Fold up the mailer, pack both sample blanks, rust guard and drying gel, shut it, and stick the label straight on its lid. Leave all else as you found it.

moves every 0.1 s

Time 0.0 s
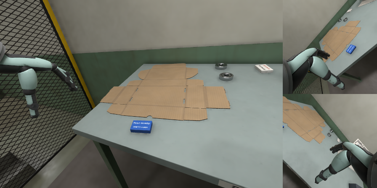C532 R553532287500600500537500593081t513490603i518589604m503589605e604504222 L449534310500600500463500407081t513510603i518411604m503410605e389502235 E525509

R500499499 L500498499
R500496498 L500496498
R500490497501500500500e498491497 L499491497501500500500e499492501
R499483496e497482493 L499484496e498483501
R499478495e495476492 L499478495e497475502
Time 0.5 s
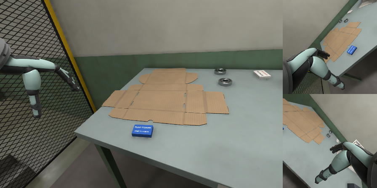C530 R554533289500600501537499593081t513490603i518589604m503589605e604506223 L450534312500600501463501407081t513510603i518411604m503410605e389505238 E525509

R499475496e495474493 L499475496e498473503
R500472498501500500500e493473493 L500472498e499472503
R501475500e494475494 L500475499501500500500e499474503
R501480500e495477495 L500479499e498475503
R500480499e495477495 L500479499e498475503
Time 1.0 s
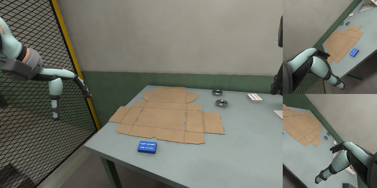C526 R558537298501600501539499592081t513490603i518589604m503589605e605508227 L455539323500600501462501408081t513510603i518411604m503410605e392508249 E525509

R500479498e495477495 L500478499500500499500e499475503
R501478498e495478496 L500478499e500475503
R501479499e495478496 L500480499e500475502
R501480500500500500500e495478496 L501480499e500475502
R500480500e494478497 L501479499e501475501
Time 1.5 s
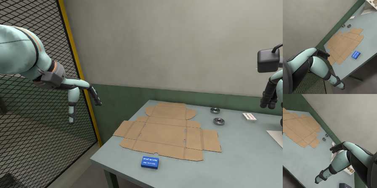C522 R563542307501600501539499592081t513490603i518589604m503589605e606511232 L459544332501600501461501408081t513510603i518411604m503410605e396510260 E525509

R500481499e495479496 L500480499e501475500
R501480499e495479496 L500479499e502475500
R501480499e495479497 L500479499e502475500
R501481499e495479497 L500481499e503475500
R501481500500500500500e495479497 L501481499500500500500e503475500
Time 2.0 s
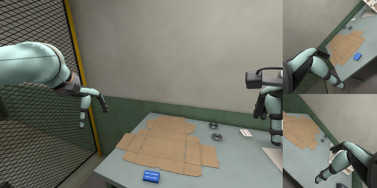C519 R567546315501600501540499592081t513490603i518589604m503589605e606514237 L463548341501600501460501408081t513510603i518411604m503410605e400511268 E525509

R501481500e495480498 L501480499e504475500
R501481500e495480498 L501481500500500500500e504475500
R501485500e496481498 L501484500e504476501
R501490500500500501500e497485499 L501490500500500500500e503481501
Le502491502
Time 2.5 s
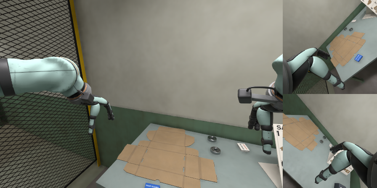C516 R570551322500600500540500592081t513490603i518589604m503589605e607515241 L467553348500600500460500408081t513510603i518411604m503410605e405510274 E525509

R501499499500500500500
L500498499500500500500
R500497499 L500497499
hold
E500501
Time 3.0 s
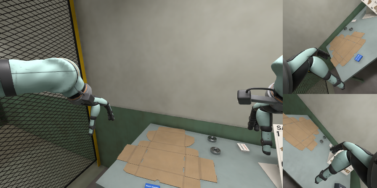C516 R570552322500600500540500592081t513490603i518589604m503589605e606515241 L467553348500600500460500408081t513510603i518411604m503410605e405510274 E525509

E491514
E474541
E452574
E435602
E427614
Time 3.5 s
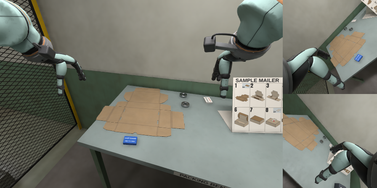C535 R549543335500600500521500598081t513490603i518589604m503589605e601507263 L443545339500600500480500402081t513510603i518411604m503410605e397502254 E513528

E432608
E447584
hold
hold
hold
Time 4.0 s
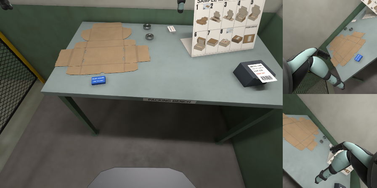C556 R524536346500600500499500600081t513490603i518589604m503589605e591499287 L419537327500600500502500400081t513510603i518411604m503410605e394494234 E500548

hold
hold
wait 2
B501501500
B506506501
B514514503
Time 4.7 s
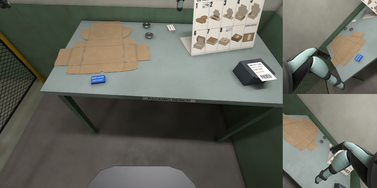C556 R524535346500600500498500600081t513490603i518589604m503589605e590499289 L419537327500600500502500400081t513510603i518411604m503410605e393494235 E500549

B523523505
B531531506
B537537507
B542541508
B544543509
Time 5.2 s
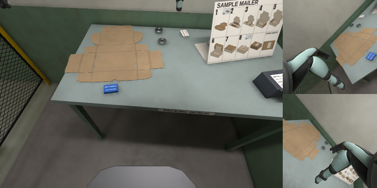C556 R524536346500600500498500600081t513490603i518589604m503589605e591499288 L419538327500600500502500400081t513510603i518411604m503410605e394494234 E500549

B544544509
B543544509
B541541508
B536535507
B529528506
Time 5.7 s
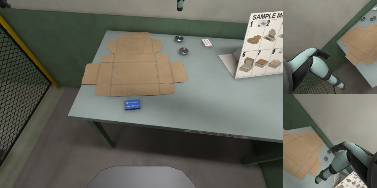C556 R524536345501600500498500600081t513490603i518589604m503589605e592499287 L419538326501600500502500400081t513510603i518411604m503410605e395494233 E500549

B521521504
B512512502
hold
hold
hold
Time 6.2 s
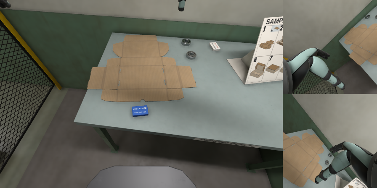C556 R525535345500600500498500600081t513490603i518589604m503589605e592499287 L420537326500600500502500400081t513510603i518411604m503410605e394494233 E500549

hold
hold
hold
hold
hold
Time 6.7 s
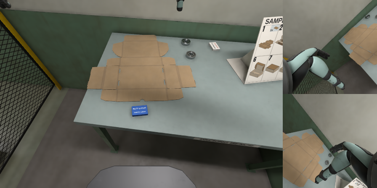C556 R524536346501600500498500600081t513490603i518589604m503589605e591499287 L419538327500600500502500400081t513510603i518411604m503410605e394494233 E500549

hold
hold
L500499499
L495498501501500500500
L486497503503499500500
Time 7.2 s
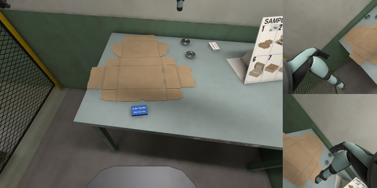C556 R524536346500600500498500600081t513490603i518589604m503589605e591499288 L418537327500600501502501400081t513510603i518411604m503410605e393494233 E500549

L476497504505498500500
L465499506506498501500e479523499
L456503508507498501500e473531501
L450511511507497501500e472538502
L447521515507497502500e472546507
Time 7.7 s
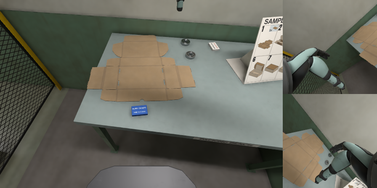C556 R524535346500600500498500600081t513490603i518589604m503589605e591499288 L398539332500599512506512401081t513510603i518411604m503410605e381509233 E500549

L450533519505498503500e474554513
L458545524504499504500e479559520
L471557529502501506500
L487564535500503507500
L506566542498504505500
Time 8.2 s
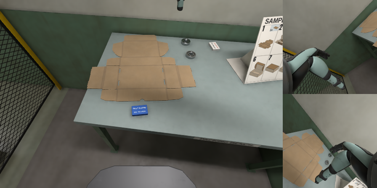C556 R524535346500600500498500600081t513490603i518589604m503589605e591499288 L378566347493598516504517401081t513510603i518411604m503410605e371541245 E500549

L521564545497503502500e517562551
L533561545495502498500e528558554
L545558542493502497500e538551553
L557554537492503498500e545542550
L566547531491505500500e550532547
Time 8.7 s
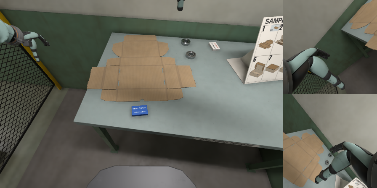C556 R524535346500600500498500600081t513490603i518589604m503589605e591499287 L397600370497600504498504400081t513510603i518411604m503410605e387570273 E500549

L572541525491507501500e553525542
L572534518492508503500e553518535
L567525512493508504500e550511528
L560518507495507504500e544507522
L549513502496506504500e536504516
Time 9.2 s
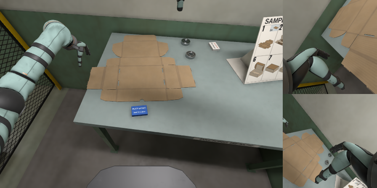C556 R524535345500600500498500600081t513490603i518589604m503589605e591499287 L432618380492599489485488402081t513510603i518411604m503410605e413579291 E500549

L536507500497505503500e527501511
L521503499e518500507
L509501499500501501500e509500503
L503499498500501500500
hold
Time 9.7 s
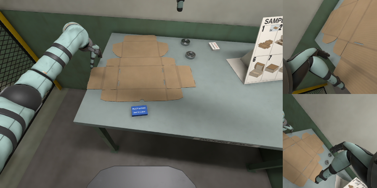C556 R524536345500600500498500600081t513490603i518589604m503589605e591499287 L443621381488598487480484403081t513510603i518411604m503410605e420579295 E500549

L499498499
hold
R499500498500500501500
R495502498499500503500
R489506497497500507500e499506505
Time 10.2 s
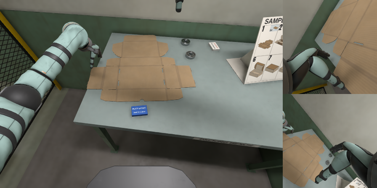C556 R523536345498600499498500600081t513490603i518589604m503589605e591499288 L443621381488598487480484403081t513510603i518411604m503410605e420579295 E500549

R482511496495500512500e500508506
R475515493493500518500e500512509
R468516490490501523500e501515510
R462516487486503528500e501519512
R457514483482505533500e501523514
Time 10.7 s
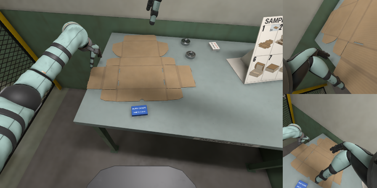C556 R506544340463591483497517598081t513490603i518589604m503589605e591505292 L443621381488598487480484403081t513510603i518411604m503410605e420579294 E500549

R454509480476507538500e502526514
R453502480470511542500e503530514
R456493482464515545500e502532514
R463484487457518548500e505537514
R472477496450520550500e505541512
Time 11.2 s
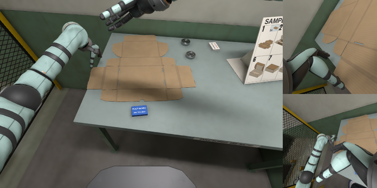C556 R480542330409519464485567572081t513490603i518589604m503590605e592520299 L443621381488598487480484403081t513510603i518411604m503410605e420579294 E500549

R482476507444522550500e503544511
R489482516437522550500
R493495521432520549500
R500509526428519549500
R508525529426519549500e486559505
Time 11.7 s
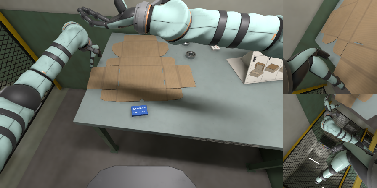C556 R474534342435436541427568491081t513490603i518589604m503590605e589545304 L443621381488598487480484403081t513510603i518411604m503410605e420579294 E500549

R516542529426520549500e486559500
R521556524428521548500e485560495
R523569514431523546500e485558490
R523576502435525543500e485554486
R521578489440527540500e485550483
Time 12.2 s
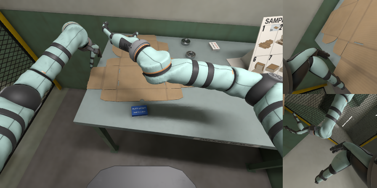C556 R487569355497519598405468503081t513490603i518589604m503590605e582575300 L443621381488598487480484403081t513510603i518411604m503410605e420579294 E500549

R519575479445529535500e485546480
R517569470451529529500e485542478
R515561464457528524500e486538478
R514552462463527519500e487533478
R512542462468525514500e487528478
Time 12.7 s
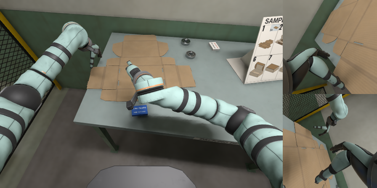C556 R496608338507590544449465579081t513490603i518589604m503590605e576597288 L443621381488598487480484403081t513510603i518411604m503410605e420579295 E500549

R510533464473522511500e488523480
R508525468478519508500e489519482
R506519474483515505500e490516485
R505513479487512504500e492511488
R504509484491509502500e494508491
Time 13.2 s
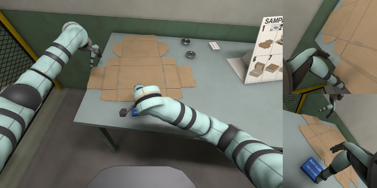C556 R500622322501600505482495598081t513490603i518589604m503590605e572607279 L443621381488598487480484403081t513510603i518411604m503410605e420579295 E500549

R502504490495505501500e496504495
R501501495497502500500
R501499498499501500500
hold
hold
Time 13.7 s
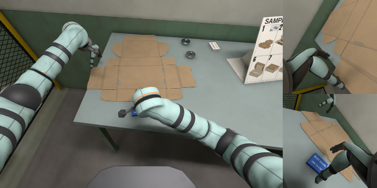C556 R501624319500600500487500599081t513490603i518589604m503590605e570609277 L443621381488598487480484403081t513510603i518411604m503410605e420579295 E500549

hold
hold
R501497499
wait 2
R500501498m500499500
R499513498t500506501i500494501m500494500
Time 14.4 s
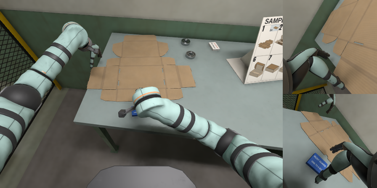C556 R501624319500600500487500599081t513490603i518589604m503590605e570609277 L443621381488598487480484403081t513510603i518411604m503410605e420579295 E500549

R499525498t500511501i500489501m500488500
R500525498t500511501i500488501m500488500
R501519498t500512500i500489500m500488500
R501510499t500512500i500489500m500488500
Rt500512500i500489500m500488500
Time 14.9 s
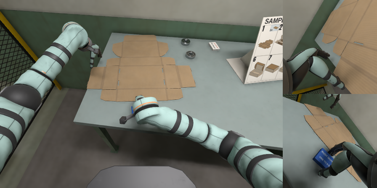C556 R500635318500600500487500599055t513505605i518573606m503573605e573610275 L443621381488598487480484403081t513510603i518411604m503410605e420579295 E500549

R500499499t500512500i500489500m500488500
Rt500511500i500488500m500488500
Rt500502500i500498500m500500499
Rt501510499i500495499m500499499
Rt501519496i500491498m500497498
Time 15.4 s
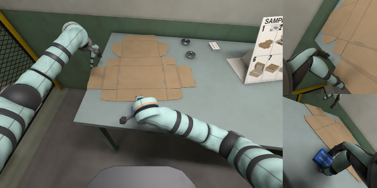C556 R500635318500600500487500599041t513512605i518565606m503566605e573610275 L443621381488598487480484403081t513510603i518411604m503410605e420579295 E500549

Rt501521496i500489498m500494499
Rt501522495i499485497m500491498
R501498499
hold
R501497499e501497504
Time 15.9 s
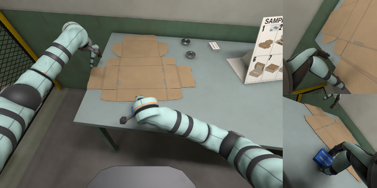C556 R500635318500600500487500599039t513513604i517565606m503565605e574610275 L443621381488598487480484403081t513510603i518411604m503410605e420579295 E500549

R501488500e499497505
R504478501e497497504
R513477506e505495504
R521481510e513493505
R516488507
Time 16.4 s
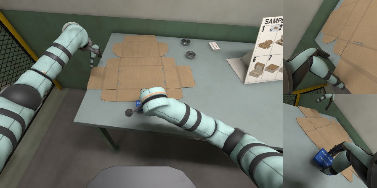C556 R506626322500600500487500599039t513513604i517565606m503565605e576608277 L443621381488598487480484403081t513510603i518411604m503410605e420579295 E500549

R507495502
R501498500
hold
hold
hold
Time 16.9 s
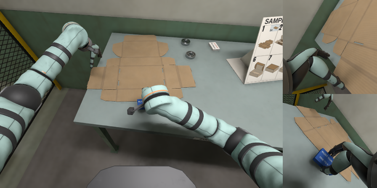C556 R507625322500600500487500599039t513513604i517565606m503565605e577608277 L443621381488598487480484403081t513510603i518411604m503410605e420579295 E500549

R520499510500504500500
R539499521500507500500
R547499524500509500500e531490499
R547499524500509500500e530488499
R547498524501508500500e528488498
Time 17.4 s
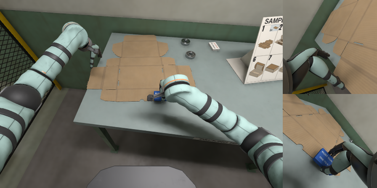C556 R528626334500600499501501600039t513513604i517565606m503565605e589604277 L443621381488598487480484403081t513510603i518411604m503410605e420579295 E500549

R546498524501508499500e525488498
R545498524500509499500e522488498
R545498525500509500500e520488498
R546499525501508500500e518488499
R546499524501508500500e516488499
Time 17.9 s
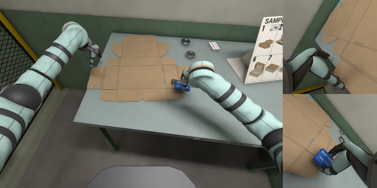C556 R553626349500600500516500599039t513513604i517565606m503565605e602597275 L443621381488598487480484403081t513510603i518411604m503410605e420579295 E500549

R546498524500509499500e513488501
R545498524500509499500e510488502
R545498524501508500500e509489503
R544498524501508500500e507489504
R545499523501508499500
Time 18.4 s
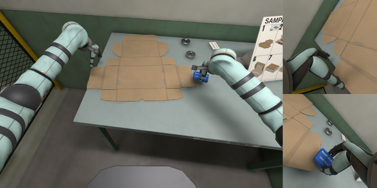C556 R577626363500600499532501595039t513513604i517565606m503565605e608591276 L443621381488598487480484403081t513510603i518411604m503410605e420579294 E500549

R545498524501508499500
R545499524501509500500
R542500523500508500500
R534504518500506499500
R523510512501505499500
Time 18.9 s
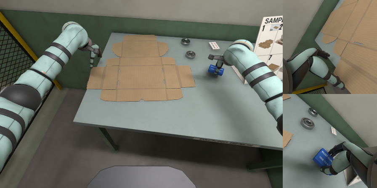C556 R599628376500600499545501589039t513513604i517565606m503565605e607585281 L443621381488598487480484403081t513510603i518411604m503410605e420579294 E500549

R511517506
R503520501
R499513498
hold
hold
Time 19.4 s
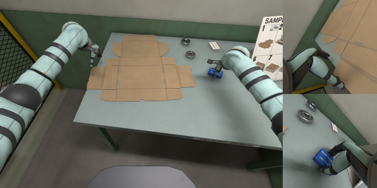C556 R601635377500600500546500589039t513513604i517565606m503565605e605586282 L443621381488598487480484403081t513510603i518411604m503410605e420579294 E500549

R499498499
Rt500516497i500489498m501493499
Rt500505500i500496500m500498500
R500497499t500499500i500501500m500501500
R500496499t500499500i500502500m500501500
R499493499t500499500i500502500m500502500
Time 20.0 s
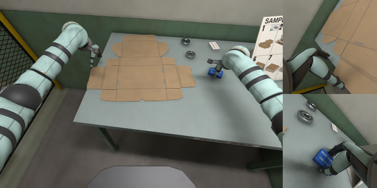C556 R601634377500600500546500589043t512511605i517566606m503566606e605586282 L443621381488598487480484403081t513510603i518411604m503410605e420579294 E500549

R495482499500498500500t500498500i500502500m500502500
R489474501499495499500t500495500i500505500m500506500
R481481503498490499500t500490500i500510500m500510500
R473492505497486499500t500486500i500514500m500515500
R469498506496484499500t500484499i500516499m500517500
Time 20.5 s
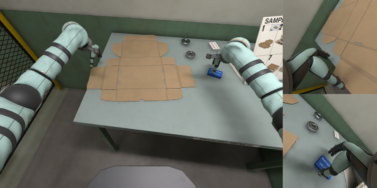C556 R593627379502600497533502594063t512502605i517577606m503577606e604584285 L443621381488598487480484403081t513510603i518411604m503410605e420579294 E500549

R469499506496484499500t500488498i500512498m500513499
R469499506497484499500
R469499506497484498500i500502499
R469499505497484498500m500501500
R469499505497484499500 L500499498
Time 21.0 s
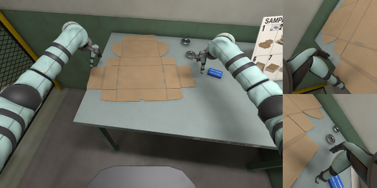C556 R577627382507599491503508600081t512490603i517586605m503590605e596582291 L443621381488598487480484403081t513510603i518411604m503410605e420579294 E500549

R469499506497484499500 L500505498
R469499506497484499500 L499512498
R469499505496484499500 L499514497
R471499505497485499500 L499513497
R483499502498491499500 L499507498
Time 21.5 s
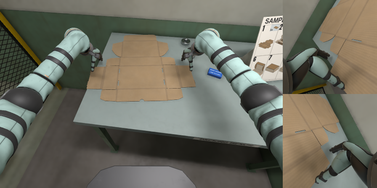C556 R560628385512598488473515595081t512490603i517586605m503590605e584579298 L443627380488598487480484403081t513510603i518411604m503410605e420582293 E500549

R495498499
hold
hold
hold
hold
L500498498
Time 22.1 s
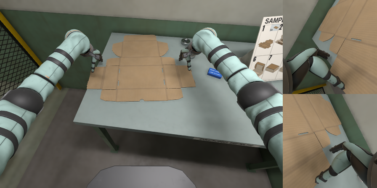C556 R559628386513598487471516594081t512490603i517586605m503590605e582578299 L442628380488598487480484403081t513510603i518411604m503410605e420582293 E500549

L500497497
hold
hold
hold
L500498499
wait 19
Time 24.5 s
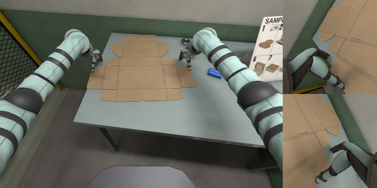C556 R559628386513598487471516594081t512490603i517588605m503590605e582578299 L442628380488598487480484403081t513510603i518411604m503410605e420582293 E500549

hold
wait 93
R499506498 L500506498
R499514498 L499514498
R499515498 L499515499
R498511497 L501511498
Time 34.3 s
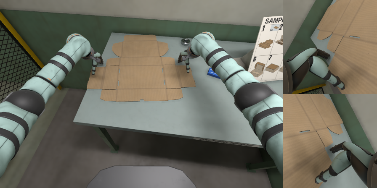C556 R559633386513598487471516594081t512490603i517588605m503590605e581580299 L442633380488598486480484403081t513510603i518411604m503410605e421583293 E500549

R494506491 L506504493
R491502484 L510500486
R495501475500501500500m502499501e519512487 L509500478
R500501466499502500500m502498501 L505500473499501500500
R502500462m502497501 L503499469499502500500
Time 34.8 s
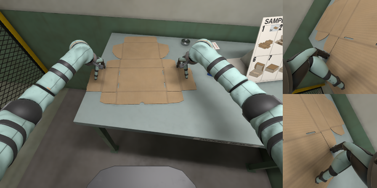C556 R556635376513599489473514595081t512490603i517588605m503592605e590586292 L446635372488598487480485403081t513510603i518410604m503409605e417589287 E500549

R503500461498501500500m501496501 L502499468499502500500m501502501
R503500462498502500500m501496501 L502500469499502500500
R503500462498502500500m500496501 L503500470499502500500
R503500463498502500500 L503500470499502500500
R503500463 L502500469498502500500
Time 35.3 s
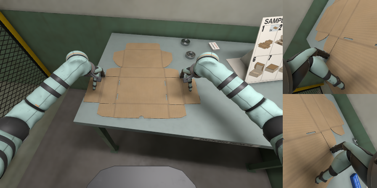C556 R558635357513599488476514596081t512490603i517588604m504589605e603592280 L448634356488599489476486404081t513510603i518410604m504410605e408595277 E500549

R503500462498502500500 L502499469498502500500m500502500
R503500462 L503500469499502500500
R503500462498502500500m500499500 L502500469499502500500i500501501
R502500462i501502499 L502499469498502500500
R502500462499502500500 L503499470498502500500
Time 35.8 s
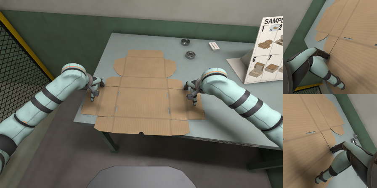C556 R559635337512599488479515597081t512490603i517588604m504589605e613594268 L449634340487599489473485405081t513510603i517411604m504411605e401599267 E500549

R503500462499502500500 L503500470499502500500
R503500463498502500500m499500500 L502500469i501500500m500499500
R502500463 L502499469499502500500
R503500462499502499500 L503499470i501499500
R502500465i500503499 L502500472499502500500i501498499
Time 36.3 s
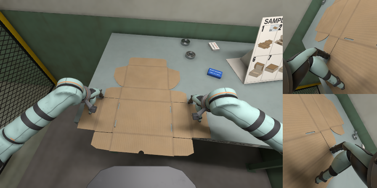C556 R561635317512599487482514597081t512490603i518588605m503589605e620594255 L451634324487599489470485406081t513510603i518413605m504410605e396600257 E500549

R501499478m501500501 L501500483i500498499
R501499491i500503499 L501499494
Rm501500500 Li500499500m500501500
Ri500499500
R500498500499501501500 L500497499m500501500
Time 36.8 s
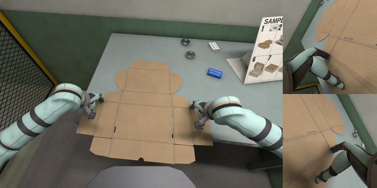C556 R562635312512598487483515597081t512490603i518590604m504590605e622594252 L452634320487598489468485406081t513511603i518410604m503410605e395600255 E500549

R502487505499501503500 L502486500500499497500
R504476512499501507500 L506476500500498494500i500501500
R502482519500501512500 L515481498500496489500
R500493525500502516500 L524492496500495484500
R499498528500503518500 L528499494500495482500
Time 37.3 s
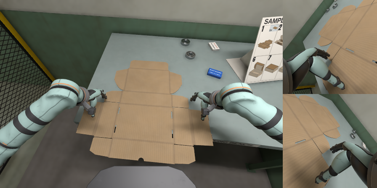C556 R562628320494599485483514598081t512490603i518589604m504589605e623590254 L459628320504599488471490405081t513510603i518411604m503411605e396601255 E500549

R499500528500503518500 L529500494500494482500
R499501528500503518500 L529500494500494482500
R498501528500503519500 L529500493500495482500
R498501528501503519500 L528500493501494482500
R498501528501503518500 L528500494501494482500
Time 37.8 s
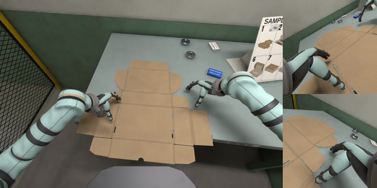C556 R559629336460590484484510598081t512490603i518589604m504589605e619594256 L476628317538592492480499402081t513510603i518411604m503411605e404611248 E500549

R498501527500503518500 L528500493500495482500
R498502527500503518500 L528500493500495483500
R497503528501503518500 L529501494501494483500
R497503528501503518500 L529501493501494482500
R497502527500503518500 L529501493500494482500
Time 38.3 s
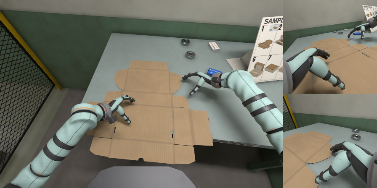C556 R557630352431571486486506599081t512490603i518589604m504589605e610600264 L493628314566575498491505400081t513510603i518411604m503411605e416619237 E500549

R497502527500503518500 L529501493500494482500
R497503528500504518500 L529501493501494482500
R496503527500504518500 L529501493501494482500
R496503527500503518500 L528501493501494482500
R495504525500503516500 L527501494500495483500e518504488
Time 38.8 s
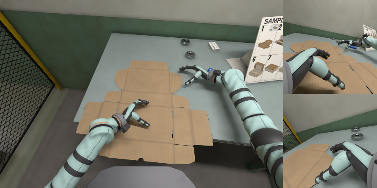C556 R555630368410542489489503599081t512490603i518589604m504589605e594601277 L510629312587548507505507400081t513511603i518411604m503411605e431624225 E500549

R495502515500502510500 L516500496500497490500e508502497
hold
L500499498
hold
hold
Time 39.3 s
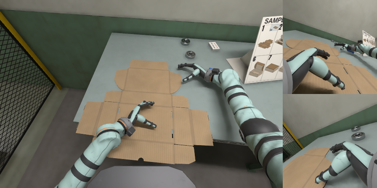C556 R554631372406534491491502600081t512490603i518589604m504589605e590599282 L514629311591541510508506401081t513510603i518411604m503411605e434625224 E500549

hold
L499499500
R498499499 L499499500
L499499500
hold
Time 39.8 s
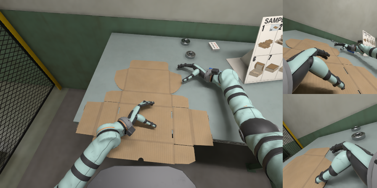C556 R553631372407534491491502600081t512490603i518589604m504589605e589599282 L514629311591541510508506400081t513510603i518411604m503411605e434625224 E500549

hold
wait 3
B492503494
B478507483
B467511473
L498495492501500499500 B464512470
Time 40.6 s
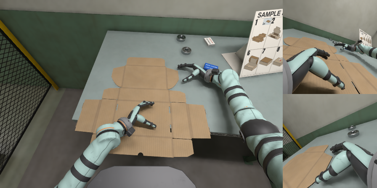C557 R553631370407534490491503600081t512490603i518589604m504589605e589599279 L514629310591541509508506400081t513510603i518411604m503411605e433624221 E500549

B469510475
B482505487
hold
hold
R501502504
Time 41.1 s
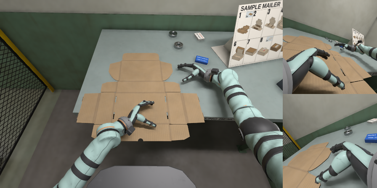C556 R553631372406534491491503600081t512490603i518589604m504589605e589599283 L514629312591540510508506400081t513510603i518411604m503411605e433625225 E500549

hold
hold
hold
hold
hold
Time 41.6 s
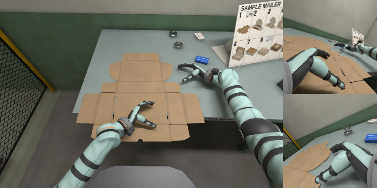C556 R553631372407534491491502600081t512490603i518589604m504589605e589599283 L514629311591540510508506401081t513510603i518411604m503411605e433625225 E500549

hold
hold
hold
hold
hold
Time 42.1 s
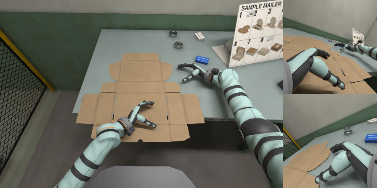C556 R553631372407534491491502600081t512490603i518589604m504589605e589599282 L514629311591540510508506400081t513510603i518411604m503411605e433625224 E500549

hold
hold
hold
hold
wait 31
L500506499
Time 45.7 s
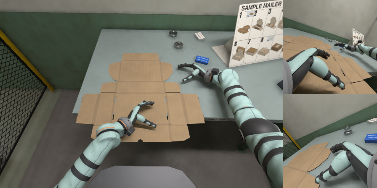C556 R553631372407534491491502600081t512490603i518589604m504589605e589599282 L514629311591540510508506400081t513510603i518411604m503411605e433625224 E500549

L500513499
L499514499
L499513499501500500500
L499508498507500500500
L499502497512500500500
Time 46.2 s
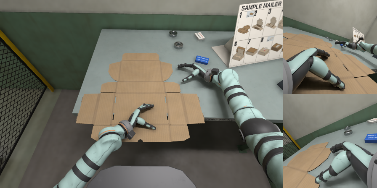C556 R553631372407534491491502600081t512490603i518589604m504589605e589599282 L514635311591539512508511401081t514511603i518411604m504411605e431624225 E500549

L500500496514500500500
L500499497515500500500m499500500
L500500497515500500500t497500500
L500500497515500499500
L500501497515500499500
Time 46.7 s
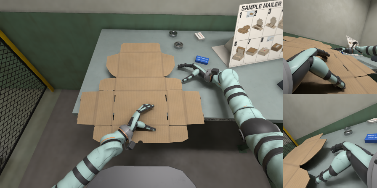C556 R553631372407534491491502600081t512490603i518589604m504589605e589599282 L514636310591535522508537407081t514511603i518411604m503411605e428624225 E500549

R497498500 L499501497515500499500t497500500m501500500
R482498508 L499500498509500500500t496500500
R467498514 L500499499503500500500
R459498512
R455498508 L499499499
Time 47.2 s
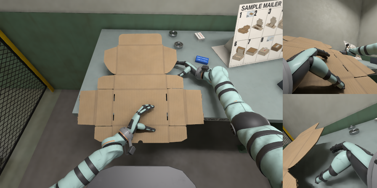C556 R541631376406534490491502600081t512490603i518589604m504589605e582597287 L515636310591532526508549413081t513511603i518411604m504411605e427623226 E500549

R455498504
R459498502 L499498500500500500500
R474498501 L500496502494500500500
L500494505487500501500
L500491511485500501500t497499500
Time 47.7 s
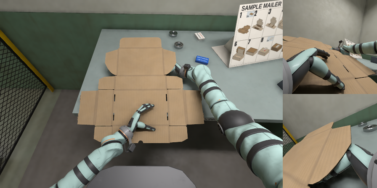C556 R525631378407534491491502600081t512490603i518589604m504589605e574598288 L515635311591534523508540409081t511511603i518411604m504411605e428624226 E500549

L500490515485500501500t500499500
Rt501500500 L500496513484500500500t502500500
L500504508484500500500
L500509505484500501500m498499500
R501496498500501501500 L500511504485500501500m497499500
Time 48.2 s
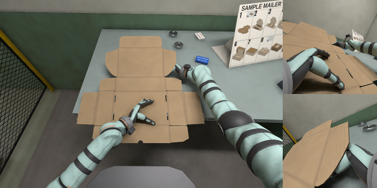C556 R525631378406534491491502600081t513490603i518589604m504589605e574599288 L515635317591539512508511401081t512511603i518411604m508411605e432624230 E500549

R505488491501505504500 L500509502490500501500m494499501
R508479483503509507500
R507476476502506508500 Lm491498501
R505478473500501509500t502498499 Lt498499501m490498501
R502483471500498507500
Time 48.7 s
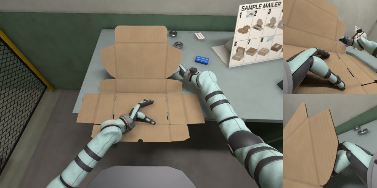C556 R528622369403523500500500600081t511493604i518589604m504589605e583609274 L514636317591540509508504400081t514511603i519411604m509411605e432624231 E500549

R501488470500498504500t503496498e518509476 Lm489498500
R500494468500498502500 Lt498499500m489498500
R501499467t503497499 Lm488498500
R501504470t502498500 Lt497498500m487498499
R500509473t501499500
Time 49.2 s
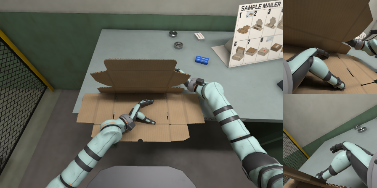C556 R528620352402520498498500600081t515494603i518589604m504589605e592614260 L514636318591540509508505400081t514511603i519411604m508411605e432624232 E500549

R500512477t500499500 Lm487499499
R499511484t499499500 Lm486499500
R499500503t497499500
R499489523 Lm487499500
R499489534t496500500 Lm487500499
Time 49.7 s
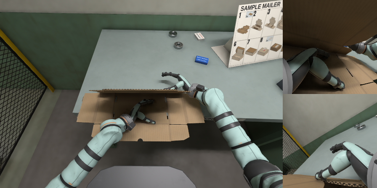C556 R528621351402519497497500600081t516495604i518589604m504589605e591615258 L514636318591540509507505400081t513510603i518411604m507410605e432624233 E500549

R499495536 Lm486500499
R499501534t497499499 Lm486500500
R500505530t498499499
R500504518 Lm485499500
R499500507
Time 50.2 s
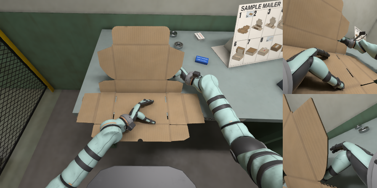C556 R528622366402519497497500600081t512495603i518589604m504589605e584610272 L515636318591539509508506400081t512510603i518411604m506411605e432624232 E500549

Lm484499499
hold
Rt501499500 Lt499499499m483500499
Lt499498499
R500500501t502499500 Lm483500499
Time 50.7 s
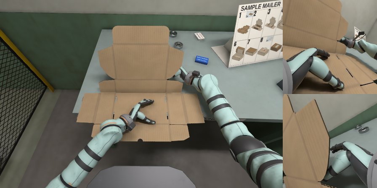C556 R528622366402519497497500600081t512495603i518589604m504589605e584610273 L515635318591539509507506400081t512510602i518411604m505410605e432624232 E500549

Lt498495501m483500499
Rt502499500 Lt499496501m482501499
Lt498495501
Lt500496501
hold
Lt501496501
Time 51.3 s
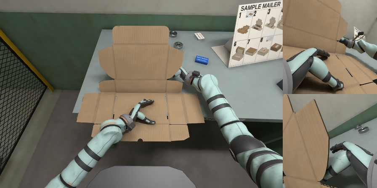C556 R528622367402519497497499600081t513495603i518589604m504589605e584610273 L515635318592539509507506400081t511509602i518411604m504410605e431624233 E500549

Lm482502499
hold
Lt501501501
Lt500504500m481501499
hold
Lt500503500
hold
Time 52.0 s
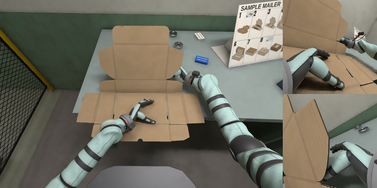C556 R528622366402519498497500600081t514495604i518589604m504589605e584610273 L515635318592539509507507400081t512510603i518411604m504411606e432624232 E500549

hold
hold
Lm480501498
hold
R502501501500500498500
R511506501500500492500
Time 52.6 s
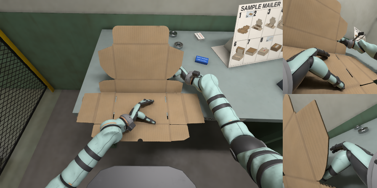C556 R529623367402522498497499600081t514494604i518589604m504589605e584610273 L515635318592539509507507400081t513510603i518411604m504410605e432624232 E500549

R519511500499500486500
R523514500499501483500t499498501
R524514501500501482500t499496500
R523514501500500482500t499496500
R519511498500500485500t499497499
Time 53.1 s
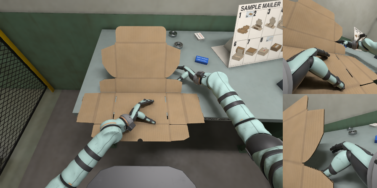C556 R542632367414551499498500600081t513490604i518589604m504589605e594605273 L515635318592539509507507400081t513511603i518411604m504410605e432624232 E500549

R509498486500500497500
R497486474500500509500
R487485471500500514500
R479489474500500515500
R471495482500504512500
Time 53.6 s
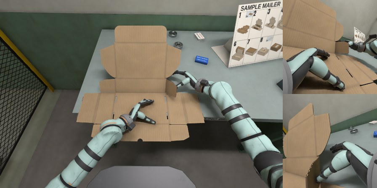C556 R537627354407536500500500600081t512491603i518589604m504589605e598610262 L514635318591539509507507400081t513511603i518411604m504410605e431624232 E500549

R466500490500508508500t502498499 Lm481501498
R467505499500511504500
R472509507500514502500t502498500
R481511512500513501500
R488511514500510500500t501500500 Lm481501499
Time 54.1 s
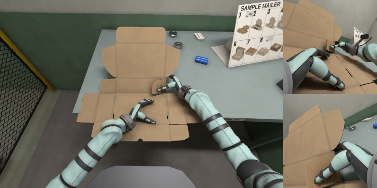C556 R523630356407531520521500598081t514488603i518589604m504589605e587617257 L515635318592539509507507400081t513510603i518411604m504410605e432624233 E500549

R494507510
R500501502t500501500
R509493492500494500500t499502500
R516486486500487500500t499502500e534486503 Lm481501499
R518487489500484499500t498501500
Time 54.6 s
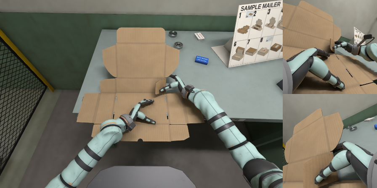C556 R527628353406531511511500599081t514489602i518589604m504589605e591615257 L515635318592539509507507400081t513511603i518411604m504410605e432624233 E500549

R520490494500485499500t499500500
R524493500500490498500t499500501
R525494504500495497500
R515497504t500501501 Lm481501498
hold
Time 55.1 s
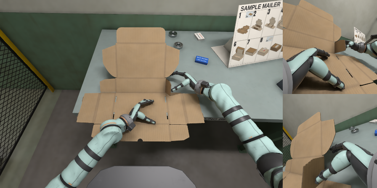C556 R537626353406534499499500600081t512490603i518589604m504589605e600610260 L515635318591539509507507400081t513510603i518411604m504410605e431624233 E500549

R500499501500499500500
hold
hold
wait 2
R499501501
hold
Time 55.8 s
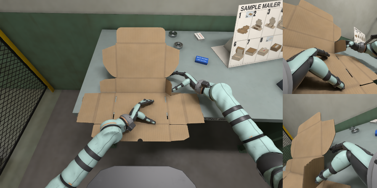C556 R537626353406534498498500600081t513490603i518589604m504589605e599610261 L515635318592539509507507400081t513510603i518411604m504410605e432624233 E500549

hold
hold
hold
hold
hold
hold
hold
hold
hold
Lm481502498
hold
hold
hold
Lm481502499
hold
hold
hold
hold
hold
hold
hold
hold
Lm481502499
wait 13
Lm481501499
hold
hold
Lm481501498
hold
hold
hold
hold
R501502479500496495500 L492493498496500501500t500491501i500509501m493504500
R503504457501491490500 L484481494497501500500m498510500
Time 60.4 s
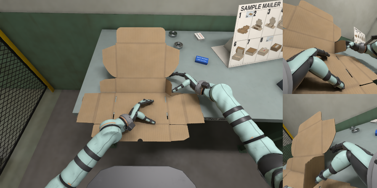C556 R538627349407537496496500600081t513490603i518589604m504589605e602609258 L513634317591540509507506400081t513509604i518413604m499410605e431624231 E500549

R504503448502489489500 L471484486499503497500t500492501i500508501m504512500
R504502446502488489500 L459493478502505495500t500495501i500504501m506500500
R503502451502488489500 L454499475503506494500t500484501i499511501m503502501
R501502459502488489500 L453501475503506494500t500497500i500503500m501502500
R500501473503487489500 L453502477504506494500t500490500i500506500m501507500
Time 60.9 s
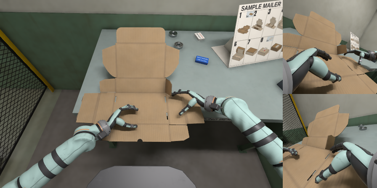C556 R541630323419556481476498597081t513490603i518589604m504589605e615604243 L493630306594533502499509400057t513493605i518427606m503419606e401612230 E500549

R499500486505486489500 L452502478504506494500t500507499i500495499m500502499e435433536
R497499493506486489500 L451502479504506494500
R497498495506486489500 L451501477504506494500m500499500
R497498496506486489500 L452501476504506494500
R497497496506487489500 L453501475504507494500i500499500
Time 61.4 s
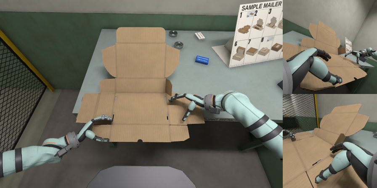C556 R541630317440574470451496587081t513490603i518589604m504589605e618599249 L468631293597524495491518402065t513499604i518422605m503421605e377582240 E500549

R496497497507487489500 L453501475504507494500
R496498499507487489500 L454502476504507494500
R496499500508487490500 L457506477504507494500
R495499500508487490500 L463512480504505495500
R495499500509487490500 L478527487502503497500
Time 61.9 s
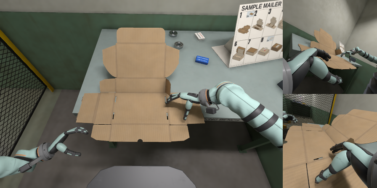C556 R539630317464588470430496572081t513490603i518589604m504589605e618595258 L444634281598515486482526405066t513500604i518422605m504421605e373574237 E500549

R496499500509487491500 L494540493
R495500502509487492500 L509539496
R495500503510487492500 L521529497
R495500503511487493500 L535516498
R495501503511488493500 L547505499
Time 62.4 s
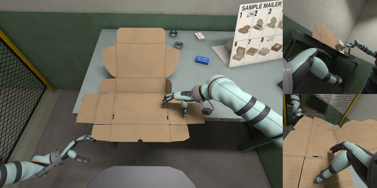C556 R537631319485597481414496551081t513490603i518589604m504589605e615594264 L452651279598514485482527405066t513500604i518422605m504421605e382591238 E500549

R495500503511488494500 L552499500
R495501504512487494500e491505506 L551499500
R494501505512487494500 L551499500
R494501504512488494500 L551499500
R495503504512488494500 L551499500
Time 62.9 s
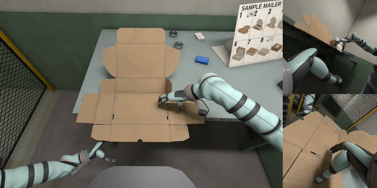C556 R534633322498600501404498528081t513490603i518589604m504589605e611595268 L480652280598514485481527405066t513500604i518422605m504421605e391602240 E500549

R495505504511488495500 L552499500
R497510504509490497500 L552499501
R499514503508493498500 L547497500
R500509501505496499500 L529485498501498500500
Rm499501501 L511474496500495499500
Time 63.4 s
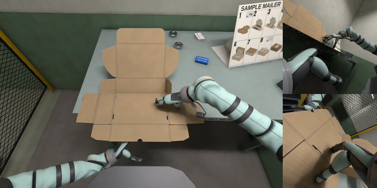C556 R532636325501598518401499512081t513489603i518590604m503589605e609598269 L505650281598514486483527405066t513500604i518422605m504421605e403613240 E500549

L503470496499493499500
Rm500502501 L502471498498492499500
L502472500496492500500
R501508500i500499500 L502473502495492502500
Rm501503501 L501475507495495503500
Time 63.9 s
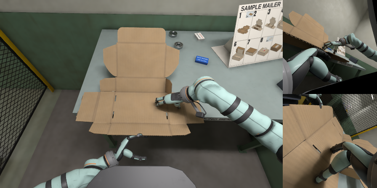C556 R532636326500598518401498512081t513489603i518589604m503588605e609598268 L506635281599514499496521402065t513500604i516423605m504421605e403613224 E500549

L501476511495497504500i503498500
L501478515495499506500
Rt499501500i500497501m503503501 L500480518494500507500i501499500
R502508500i500496501 L500483520494501507500i499500500m502497499
Ri500494502m504503501 L500487523494501507500i499500500m502496499
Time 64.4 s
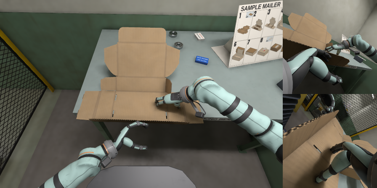C556 R533636326501598519401499513081t513490603i517588604m501589605e609598269 L506625289597523498496508400065t513500604i518421605m502424606e409616217 E500549

Ri500493502 L500492526495500507500m502496499
Ri501492502m505502500 L500498528496500506500m502495499
Ri501492502 L500503527497501504500
Ri501491502m505502500 L500506523m501495500
Ri501490502 L500505515
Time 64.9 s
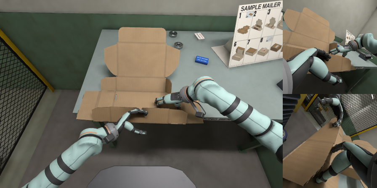C556 R532636326501598518401498512081t513489603i517586605m505592605e609598269 L506625301595530495495500400066t513500604i518421605m505422605e412618228 E500549

Ri501489502 L500502504
Ri501488503m502499501 L500497489m499495500
Ri501488503 L501495477502500499500
Rt499502500m501499500 L501499471504499496500
Rt499503500 L501505470507499493500m498499499
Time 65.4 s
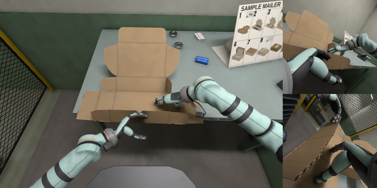C556 R532636326500598518401498512081t513488603i517585605m505591606e609598269 L506624294596528497496504400068t513500604i518421605m505418605e412618220 E500549

L502511472508500491500m498500499
Rt500504501m500498500 L501515475507500492500m498501500
Rt500505501 L500511484504500495500m499502500
Rt500507502i502488502m499497500 L500504494502500498500m500503500
Rt500508502 L501500500m501502500
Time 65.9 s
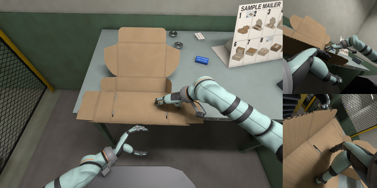C556 R532636326500598518401498512081t513488602i517586605m505591605e609598269 L506628283598518501498515401067t513500604i518421605m503420605e406614217 E500549

Rt500509502
Rt500508502
Rt500507501i503488502
Rm499499500
Rt500506501m499499501 L501499501
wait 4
Rm499499500
hold
hold
hold
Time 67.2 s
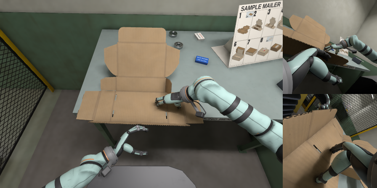C556 R532636326501598518401498512081t513490602i518586605m503589606e609598269 L506628284598518500498515401066t513500604i518421605m504421605e406614217 E500549

hold
hold
hold
Rm500500501
hold
Ri503488503m500501500
hold
Rm501501500
hold
hold
hold
Ri502488502
hold
Rt499505501m500500499
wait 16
Ri501488502
hold
hold
hold
hold
hold
hold
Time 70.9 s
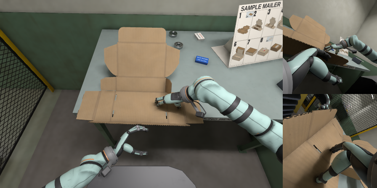C556 R532636326501598518401498512081t513490602i517586605m503590605e609598269 L506628284598518500498515401066t513500604i518421605m504421605e406614217 E500549

L481501502498500502500t500504500i500497500m500497500
Ri502488502 L462503502496499503500t500509499i500494500m500491500
Rm500500501 L456503502496499503500t500510499i500493500m500490501
L456503502496500503500i500494499m500493500
L456503503496500504500i500496499m500497500
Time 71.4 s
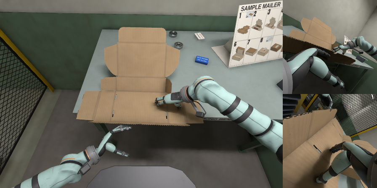C556 R533636326501598518401498512081t513490602i517586605m503590605e609598269 L488630284597523500498509400081t513510603i518413605m504411606e390602220 E500549

L456503503496499504500
L456504502497499503500
Rt500505501 L457504502497499503500
L457503503496499503500
L460501505496500503500
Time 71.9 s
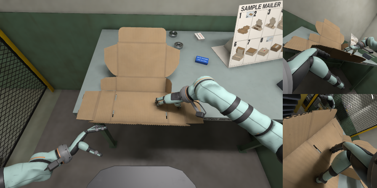C556 R533636326501598518401498512081t513490602i517586605m504590606e609598269 L463632285596529500499502400081t513511603i518413605m504411605e375580226 E500549

Rm500500499 L478495515498500502500
L498489526
Ri503488503 L509487530
L515487529
L521490525i501496499
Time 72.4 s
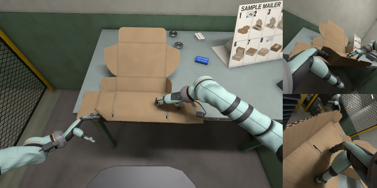C556 R533636326500598518401498512081t513490603i518585605m504590605e609598269 L461628297595530499499500400081t513511603i517414605m504411605e374576235 E500549

Rt500505501m500500501 L526493520500502501500i501495498
Ri502489502 L531498510500505501500i501495498
L533502500500507500500i501497499
L529505492500509500500
L522507487500510500500i500501500
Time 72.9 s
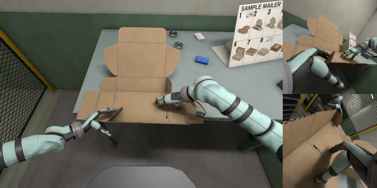C556 R533636326500598518401498512081t513490603i518585605m503590606e609598269 L476628300595531490489500401081t513511603i518408603m504410605e379585244 E500549

L515508485500509501500i500502501
L510508485500507501500
L505504491500504500500
L500499499
L493494510499496500500
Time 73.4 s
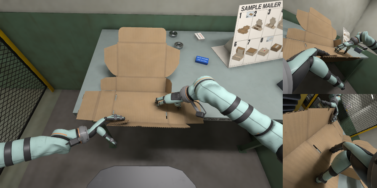C556 R533636326500598518401498512081t513490603i518585605m503590606e609598269 L480631295593531480479501402081t513511603i518410604m504409605e380584249 E500549

L485488519499490500500
L478488518500487501500
L474491512500487500500
L470494504500491500500
L469497502500495501500
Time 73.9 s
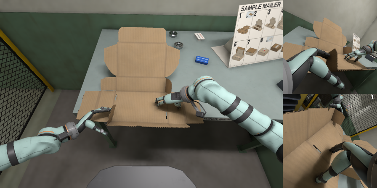C556 R533636326500598518401498512081t513490603i518585605m504590606e609598269 L468626302595531498498500400081t513511603i518410604m504410605e376582238 E500549

L472501518500496506500
L476504537500495512500
L477504546499494514500
L477505547499494515500
L478505547500494516500
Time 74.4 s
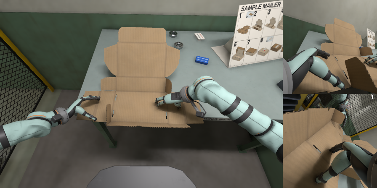C556 R533636326500598518401498512081t513490603i518585605m503590606e609598269 L453629320587549506507499400081t513511603i518410604m504410605e375575245 E500549

L480504547500494515500
L488502550499494512500
L496500552499494510500
L501499553499494509500
Ri501489502 L503498554499495509500
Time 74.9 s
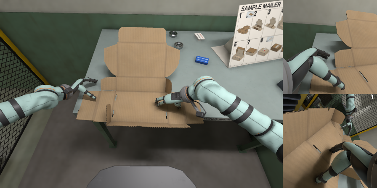C556 R533636326500598518401498512081t513490603i518585605m503590606e609598269 L446631348573567513517500402081t513511603i518410604m504410605e381578261 E500549

L503498554499495509500
L504499550499495507500
L512502531500499498500
L518506512502503490500
L521508505503504486500e516520504
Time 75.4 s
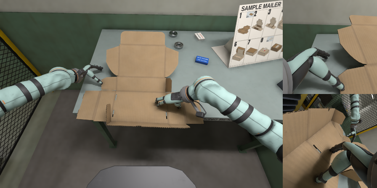C556 R533636325501598518401498512081t513490603i517585605m503590606e609598268 L451632367573567514519499402081t512512603i518410604m504410605e392577277 E500549

L519507503503504486500
L515499493502506487500t501498501
L511488484502509488500
L511483480502511488500
L513484479501510488500
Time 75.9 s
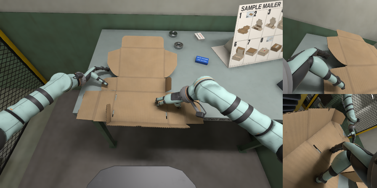C556 R533636325501598518401498512081t513490603i517585605m503590606e609598268 L459629362588547504505500400081t513510603i518410604m504410605e398593270 E500549

Ri502489502 L518489480500506487500t499500500
L525494481500501487500
L530499487500495492500
L532504494500491496500i500501500
L529507501500488498500
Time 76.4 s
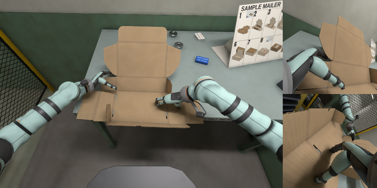C556 R533636326501598518401498512081t513490603i517585605m503590606e609598269 L472627355595531507508500400081t513510603i518411604m504410605e401600265 E500549

L523509506500488500500
L516511508500490500500
L511512509500492500500e508495515
L509510505500495501500
Ri503490502 L507504499500500500500
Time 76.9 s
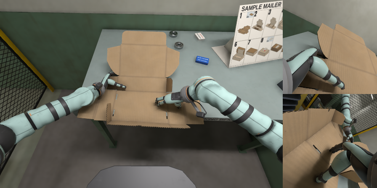C556 R533636325500598518401498512081t513490603i517584605m503590606e610598268 L478631360592531524525500403081t513510603i517410603m504410605e402595273 E500549

Rt499505501 L500493491500508499500i502502501
L494486485500513501500i502503501
L494490481503511506500
L499496480506508510500
L503500479506507512500i500502500
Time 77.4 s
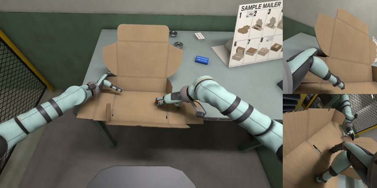C556 R533636326501598518401498512081t513491603i518585605m503590606e609598269 L476628352592539510509506401081t513510603i518412604m504410605e397595267 E500549

L505502478506507513500i500503501
L506504477506507513500i500504501m499500500
L505506477506507512500i500505502
L505512482504505509500i500505502
L506517489503503504500i500505501m499502501
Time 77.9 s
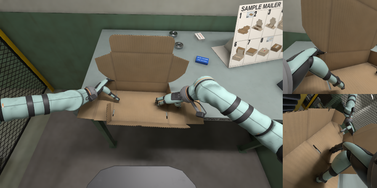C556 R533636326500598518401498512081t512491603i517584606m503590606e609598269 L476629342581558508496519402081t513510603i518416606m503409605e390574277 E500549

L506523493502502501500e506519496
L507529493500501500500e508525494
R501500503500500500500t501504501 L501500502498500499500t500499500i499506501m499504500e499501499
Rt503503501 Li498508502
Rt502499500 Li497510502m499505500
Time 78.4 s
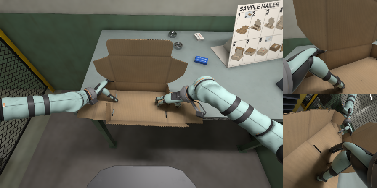C556 R532635327499598519401497512079t512494604i520581606m503590606e608598270 L473631344576563513493527404081t513509604i519419606m503411605e389573279 E500549

Rt501496500 L504497500495500494500i497509502m500503501
Li497507501
R500502501499500499500t500497500i500494501
Li499501500
Ri498496501
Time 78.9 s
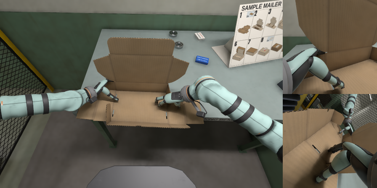C556 R532635325499598518401497512081t513490603i521579607m503590606e609598268 L475630343578561511494524403077t513509603i517425607m503414606e390572277 E500549

Ri498497500 Lm500499500
Ri498498500 Li500499500
Ri497499500 Li500499500m500498500
Ri497499500 Li500498500
Ri496499500 Li501498499
Ri497499500 Li501498499
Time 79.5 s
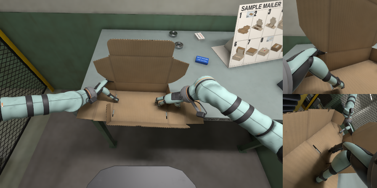C556 R532636325499598518401497512081t513490603i518580606m503590606e609598268 L475630342579560510494524403080t513509603i516422607m503412606e390573277 E500549

Ri497499500 Lm500499499
Ri498500500
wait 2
Li500501500m500501500
Ri500500499 Li500502501
Li500502501
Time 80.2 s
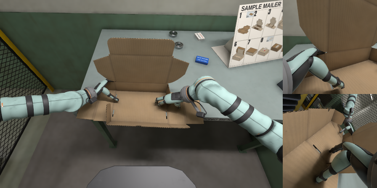C556 R533636325500598518401497512081t513490603i516581606m503590606e609598268 L475630342579560510494524403080t513509603i517421606m503411605e390573277 E500549

Ri501501500 Li500503501
Li500504501m501501501
Rt500499500i501500501 Li500503500
Li501501500
Ri501500500
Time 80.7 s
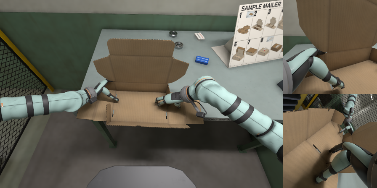C556 R533636325500598518401497512081t513489603i517581606m503590606e609598268 L475630342579560510495524403079t513509603i518423607m504412606e389573277 E500549

Li500499500m499500500
Ri502501499 Li500499500
Ri502502499
hold
Ri502501500
Rt500501500
Ri502500500 Li499500500
Ri502499500
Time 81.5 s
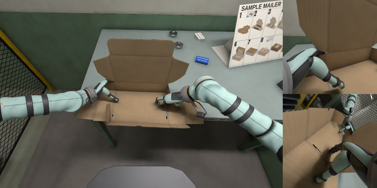C556 R533636326500598519401497512081t513489603i517582606m503590606e609598268 L475630342579560510494524403079t513509603i517422607m503412605e389573277 E500549

hold
R500501499i501498501
Ri501497501
Rt500501500
Ri501496501
Rt500501500 Li501500500
Rt500502500i501496501 Lm500500499
Rt500500501 Li501499500
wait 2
Rt500499500
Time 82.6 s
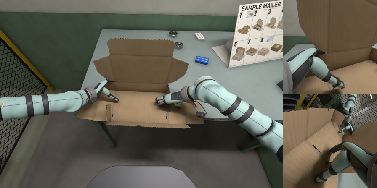C556 R532636326499598519401497512081t513490603i517581606m503590606e609598268 L475630342579560510494524403080t513509603i518420606m503412604e390573277 E500549

Ri501497501 Li499500500m500500501
hold
Ri501498500 Lm500500501
hold
Ri501499500
hold
R501502499 L499501499t500501500i500499500m500499500
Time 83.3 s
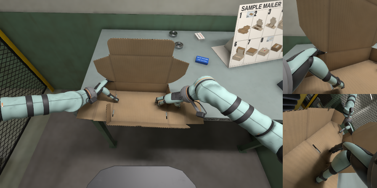C556 R532636326500598519401497512081t513490603i517581606m503590606e609598268 L475630342579560510494524403081t513509603i517420606m503411605e389573277 E500549

R501505499499501498500 L492499500t500502500
R500508499498502497500 L484497500
R500510499498503497500 L474497500m500499500
R500512500498503496500i502498500 L467500503498499498500i500500499
R500513500 L467503509493496499500i500499499
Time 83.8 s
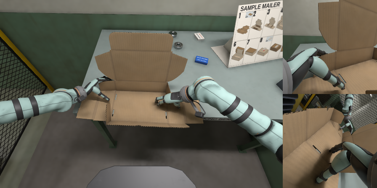C556 R532636326500598517401498515081t512489603i517582606m503590606e609598269 L462629344580560510496521402081t513511603i517419606m503410606e385574271 E500549

Rt502499500 L469504515488494499500
Ri502498501 L469504517486494499500i500498500
Ri502497501 L470503519486494499500i500494499
Rt502500500 L473503521488493500500i500494499
Ri502496501 L479503525491493501500
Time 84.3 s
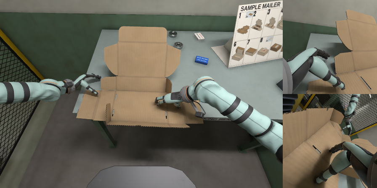C556 R532636326499599517401497515081t512488603i517581606m503590606e609598269 L447632353580560505508499400081t513511603i517412604m503410606e387558280 E500549

R500512498t502501500 L488504531495493502500
R501513496498500495500 L496506535498494503500
R501513495i503496501 L499507536499494503500
R500512495499500495500t503501500i504494501 L499505532499494502500
R500512495t504501500 L499503518m499500500
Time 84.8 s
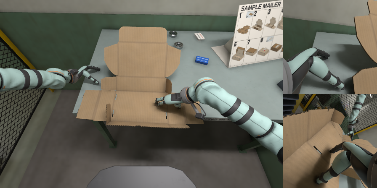C556 R532636325500598518401497515081t511489602i514582605m503590606e609598267 L444634370577563511517495402081t513511603i517411604m506411605e398558290 E500549

L500502505
Rt507502501
Rt505503501i507493502 Lm497498499
Rt506504501i508492502
Rt506505501 Lm496497499
Rt507505501
Ri509491502 Lm495497500
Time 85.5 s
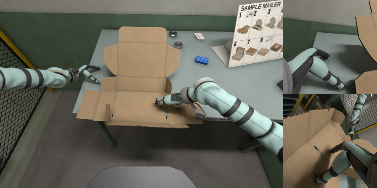C556 R532636325501598518401498515081t512490603i514582605m503590606e609598267 L444635370577563511518496402081t513511603i517411604m505411605e399558291 E500549

hold
Ri510491502 Lm495497500
Rt506503500
Ri510491502 Lm495497500
Rt506503500i510490502 Lm495497500
Ri511490502
Lm494497500
Ri511490502
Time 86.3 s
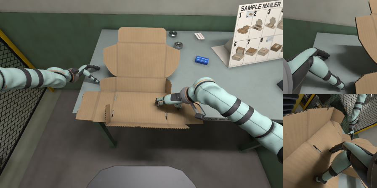C556 R532636325501598518401498516081t515491602i518584606m503590606e609598268 L444634371577563512518496402081t513511603i517411604m504411605e399558291 E500549

hold
Rt503503501
hold
Rt502503501i505489502
Rt501503501
Rt501503500
Rt500503500i504490501
hold
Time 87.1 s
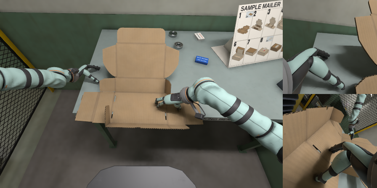C556 R532636325501599517401498516081t515491602i520584606m503590606e609598268 L444634371577563512518496402081t513511603i517411604m503410606e399559291 E500549

Rt500503500
Ri503490502
Rt499503500i503489502 Lm495498499
Ri502489502
hold
hold
Rt499503501i502489502
hold
Rt499504501
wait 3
Rt499503500 Lm495499500
Ri502489502
Lm495500500
hold
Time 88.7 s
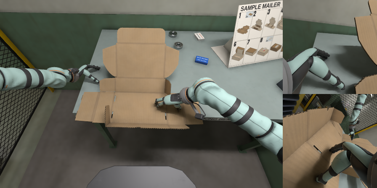C556 R532636324501599517401498515081t513491602i518584605m503590606e609598268 L444634371577563512518496402081t513511603i517411604m503410605e399559292 E500549

hold
L511504498499500496500m496500500
L522506498500500493500
Ri502490502 L527507497500501491500
Ri502490502 L527507497500501491500m497503501
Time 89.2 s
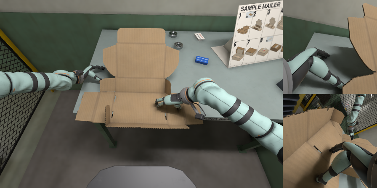C556 R532636324500599517401498515081t513491602i518584605m503590606e609598268 L452635371583555513517497402081t513511603i517411604m503406604e400563291 E500549

L522506497499502494500m496505502
L516503496498503496500
L513496489498507494500m496507502
Rt500504501 L511489482499510491500m496507502
L510484480499511489500m499505501
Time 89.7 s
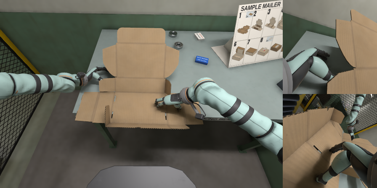C556 R532636324500599517401498515081t513491602i518584606m503590606e609598268 L459631365590544504506496400081t512510603i517411604m500412606e401564291 E500549

Rt500504501 L512484479500510488500m502499500
L518487480500506487500m503498499
L524491482499501487500t503502500m503497499e497508495
L529496487499495491500t504502500e498515494
L532501494500490496500t504501500e498523491
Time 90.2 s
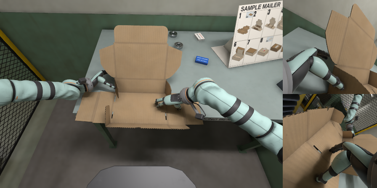C556 R532636324501599517401498515081t513491602i518584606m503590606e609598268 L472626356596526502503496400081t512511603i517411604m503410605e399566289 E500549

Rt500503500 L529506501500487499500t504501500
L523510506499487500500t503500500
L515512509499489500500
L510513509499491501500
L505508507t499499500
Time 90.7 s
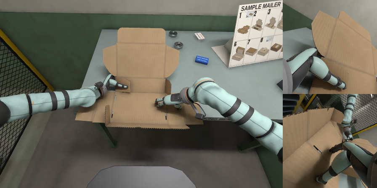C556 R532636324501599517401498515081t513491602i518584606m503590606e609598268 L481631360594526520522495403081t516512603i517411604m503410605e402580285 E500549

L500502502500499500500
L492492495501506500500t498498501
L486485489501513501500t497498501
L490489484503512505500
L497497481506509510500
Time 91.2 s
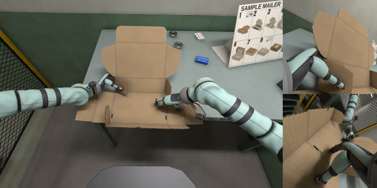C556 R532636324501599517401498515081t513491602i518584606m503590606e609598268 L477628354595531508508500400081t513510603i517411604m503410605e398575285 E500549

L501500479507508513500
L502500479507507513500t499499500i501500500
L502500480507506513500t499500500e489502487
L503502481507506512500t500501500
L503506485507505509500i500499500
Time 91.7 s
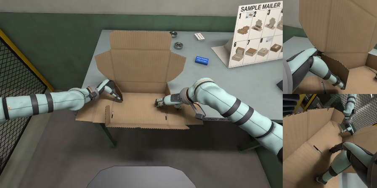C556 R532636324500599517401498514081t513491602i518583606m503590606e610598268 L478630343586551503495513401081t512510603i518411604m503410605e392575278 E500549

L504512491505503505500
Rt501503501 L503516495504501502500
L502518497504500501500
L501512499
hold
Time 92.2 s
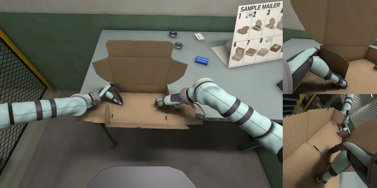C556 R532636324501599517401498515081t513491602i518583606m503590606e609598268 L478636341584554504493519402081t521511603i518410604m503410605e393579277 E500549

Lt491499500i500501500
Rt501502500 Lt489500500
Lt487500500
Lt486499499
Lt485499499i500497499
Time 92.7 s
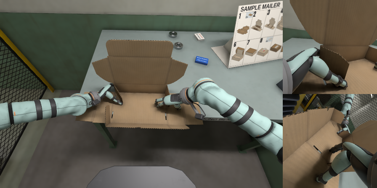C556 R532636324500599517401498514081t513491602i518584606m503590606e609598268 L478636341584554504493518402081t520511603i518414605m503410605e393579277 E500549

Lt484499499i500496499
Lt483498499
Ri502490502 Li500497499
Lt482499498
Rt502502501
Li500501500
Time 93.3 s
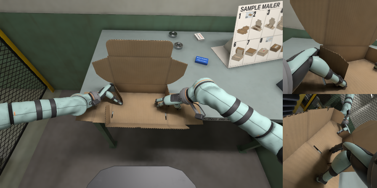C556 R532636324501599517401498515081t513491602i517583606m503590606e609598268 L478636341584554504493517402081t519511603i518409603m503410605e393579278 E500549

Lt481499498
Rt502502500 Lt480499498
Li500501500
Ri502491502 Lt481499498
Rt503502500 Lt479499497
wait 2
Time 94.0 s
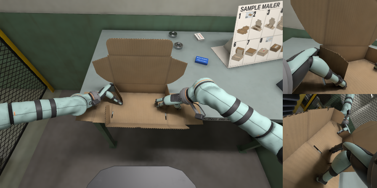C556 R532636324501599517401498514081t513492602i517584606m503590606e609598268 L478635341584553504494517402081t518511603i517411604m503410605e393579278 E500549

Ri502492501 L501506500t482500497i501501500
Li501502500e501514492
Ri503493501 Lt483500497i501504501e501525483
Lt485500498i500504502e502529479
Rt504502501 Lt483500497i500505502e503525482
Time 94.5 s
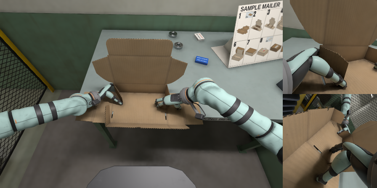C556 R532636324501599517401498514081t513492602i517584605m503590606e609598268 L478635341584554504494517402081t519511603i518414605m503410605e392586272 E500549

Ri502492502 Lt483500498i500506502e504518488
Ri502491502 Lt484500498i500506501e503513491
Lt485501498
Ri502490502 Lt486501498i500503501e503509495
Lt487501498
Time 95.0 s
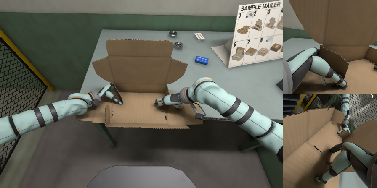C556 R532636324501599517401498514081t513492602i517584606m503590606e609598268 L478635341584554504494517402081t519511603i518420606m503410605e393590269 E500549

Lt488501498i499502500
Lt489501498
Lt490501498
Li500502501
hold
Lt489500499
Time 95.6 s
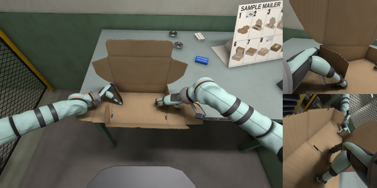C556 R532636324501599517401498514081t513492602i518584606m503590606e609598268 L478636341584554504494518402081t521511602i517422607m503410605e393590268 E500549

Li500500499
Li500499499
Lt489499499i500498499
Li500500501
Lt489499499
hold
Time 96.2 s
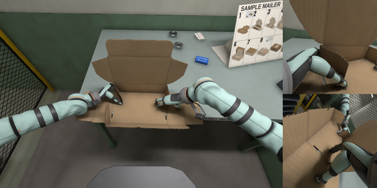C556 R532636324501599517401498514081t513492602i518584606m503590606e609598268 L478636341584554504494518402081t521511602i517419606m503410605e393590268 E500549

Lt489498499i501501499
Lt489496500i501500499
Lt490495500i501498499
Lt490494501i500500501
hold
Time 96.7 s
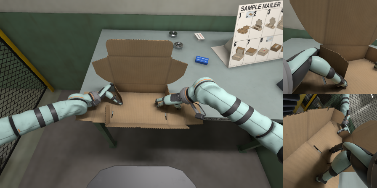C556 R532636324501599517401498514081t513492602i518584606m503590606e609598268 L478636341584554504493518402081t521511602i518418606m503410605e393590268 E500549

Li500502500
Li500502500
hold
hold
Re493509496
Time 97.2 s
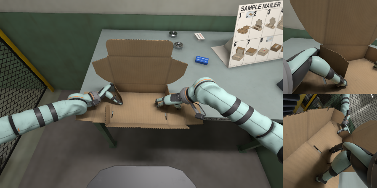C556 R532636324501599517401498514081t513492602i518584606m503590606e609598268 L478636341584554504493518402081t521510602i518418606m503410605e393589269 E500549

Re485520490 Li499502500
Re477528485
Re473529483
R502513500e474524485
Re484514491 Li500502501
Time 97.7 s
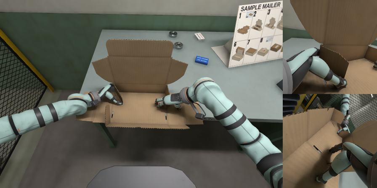C556 R532636324501599517401498514081t513492602i518584606m503590606e600609262 L478636341584554504493518402081t521509602i517419606m503410605e393589269 E500549

Lt493497500
Lt491497500i501503501
Lt490497500
Lt489497500
hold
Lt488497500
Lt488496501
Lt487496501
hold
Lt486496500
Lt486496500
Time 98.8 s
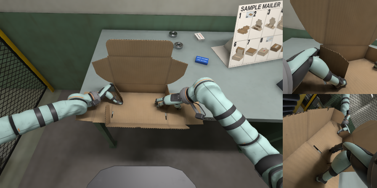C556 R532636324501599517401498514081t513492602i518584606m503590606e599610261 L478636341584554504493517402080t520508603i518420606m503410605e393589269 E500549

hold
Lt485496500i500501500
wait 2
Lt484496500
R503509497498501497500
R503499488495503498500
R503489480492506499500 Lt483496499
R504486479489509501500t499498501 Li499501500
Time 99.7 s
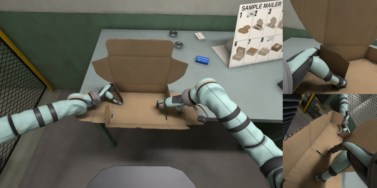C556 R533633318502600509402500520077t517493603i519575607m503590606e601609259 L478635340584554503493517402081t520509603i518421606m503410605e393589268 E500549

R506489482487511503500t497497501i499508499
R509493487487512504500t497497500i499513497e508497494 Lt485496499
R511495491487512506500i499512497 Lt485496500
R513497495488512507500t499499500i499506498
R516499498489512507500 Lt484496500i501501500
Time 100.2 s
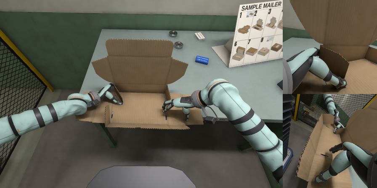C556 R538630312491599486409498542081t513490603i518586605m503590606e607607256 L478635340584554504493517402081t520509603i517421606m503410605e393589267 E500549

R518500501489513507500 Lt483495500
R518500501489513507500 Lt482495499
R518500501490513508500i500502499
R518500501490513508500
R518500501490513507500 Li500501501
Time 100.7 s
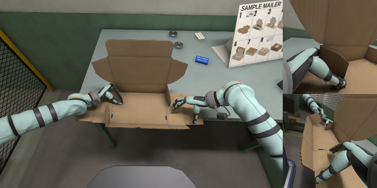C556 R548630312472591471423497564081t513489603i518586605m503590606e612605249 L478635340584554503493517402080t520508602i517422606m503410605e392589268 E500549

R518501501490512507500e504500488
R516501498490512508500
R514500495491513509500
R512501492492513509500
R510501488493513509500 Lt482495500i501500500
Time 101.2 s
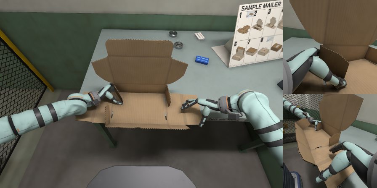C556 R555630310450579465441499581081t513489603i518585605m503590606e615605240 L478635340584554503493517402080t520509602i517422607m503410605e392589268 E500549

R506501484494513510500
R503502480494513511500 Lt481495499i500499499
R502502477495513512500
R501502476496513512500e486508458 Lt480495499i500499500
R501502476496513512500e482507458 Lt482495499i500499500
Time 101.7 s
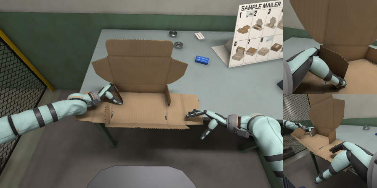C556 R556631299427563474464497593081t513489603i518585605m503590606e612608220 L478635340584553503493517402081t519508603i517419606m503410605e392589268 E500549

R501502476495513512500
R500502476495513512500 Li500501500
R499503476496513512500
R495503477497513512500
R486504479497512512500
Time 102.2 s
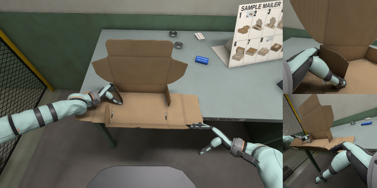C556 R554632286410543490489500599081t513489603i518585605m503590606e600608197 L478635341584554503493517402081t519508603i517420606m503410605e392589268 E500549

R470507484498512511500e455506471 Li500501500
R462506494499510510500e453509482 Lt481496499
R475495511499505506500e478510503 Li500502500
R491486525 Li500502501
R494485530500500500500 Lt480496499
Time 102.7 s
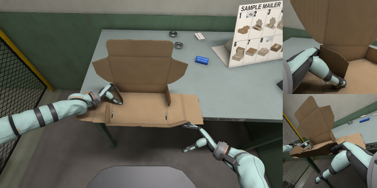C556 R541630291405532500500502600081t513489603i517584606m503590606e586613193 L478635341584554503493517402080t519508603i517420606m503410605e393589268 E500549

R489486528i501505498 Li500502501
R481489524i501507498 Lt480495499
R474493519500498500500i502508498e490512523
R470499510500494500500i501507497e489511520 Li501501500
R469504501500492500500i501504498 Li501500500
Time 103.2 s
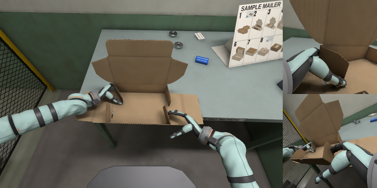C556 R528627300405532494495502600081t513489603i518591603m503590606e584619206 L478635341584553503493517402080t519508603i518422607m503410605e393589268 E500549

R473507493500491500500i500501500
R479509488500490500500i500498501 Li500499500
R486510486500491500500
R491508487500494500500m500499500 Lt479495498i500499499
R496504492500497500500
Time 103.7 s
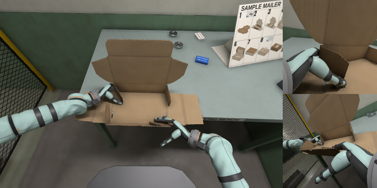C556 R520632293407532481481501598081t513489603i518590604m504591605e583620208 L478635340584553503493517402080t519508603i518420606m503410605e393589268 E500549

R502498500500500500500 Li500499500
R510491511500505500500 Lt481496499
R518486517500510500500e498500500 Lt482496499i500501500
R525487515500513500500m499498500e496499493 Lt483496499
R528490508500513500500m500499500e499497488 Lt483496499
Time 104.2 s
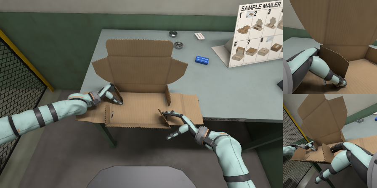C556 R528627300405532496496501600081t513489603i518589604m503589605e583620207 L478635340584553503493517402081t520508603i518420606m503410605e393589268 E500549

R531494500500508500500e508494488 Lt483496499i499503501
R528496495500503500500m500501500e513492490 Lt483496499
R516498497 Lt484496499
R505499499 Lt484496499
Lt485496499i501500500
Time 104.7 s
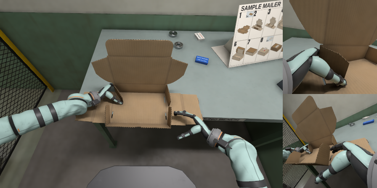C556 R537626299405532500501501600081t513489603i518589604m503590605e587617203 L478636341584554504493517402080t520508603i517422607m503410605e393589268 E500549

Li501499500
Lt486496500
Lt486497500i500499500
R500499499 Lt488497500i500499500
Lt489497499
R501498499 Lt490497499i500499499
hold
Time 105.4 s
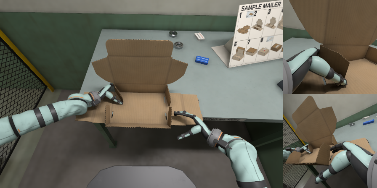C556 R538626299405532500501501600081t513489603i518589604m503590605e587617202 L478636341584554504493518402081t522508603i517419606m503410605e393590268 E500549

Li500499499
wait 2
Li500501501
Li500503501
hold
Li500504501
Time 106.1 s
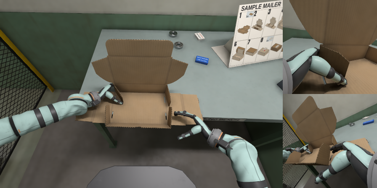C556 R538626299405532500501501600081t513489603i518589604m503590605e587617203 L478636341584554504493518402080t522508602i517421606m503410605e393590268 E500549

Li500504501
hold
Li500501500
hold
hold
hold
hold
hold
hold
hold
hold
Li501500500
hold
hold
hold
hold
Li499500500
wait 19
R510505486505505500500
R521512472509510501500
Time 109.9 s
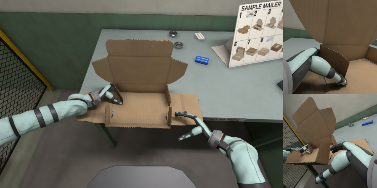C556 R539627296405532504504498600081t513489603i518589604m503590605e586616198 L478636340584554504493518402081t523509602i517421606m503410605e393590267 E500549

R524514468511512502500e477483456 Li501501500
R523517471511511502500e483483466
R519527480509508502500e489491483
R515535490507506502500e494501499 Li500501501
R512539498507504501500e498508510
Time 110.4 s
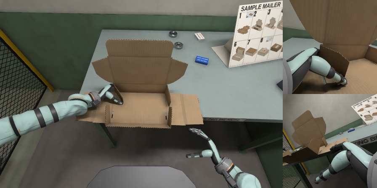C556 R551640285407525526522481596081t513489603i518589604m503590605e578610185 L478636341584554504493518402080t523508602i518421606m503410605e393590268 E500549

R510537505506503501500e498513519
R507521521503502501500 Li500500499
R504502533501501499500 Li500499499
R503482524501500495500 Li500498499
R503466509501499492500 Li500500501
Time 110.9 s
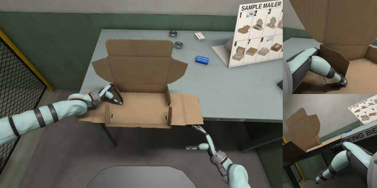C556 R554647296408524530524474594081t513489603i518589604m503590605e580616195 L478636340584554504493518402081t523508602i518420606m503410605e393590267 E500549

R502460502501498491500
R500459502501497490500 Li500501500
R498459504501496490500
R495459504502495490500 Li500500499
R485460503502495490500 Li500499499
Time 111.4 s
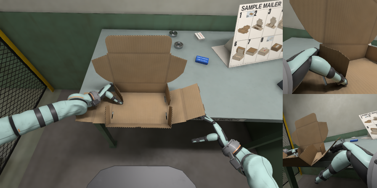C556 R554626297412541525512469594081t513489603i517588604m503590605e597608193 L478636340584554504493517402081t523508602i518419606m503410605e393590268 E500549

R474463503502495490500 Li500499500
R468470502505497493500 Li499500500
R467479501507500496500i501501499 Li500502501
R466489500511505500500 Li500503501
R466497500514508503500 Li500503501
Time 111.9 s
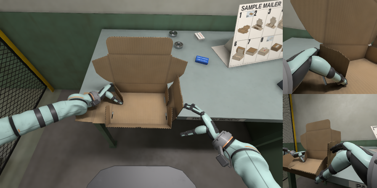C556 R537613298417547530508458590081t513489603i517589604m503590605e597610196 L478636340584554504493518402081t523508602i517419606m503410605e393590268 E500549

R473501501515505504500i502501500 Li500503501
R482505502514502503500i501498501e557485539
R492510503512502501500i501496501e575475561
R497510503512502500500i501495501e547482553
R497505501508500500500i500494502 Li501500500
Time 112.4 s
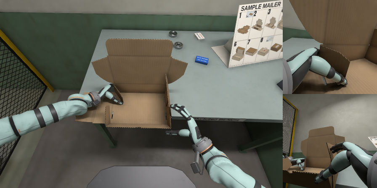C556 R528617300418534546516437576081t513489603i519589603m503590605e613605214 L478636340584554504493518402080t523508602i517421607m503410605e392590268 E500549

Ri500493502 Li501499499
Ri499491503 Li500498499
Ri499490503 Li500498499
Ri499489502
Ri499490502
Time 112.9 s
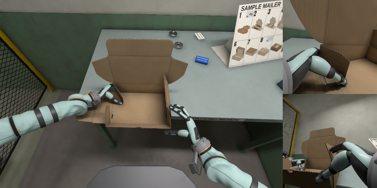C556 R528617300417533546516435574081t513489603i518584605m503590605e615605217 L478636341584554504493518402081t523508602i518419606m503410605e393590268 E500549

Ri500491502
Ri500492502 Li500501500
Li500502501
Li500502501
Ri499494501 Li500502501
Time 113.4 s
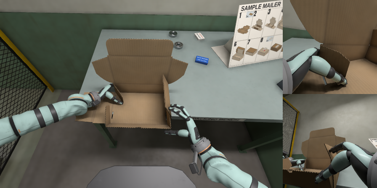C556 R528617300417533546516435574081t513489603i518581607m503590605e615605217 L478636341584554504493518402080t523508602i517420606m503410605e393590268 E500549

Ri499495500 Li500503501
Ri500496500 Li500502500
Ri500497500 Li500501500
Li500499499
Ri500496501
Ri500495501
Li500499500
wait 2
Li500501500
hold
Li500502500
Li500501501
Li500501501
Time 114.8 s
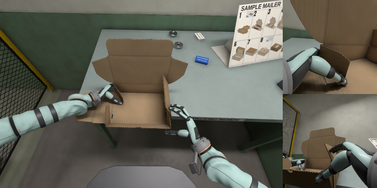C556 R528617300417533546516435574081t513489603i517581606m503590605e615605216 L478636341584554504493518402080t523508602i517421606m503410605e393590268 E500549

hold
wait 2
Li500500499
Ri500495501 Li500499499
hold
Li500498500
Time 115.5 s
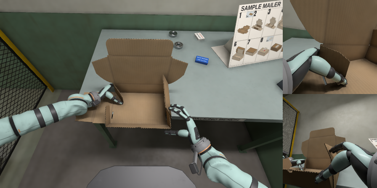C556 R528617300417533546516435574081t513489603i517581606m503590605e615605216 L478636340584554504493518402080t523508602i517421606m503410605e393590268 E500549

Li500499500
hold
Li500501500
hold
Li500501500
hold
Li500501501
Li500501501
Li500502501
Li500502500
Ri500496501 Li500501500
Li500499500
Li500499500
Li500499499
Ri500496500 Li500499499
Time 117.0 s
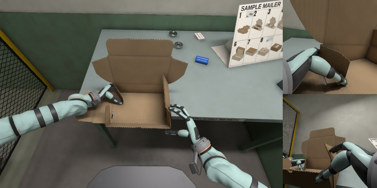C556 R528617300417533546516435574081t513489603i517581606m503590605e615605216 L478636341584554504493518402080t523508602i517421606m503410605e393590268 E500549

Ri500497500
hold
hold
Ri500496501
Ri500495501 Li500501501
Li500502501
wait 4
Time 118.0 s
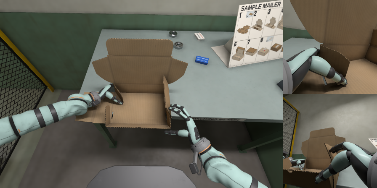C556 R528617300417533546516435574081t513489603i517581606m503590605e615605216 L478636341584554504493518402080t523508602i518421606m503410605e393590268 E500549

hold
Ri500495501 Li501500500
hold
Ri501494501 Li501499500
Ri501495501 Li500499500
hold
Ri500495501
Li500500499
Li500499499
hold
Li499501501
R499499502503499500500t500505501m500494500 Li499503501
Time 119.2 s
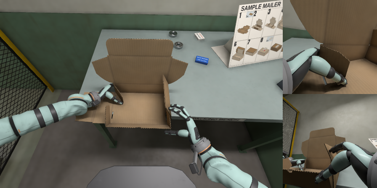C556 R528617300417533546516435574081t513489603i518581606m503590605e615605216 L478636341584554504493518402081t523508602i518418606m503410605e393590268 E500549

R499498505508498500500t500511501i500497499m500489500
R499498505511498500500t500508501i500499499 Li500501500
R499499505511497500500t499501500i500500499m500495500
R499499505510497500500t499506501i500499500
R499499506510497500500t500519501i500491501m500497500
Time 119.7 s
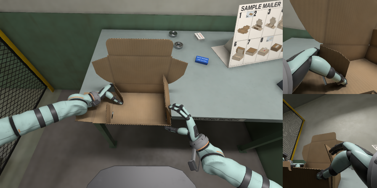C556 R528617302416524548514423562070t514496604i517578605m503580605e617604226 L478636341584554504493518402080t523508602i517420606m503410605e393590268 E500549

R498499507511496500500t500529500i500485501m500493500
R498499508513494498500t500520500i500489501m500495500
R497498508510492495500t500511499i500491500m500495500
R496498506503491490500t499505498i501491498m500491499
R495499504498491488500t498501499i501494499m500493500
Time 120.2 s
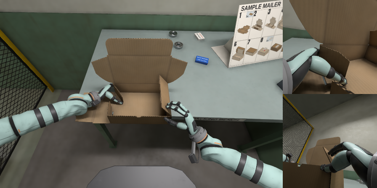C556 R527617306412522541501413550040t515517605i517568606m503571605e619600238 L478636341584554504493518402080t523508602i517420606m503410605e393590268 E500549

R494499503497491487500t498503499i501493499m500493500 Li501501500
R494499503497491486500t497502499
R494500503495491485500t497500500i500497500m500498500 Li501500500
R494501502494490485500t497499500i500500499
R494501502494490485500t497498500i500501500
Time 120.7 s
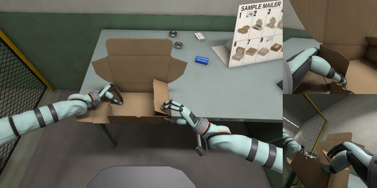C556 R525618306415547524471421554034t515517604i518562605m503566605e626590248 L478636341584554504493518402080t522507602i518420606m503410605e393590268 E500549

R494502502494491484500t498497500i500502500
R495505502494492483500
R496506501494492484500t498498500
R498508501494492484500 Li500501500
R500507501491493485500m500499500
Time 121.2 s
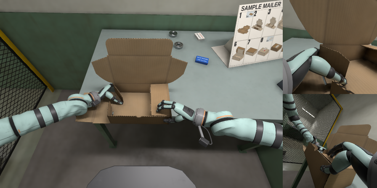C556 R523622307431572506441440554038t514515604i518564605m503567605e627577262 L478636340584554504493518402080t522507602i518420606m503410605e393590267 E500549

R502504500488495487500m500499500
R503500499486496488500 Li499501500
R503496499484497489500t499499500i500501500
R503495499485497489500t499496500i500504500m500499500
R503495499489496489500t499491500i500509500m500505500
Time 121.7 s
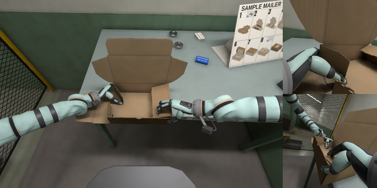C556 R526622306449584481427469561042t513513604i518565605m504569605e623555279 L478636340584554504493518402079t523508602i517421606m503410605e393590267 E500549

R504495501495494488500t499484500i500513500m500512500 Li500501501
R505495502501491489500t499485499i500511500m500512499
R504497503508490491500t500493500m499510499
R502499502513490493500t500499500
R501500501515490496500t500502500m499502500
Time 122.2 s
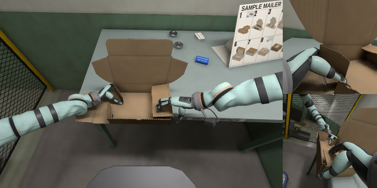C556 R529621307467593482415479548070t512498604i518579605m504583604e616538288 L479636340584554504493518402079t523508602i517421607m503410605e393590267 E500549

R501500502515490497500m499500501 Li501500500
R500501503514489498500m499498501 Li501499499
R499501504512487499500m499497501 Li501498499
R499500505510486499500m500496501 Li501498499
R499500506509485499500m500496500 Li500498500
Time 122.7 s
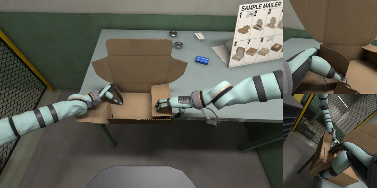C556 R529622310471596499406472521068t512500604i518579605m503582605e613537289 L478636340584554504493518402080t523507602i518420606m503410605e393590267 E500549

R500500505506488499500m500496500
R500500502503494499500
Rm500497500 Li500501500
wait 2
Li500502501
Rm500497501 Li500501500
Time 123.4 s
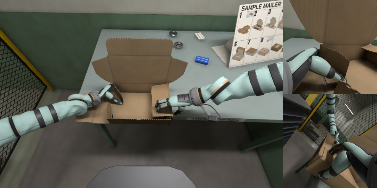C556 R529622311472596502404472509067t512500604i518579605m503579605e610534292 L478636340584554504493518402080t523507602i518419606m503410605e393590267 E500549

Li500502500
Li500501500
Li500502501
hold
Li500501500
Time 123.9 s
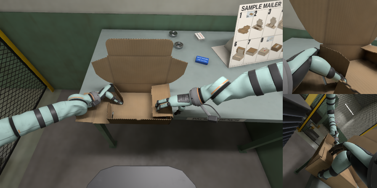C556 R529622311472596502404472509066t512500604i518579605m503579606e610534292 L479636340584554504493518402079t523507602i517421607m503410605e393590267 E500549

Rm501497500 Li500499499
Li500498499
Li500499500
Li500501501
Rm500498499
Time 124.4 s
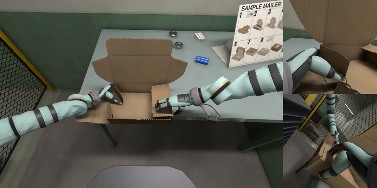C556 R529622311472596502404472509066t512500604i518579605m504578606e610534292 L478636340584554504493518402080t523507602i517420606m503410605e393590267 E500549

Li500500499
Li500499499
Li500498499
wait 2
Li500501500
Rm500499501
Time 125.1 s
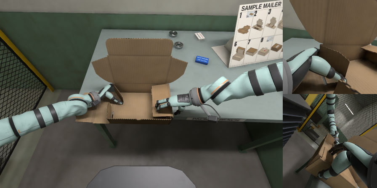C556 R529622311472596502404472509066t512500604i518579605m503578605e610534292 L478636340584554504493518402080t523507602i517419606m503410605e393590267 E500549

Li500502501
Li500502501
hold
Li500503501
Li500502500
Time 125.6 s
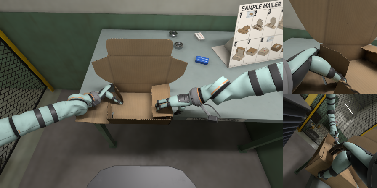C556 R529622311472596502404472509066t512500604i518579605m503578605e610534292 L478636340584554504493518402079t523508602i517421607m503410605e393590267 E500549

Li500501500
Li500499500
Li500499500
Rm500499500
Li500499500
hold
Li501499499
Li501499499
hold
Li500501501
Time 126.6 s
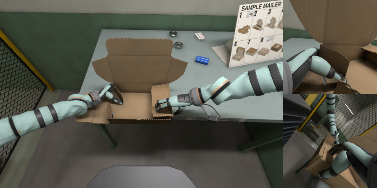C556 R529622311472596502404472509066t512500604i518579605m503578605e610534292 L478636340584554504493518402080t523507602i518419605m503410605e393590267 E500549

hold
hold
Li500501500
Li500500499
Li500499499
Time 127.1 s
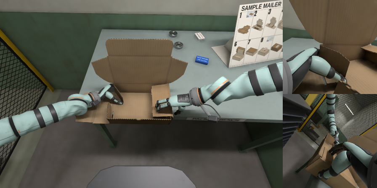C556 R529622311472596502404472509066t512500604i518579605m503578605e610534292 L478636340584554504493518402080t523507602i518420606m503410605e393590267 E500549

Li500498499
Li499501501
hold
Rm500499500
Rm500499500 Li500501500
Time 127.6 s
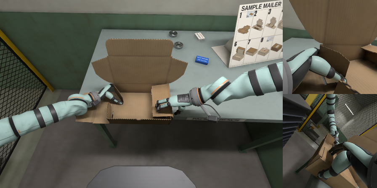C556 R529622311472596502404472509066t512500604i518579605m503578605e610534292 L478636340584554504493518402080t523508602i517420607m503410605e393590267 E500549

Rm500499500 Li500499499
Rm500500501 Li501498499
Rm500500501
Rm500499500
Rm500500499 Li500501500
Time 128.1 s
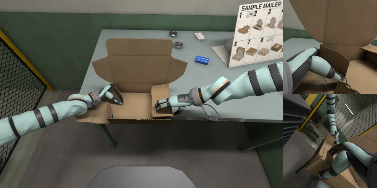C556 R529622311472596502404472509066t512500604i518579605m503579606e610534292 L478636340584554504493518402081t523507602i518418606m503410605e393590267 E500549

hold
Li500502501
Rm500499500 Li500503501
hold
Li500501500
hold
Rm500499501
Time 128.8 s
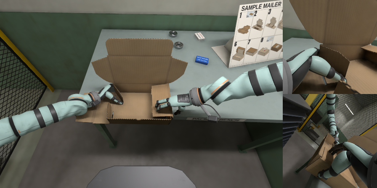C556 R529622311472596502404472509067t512500604i518579605m503579605e610534292 L478636340584554504493518402080t523507602i517420606m503410605e393590267 E500549

hold
hold
hold
Rm500498500
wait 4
Li500501500
hold
Li501500500
hold
hold
hold
Li499501500
hold
Rm500498500
hold
hold
hold
Li500501500
hold
hold
hold
Li500501501
hold
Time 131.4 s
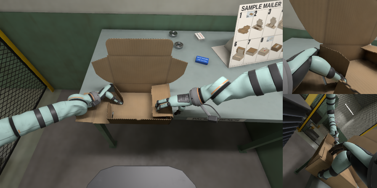C556 R529622311472596502404472509066t512500604i518579605m504579605e610534292 L478636340584554504493518402079t523507602i517421606m503410605e393590267 E500549

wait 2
Li501500500
hold
Li501499499
Li500498499
hold
Li500500501
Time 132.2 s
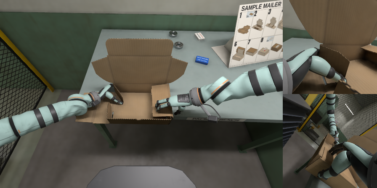C556 R529622311472596502404472509066t512500604i518579605m503579605e610534292 L478636340584554504493518402080t523507602i518420606m503410605e393590267 E500549

Li500502501
Li500501500
Li500500499
Li500498499
hold
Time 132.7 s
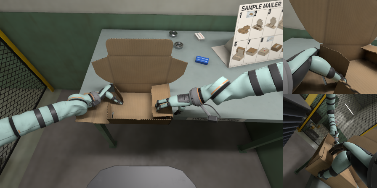C556 R529622311472596502404472509066t512500604i518579605m503579605e610534292 L478636340584554504493518402080t523507602i518420606m503410605e393590267 E500549

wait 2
Li500501500
hold
Li499502501
Rm499499500 Li499502501
Li500503501
hold
Li500501500
hold
Rm500499500
hold
Li501499500
hold
Li501500500
Li501500500
hold
Rm501499501
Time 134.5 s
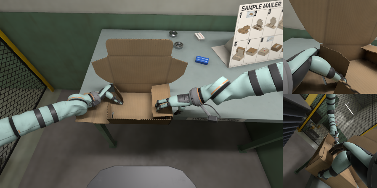C556 R529622311472596502404472509066t512500604i518579605m503579605e610534292 L478636340584554504493518402080t523507602i518420606m503410605e393590267 E500549

Li499500500
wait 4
Rm500498500
Li500499500
hold
Rm500498499
hold
hold
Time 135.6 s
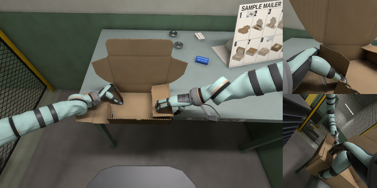C556 R529622311472596502404472509066t512500604i518579605m504578605e610534292 L478636340584554504493518402080t523507602i517419606m503410605e393590267 E500549

Rm500499500
Li501500500
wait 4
R498503503496496501500m500499501
R496507507491492502500
R498509506490493502500
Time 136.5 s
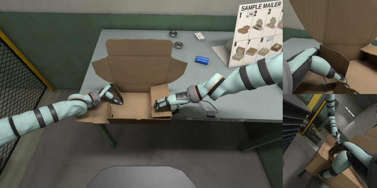C556 R527624313470595492405470504066t512500604i518579605m504579605e603533296 L478636340584554504493518402081t523507602i518418606m503410605e393590267 E500549

R501511502491496501500 Li499500500
R503511500494498497500
R505510500497499493500
R505509499498500490500e487495506
R505508499499500488500e488494505
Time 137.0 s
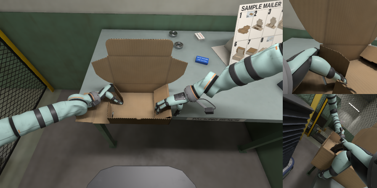C556 R530630313480596483402481504067t512500604i518579605m504579605e595532301 L479636340584554504493518402081t522507602i517418606m503410605e393590267 E500549

R504507499501500488500e484491506
R504506499502501489500
R503506499503500490500 Li501501500
R502505499503500492500m500498500
R502502499502500495500
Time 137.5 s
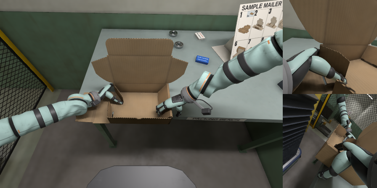C556 R532633313497599487400498504067t512500604i518579605m504579605e589528303 L479636340584554504493518402080t523507603i518419606m503410605e393590267 E500549

hold
Li500501500
Rm499497500
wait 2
Rt502509500i500494500m500501500
Rt503522500i500483500 Li500501500
Rt502523501i501492502
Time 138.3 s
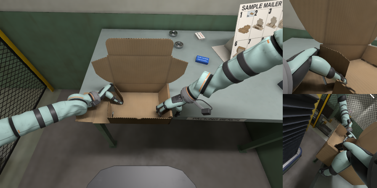C556 R532633313498599488400498504051t514512605i518573606m503580605e588527303 L479636340584554504493518402080t523507602i518420606m503410605e393590267 E500549

Rt503528497i500501500m500494500 Li499502501
Rt503526494i500492499m500486500
Rt504526492i499484499m499490503
Rt504523491m500483497
Rt503525489m501483496
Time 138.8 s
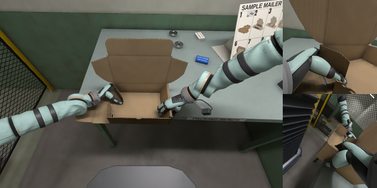C556 R532633313498599488400498504022t517534603i518568606m503569606e588527303 L478635340584554504493518402079t522508602i517421607m503410605e393590267 E500549

Rt502526487i500489499m501483496 Li501500500
Rt501526487m501486497 Li501499499
Rt501526486 Li501498499
Rm500491498 Lt489498500
Li500501501
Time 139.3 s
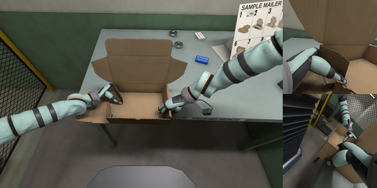C556 R533633313498599488400498504012t517539602i518563606m503564606e588527303 L478635340584554504493518402080t522507602i518419606m503410605e392589267 E500549

hold
hold
Li500500499
Li500499499
Rt500520489i499497499m500495499 Li500497499
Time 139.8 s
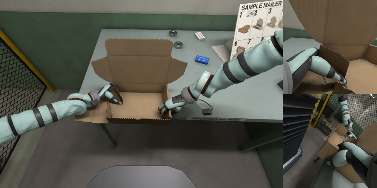C556 R533633313498599488400498504012t517539602i518563606m503564606e588527303 L478635340584554504493517402080t522507603i517420606m503410605e392589267 E500549

R497499500500501502500t497505498i499489498
R497498500501501504500t499516491i499480495m501490497 Li500499500
R497498501501500506500t501525484i499475492m501487495 Li500501500
R499498501500500507500t502528482i499479493m501490496
R499497501500500507500t502528482i500486495m500494498 Li500502501
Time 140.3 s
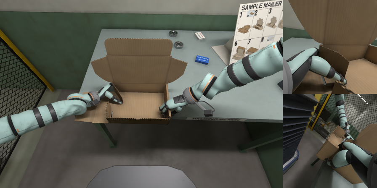C556 R532633313489599488401490504004t516538602i517554604m504555603e593530301 L478635340584554504493517402080t522507603i517419606m503410605e392589267 E500549

R498497500501500506500 Li500501500
R497497500501501507500 Li500502500
R497497501500501507500
R498497501500500505500t502527484
hold
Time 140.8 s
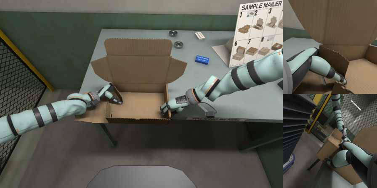C556 R532633313481597488402481504004t516538603i518554605m504555603e598535299 L478635340584554503493517402080t521507603i517420606m503410605e392589267 E500549

hold
Li500501501
Rt502528483 Li500502501
hold
Li501502500
hold
hold
Li500499500
hold
hold
hold
Li500501500
hold
hold
hold
Rt502528481i499487495
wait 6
Li499501500
hold
hold
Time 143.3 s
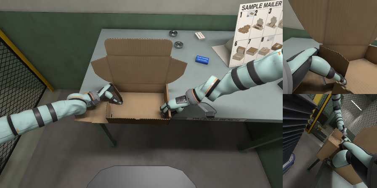C556 R532633312481597488402481504004t516538602i518554605m504555604e598535299 L478635340584554503493517402079t521507603i517421606m503410605e392589267 E500549

hold
hold
Li501500500
hold
hold
Li501501501
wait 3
Li500501500
Lt490498500i500500499
Li500499499
Li500499500
Li500498500
Li499500500
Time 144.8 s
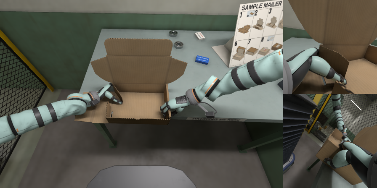C556 R532633312481597488402481504004t516538602i518554605m504555604e598535299 L478635340584554503493517402080t521507603i518420606m503410605e392589267 E500549

hold
Li500502500
Rt503528482i499488496 Li500501500
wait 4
Li501501501
hold
Li501502501
Li500502500
Li500501500
hold
Rt503529481
Li500499500
hold
Li500499500
hold
Li500499500
Li500499499
hold
hold
hold
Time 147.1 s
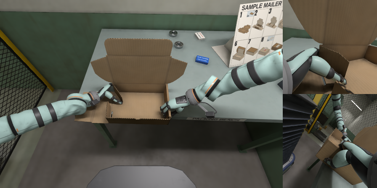C556 R532633313481597488402481504004t516538602i518554605m504555604e598535299 L478635340584554503493517402080t521507603i517418605m503410605e392589267 E500549

hold
Li500501501
Li500502501
Li500503501
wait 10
Li501500500
Li501500500
Rt503530480i500489496 Li500499500
Li499500500
hold
hold
Li501500500
Li501500500
hold
hold
hold
hold
R497496501
hold
hold
Li500501500
hold
hold
Li500501501
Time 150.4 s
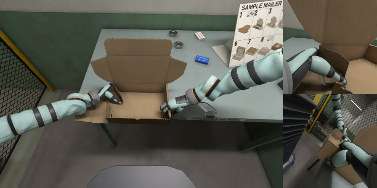C556 R532633313481597488402481504004t517538602i518554605m504555604e598535300 L478635340584554503493517402080t521507603i518420606m503410605e392589267 E500549

Li499502501
Li499501500
Rt504530479i499490497m500494497 Li500500499
R497497500t503525485i499492498m500496498 Lt490493503i501499500m500502500
R497500501494500502500t501510495i500497499m500498499 Lt491492502i501496499m500508500
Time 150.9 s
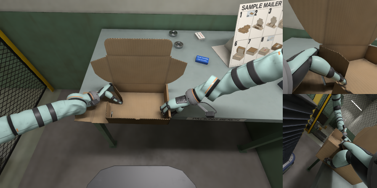C556 R532633313481597487402481504004t517538602i518554605m504555603e598535300 L478635340584554503493517402079t521507604i517419606m503411605e392589267 E500549

R496502502487499501500t500499500i501500500m500501500 L501503499t492494502i501501500m500501500
R496505502484498500500t500499500i500501500m500502500e477508512 L494494501500497505500t492480502i500511501m500504501
R496507501484498499500t500499500i500503500e481514510 L483483503497495511500t494466500i500521501m500507501
R498508500484498498500t499500499i500503500m500503500e483518509 L472481502495494513500t497464498i499522500m500511501
R499511500484498498500t500495500i500506500m500506501e482522509 L465486500495494514500t500474495i500516498m500510500
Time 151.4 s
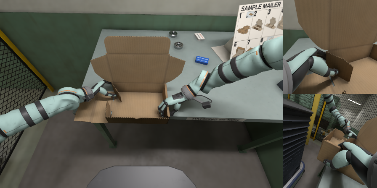C556 R531634314483591461401484504012t516533603i519557605m504558603e589538305 L469630341575567505497510401032t515474605i517436607m503422606e388587264 E500549

R500512500488499498500t498483500i500510500m500509501e488519506 L461488498495494513500t501471487i500528491m500525496
R501512500t497480500i499507500m500507501 L461489496494495511500t500486493i500520494m500521497
R501501502501500500500t497492501i499497500m500497501 L517505505502502495500t499515503i500495501m500500499
Rt498501501i499492501m500493501 Lt499524506i499481503m500488501
R501502501496500500500m500492501
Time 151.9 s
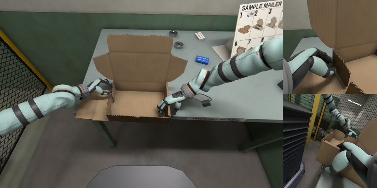C556 R530633314483591461401483504026t513520604i518559606m504559605e589538304 L466630341572569505499509400027t514475604i517440605m503431605e386585261 E500549

Ri500496500 Lt500509502i500490501
Rm500498500
Lt499508500i501498499m500505500
Lt499513499i501493499m500499500
Lt499518499i501486499m500493500
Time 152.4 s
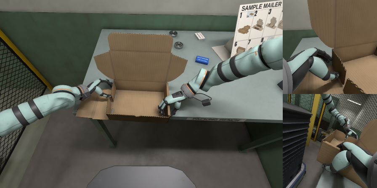C556 R531633314483590460401484504022t513522605i518556605m504556605e589538304 L466630341572569505499509400046t513489604i518431605m503429605e386585261 E500549

Lt500514500i500484499
Li500490499
Li500499500
hold
R499499502502502497500 L496500502497501502500i500503501
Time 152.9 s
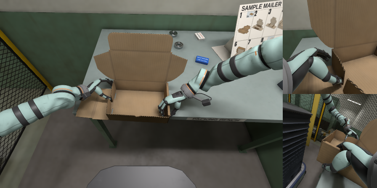C556 R531633314484590460401484505022t513522605i518556605m504556605e589538304 L466630341572569505498508400066t513500605i518420605m503422605e386585261 E500549

R497496506506505493500 L489501506493501503500
R496496509510505491500e498487499 L484501509491500504500
R497498508513503492500e498489499 L482500509491500504500
R499500507514501493500e498490499 L487502505494500503500
R500501507515500493500 L495505500
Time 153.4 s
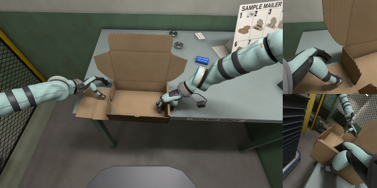C556 R529633319495598482400497508022t513522605i518556605m504556605e588532303 L458632344568573495498495400066t513500605i518421605m503422605e385572269 E500549

R499501507515501493500 L500507498
R499501506514501493500 L501508497
R499505505510500495500 L501505492
R500510503 L500503485
R501508501 L500502484
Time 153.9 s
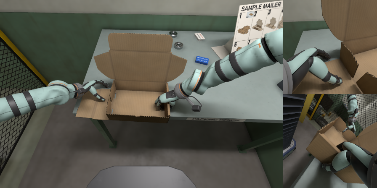C556 R529636323503600499400503509021t513522605i518555605m504555605e587531304 L458635341568573496498496400067t513500605i518421605m505419605e384574268 E500549

R502507500 L501502486m498502501
L501502489m498503501
Ri500502501m500502501 L501501489m497506501
Rt500502500 L501493491m497509501
Ri500503502m500503502 L502482495m497511501
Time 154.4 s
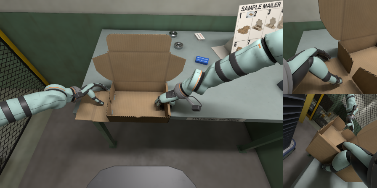C556 R529636323502600499400502509021t512521605i518554604m504555604e588532305 L458633336568573496498496400067t513500605i518421605m502420605e382575263 E500549

Rm499503502 L502482498m499510500
L502490499m501501500
Rt501503499i499504501m499504501 Lm501497500
hold
Ri499505501
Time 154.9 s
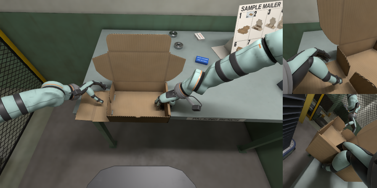C556 R529636323502600499400502509021t512522604i518555605m503555605e588532305 L458629336568573495498495400066t513500605i518421605m503422606e381573263 E500549

Rm500504502 Le501509496
Ri499505502m500504502 Le504523488
Rt501503500 Le507533483
Ri499506502m500504502 Le511538481
Le516541481
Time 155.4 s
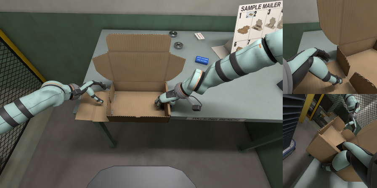C556 R529635324502600499400502509021t512522605i518555605m503556605e588532305 L458629336568573495498495400066t513500605i518421605m503422606e384585257 E500549

R502508501m500504502 L501499501e521542481
Le527542482
Ri499507501 Le532541484
Le537539486
Rm501505502 Le529527491
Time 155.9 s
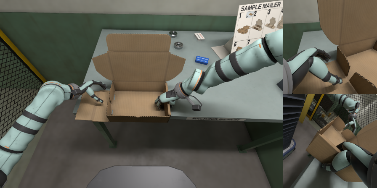C556 R529635324502600499400502509021t512522605i518555605m503556605e588532305 L458629336568573495498495400066t513500605i518421605m503422606e399607248 E500549

Ri499507501 L501500501
Rt501503499i499507501
Ri499507502
Rm500505502
L499499495501499499500
Ri499508501m499505502 L495502477505499494500
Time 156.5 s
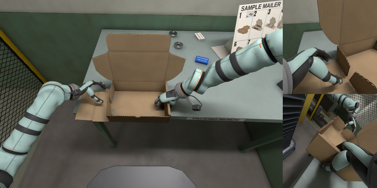C556 R529635324502600499400502509021t513523604i518555605m504556605e588532305 L458629335569573496498496400066t513500605i518421605m503422606e402610246 E500549

L491504459510499489500e501511440
L489505451512498487500e506509429
Ri500508502 L488506450512498486500e509503430
L489506451511498486500e513499434
L489506452511498486500e522498438
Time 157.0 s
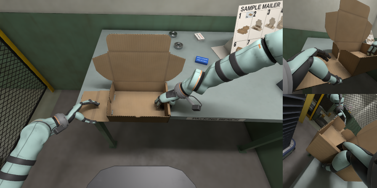C556 R529636324502600500400502509021t513523604i517556605m504557605e588532305 L453632311583555512503517401066t513500605i518421605m503422606e406613211 E500549

L489506451511498486500e532498443
L488509455512498487500
L488520468513498489500
Rt500502500m499504502 L488532482514499491500
L488542495516500494500
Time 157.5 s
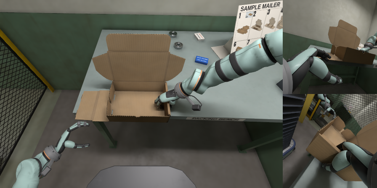C556 R529635324502600500400502509021t513523604i517556605m503557605e587532305 L446640291591532526512538408066t513500605i518421605m503422606e425615193 E500549

L489542507515500496500
Ri501508502m500503502 L494525525509500498500
L498504536505500500500
L497483526506502504500
L496470511510503508500
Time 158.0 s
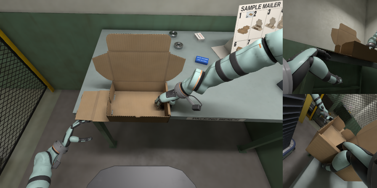C556 R529635324502600499400502509021t513522605i518555606m504556605e588532305 L443649301592525530512555418066t513500605i518421605m503422606e426621209 E500549

Ri500509501 L497467504511504509500
L498469504511505509500
L499472506511506509500
Ri500509501 L500475506511507509500
L501476506511507509500i500498500
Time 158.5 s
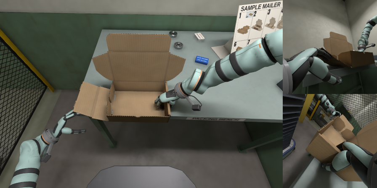C556 R529635324502600500400502509021t513523605i518556605m504556605e588532305 L442633304589536527492572431065t513500605i517423606m503422606e420620211 E500549

L502477507511507509500
L507479507511508509500i501497500
Ri500510502m499503502 L512480508512508508500
L514481509512509508500i501497499
L514482508511509508500
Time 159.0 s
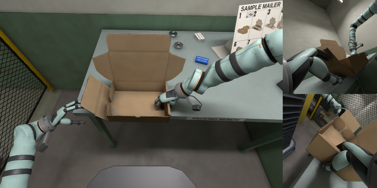C556 R529635324502600500400502509021t513523605i518556605m503557605e588532305 L446623308586546523470581450066t513500605i518422606m503422606e415619219 E500549

L515482508511510508500i500497499
L514484508510510509500
L514488508509511509500
L514491507508512509500
Ri501510502 L514492507507512509500
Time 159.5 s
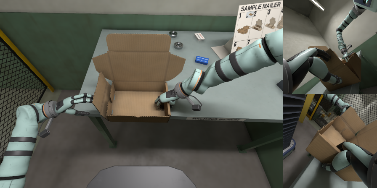C556 R529635324502600500400502509021t513523605i518556605m503556605e588532305 L453616312581557515448581474066t513500605i518421605m503422606e410617231 E500549

L514493507507512509500
Rt499502499 L515494506507511510500
L518495505506510511500
L527496503502506513500
Ri500511502m499503503 L533499501500502515500i500500501
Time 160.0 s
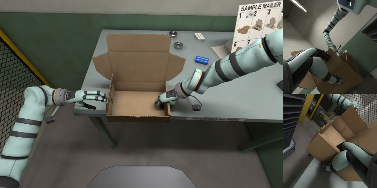C556 R529635324502600500400502509021t513522604i518556605m503556605e588532305 L463614314570572506429570493066t513500605i518421605m503422606e407614243 E500549

L527503500499500516500
L518506500499500516500
Rt500502500 L511509500499500516500e499496510
L508511500499500516500i500501500m501498500
Rm500504502 L505512500498500516500
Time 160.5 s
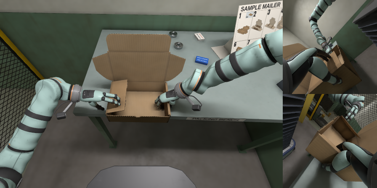C556 R529635324502600500400502509021t512522604i518556606m503556606e588532305 L471619315545589504411545492067t513500605i518420606m503422605e406612250 E500549

L502511500499500514500
L500507500500500509500i500501500
Ri500512501
Lm500501500
hold
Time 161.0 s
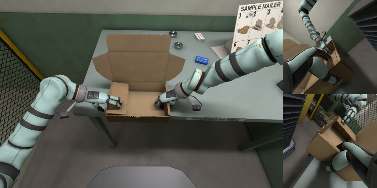C556 R529635324502600500400502509021t513523604i518556605m503557605e588532305 L471622314532595503406532492067t513500605i518421606m504420605e404610252 E500549

Rm500503502 L501500501498501500500i500501499
L503504502494504502500i500502499m500502500
L503507503490506503500
Rt500501500 L501510502489505501500i500500501
Ri500510502 L499511502491503500500i500499501
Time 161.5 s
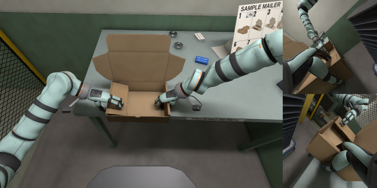C556 R529635324502600500400502509021t513523604i518557605m503557605e587532305 L472625315531595489405530494066t513500605i518422605m504421605e404607258 E500549

L497510501494502503500
L496510500497501508500m500502501
L495509500499500511500
Ri500510501 L495508500500500511500
L495508500501500511500
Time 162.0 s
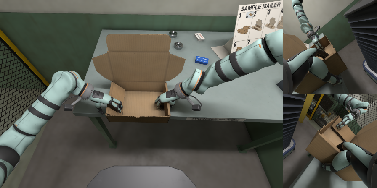C556 R529635324502600500400502509021t513523605i518557606m503557606e587532305 L469630315518597483402517494067t513500605i518421606m504421605e403604262 E500549

L496507500502500512500e500498505
L497505500503500510500
L499504500503500507500m499503500
L499502500502499504500
hold
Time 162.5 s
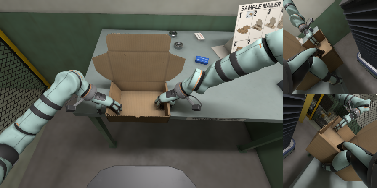C556 R529635324502600500400502509022t513523605i518557605m503557605e587532305 L468633314503599488400502494066t513500605i518421606m503421605e403603263 E500549

Ri500509501m500502501
L500500501
Ri500509502 Lt501492500i500507500m500499500
Rm500502502 Lt503479500i500518500
Lt502476501i501507501
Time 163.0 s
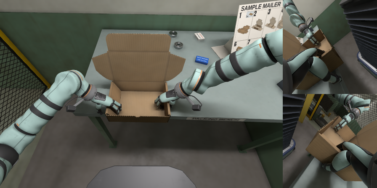C556 R529635324502600500400502509022t513523605i518557605m503557605e587532305 L468633315503599488400502494057t514493605i518425606m503421605e403603263 E500549

Lt503470496i500497500m500508500
Ri500508501 Lt503472493i500506499m500514500
Lt504473491i499517499m499511502
Lt503478491i500517499m500517496
Lt503475488m501517496
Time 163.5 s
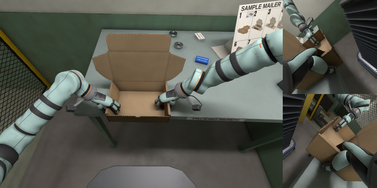C556 R529635324502600500400502509021t513522605i518556605m504556605e588532305 L468633315503599488400502494022t517465603i518431606m503429607e403603263 E500549

Lt503474487
Lt502474486i499511499m501514497
Rt501501499 Lt501474486
Lm500509498
Ri499509502
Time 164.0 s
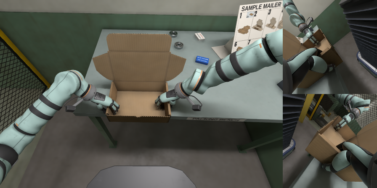C556 R529635324502600500400502509022t513522604i518556605m504556605e588532305 L467633315503599488400502494011t516461602i518438606m504437605e403603263 E500549

hold
Rt500502500
Rt500503500m500504502 Lt499492496i500508498m500502499
Ri500510502 L504499500500500497500t499490495i500516496m500507499
L504498500500500495500t500479487i499523492m500511497
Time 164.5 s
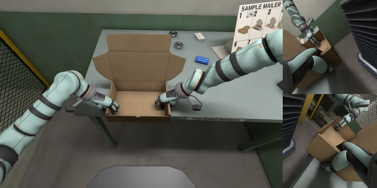C556 R529635324502600500400502509021t513522604i518556605m503556605e588532305 L467633315505599488400505494010t516463603i518442605m503440605e403604262 E500549

L503498500500500494500t502473483i499522492
L503498500500500493500t502471482i499519493
R502508499 L504498500500500493500i500514495
Rm500504502 L504498500500500493500t503471482
Rt500503500 L504498500500500493500
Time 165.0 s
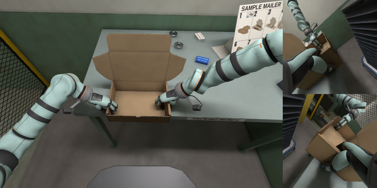C556 R529635324502600500400502509021t513522604i518556605m503556605e588532304 L468633314517598488402516494004t515462603i518446604m503444604e404606259 E500549

L504497501501500494500
Ri499510502 Lt503473483
Rm500505501 L505497500500500498500
Rt500503499
hold
Ri500511501 L505498501498500499500t503474484i499512496
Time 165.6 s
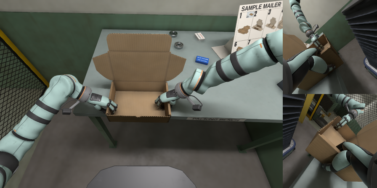C556 R529635324502600499400502509022t512522605i517556606m503558605e588532304 L468633314520597488402519495004t515462603i518447604m503445603e404606258 E500549

Rm500503501 L505500501492501500500t503477487i499510497m500501499
L505503502487502500500t502479489i500508498
Rm500502501 L505505503484502501500t502481490i500507498m500499500
L506507503483502501500t502482491i500506498
Rm500501502 L506509503483502502500t500484492i500510496m500501500
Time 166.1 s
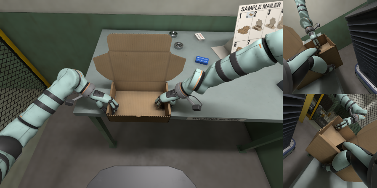C556 R529635324502600500400502509022t512522604i517556605m503558605e588532305 L468634315517592464401516494005t516463603i517446605m503444603e405602267 E500549

Ri501511502 L505510502485502502500
L505511501489501501500t500481491i500511496m500502500
Rt501504500m500500502 L505510501t501480490i499512496
Rm500500501 L504505501
Rt502504499 L504501501493500502500t501480490i499511496
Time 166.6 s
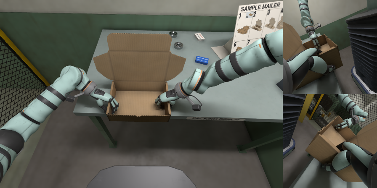C556 R529635325502600500400502509022t512522605i517556605m503557605e588532305 L468633315516589458401515495005t514464603i517447604m503445603e406600271 E500549

Rt502504499 L505501501t501481491i500510496
Rm500500501 L505501501t501482492
Lt502483492i500509497m501500500
Li500508497m500499500
R502506499500500500500t501502499i501501501m500497500 Lt502483492
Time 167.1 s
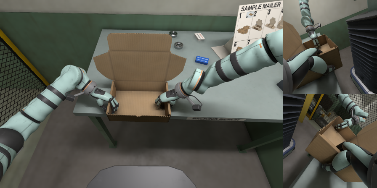C556 R529635324502600500400502509022t513522605i518556605m503557605e588532305 L468633315516588456401515494005t513464603i517447604m504445603e406599272 E500549

R505500501500497505500t500501500i500496500m500495500 L504501501
R508494502500496509500i500495500 L505501502
R506493501500497506500t500501500i500493500m500494500 Lt503484493
R499496499500498502500i500494500m500495500 L499501497i500511496m500502499
R486498499500497500500t501508498i500495498m500498499 L487501492497497501500
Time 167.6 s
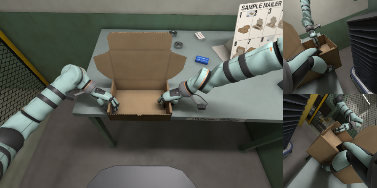C556 R529634324493600500400493503015t513521605i518549606m503549606e594534301 L467632314516588455401514494005t512462603i517445605m503444603e405599271 E500549

R475499501500494500500t501516496i499492496m500498498 L478501487497494500500i500512496e486502482
R470499502500493500500t502522493i499491495m500497497 L474501485497493500500e484502478
R469499502500493500500 L474502486497493500500
R469499502500493500500t502520493i500494498m500496499 L476502486497493500500
R469498501500493500500t502518494 L477502486497493500500
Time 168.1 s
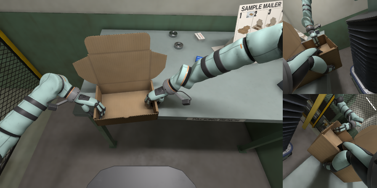C556 R514634325494600499401494490006t513526604i517543603m503545603e580535307 L454633308522588458403514480005t512463603i518446604m503445603e395599258 E500549

R469498501500493501500 L477502486497493500500
R469499502500493501500 L476502486497494500500t504483492m500501500
R469499502500493500500t502519493 L476502486497494500500
R472499501500494500500 L479502487497494500500
R483499500 L488502492
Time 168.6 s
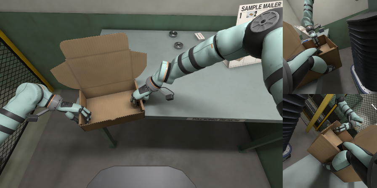C556 R499634327494600498403494478005t513526604i518543603m503545603e565537309 L442633302527588461406515468005t513463603i518446604m503445603e387597245 E500549

R494498499501499501500
hold
hold
B500500499
B503498494
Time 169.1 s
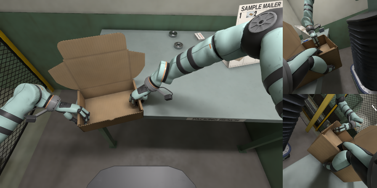C556 R499634327493600499403493478005t512527604i518543603m503545603e564538309 L441633301527588461406515468005t513463603i518446604m503445603e387596244 E500549

B508494484
Ri499494497 Lt505483492 B513490473
L505502501496500500500 B517486464
Rt503517494 B522482454
B526479446
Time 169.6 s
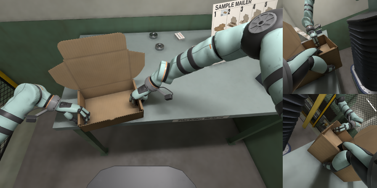C556 R499634327493600499403493478005t512527604i517544603m503545603e562538309 L442633302527588461406515468005t514463603i518446604m503445603e386596240 E500549

R501499499m500498499 B529476439
Lt501483492i499510497 B532473432
B534471427
B535469424
B536468422
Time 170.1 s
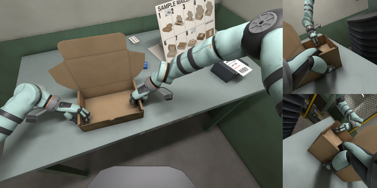C556 R499634327493600499403493478005t512527604i517544603m503545603e561538309 L441633301527588461406514468005t512463603i517446605m503445603e385596238 E500549

B537469422
B536469423
L502502499 B535470425
B533472428
B531474434
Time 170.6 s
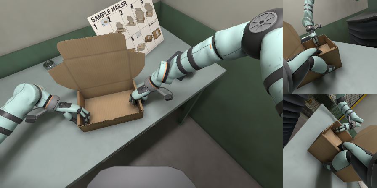C556 R499634326493600499403493478005t512527604i517544603m503545603e561538308 L441633301527588461406514468005t512463603i517446605m503445603e385596238 E500549

Lt503483493 B528476441
B525479448
B521483457
L502502498 B516487467
B511491476
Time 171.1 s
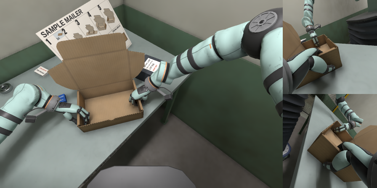C556 R498634326493600499403493478005t512527604i517544603m503545603e563538308 L441633301527588461406514468005t512463604i517446605m503445603e385596241 E500549

B506495487
Rm501498498
hold
hold
Rm500498499 Lt504483492
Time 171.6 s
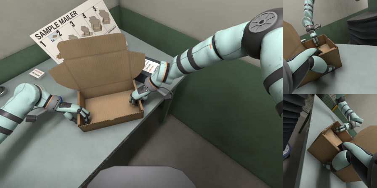C556 R499634327493600499403493478005t513527604i517543603m504545602e564538309 L441633301527588460406514468005t512463604i517446605m503445603e387596244 E500549

hold
hold
Rt502514496i500495498 Lt503487494i500509497
Rt501505499i500498500m500499500 Lt501495498i500503499m500501500
Rt500499500i500501500m500501500 Lt500501500i500499500m500499500
Ri500502500m500502500 Lt500501500i500499500
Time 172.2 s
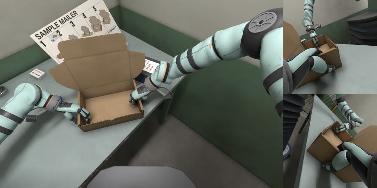C556 R499634327493600499403493478008t513524604i517544603m504545602e564538309 L441633301527588460406514468007t512464604i517445605m503444604e387596244 E500549

Rt500499499i500503500m500503500 Lt500502500i500498500m500498500
Rt500499499i500503500m500503500 Lt500502500i500498500m500497500
Rt500497500i500507501m500506501 Lt500506500i500495500m500494500
Rt501491500i500514502m500513502 Lt501518500i500489500m500488501
Rt501485500i500519502m500516502 Lt501523500i501484500m500483501
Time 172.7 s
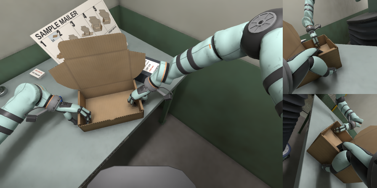C556 R498634327493600499403493478025t513518604i517555605m504555604e564538309 L441633301527588460406515468027t512475604i517437605m503435604e387596244 E500549

Rt500483500i501522501m500517502 Lt500524500i501482500m500481501
Rt500482500i501521500m500519501 Lt500522500i501481500m500480501
Rt500488500i501516500m500517500 Lt500519500i500484499m500485500
Rm500512500 Lt500517499
Lt500512499i500495499
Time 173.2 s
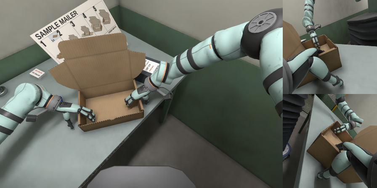C556 R499634327493600499403493478069t513498604i518580605m504580605e564538309 L441633301527587460406515468081t512506604i518413604m503412605e387596244 E500549

hold
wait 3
L501502498
hold
R501495499 L500500499499500501500
R503478500505502501500 L500491503504498504500
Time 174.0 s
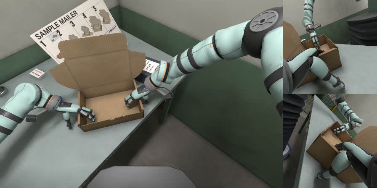C556 R499632326493600500403493478071t513497604i518581605m504581605e565537309 L441632301526588461406514468081t513511603i518411604m503411605e387596244 E500549

R505459501511504502500 L501480507510496508500
R506452500513506502500 L501473508514496510500
R508455499511507501500 L501472509515496511500
R512468499507510500500 L501472510514496511500
R515482500502514499500 L500473510514496510500
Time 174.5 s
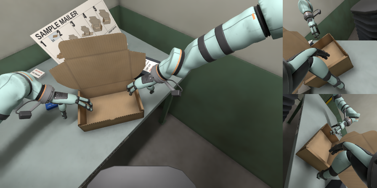C556 R503612328493598519400494493071t513497604i518581605m504581605e575518304 L440619308509599487407504463081t513511603i518411604m503411605e382590244 E500549

R517490500499517498500 L497476510513494509500e496493501
R518492500498517497500 L494479508511492508500e496495498
R518492499498517497500 L487485504506488505500
R517493498498517497500 L480491502502484502500
R517493499499517497500 L476494501501482500500
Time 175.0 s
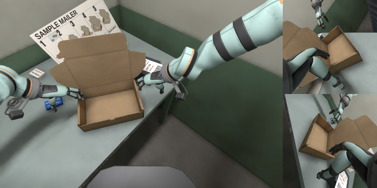C556 R513608328504599517403499526071t513497604i518581605m504581605e579510299 L433611312500600500418500443081t513511603i518411604m503411605e379585240 E500549

R518493499499517497500 L475495501500482500500
R518493499498517497500 L474496501500482500500e497497484
R518493500498517497500 L473498502500483500500e498499484
R518492500498518497500 L469500503500483501500e498499485
R518492499498518498500 L465501505500484501500e499499487
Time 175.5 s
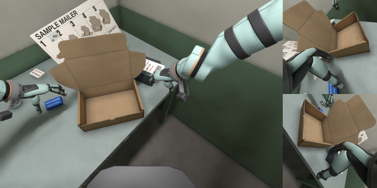C556 R523604328513599511417505556071t513497604i518581605m504581605e579503295 L416611313500600500441500419081t513511603i518411604m503411605e377583230 E500549

R518493499499517497500 L460504507500485501500e500501489
R518493500499517497500 L455507508500486501500e501503492
R519493500498517497500e499490493 L452510510500487501500
R517492500498516497500e503493494 L450510510500488501500
R511495499499510498500 L450510510501488501500
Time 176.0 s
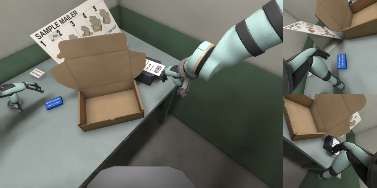C556 R532601328520598503439510578071t513497604i518581605m504581605e580497291 L390616318501600500463500407081t513511603i518411604m503411605e377585226 E500549

R505498499500504499500 L451511510501487501500
L450510511500487501500
L450510511500488501500
L450510511500488501500
L453510510500488501500e504504519
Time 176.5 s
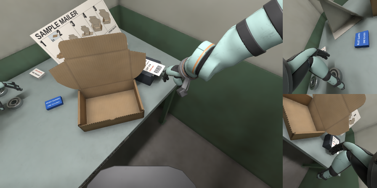C556 R533601328520598502440510580071t513497604i518581605m504581605e580497291 L362622324501600499486500401081t513511603i518411604m503411605e378585231 E500549

L470505506501492502500
L490501502
hold
hold
L502498499500500500500
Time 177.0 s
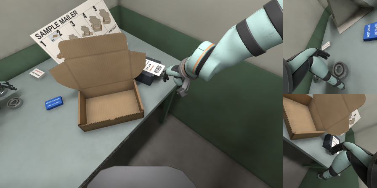C556 R533601328520598502440510580071t513497604i518581605m504581605e580497291 L357624325500600500491500400081t513511603i518411604m503411605e378586234 E500549

L501498499
R501499499
R502499499
hold
hold
hold
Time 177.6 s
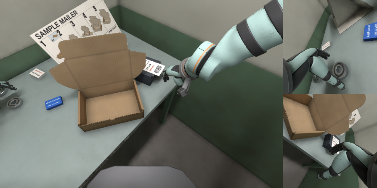C556 R533601328520598502440510579071t513497604i518581605m504581605e581497291 L357624325500600500491500400081t513511603i518411604m503411605e378586234 E500549

hold
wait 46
L500512500t500491501i500508501m500505500
L498525501t500485501i500514501m500511500
L499525501t500485501i500514501m500513501
L500519499t500487500i500512500m500513500
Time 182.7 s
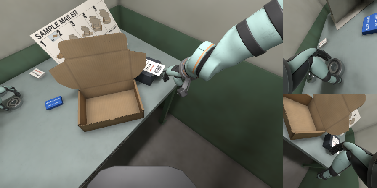C556 R533601328520598502440510579071t513497604i518581605m504581605e581497291 L356633325500600500491500400060t513496604i518425605m503422605e381590236 E500549

L501510499t500487500i500512500m500512500
R501498498 Lt500487500i500499500m500512500
Lt500498500i500501500m500506500
Lt501488500i500507500m501502500
Lt502478497i500516499m501506499
Lt502470494i499520498m501509498
hold
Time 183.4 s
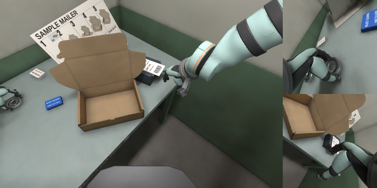C556 R533601328520598502440510579071t513497604i518581605m504581605e580497291 L356635325500600500491500400050t512491605i518428605m503429605e382591236 E500549

hold
L501498499
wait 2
L501496499
L502487499
L503475499
L510467497
L517462495
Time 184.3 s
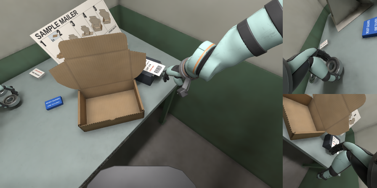C556 R533601328520598502440510579071t513497604i518581605m504581605e581497290 L358627325500600500491500400050t512491605i518428606m503428605e380587233 E500549

L522459494
L523462495
L515476496
L506490498
Le502503503
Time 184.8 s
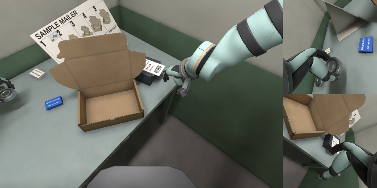C556 R533601328520598502440510579071t513497604i518581605m504581605e580497291 L366613323500600500491500400050t512491605i518428606m503428605e376581229 E500549

hold
hold
hold
hold
hold
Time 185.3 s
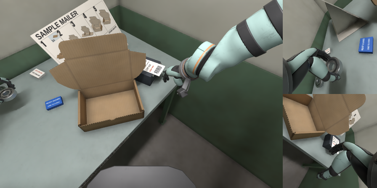C556 R533601328520598502440510579071t513497604i518581605m504581605e581497291 L366613323500600500491500400050t512491605i518428606m503428605e376582230 E500549

L502496498
hold
hold
hold
L523495494500501500500
L545493489500503500500
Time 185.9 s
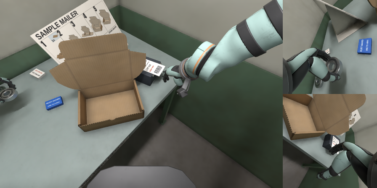C556 R533601328520598502440510579071t513497604i518581605m504581605e581497291 L370613322500600500490500400050t512491605i518428606m503428605e376582228 E500549

L552492487500503500500
L552493488500503500500t504472494m500510498e501503494
L552493488500504500500
L553494488500504499500
L552493488500504499500
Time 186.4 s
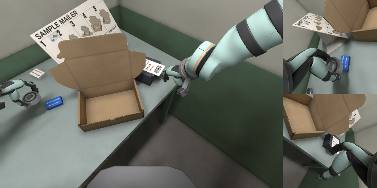C556 R533601328520598502440510579071t513497604i518581605m504581605e580497291 L398610317499600500484500401050t514491605i517428606m503429605e376582224 E500549

L552493489500504499500e500501509
L552494492499503499500e502503518
L552494497499503500500t500472494e503504527
L551494503500504500500
L551495509500504499500
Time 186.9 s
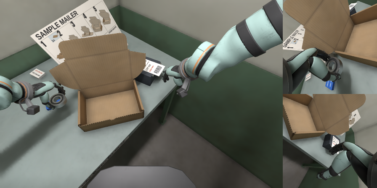C556 R533601328520598502440510579071t513497604i518581605m504581605e580497291 L426609315499600500478499402050t513491605i517428606m503429605e377583236 E500549

L551495513500503499500e517512547
L551495514501503499500e524515548
L551495515501503499500e528514548
L551496515500503500500e532512546
L551496516500504500500e535510544
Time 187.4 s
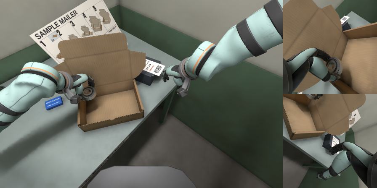C556 R533601328520598502440510580071t513497604i518581605m504581605e580497290 L453608324499600499473499404050t513491605i517428606m503429605e390590262 E500549

L550496515501504499500e537508539
L547499514501503499500e536508532
L541505512500502499500e534509523
L528519508500502500500
L516532504
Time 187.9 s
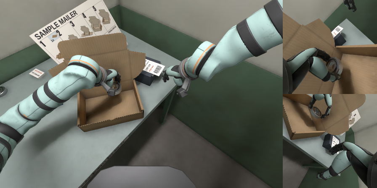C556 R533601328520598502440510579071t513497604i518581605m504581605e580497290 L475612332499600499468499405050t513491605i517428606m503429605e407595276 E500549

L506541501
L500545499501500499500
L499537498
L499525498
L498512499
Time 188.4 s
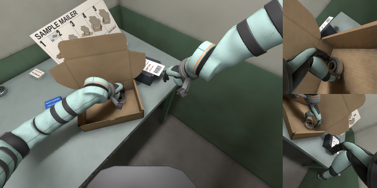C556 R533601328520598502440510579071t513497604i518581605m504581605e580497290 L477633332500600500467500406050t513491605i517428606m503429605e409603269 E500549

L499502499
hold
L500498499
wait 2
L499498499
hold
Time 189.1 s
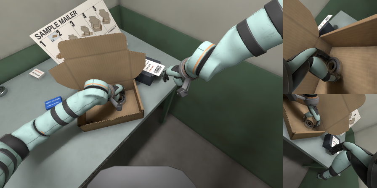C556 R533601328520598502440510579071t513497604i518581605m504581605e580497290 L477634332500600500467500405050t513491605i517428606m503429605e409603268 E500549

hold
hold
L500498499t500485498i500510499m500505499
Lt501500500i500501500m500501500
L500496499t500501500i500499500m500499500
L500491499t500501500i500498500m500498500
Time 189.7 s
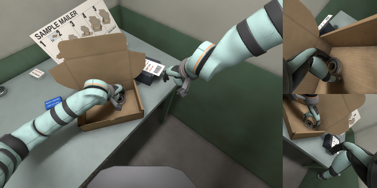C556 R533601328520598502440510579071t513497604i518581605m504581605e580497290 L477634332500600500467500405054t513494605i518426605m503428605e409603268 E500549

L500473499t500501500i500498500m500497500
L500455499t500502500i500497500m500497500
L499450499500499500500t500509500i500492500m500492500
L494453497500498500500t500513500i500488500m501488500
L481467492500493500500t500515498i500489499m501487500
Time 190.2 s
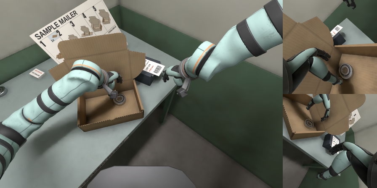C556 R533601328520598502440510579071t513497604i518581605m504581605e580497290 L474612331500600501470501405075t513504605i518415605m503417606e407597275 E500549

L467482488500487499500i500493499
L457492485500484498500t500504499
L453497483500482499500
L453499483500482499500m500499500
L452499483500482499500
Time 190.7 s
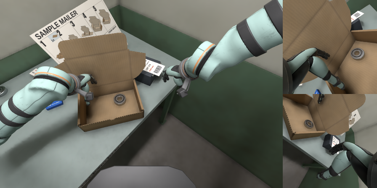C556 R533601328520598502440510579071t513497604i518581605m504581605e580497291 L451609323504600502501502400081t513511603i518412605m503411605e393593263 E500549

L452499483500481499500
L453499483500481499500e477490464
L453499484501482499500e479490463
L452499486501482499500e481488463
L451501491500483499500e486489467
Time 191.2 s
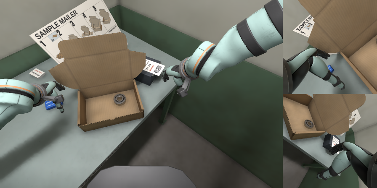C556 R533601328520598502440510579071t513497604i518581605m504581605e580497291 L425609315506600505534503406081t513510603i518412605m503410605e380587242 E500549

L451502497500484500500
L451504505500486500500
L451506511500487500500
L451507514501487500500
L451506515501487500500
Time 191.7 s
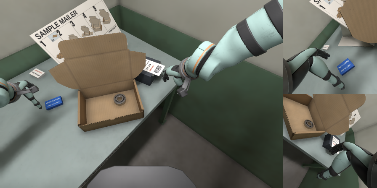C556 R533601328520598502440510579071t513497604i518581605m504581605e580497291 L398612320506600507557502418081t513510603i518412605m503410605e377583231 E500549

L451506515501488500500
L451506516501488500500
L451507516501488500500
L450506516501488500500
L451506516501488500500
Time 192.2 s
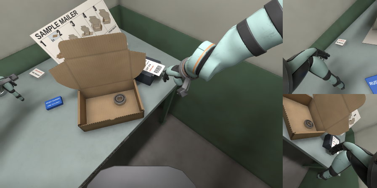C556 R533601328520598503440510579071t513497604i518581605m504581605e580497291 L370616329507599509574501432081t513510603i518412605m503410605e377583234 E500549

L451506515501488500500
L451506515501488500500
L451507516501488500500
L451507516501488500500
L451506516501488500500
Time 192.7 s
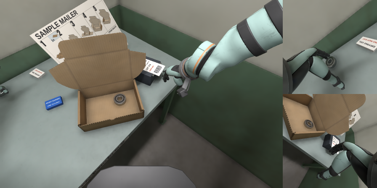C556 R533601328520598503440510579071t513497604i518581605m504581605e580497291 L343620337507599511587499450081t513510603i518412605m503410605e379582246 E500549

L451506516502487501500
L455505514501488501500
L473503508501493501500
hold
hold
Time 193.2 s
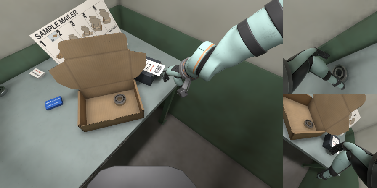C556 R533601328520598502440510579071t513497604i518581605m504581605e581497290 L328623342506599513593499462081t513510603i518412605m503410605e383578262 E500549

hold
hold
hold
hold
hold
hold
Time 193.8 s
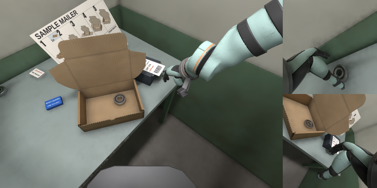C556 R533601328520598502440510579071t513497604i518581605m504581605e581497290 L328623342505599513593500462081t513510603i518412605m503410605e383578262 E500549

L504512496t500495501i500506501m500506500
L506526495t500489501i500511501m500511500
R501499499 L504526497t500488501i500511500m500511500
L502519498t500488500m500511500
L502510499t500489500i500507499m500512500
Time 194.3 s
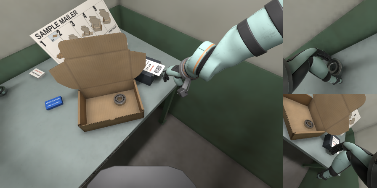C556 R533601328520598502440510579071t513497604i518581605m504581605e581497290 L329634341505599513593500462062t513498605i518424605m504422605e385582262 E500549

Lt500488500i500511500m500512500
Lt500487500i500512500m500505500
Lt500494500i500502500m500501499
Lt501483499i500507500m500503499
Lt502473495i499514498m500508498
Lt502471494i499517498m500509498
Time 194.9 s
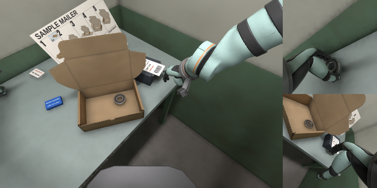C556 R533601328520598502440510579071t513497604i518581605m504581605e581497290 L329635341505599513593500462051t513491605i518428605m503428605e385582262 E500549

Lt502471494i499518498m501511498
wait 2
Lt501472494
L501495499
L502486498
L504474498
L510466495
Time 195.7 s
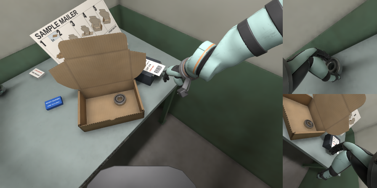C556 R533601328520598502440510579071t513497604i518581605m504581605e581497290 L330630341505599513593500462051t513491605i518428605m503428605e384581260 E500549

L517462493500500500500
L521460492
L522462492
L515475495
hold
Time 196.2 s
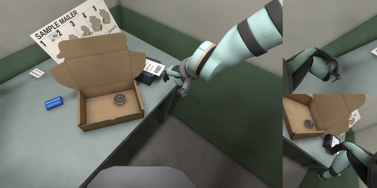C556 R533601328520598502440510579071t513497604i518581605m504581605e581497290 L338613338505599513593501462051t513491605i518428605m503428605e380580252 E500549

hold
L501497499
L505496497500501500500
L523495490500505500500
L542494484500510500500
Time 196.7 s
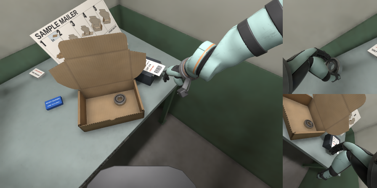C556 R533601328520598502440510579071t513497604i518581605m504581605e581497290 L343613337505599513591500459051t513491605i518428605m503428605e379581249 E500549

L551494482500513500500e495506473
L553495481500514500500e496504475
L553495481499513499500e498504479
L552495482499513499500e499503483
L552495482499514499500
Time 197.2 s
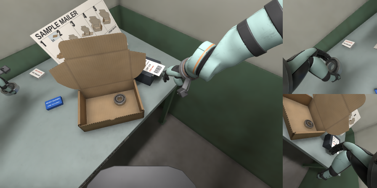C556 R533601328520598502440510579071t513497604i518581605m504581605e581497291 L371611328507599511579501438051t513491605i518428605m503428605e378584236 E500549

L552495482499513499500
L553495481500513499500
L553495481500514499500
L553495482499514499500
L552495482499513499500
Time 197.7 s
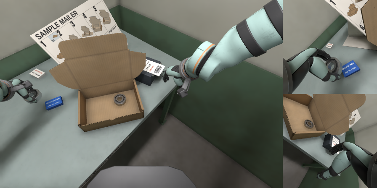C556 R533601328520598502440510579071t513497604i518581605m504581605e580497291 L399610319510599509561501421051t513491605i518428605m503428605e378585231 E500549

L551495485500514499500
L549495488500515499500e505507512
L546495494499516499500
L544495500499516499500
L542495506500518500500
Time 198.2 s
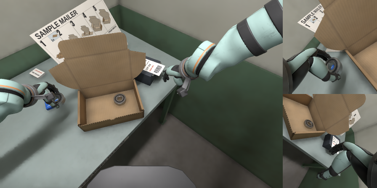C556 R533601328520598502440510580071t513497604i518581605m504581605e580497291 L425608315512599505537500407051t513491605i518428605m503428605e380587238 E500549

L539496510500519500500
L538496512500519499500
L538496512500519499500e516510527
L538496512500519499500
L538496512500519499500t503472494i498519498m501511499
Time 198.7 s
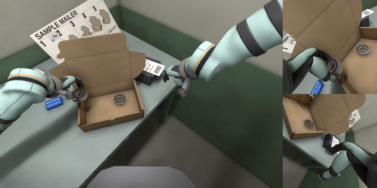C556 R533601328520598502440510579071t513497604i518581605m504581605e580497291 L445608322513599499502499400051t513491605i518428605m503428605e387591253 E500549

L535499512501518499500
L532504511501516499500
L524517508500512500500
L515530504500508500500
L507541501e514525483
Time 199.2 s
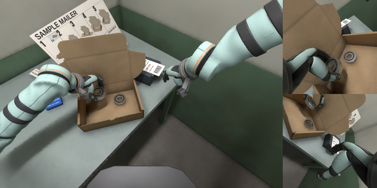C556 R533601328520598502440510579071t513497604i518581605m504581605e580497290 L459616327513599496477499403051t514491605i517428605m503428606e395597260 E500549

L502546500
L501538499
L500526499
L500513499
Lt500472494
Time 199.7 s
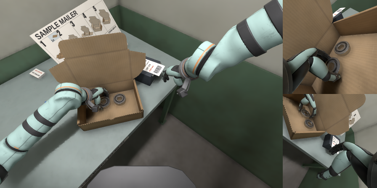C556 R533601328520598502440510579071t513497604i518581605m504581605e580497291 L459634328513599496476499403051t514491605i517428605m503428606e399605252 E500549

hold
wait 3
L500498499
hold
hold
Lt500486498i500509499m501506499
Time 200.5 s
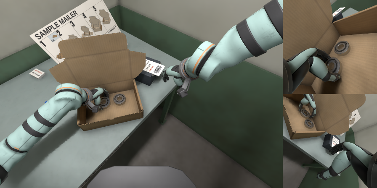C556 R533601328520598502440510579071t513497604i518581605m504581605e580497291 L459634327513599496476499403051t513491605i517428605m503428606e399605252 E500549

Lt501500500i500501500m500501500
L500496499t500501500i500499500m500499500
L500491499t500501500i500498500m500498500
L500474500t500501500i500498500m500497500
L500458500t500501500i500497500m500497500
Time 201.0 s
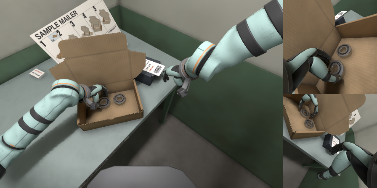C556 R533601328520598502440510579071t513497604i518581605m504581605e580497291 L459627328513599496476500403056t513494605i517426605m503425606e398604254 E500549

L500452499t500509500i500492500m500491500
L496454497500499500500t500513500i500489500m500487500
L484466493500496501500t499512499
L471480489500492502500i500495499m500496499
L461490485499489502500i500499500e478488477
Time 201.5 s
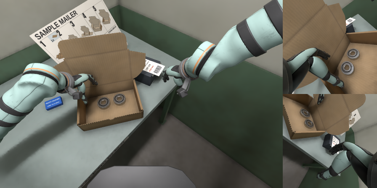C556 R533601328520598502440510579071t513497604i518581605m504581605e580497290 L450609324512599498485500401081t513508604i517415605m503413606e390593257 E500549

L455495483499487502500e478489469
L454498483499487503500e478487466
L454499484500487503500e480487465
L456501488500487503500e485489468
L458505493499486503500e491493475
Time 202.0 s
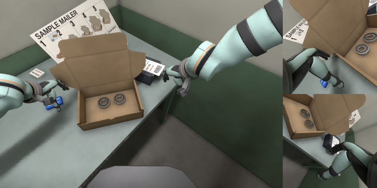C556 R533601328520598502440510579071t513497604i518581605m504581605e580497291 L425609316508600500509499400081t512508604i517414605m503414605e379587239 E500549

L462509500499485504500e497498484
L466513507499484504500t500499500
L469517514500483504500
L472520518500483504500
L473521520500483504500
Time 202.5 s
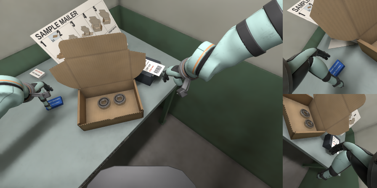C556 R533601328520598502440510579071t513497604i518581605m504581605e580497291 L407619323503600500539499408081t512507604i517414605m503414605e380588236 E500549

L475520519500484504500
L485512511500490503500
hold
hold
hold
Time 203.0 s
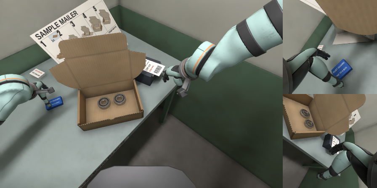C556 R533601328520598503440510579071t513497604i518581605m504581605e580497291 L401623327500600499550500413081t512507604i517414605m503414605e382592239 E500549

hold
L500513500501499500500t500494501i500501500m500503500
L499527500501498500500t500489501i500507500m500509500
L500527499t500486501i500511500m500512500
L501520499t500488500i500511500m500512500
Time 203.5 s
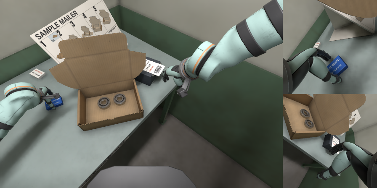C556 R533601328520598502440510579071t513497604i518581605m504581605e580497291 L401634327500600500551500414060t512496605i517423606m503424605e385595237 E500549

L501510499t500490500i500510500m500512500
Lt500489500i500511500m500512500
Lt500488500i500511500m500512500
Lt500493500i500511500m500508500
Lt500498499i500501499m500501499
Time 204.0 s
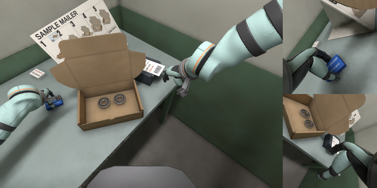C556 R533601328520598502440510579071t513497604i518581605m504581605e580497291 L401635327500600500551500414041t513489605i517435606m503435606e386596237 E500549

Lt501489498i500504499m500502499
Lt501480496i500508498m500504498
Lt501479495i500511498m500506498
Lt501478495i500514498m500509498
L500496499m500510498
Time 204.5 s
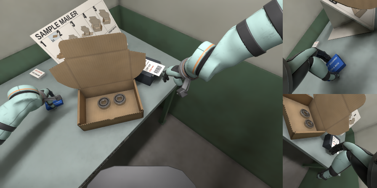C556 R533601328520598502440510579071t513497604i518581605m504581605e580497291 L401635327500600500551500414039t513486604i518434605m503434605e386596237 E500549

L501486499t501480496
L503476497
L508469494
L513464490
L518462487
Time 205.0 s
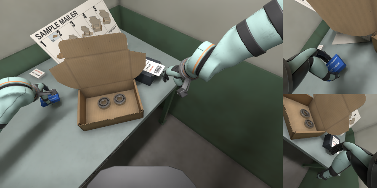C556 R533601328520598502440510579071t513497604i518581605m504581605e580497291 L405621324500600501551501414039t513487604i518435605m503435605e383593238 E500549

L519464486
L512477491
L505491496
hold
hold
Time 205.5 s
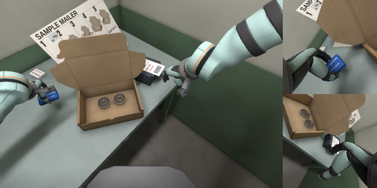C556 R533601328520598502440510579071t513497604i518581605m504581605e580497291 L409614321500600500551500414039t513487604i518435605m503435605e382591240 E500549

L522496498499503500500
L544495497500507500500
L552494498500509500500
L553494498500509500500
L552494497500509500500
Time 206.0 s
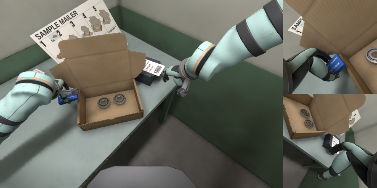C556 R533601328520598502440510579071t513497604i518581605m504581605e580497291 L432612321499600500539501408039t513487604i518435605m503435605e388595251 E500549

L552494496500509499500
L551495496500509499500e530512530
L551495497500510500500e533511529
L552494497500510500500
L552493497500509499500e530498532
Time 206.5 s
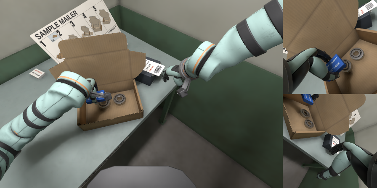C556 R533601328520598502440510579071t513497604i518581605m504581605e580497291 L461609320499600501522501402039t513487604i518435605m503435605e404600268 E500549

L552494497499509499500e522484537
L550495497499509500500e519474540
L546499496500508499500e521479532
L540505497500507499500
L527518498500505499500
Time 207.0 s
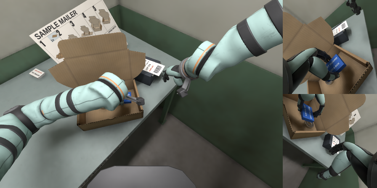C556 R533601328520598502440510579071t513497604i518581605m504581605e580497290 L485611319498600500508500400039t513487604i518435605m503435605e417592285 E500549

L515533498500503499500
L505542498
L500544499
L498536499
L498525499
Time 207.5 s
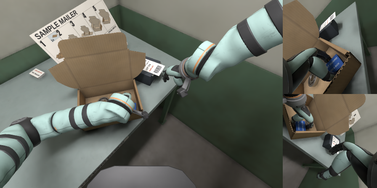C556 R533601328520598502440510579071t513497604i518581605m504581605e580497290 L488632319499600500506500400039t513487605i518435605m503435605e418599279 E500549

L499513499
hold
hold
hold
Lt500489498i500506499m501504499
L500498500t500499500i500501500m500501500
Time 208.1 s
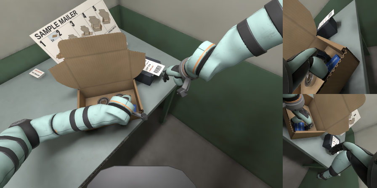C556 R533601328520598502440510579071t513497604i518581605m504581605e580497290 L488634319499600500506500400040t513487604i518435605m503435605e417600278 E500549

L500496500t500501500i500499500m500499500
L500491499t500501500i500498500m500498500
L500473499t500501500i500498500m500498500
L500455499t500502500i500497500m500497500
L498449498500499500500t500508500i500492500m500492500
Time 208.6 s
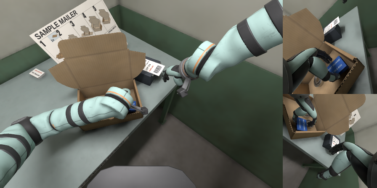C556 R533601328520598502440510579071t513497604i518581605m504581605e580497290 L488620319500600500506500400046t512490605i518432606m503431605e419599280 E500549

L492453498500498499500t500512500i500488500m500487500e504491510
L477468497501495498500t500516500i500484500m500484500
L460483496502492497500t500515498i500487499m500485499
L449493496503490496500i500491498
L445498495503488496500m500495500
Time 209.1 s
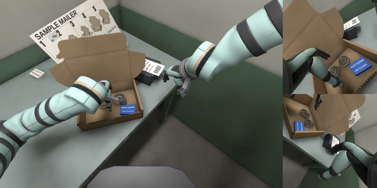C556 R533601328520598502440510579071t513497604i518581605m504581605e580497290 L469609318506600505519503402081t512509603i518414605m503412605e408596276 E500549

L445499495503488496500
L446499495503489496500
L446499495503489496500
L446498495503488496500
L446498495503488496500
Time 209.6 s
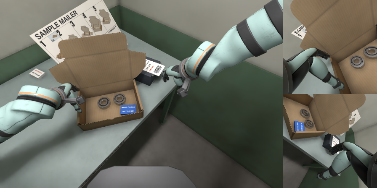C556 R533601328520598502440510579071t513497604i518581605m504581605e580497291 L440609315513598512541506409081t512510603i518415605m503410605e384589252 E500549

L447499496503488496500
L449499501504488495500
L451498508504487495500e489488467
L454498516504487495500
L456499523504486495500
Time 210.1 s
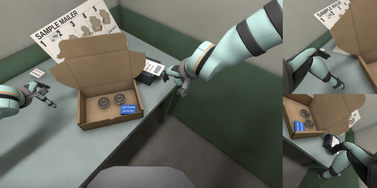C556 R533601328520598502440510579071t513497604i518581605m504581605e580497291 L412609320519596522561506421081t512510603i518415605m503410605e375580232 E500549

L458500529504485495500
L460500532504486495500
L461500534504486495500
L462502534504487495500
L465506536503489496500
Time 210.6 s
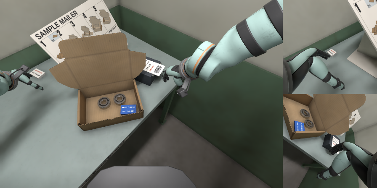C556 R533601328520598502440510579071t513497604i518581605m504581605e580497291 L389610338522592534579503439081t512510603i518414605m503410605e377582237 E500549

L467509537503491497500
L469512538502493498500
L471515539502494498500
L471516540502495498500
L472515540502495499500
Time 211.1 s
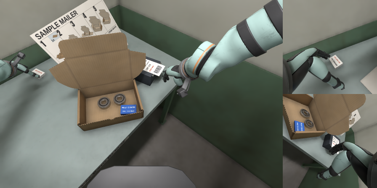C556 R533601328520598503440510579071t513497604i518581605m504581605e580497291 L370618360523589539586500449081t512511603i518414605m503410605e383586253 E500549

L472514540502495499500
L474513537502495499500
L486508523
hold
L503498501501499501500
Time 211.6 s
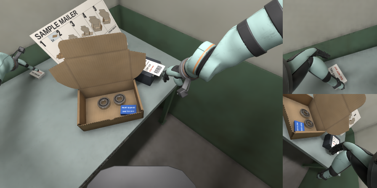C556 R533601328520598502440510579071t513497604i518581605m504581605e580497290 L360623372522588542589500454081t512511603i518414605m503410605e391583270 E500549

hold
hold
hold
hold
L503497499
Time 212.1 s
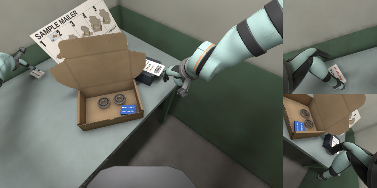C556 R533601328520598502440510579071t513497604i518581605m504581605e580497290 L361624372521588542589500454081t512511603i518414605m503410605e391583270 E500549

hold
L502497499
hold
hold
hold
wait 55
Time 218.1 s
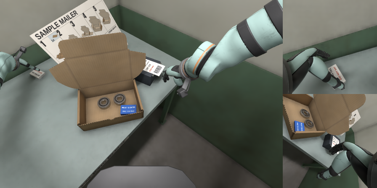C556 R533601328520598502440510579071t513497604i518581605m504581605e580497290 L361623372521588542589500454081t512511603i518413605m503410605e391583270 E500549

L501511497
L501523496
L501524496
L501518498
L501509499
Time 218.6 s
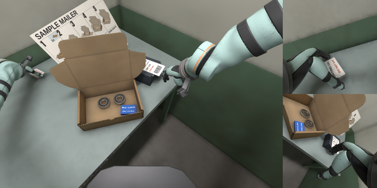C556 R533601328520598502440510579071t513497604i518581605m504581605e580497290 L361634372522588542589500454081t512511603i518412605m503410605e394586271 E500549

hold
hold
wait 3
L500497498
hold
hold
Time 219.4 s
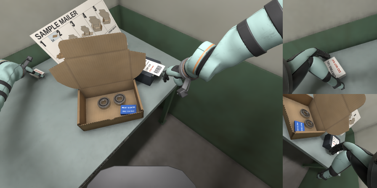C556 R533601328520598502440510579071t513497604i518581605m504581605e580497290 L361634371521588542589500454081t512511603i518412605m503410605e394586271 E500549

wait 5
L501499499t500496501i500501500m500501499
Lt500487502i500507501m500507500
Lt500482502i500511501m500512500
L501498498i500508499m500513500
Lt500499500i500501499m500512500
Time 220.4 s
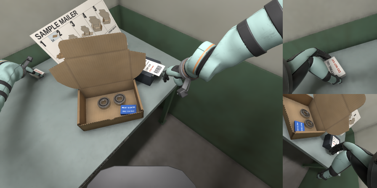C556 R533601328520598502440510579071t513497604i518581605m504581605e580497290 L361635371521588542589500454066t512499605i518420606m503420605e394587271 E500549

Lt500496500i500497500m500499500
Lt500487500i500502501m500501500
L502498499t501476500i500508502m500503500
Lt501478499i499511502m501508500
L501496499t501479499i499513501m501511500
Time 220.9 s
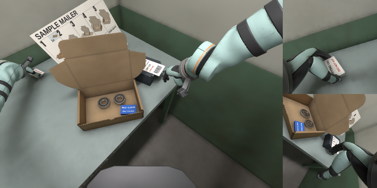C556 R533601328520598502440510579071t513497604i518581605m504581605e580497290 L361635371521588542589500454065t513496605i518418606m503418605e394587271 E500549

L501487498i499514501
L503476496
L507468491
L511464486i500505500m501513499
L514462483500500499500e484493483
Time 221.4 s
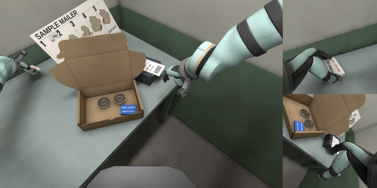C556 R533601328520598502440510579071t513497604i518581605m504581605e581497290 L363623368521588542589501455061t513495605i518425607m503418606e389586265 E500549

L515464482
L510477488
hold
hold
hold
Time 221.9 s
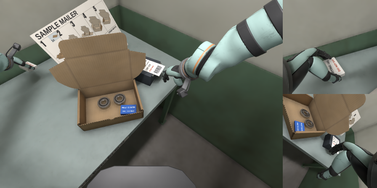C556 R533601328520598502440510579071t513497604i518581605m504581605e580497291 L367613364522588542589500455061t513495605i518424607m503418606e385584260 E500549

L514495481500506500500
L527491463500512501500t499481498
L532490456500514501500
L532491457499515500500
L531493461499516500500
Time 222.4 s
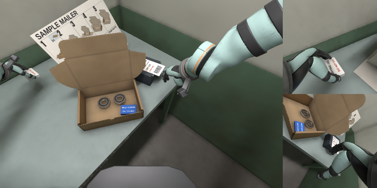C556 R533601328520598503440510579071t513497604i518581605m504581605e581497291 L380610347528588538579501438061t512495605i518424607m503418605e378583242 E500549

L530495465499516500500
L529496469499517499500
L527496472500518499500
L526496475500518500500
L526497477500518500500
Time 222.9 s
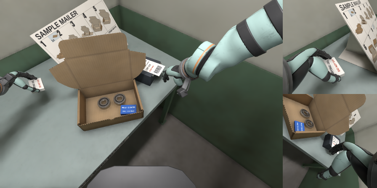C556 R533601328520598502440510579071t513497604i518581605m504581605e580497291 L396609331538589527556501417061t512494605i518424607m503418605e374578227 E500549

L526498478500519500500
L526498479499519500500
L525498479499519500500
L525498480500519500500
L525498482500518500500
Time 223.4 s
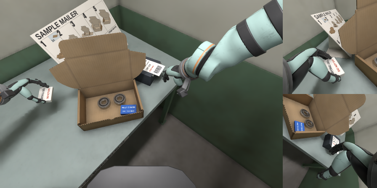C556 R533601328520598502440510579071t513497604i518581605m504581605e580497291 L409609320544589512524502403061t512494605i518424607m503418605e373574221 E500549

L525498484500518500500
L525498487500519500500
L525497489500519500500
L525496491500519500500e500501511
L524497493500519501500e501503515
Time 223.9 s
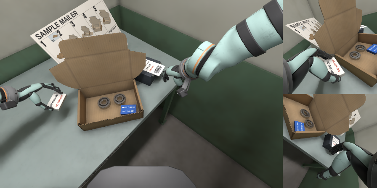C556 R533601328520598502440510579071t513497604i518581605m504581605e580497291 L423608313545589497489502401061t512494605i518424607m503417605e372572223 E500549

L524497495500518501500
L524496496500518500500
L524496497500518500500
L524497498500518500500
L524497498500518500500
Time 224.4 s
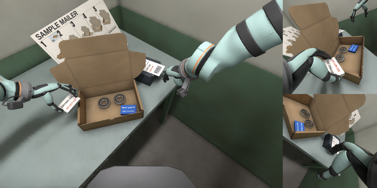C556 R533601328520598502440510579071t513497604i518581605m504581605e580497291 L436608311540590482456501410061t512494605i518424607m503417605e373574234 E500549

L524496497500518500500
L524496497500518501500
L524496497500518501500t501481498i499506500m501514499
L524497497500518500500
L523499498500517500500
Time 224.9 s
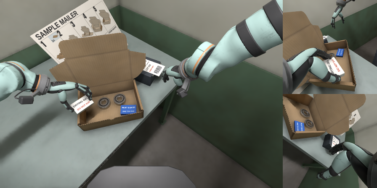C556 R533601328520598502440510579071t513497604i518581605m504581605e580497291 L448607310530590469428500431061t512494605i518424606m503417605e377577248 E500549

L521502498500516500500
L519508497500514500500
L515519498500510500500
L510529498500507500500e514524504
L505539498
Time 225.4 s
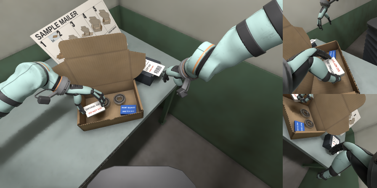C556 R533601328520598502440510579071t513497604i518581605m504581605e580497291 L457616309522590463414500449061t512494605i518424606m503417605e384585257 E500549

L502544499
L500537499
L500524499
L501512499501500501500
hold
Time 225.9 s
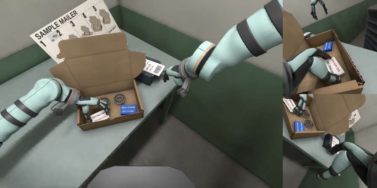C556 R533601328520598502440510579071t513497604i518581605m504581605e580497291 L457633309522590463413500450061t512494605i518424606m503418605e388594254 E500549

hold
R495493501501493498500e495497499 L501499498t501486500i499505501m501510500
R488487503503486495500e491494498 L501498498t500495500i500502500m500504500
R486484503503483494500e489492497 L500497499t500501500i500499500m500499500
R486484502503483494500e488491496 L500493499t500501500i500498500
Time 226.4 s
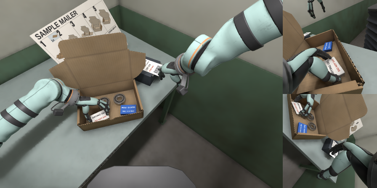C556 R529597330525596509428512568071t513497604i518581605m504581605e577495289 L457632309522590463413500450063t512496605i518424606m503417605e388593254 E500549

R486484503503484494500e487492496 L501475499t500502500i500497500m500498500
R486485503503484494500e487492496 L501456499t500502500i500497500m500498500
R487485503503483495500e488493496 L500450500501501500500t500507500i500494500m500495500
R488486503503483496500e490495497 L498453501502502499500t500512499i500492499
R488488504502484497500e494497498 L494461504505505499500t500510499i500493499m501497500
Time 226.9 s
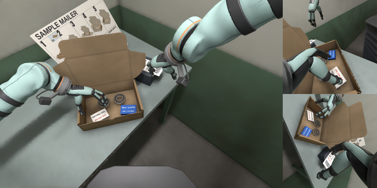C556 R521589332530592523412518544071t513497604i518581605m504581605e571490287 L456612310521591465413501451077t512503605i518416606m503412605e383583258 E500549

R489488505502484499500e500501501 L489470507509508499500i499497499
R489489505502483500500e511507505 L487476510512510498500m501501500
R490490505501483501500e522517510 L486479511513511498500m500502500
R492491506500483502500 L486480511513511499500
R493491507500484502500 L486480511513511499500
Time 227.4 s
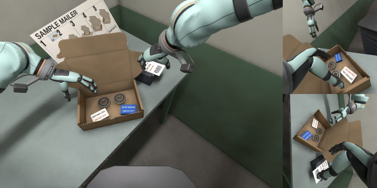C556 R514584336521592533403517515071t513497604i518581605m504581605e579495290 L449599316518597482406512469081t512509604i517413605m504412605e381577259 E500549

R493492507500484503500 L485480511514511499500
R492493507500483504500 L484480510514511499500
R493493508499483505500 L485480510513511499500
R494493508498484506500 L485481510513511499500
R494494509498484506500 L485481511513511499500
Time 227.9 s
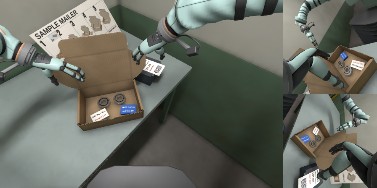C556 R509580340504594535402510484071t513497604i518581605m504581605e590513297 L440589323519598504402519494081t512509604i517413605m503413605e380575260 E500549

R494495509498484507500 L485480511513511498500
R494496509498484507500 L485480510514512498500
R494496509498484507500 L484481510514512499500
R493496509497484507500e491533512 L484481511513511499500
R494496509497484507500e487533512 L486482510512510499500
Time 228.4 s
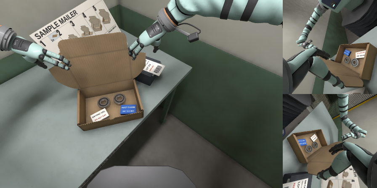C556 R504578345482595527411496454071t513497604i518581605m504581605e589530303 L430579330525594524404520521081t512509604i517413605m503413605e381572263 E500549

R494496510498484507500e483532511 L492489505508506500500
R494496510498484507500e477529511 L498495501
R494496509497484507500e471524510
R494496508497485506500e468522508
R496498504499491504500e478515505
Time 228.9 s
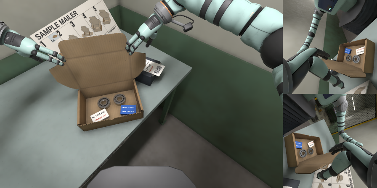C556 R500577351463592513431482430071t513497604i518581605m504581605e576544308 L428576332527592529406518528081t512509604i517413605m503413605e381571264 E500549

hold
hold
hold
hold
R501499499
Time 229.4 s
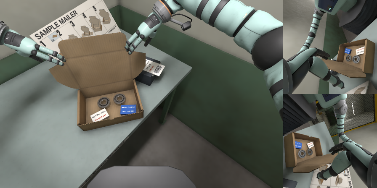C556 R499577351462592512433482428071t513497604i518581605m504581605e575545308 L428576331526592529406518528081t512509604i517413605m503413605e381571264 E500549

L500500499
hold
hold
hold
R497509500 L504509503t500493501i500506501m500504500
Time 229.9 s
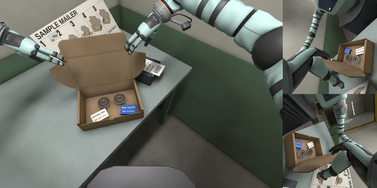C556 R499577351462592512433482428071t513497604i518581605m504581605e575545308 L428577332526592529406518528081t512509604i517413605m503413605e381571264 E500549

R493520502e486519501 L506520506501500500500e511517506
R491523504e483524501 L507523508i500505500m500505500e512520506
R491521503501502500500e486521501 L507521508500499500500t500499500i500499500m500501500
R494513500501508499500e500517498 L507512503500493501500t500492501i500504501m500502500
R498502496501514498500e514513496 L506501498500486502500t500499500i500501500m500501500
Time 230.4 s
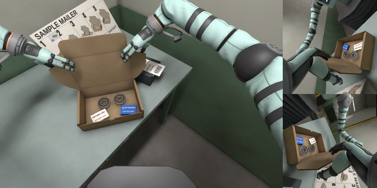C556 R494588352464592515427483434071t513497604i518581605m504581605e571556307 L431588335524592531404518520068t512499605i517420606m503418605e386579265 E500549

R500497494501517498500 L505497495500482502500t500492501i500506500m500503500
R500497494501518499500 L505497495500482502500t501487500i500508500m500505500
R499498493500518499500 L505498496500483502500t500504499i500498499m500501500
R499498493500517499500 L505498495500483502500t500508499
R499498493500517499500 L506498494500482502500t501512498m500498500
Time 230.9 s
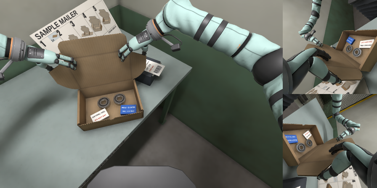C556 R494587350475593527409486462072t512497604i518581605m505581605e582556306 L433587334508593536402514487067t511500605i517421605m504420605e383582258 E500549

R498498492501518498500t501501501m499500500 L506498494500482502500t502508499
R497498491501518498500t502502501m498500500 L507498494500482501500t503505499m499498500e499503494
R496497490500518499500 L508498494500482501500t504503500e500502497
R494497490500518499500t503503501 L510498494499483502500
R493497491500517498500m498502500 L511498495499483502500t505500500
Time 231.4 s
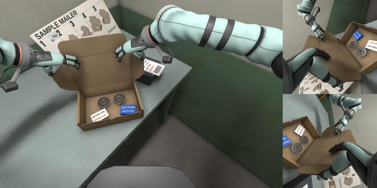C556 R492587346488593534401490494070t511497604i518581605m504579605e587549305 L437587331493593535411510455074t511507604i517420605m504420605e381581255 E500549

R490498490500517498500t504503501e492480503 L514498496500482501500t505498501m498497500
R485498489500517499500m498503500 L518498498500483501500t505497501
R476497489500513499500 L526497501500487501500t505497501
R471498489500508499500t504502500m499503500 L532498505500492500500t504496501e517502529
R479498493 L524498504500497500500t503496501
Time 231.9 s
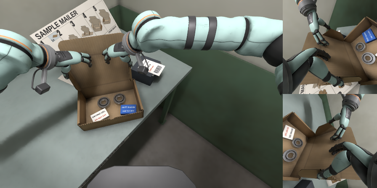C556 R481587341498593536402492516071t513497605i518581605m502582605e578542308 L449587333483593532424508436073t514505604i517420605m503419605e385579264 E500549

R494498497500500500500m501501500 L508498501t503495501
R515498502501498500500m501499500 L487498495501502500500
R529498506 L473498491t502495501
R522499504500499500500m501499500 L480498493500501500500t500496500m501501500
Rt499501500 Lm501502500
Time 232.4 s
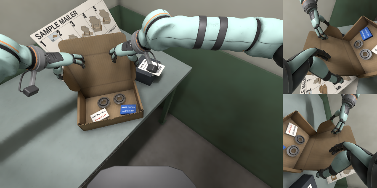C556 R488587343497593536401491514070t515499605i518581605m503581605e583542307 L441587331484593533422508438069t515500605i517420605m503418605e381578259 E500549

Rt499501500 L499499500t499499500
R501499500t499501500 L500499500500500500500t499500500
R501498499t499501500 Lt498500500
Rt499500500
Rt498500500 Lt498500500
hold
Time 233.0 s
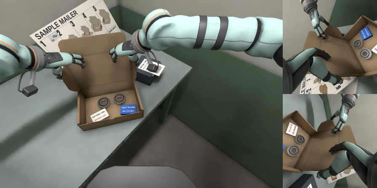C556 R488587343497593536401492514070t513499604i518581605m504581605e583542306 L441587331484593533422508438069t513501605i517420605m503419605e381578258 E500549

R501498499 Lt499501500
hold
hold
R501498498 L501498498
hold
R501490498500501501500t500500501 L501492499t501499500
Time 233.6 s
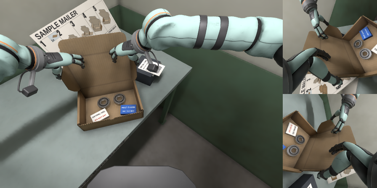C556 R488587343497593536401492514070t512498604i518581605m504581605e583542306 L441587330484593533422508438070t512502604i517420605m503419605e381578258 E500549

R500475496500502502500 L501481499
R499473493499505504500t501500500 L502475499500499499500e500486511
R498484489497508508500 L504476500499499498500
R497497486496510510500 L507479501498498497500
R497504484496512511500 L509482502497497495500t500501500
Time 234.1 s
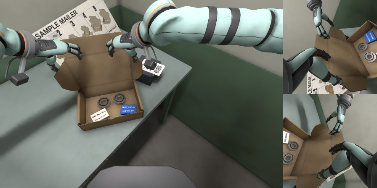C556 R487578339491594533405482526070t513498605i518581605m504581605e585539306 L443576331486594531424510436069t513501604i517420605m503419605e380570263 E500549

R496506484497513511500 L510484503497496494500
R496506483497513512500 L511485503497495494500
R496506483496512512500 L511486503496495494500
R495506484496512512500 L512486503496495493500
R495506486498513511500 L512486503497495493500
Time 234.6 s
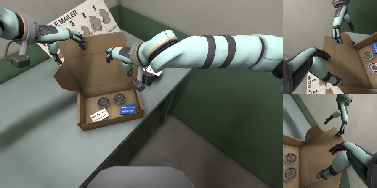C556 R484582330479593530420466550071t513498605i518581605m504581605e586551305 L448569333495597523431514429070t513503604i517420605m503419605e382565270 E500549

R494506488500513511500 L511486503496495493500
R493506490501512510500 L511486503496496493500
R492506493503512510500 L511487503497496493500
R491506497506512509500 L511487504497495494500e508498511
R489506499508512508500 L510487505497495494500
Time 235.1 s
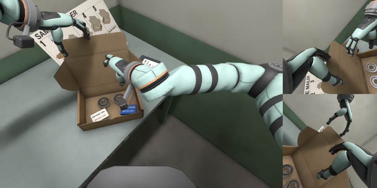C556 R479586327469586540442450564071t513498605i518581605m504581605e580568304 L454562335506598516440517422070t513503604i517420605m503419605e386561275 E500549

R488507501509512508500e479529494 L507491509498497495500
R488507503510512508500e477527494 L500497516
R487507505511512507500 L497502519500499499500
R487507506512512506500 L497508516
R487507505512512507500 L499513508500500500500
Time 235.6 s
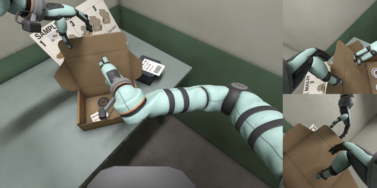C556 R471590330469572562465431563071t513498605i518581605m504581605e567583299 L455562344510598514444517419070t513503604i517420605m503419605e389563279 E500549

R487507504512512507500 L501519499
R490505502509509505500 L504516487
R497503498 L507507475
R501502496 L509499468e492500490
R503502496 L510496466e492498491
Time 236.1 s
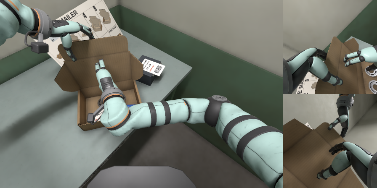C556 R467593331473562574478421558071t513498605i518581605m504581605e559590295 L457569336510598514444518419071t513503604i517420605m503419605e387566275 E500549

R502504496 L510500465e491497490
R502508496 L510508463i501500500e491500487
R501513498 L509515466i502501501e493507486
R501519502 L508523473i502504502e496515487
R500523505 L506527483i503506502e499520488
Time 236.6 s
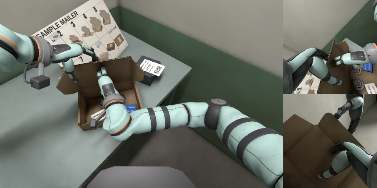C556 R468599330472561574479421557069t513498605i518579606m504579605e560593294 L461575319510598516444519419073t513503604i515414604m503419605e382569269 E500549

R500523506 L504528493i503507502e501522490
R503519497i500502499m500503500 L502526500i503506501e503522491
R508513481498499499500 L500525505i501503500
R511506471496495499500i500501500m500501500e514506495 L498521510i500499499m501500501
R513502472494491498500e521497502 L498518514
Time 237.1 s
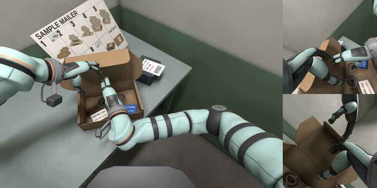C556 R470608323471564571476423559071t513498605i518581605m504582605e563597291 L461588319511598515444518419070t513503604i519422606m503419605e384579263 E500549

R515501477492488496500i500499500m500499500 L499501509
R516500479491486495500i500499500 L502482495i499499500
R512499484492489496500 L503468491
R506498492496494498500 L501463498
L499470503
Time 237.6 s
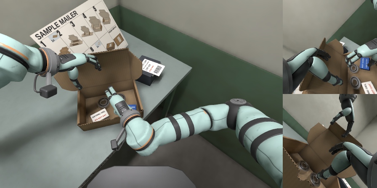C556 R476610314463574556460433562070t513498605i518581605m504581605e574591294 L461579320510598514444517419071t513503604i518419605m504419605e382571267 E500549

L499485502
hold
hold
hold
R512487504495499494500t500505500i500494500m500495500e509483509 L493482499t500494500i500505500m500505500e497491500
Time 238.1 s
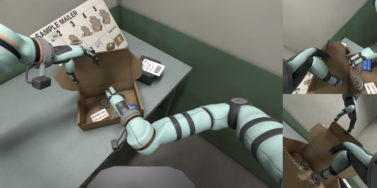C556 R476610314463574556459433562070t513498605i518581605m504581605e575591294 L461575320510598514444517419071t513503604i518419605m504419605e382568268 E500549

R523475510490498488500e518468516 L485467501499501500500e493480498
R527471512489498486500i500495500m500495500e521461517 L483471505496503500500i500505500
R527471511489498485500t500503500i500497500m500499500e519457516 L482483509493506499500t500497500m500501500
R527472511489497485500t500512500i500491500m500495500e519453513 L481492514490508498500t500491500i500507500m500503499
R527472512489497485500t500503500i500497500m500499500 L481498516489509498500t500497500i500502500m500501500
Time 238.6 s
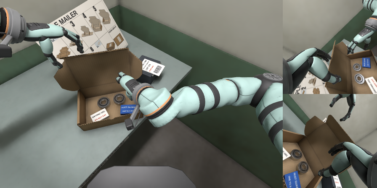C556 R490596320482590539442459570056t513505605i518573605m504575605e585570302 L451564324513599503437510423057t513495604i517426605m504424605e380560267 E500549

R526472512489497486500t500499500i500502500m500499500 L480502518489509498500t500501500i500499500m500501500
R524474513489496487500 L479505520488509498500i500497500
R520477516489493489500i500503500 L478510523488509498500
R516480519489490492500 L478515525489509498500t500501500
R512484521490488495500 L480519524491507498500
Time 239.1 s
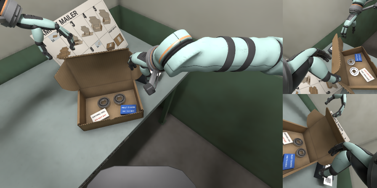C556 R502584329501598519428487568057t513505605i518574605m504574605e593549303 L438569335517596478424498435058t513496605i518426605m504425605e384561273 E500549

R510486523490487497500 L485522520493506499500
R509487523490486497500 L494525510
R508487523490485498500 L501527501499501501500e506519501
R507488522490486498500 L504527496
R505489521490486498500 L506525493501499500500
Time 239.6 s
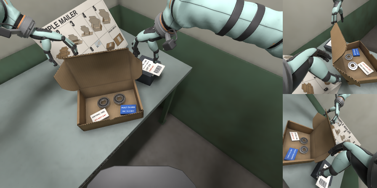C556 R506578341504600500412504547057t513504605i518574605m504574605e592544303 L435584340517594470420495440058t513496605i518426605m504425605e388568276 E500549

R500490520490486500500 L507515482504493498500
R493493517489487502500 L508504471507489496500
R485495512489488505500 L506498477505492497500
R478497509490489508500
R474500509490490509500
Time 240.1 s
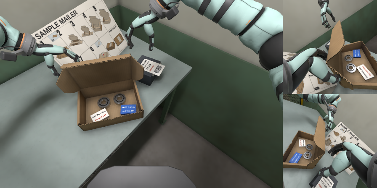C556 R500574349500598479403505523057t513504605i518574605m504574605e577546308 L438588332523595479428502430058t512496604i517425605m504425605e383574265 E500549

R474503507490491509500 L502498500t501500500i501501500
R482513500494495506500
R491522493 Li501501500
R496526491
R498524491 L502498497501500500500
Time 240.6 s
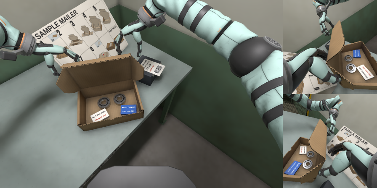C556 R491583349494595469401499514057t513504605i518574605m504574605e566553308 L438588332523595479428502431058t512496604i518425605m504425605e383574264 E500549

R500514489501507502500 L502498496501499499500
R502504486501512503500 L503499493502497499500
R504500486501512504500 L504499491503493498500t501499500
R503499487501511505500 L504499490503491497500e498511486
R502499488501510505500 L504500490503491497500
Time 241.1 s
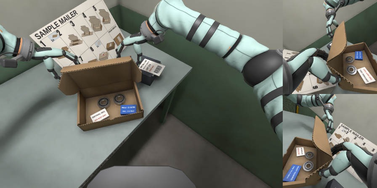C556 R490588343484595473405493531057t512504605i518574605m504574605e578559306 L439588329528595485435507425058t512496604i518426605m504425605e381577259 E500549

R502501489501509505500 L504500490503491496500
R503503487501509507500 L505502487504491495500t502499500
R505504484502509509500 L506504483507491493500
R505505482503509510500t502501500e525514487 L507505482508491492500
R505505481504508511500t503501500 L507506482508492492500
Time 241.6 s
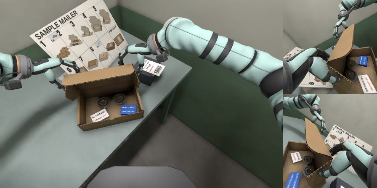C556 R491590336466592481414478547058t511504604i518574605m504574605e591565301 L442590323539592501450522416057t512496604i518426605m504425605e381586245 E500549

R505508480505503512500 L506508481509497493500
R506512481506498513500 L505511480511502493500t503499500
R506513481506497513500t503501500 L505513481512503492500t503499501e524536465
R506512483506497512500t503501500 L505513482511503492500e527533467
R504507489504498507500t503501500 L504507488507502496500
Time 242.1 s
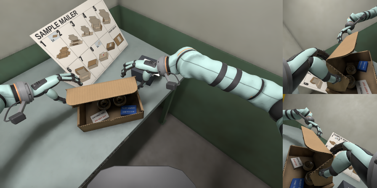C556 R493596327446583490422455543057t512504604i518574605m504574605e601579291 L445596314552583519455546423057t512496605i518426605m504425605e391603226 E500549

L502502496t503499500
R500500499500500501500 Li499500500
Lt501498500i499503500m500501500
Lt500495500i500505500m500503500
Lt499495500i500505500
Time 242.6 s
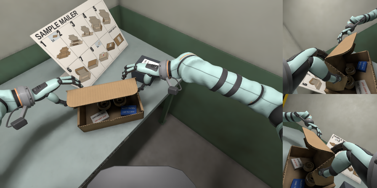C556 R494597326444582491423452542057t514504604i518574605m504574605e601581289 L445597313553583520455547424056t513495605i517427605m504426605e392604225 E500549

R501500497501499501500 L502500497501501499500i500505500
R502508492504496504500 L503508491506504497500i500504500m500502500
R504515485507494508500t501501500 L503515485510506496500t500498500m500501500
R506518482508493511500 L504518481512507495500i500503500
R507516483508492510500t500501500 L504517482512508496500t501500500i500502500m500499500
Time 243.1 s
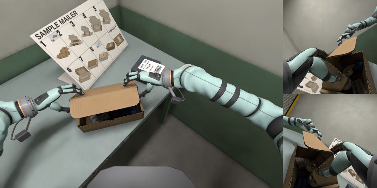C556 R495602321436576492426441531057t514505604i518574605m504574605e602591281 L446603308559576526453559435053t512494605i517428605m504429605e400610216 E500549

R509499488507494504500t500501501 L502510489507507500500
R509482492505496497500 L500502497502505504500
R505480493505496492500t499500500 L499499500499505506500t501500500
R501485491507495489500 L499499500499505506500
R499488489508494488500 L500498500499504506500t499500500
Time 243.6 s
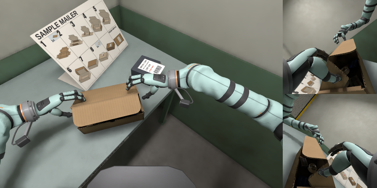C556 R498598317442581496420443516056t513505605i518574605m504574605e606586282 L446605306557578524443560444055t513495605i517427605m504428605e399609216 E500549

R498489489507493487500 L500498499499504506500t499501500i501499500m500498500
R497490488507493487500 L499498499499505506500
R496490488508494487500 L499498500499505506500
R496491488508494487500 L500498500499504507500i501500501
R494492487508494488500 L500498499499504507500i500501501
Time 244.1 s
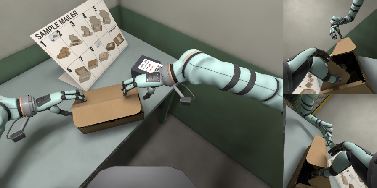C556 R498594311463593503407463498057t513505604i518574605m504574605e604572292 L446605306550585518432551448058t513496605i518424605m504426605e393605221 E500549

R488496484507495490500 L500498499499504506500i500502501
R481501481507496493500 L500498499499505506500
R472506477506497497500 L500498500499505506500i500503500e493493513
R465510473505498499500 L500498500499504506500
R463511472505498500500 L500498499499504506500i501504500
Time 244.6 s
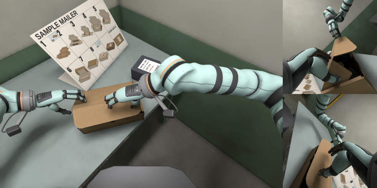C556 R485596300473595513404475488057t513505604i518574605m504574605e591572299 L445605306541590512422542453058t513496605i518424605m504426605e388600227 E500549

R465511474505498501500 L500498499499505506500
R478513485503499501500 L501498499499503504500
R493515498 L501499499499501502500i500505500
R500516504 L501498499500501502500
R500517505
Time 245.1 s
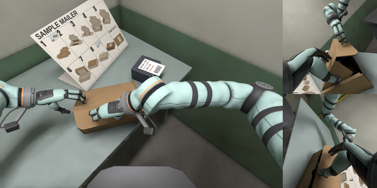C556 R475604295472595517404475485057t513505604i518574605m504574605e581580299 L445605306535593509418536456056t513496605i518428605m504426605e385597230 E500549

R499518506t500499500 L501499499i500501500
R498519507 L501500498i500498500
R497518512 L501501498501501500500
R497517515 L501501498
R499510510 Li500499500
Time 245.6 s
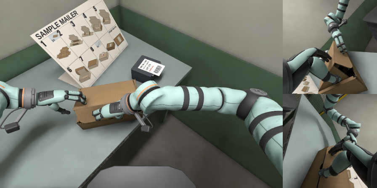C556 R473615300472595517405474485058t513504604i518574605m504575605e580584298 L445605305535593509417536457057t513496605i518427605m504426605e386597230 E500549

Rm498499500
R501499500
Rm498498501
L501498501
L499496513499501500500
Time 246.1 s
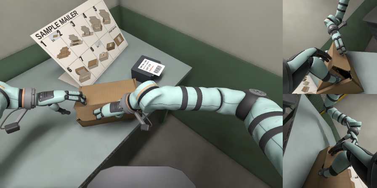C556 R473616301472595517405474485058t513504604i518574605m503575606e580584297 L445605306535593509417536457057t513496605i518426605m504426605e386597230 E500549

R501498500500501500500m499498500 L497493523498503500500
R499492499500505500500m499497500 L498495517
R497486498500510500500
R496483496500511500500
R496484496501511500500 L501499497
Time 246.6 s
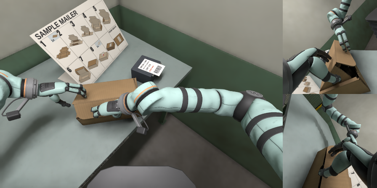C556 R472611300474595520403475496057t513504604i518574605m503573606e578586297 L444604312536593507416535459057t513496605i518426605m504426605e385595237 E500549

R497493501501507500500 L501500497501500500500
R498503507m500501499 L501501498501501500500
R499506510 L502502499
R499505510m499503500 L502502498
R500502507m499504500
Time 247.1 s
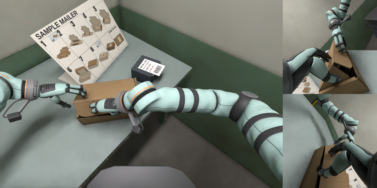C556 R470611304476594522403475501056t513504604i518574605m504571604e576587297 L444605311536593507416536460058t513496605i517425605m504426605e385596236 E500549

Rm499504501
Rm498505501
Rm498505501
R500499501500499500500m498506501 L501499499501501501500
R499499501500495500500 Li502502500
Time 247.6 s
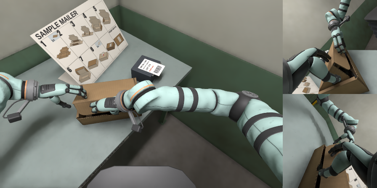C556 R470612304476594522403475501056t513504604i518574605m504572605e576586297 L444605311536593508415536460058t513496605i517425605m504426605e385596236 E500549

R498500501501490500500 L501499500500502501500
R498501502502488499500m498506500 L500499500500502502500
R498501502502487499500 L500498499501502502500
R498501502502487499500e497489506 L501498499501502502500
R498500502502488500500 L501498499500502501500i500502501
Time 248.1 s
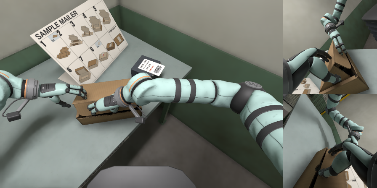C556 R469612305472594519405476479059t513504604i518574605m503577605e575580301 L444605312534594508413534463057t513496605i519426605m504426605e385595238 E500549

R498501504501490500500m499501500 L501500499500501501500
R499502506500493500500t498501500m501498500 L501501498501501501500e504505499
R500503505500495500500m501496500 L501503496503501500500e506508496
R501503502t495502500 L501506496504501500500
R501502499500498501500t494502500m501498500 L502507495504501501500
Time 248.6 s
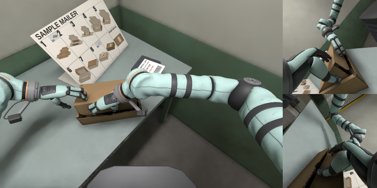C556 R468615307471594516408477468059t516504604i518574605m503575605e574578302 L444607311533594510413535466057t513496605i518425606m504426605e386597236 E500549

R501501497500499501500t494502500 L502506496504501501500i500502500
Rt493502500 L502504497
Li500502499
Rt493501500
R501498500
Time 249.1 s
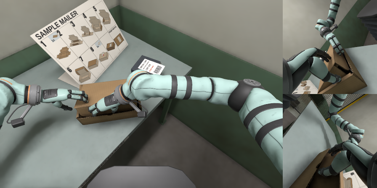C556 R468615306470594515409476467057t514505605i518574605m504575605e574578301 L444609310533593513412536468057t513496605i517426605m504426605e388599234 E500549

Rt493500499 L500500499501501502500
R501497498501501500500t493500499 L500503498502503506500
R501496495500503500500 L501507496504505511500
R505498489499509500500t494499499 L502510495505505515500
R509501485498514501500 L503511495505505517500i501504501
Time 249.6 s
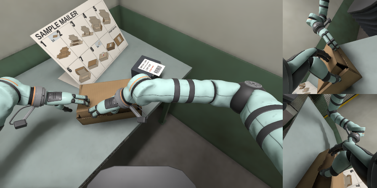C556 R470615303472594517406476477056t508505604i518574605m504575605e576580301 L444613309517597517405521476058t513496605i517424605m504426605e386598235 E500549

R510505483498515501500t500499500 L504511496505504518500i501504501
R508510485498513501500t504499500 L503510496505502518500i501504501e500499507
R505518490499507501500t505499501 L502510496506501515500
R502524496500502500500 L502509497505501512500
R500517503 L502505498502501507500
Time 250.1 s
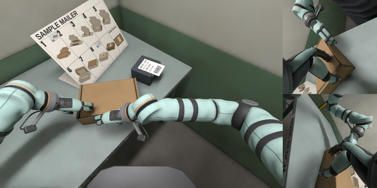C556 R472624299474595519404475492058t512504605i518574605m504575605e579591293 L444618308491596526402497480056t513496605i517428605m504426605e386597238 E500549

R499506509
R498501512 L499504500500500501500i502500501
R498500512
R499499507 Li502499500
L500504500
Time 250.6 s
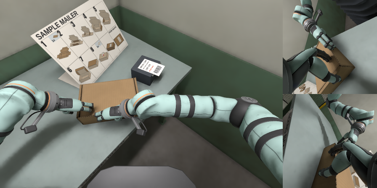C556 R471625303474595519404475491057t512504605i518574605m505574605e578590295 L444618308491596527402497480056t513496605i517427605m504426605e386597238 E500549

Rm498500500 L500504500499500502500
Li502499500
Li503498501
R501497500t500501499i500497500m498497500 L499501500t500497500i502504501m500503500
R503487492t500507499i500491500m498492500 L496487502499499501500t500495500i501506500m500505500
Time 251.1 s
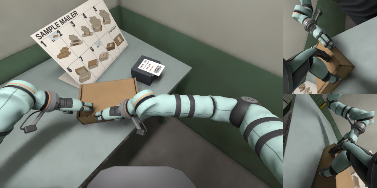C556 R472624303474595519404475492055t513505604i518573605m504573605e578590295 L444617308491596526402496480055t513495605i518428606m504427605e386597238 E500549

R505475485t500511500i500488500m499489500 L493473506497498500500i500504500
R507466490500501501500t500504500i500497500m500499500 L495474518494495498500t500495500i499504500m500505500e493481527
R511464502500502503500t501515499i500492499m500496500 L498483530492491496500t500496500i500503500m500505500e503489534
R524476517500504507500t500502500i500498500m500497500 L501489537491489495500t500496500i500503500e507491537
R535490528499506510500t500503500 L502491540490489495500t500495500i500503500m500502500e510491537
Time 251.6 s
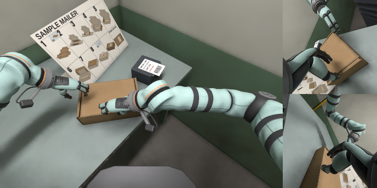C556 R479610304468592520405468496033t513517604i518562605m503564605e586584295 L442608322494599511406498466041t513488605i518434605m504434605e384588252 E500549

R540496532499508511500t500508498i500493499m500496499 L502491540490489494500t500499500i500501500e512492536
R542497532500510511500t500500501i500500501m500499500 L502491536491489494500t500499500e513493532
R542497530500511510500t500507499i500495499m500497500 L501494521495493497500
R542496529501511510500t500496501i500504501m500500501 L500497506
R541497528501511510500
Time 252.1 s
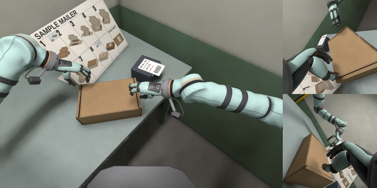C556 R501608322455585527415450514028t513520604i518560605m503561605e607582284 L441605334500600500411500455039t513487605i518435605m504435605e388585265 E500549

R540498528501511510500
R538500528500510510500i500501500m500501500
R533503527500508510500
R528504525500506508500e507442519
R526504524500505507500e498446522
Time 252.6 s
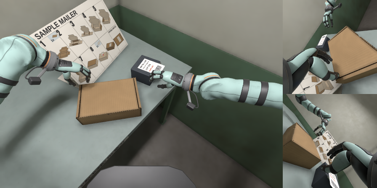C556 R518609338445576535428436526032t513517605i518562606m503562605e617565282 L441605334500600500411500455039t513487605i518435605m504435605e388585265 E500549

R525504523500503508500
R524506524500501509500
R524508526500501509500
R524509526500501508500
R522509526500501508500
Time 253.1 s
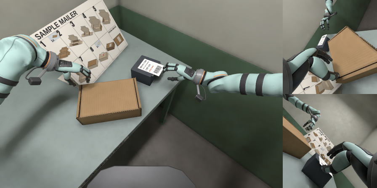C556 R532613353434566536440425528033t513517605i518562606m503562605e614558288 L441606334500600500411500455039t513487605i518435605m504435605e388585265 E500549

R516510524500501507500
R506511521500501506500
R491512517
R485510511
R491505504
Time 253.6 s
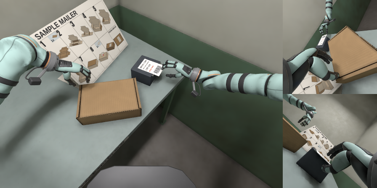C556 R531619362430562536445421529033t513517605i518562606m503562605e605565293 L441606334500600500411500455039t513487605i518435605m504435605e388585264 E500549

hold
L501498499
R500498499
hold
hold
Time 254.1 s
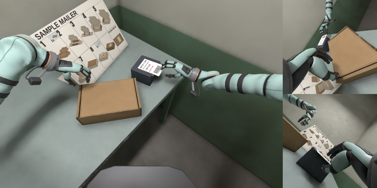C556 R530620363430562536445421529033t513517605i518562606m503562605e604566294 L441605334500600500411500455039t513487605i518435605m504435605e388585265 E500549

R499499500 L499499500
hold
hold
hold
R494499502t500506500i500494500m500495500
R487500506
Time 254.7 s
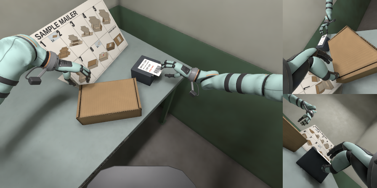C556 R529620364430562536445421529031t513518605i518561606m503561605e603567294 L441606334500600500411500455039t513487605i518435605m504435605e388585265 E500549

R485500507i500494500m500495500
R487500506t500505500i500494500m500495500
R492499503t500504500i500494500m500495500
Rt500504500i500494500m500495500
R500498499t500504500i500493500m500495500
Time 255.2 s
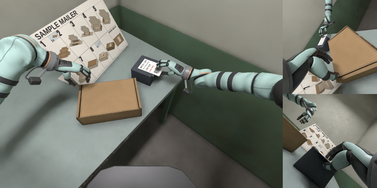C556 R523621366430562536445421529014t513526605i518551606m503553605e598568296 L441606334500600500411500455039t513487605i518435605m504435605e388585264 E500549

R501499499500499500500t500505500i500493500m500495500
R500499499t500505500i500499499m500494500
Rt500505500m500499500
Rt500501500i500497499m500498499
R500500499t500507497i499490498m500496498
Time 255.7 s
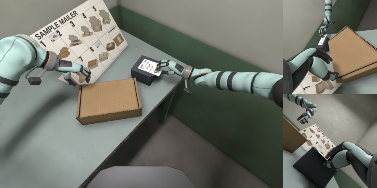C556 R523620367430562536445421528008t513530605i518550606m503551606e598568297 L441606334500600500411500455039t513487605i518435605m504435605e388585265 E500549

hold
R500498499
R502493498t500504499
R504487498e505489501
R507478496t501504499i500492497e511483498
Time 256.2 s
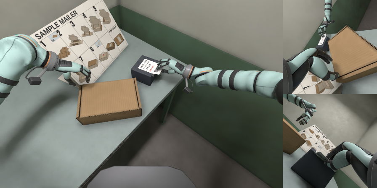C556 R524617366430562535445421528000t513533603i517545606m503547605e600566297 L441606334500600500411500455039t513487605i518435605m504435605e388585264 E500549

R512471493t501506498i500493497m500498499e516479495
R515465491t501507498e518475493
R516463490t501508497i499495498e519473491
R515462490t501509497i499494498m500497499e518473490
R513464492i499493497e515475490
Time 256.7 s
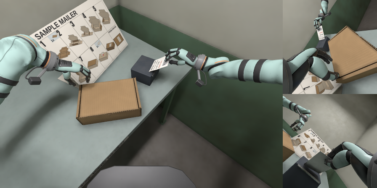C556 R531600362430562536445422529000t513535603i517543605m503546604e610552292 L441605334500600500411500455039t513487605i518435605m504435605e388585265 E500549

R509477495t501510496i500491496e508485494
R503491497t501511496i499490496m501496499e501496499
Rt502512495i499490496m501496498e498500502
Rt502513495i499490496
Rt502515494i500488495m500496498
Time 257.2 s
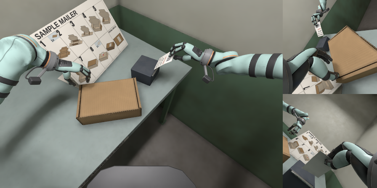C556 R533594361430562535445421529000t513535603i517542605m504545604e613548290 L441605334500600500411500455039t513487605i518435605m504435605e388585265 E500549

R498498498501501501500
R487499493500506506500t501516493m500495498
R476499487498511511500
R472498484497513511500
R472498484498513510500t503517493m500493497e499538492
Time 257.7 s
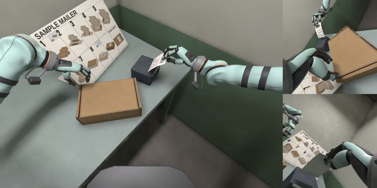C556 R524594357428554544459417537000t512534603i522539604m503546605e615559287 L441605334500600500411500455039t513487605i518435605m504435605e388585265 E500549

R472498484499512508500e494533496
R472498485499512505500e490525501
R473499485499512502500e486517506
R474499486499511501500e484511510
R474498487499510499500t504517493i494490495m501493496e481509513
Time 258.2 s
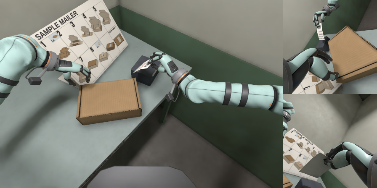C556 R509594350435550557476415546000t512534604i522539604m503545605e609571288 L441606334500600500411500455039t513487605i518435605m504435605e388585265 E500549

R475498487499510497500
R475498487499511496500
R475498487500510496500t505517492i494489494
R475498486499510495500
R475498487499510495500
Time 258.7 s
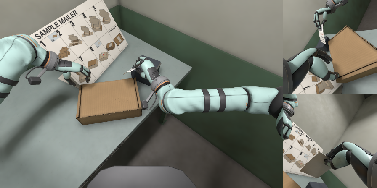C556 R496594343450555568480417552000t513534603i520540605m503545604e596576295 L441605334500600500411500455039t513487605i518435605m504435605e388585265 E500549

R475497487499510496500
R476498487499510496500
R476498487499510496500
R475498487499510496500
R475497487499510496500
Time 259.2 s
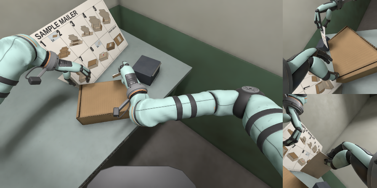C556 R483593336468559574484420557000t513534603i519541605m503544604e575584298 L441606334500600500411500455039t513487605i518435605m504435605e388585265 E500549

R476497487499510496500
R476498487499509496500
R477498488499509496500e460503497
R486498492t506516493m501493496
hold
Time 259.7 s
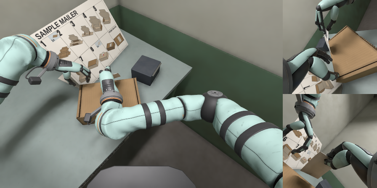C556 R471593331484562577488421561000t513534603i519541605m504544604e555587297 L441606334500600500411500455039t513487605i518435605m504435605e389585265 E500549

hold
hold
hold
hold
R501498498
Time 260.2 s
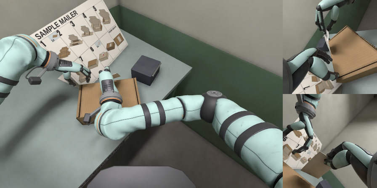C556 R471593331484562577488421561000t513534603i519541605m505544604e555587297 L441606334500600500411500455039t513487605i518435605m504435605e388585265 E500549

R502498498
hold
hold
hold
R501506498499504506500
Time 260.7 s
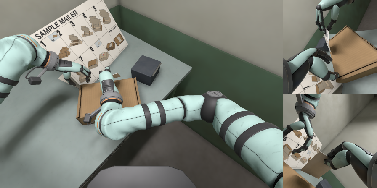C556 R471593330484562577489421561000t513534603i519541605m505544604e555587297 L441606334500600500411500455039t513487605i518435605m504435605e388585265 E500549

R502513498498508511500
R502515496498507510500
R502515494498505507500
R503514490499503504500
R504512489
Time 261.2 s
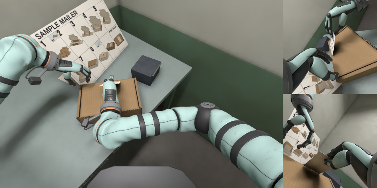C556 R472602327483562576506423564000t513534603i519541605m505544604e552594291 L441606334500600500411500455039t513487605i518435605m504435605e389585265 E500549

R502507492
hold
hold
hold
R503499498500499500500t506516494 L520502502500503500500
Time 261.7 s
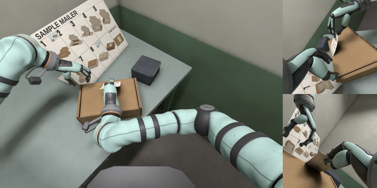C556 R472604326483562576506423564000t513534603i519541605m505544604e553596290 L442606334500600500410500456039t513487605i518435605m504435605e389585265 E500549

R504500497500497501500 L539505505500507500500
R505505494e505499501 L545506506500508500500
R504510490 L545507506500508500500
R502512488 L544507506500508500500e531510522
R501513488 L541505505501507500500
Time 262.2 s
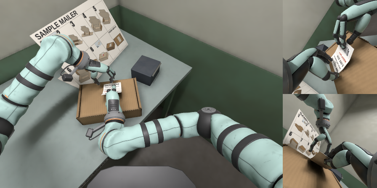C556 R474609322481562576505423564000t514534604i519541605m505544604e554597289 L466610339500600499405499470039t513487605i518435605m504435605e402589277 E500549

R502514489 L526502502501504500500
R502514490 L509499500
R501508494
R501501497
hold
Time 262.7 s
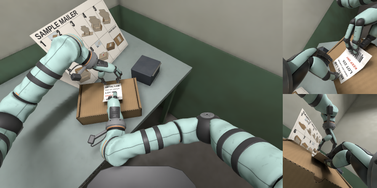C556 R474614319481562576505423564000t514534604i519541605m505544604e555601286 L470611339500600500404500472039t513487605i518435605m504435605e406590280 E500549

hold
hold
hold
hold
L501498498
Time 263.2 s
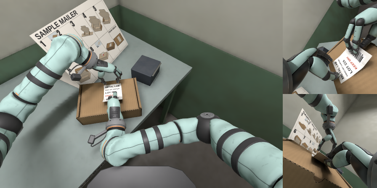C556 R474614319481562576505423564000t514534604i519541605m505544604e555601286 L470611339500600500404500472039t513487605i518435605m504435605e406590280 E500549

hold
hold
Rt505512495i497489495m500495497 L502510495
Rt502504499i499497499m500498499 L503520492
R501497498t500499500i500501500m500501500 L502518493
Rt500499500m500502500 L501511496
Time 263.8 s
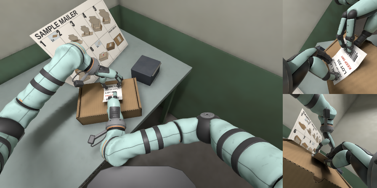C556 R474614319481562576505423564000t514533604i520542605m505544604e555601286 L471617337500600500404500472039t513487605i518435605m504435605e407594277 E500549

Rt500498500i500502500m500502500 L500506498500501500500
R501498499t500498500i500503500m500503500 Li500499500
R501497499t500494500i500508500m500506501
Rt499487500i500515501m500512501
R500497499t499485499i500513500m499510501
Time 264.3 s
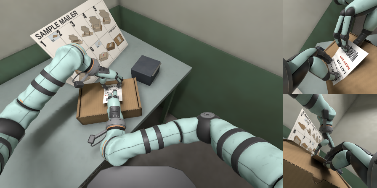C556 R474614319481562576505423564011t513527605i520549605m505551605e555601287 L471617338500600500404500472039t513487604i518435605m504435605e407594278 E500549

R501497497t499487499i498509500 Lm500499501
R502496491t500490499m499503500
R502496485t500492499e500504496 Lm499499501
R503496482
R504497484t500502501 Li500499500
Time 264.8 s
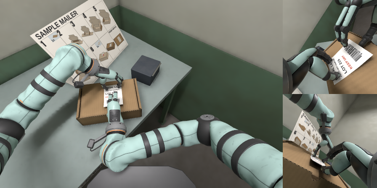C556 R475613315480562576505423564033t513513603i518558605m504559605e555603285 L471617338500600500404500472039t514487604i517435605m503435605e406594278 E500549

R503498486t500506501 Lt498500500i501499500
R505498488 L500504500t498500500
R520494497t500504500 L500497498t497500500
R537489507t500502500e536494508 L501491493m500498501
R545486510e543487512 L505493480t499500500
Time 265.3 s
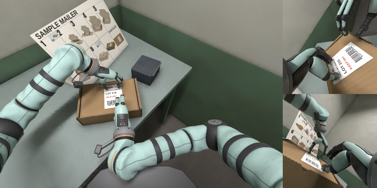C556 R484610312480563576505424564027t513519604i518558605m504559605e564604283 L471616336500600500404500472040t512487604i518434605m503434606e406593277 E500549

R546486510e544484510 L507500470t501500500i500501500m501500500
R545486509e544482508 L505506477
R544486510e544477508 L501509491m500501500
R544487512e544473506 L500506499
R545488512e545469504 L500503500m500501500
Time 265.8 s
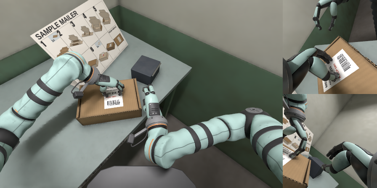C556 R508603319480562576505424564027t513519604i518558605m504559605e588593289 L473618328500600501404501472040t512487604i518435605m503434605e403596273 E500549

R544488512e544465501 L500496498
R540488511e540465497 L501490493
R525491505e524477497 L503492480
R509495500 L505500470
L503507478e499511487
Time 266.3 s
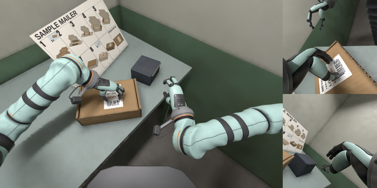C556 R524599323480562576505424564027t513519604i518558605m504559605e604579288 L474616320500600500404500472040t513487604i518435605m503435605e400596269 E500549

L501510492
hold
L500501500
L500487500i499499500m500499501
L500474500t500499500
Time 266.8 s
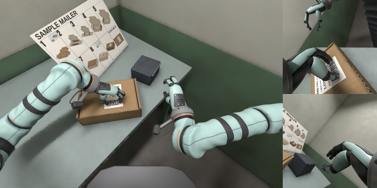C556 R524599323481562576505424564027t513519604i518558605m504559605e604580288 L474616319500600500404500472040t513487604i518435605m503435605e401597269 E500549

L500478499
hold
hold
hold
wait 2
L500499500
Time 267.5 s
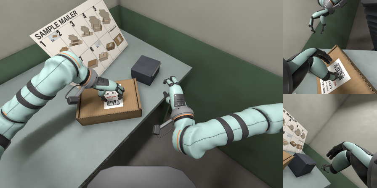C556 R524599323481562576505424564027t513519604i518558605m504559605e604580288 L474611319500600500404500472040t513487604i517434605m503434606e399593271 E500549

hold
hold
L499511497
L498522496
L499520497e505515488
L500514498
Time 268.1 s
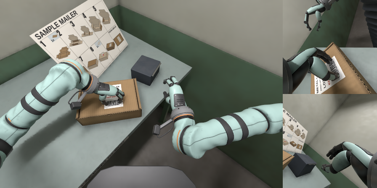C556 R524599323481562576505424564027t513519604i518558605m504559605e605580288 L474618318500600500404500473040t513487604i517434605m503435605e401598267 E500549

L500508498
hold
hold
Li501500501
Rt500497500i500504500m500504500 L499504499t501502500i501497500m501496501
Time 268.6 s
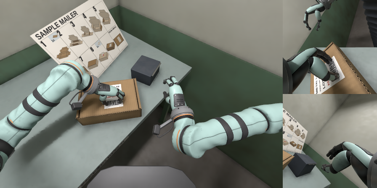C556 R524599323481562576505424564027t513519604i518558605m504559605e604580288 L474618318500600500404500472040t512487604i517435605m503435605e401598268 E500549

R502497500t500491500i500510500m500509500 L497489499t501509500i501490500m501489501
R504496500t500486500i500514500m500514500 L493472499t501517500i501482499m501481500
R504495499501500500500t500483500i500517500m500517500 L481468498500498500500t500519500i500481500m500481500
R505495499t500482500i500518500m500518500 L468476496500496500500t500516499i500488500m500485500e477483490
R505495499t500483499i500515500m500518500 L459483496500495500500i500494499e475487480
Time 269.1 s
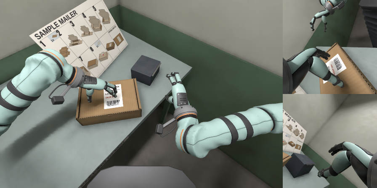C556 R527597323481562576505423564070t513499605i518581606m503581605e606578287 L463606317500600500405500469081t513508604i518413605m504412606e393590266 E500549

R504495499t500488499m500512500 L455488497500495500500i500498499e475486476
R504495500i500505499 L453490497499494500500e476486474
R505496500 L452490497499494501500e478486473
R505496500 L453490497500494501500
R506496500 L453490497500494501500
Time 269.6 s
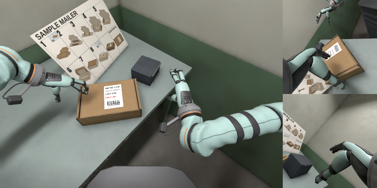C556 R529596324481562576505423564081t513490603i518589604m503590605e609575287 L438602315501600500409501458081t513510603i518415605m504410606e380583251 E500549

R506496500 L453490497500494501500
R505495500 L453490497500494500500e489489478
R505495500 L453490497499495500500e491490480
R505496500 L456490498499495501500e492489484
R503497499 L473493498500496501500
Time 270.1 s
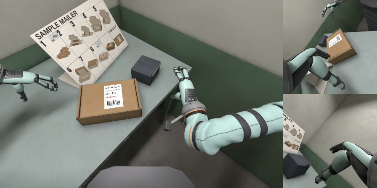C556 R532594324481562576505423564081t513490603i518589604m503590605e612572286 L414597314501600500414501449081t513510603i518415605m504410606e374576239 E500549

L491497499
hold
L501499499
hold
hold
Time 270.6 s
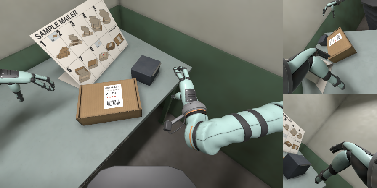C556 R532594324481562576505423564081t513490603i518589604m503590605e612572286 L413597314500600500414500449081t513510603i518415605m504410606e374575237 E500549

hold
hold
hold
hold
hold
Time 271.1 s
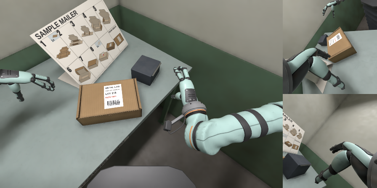C556 R532594324481562576505423564081t513490603i518589604m503590605e612572286 L413597314500600500414500449081t513510603i518415605m504410606e374575237 E500549

hold
hold
hold
hold
hold
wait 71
done
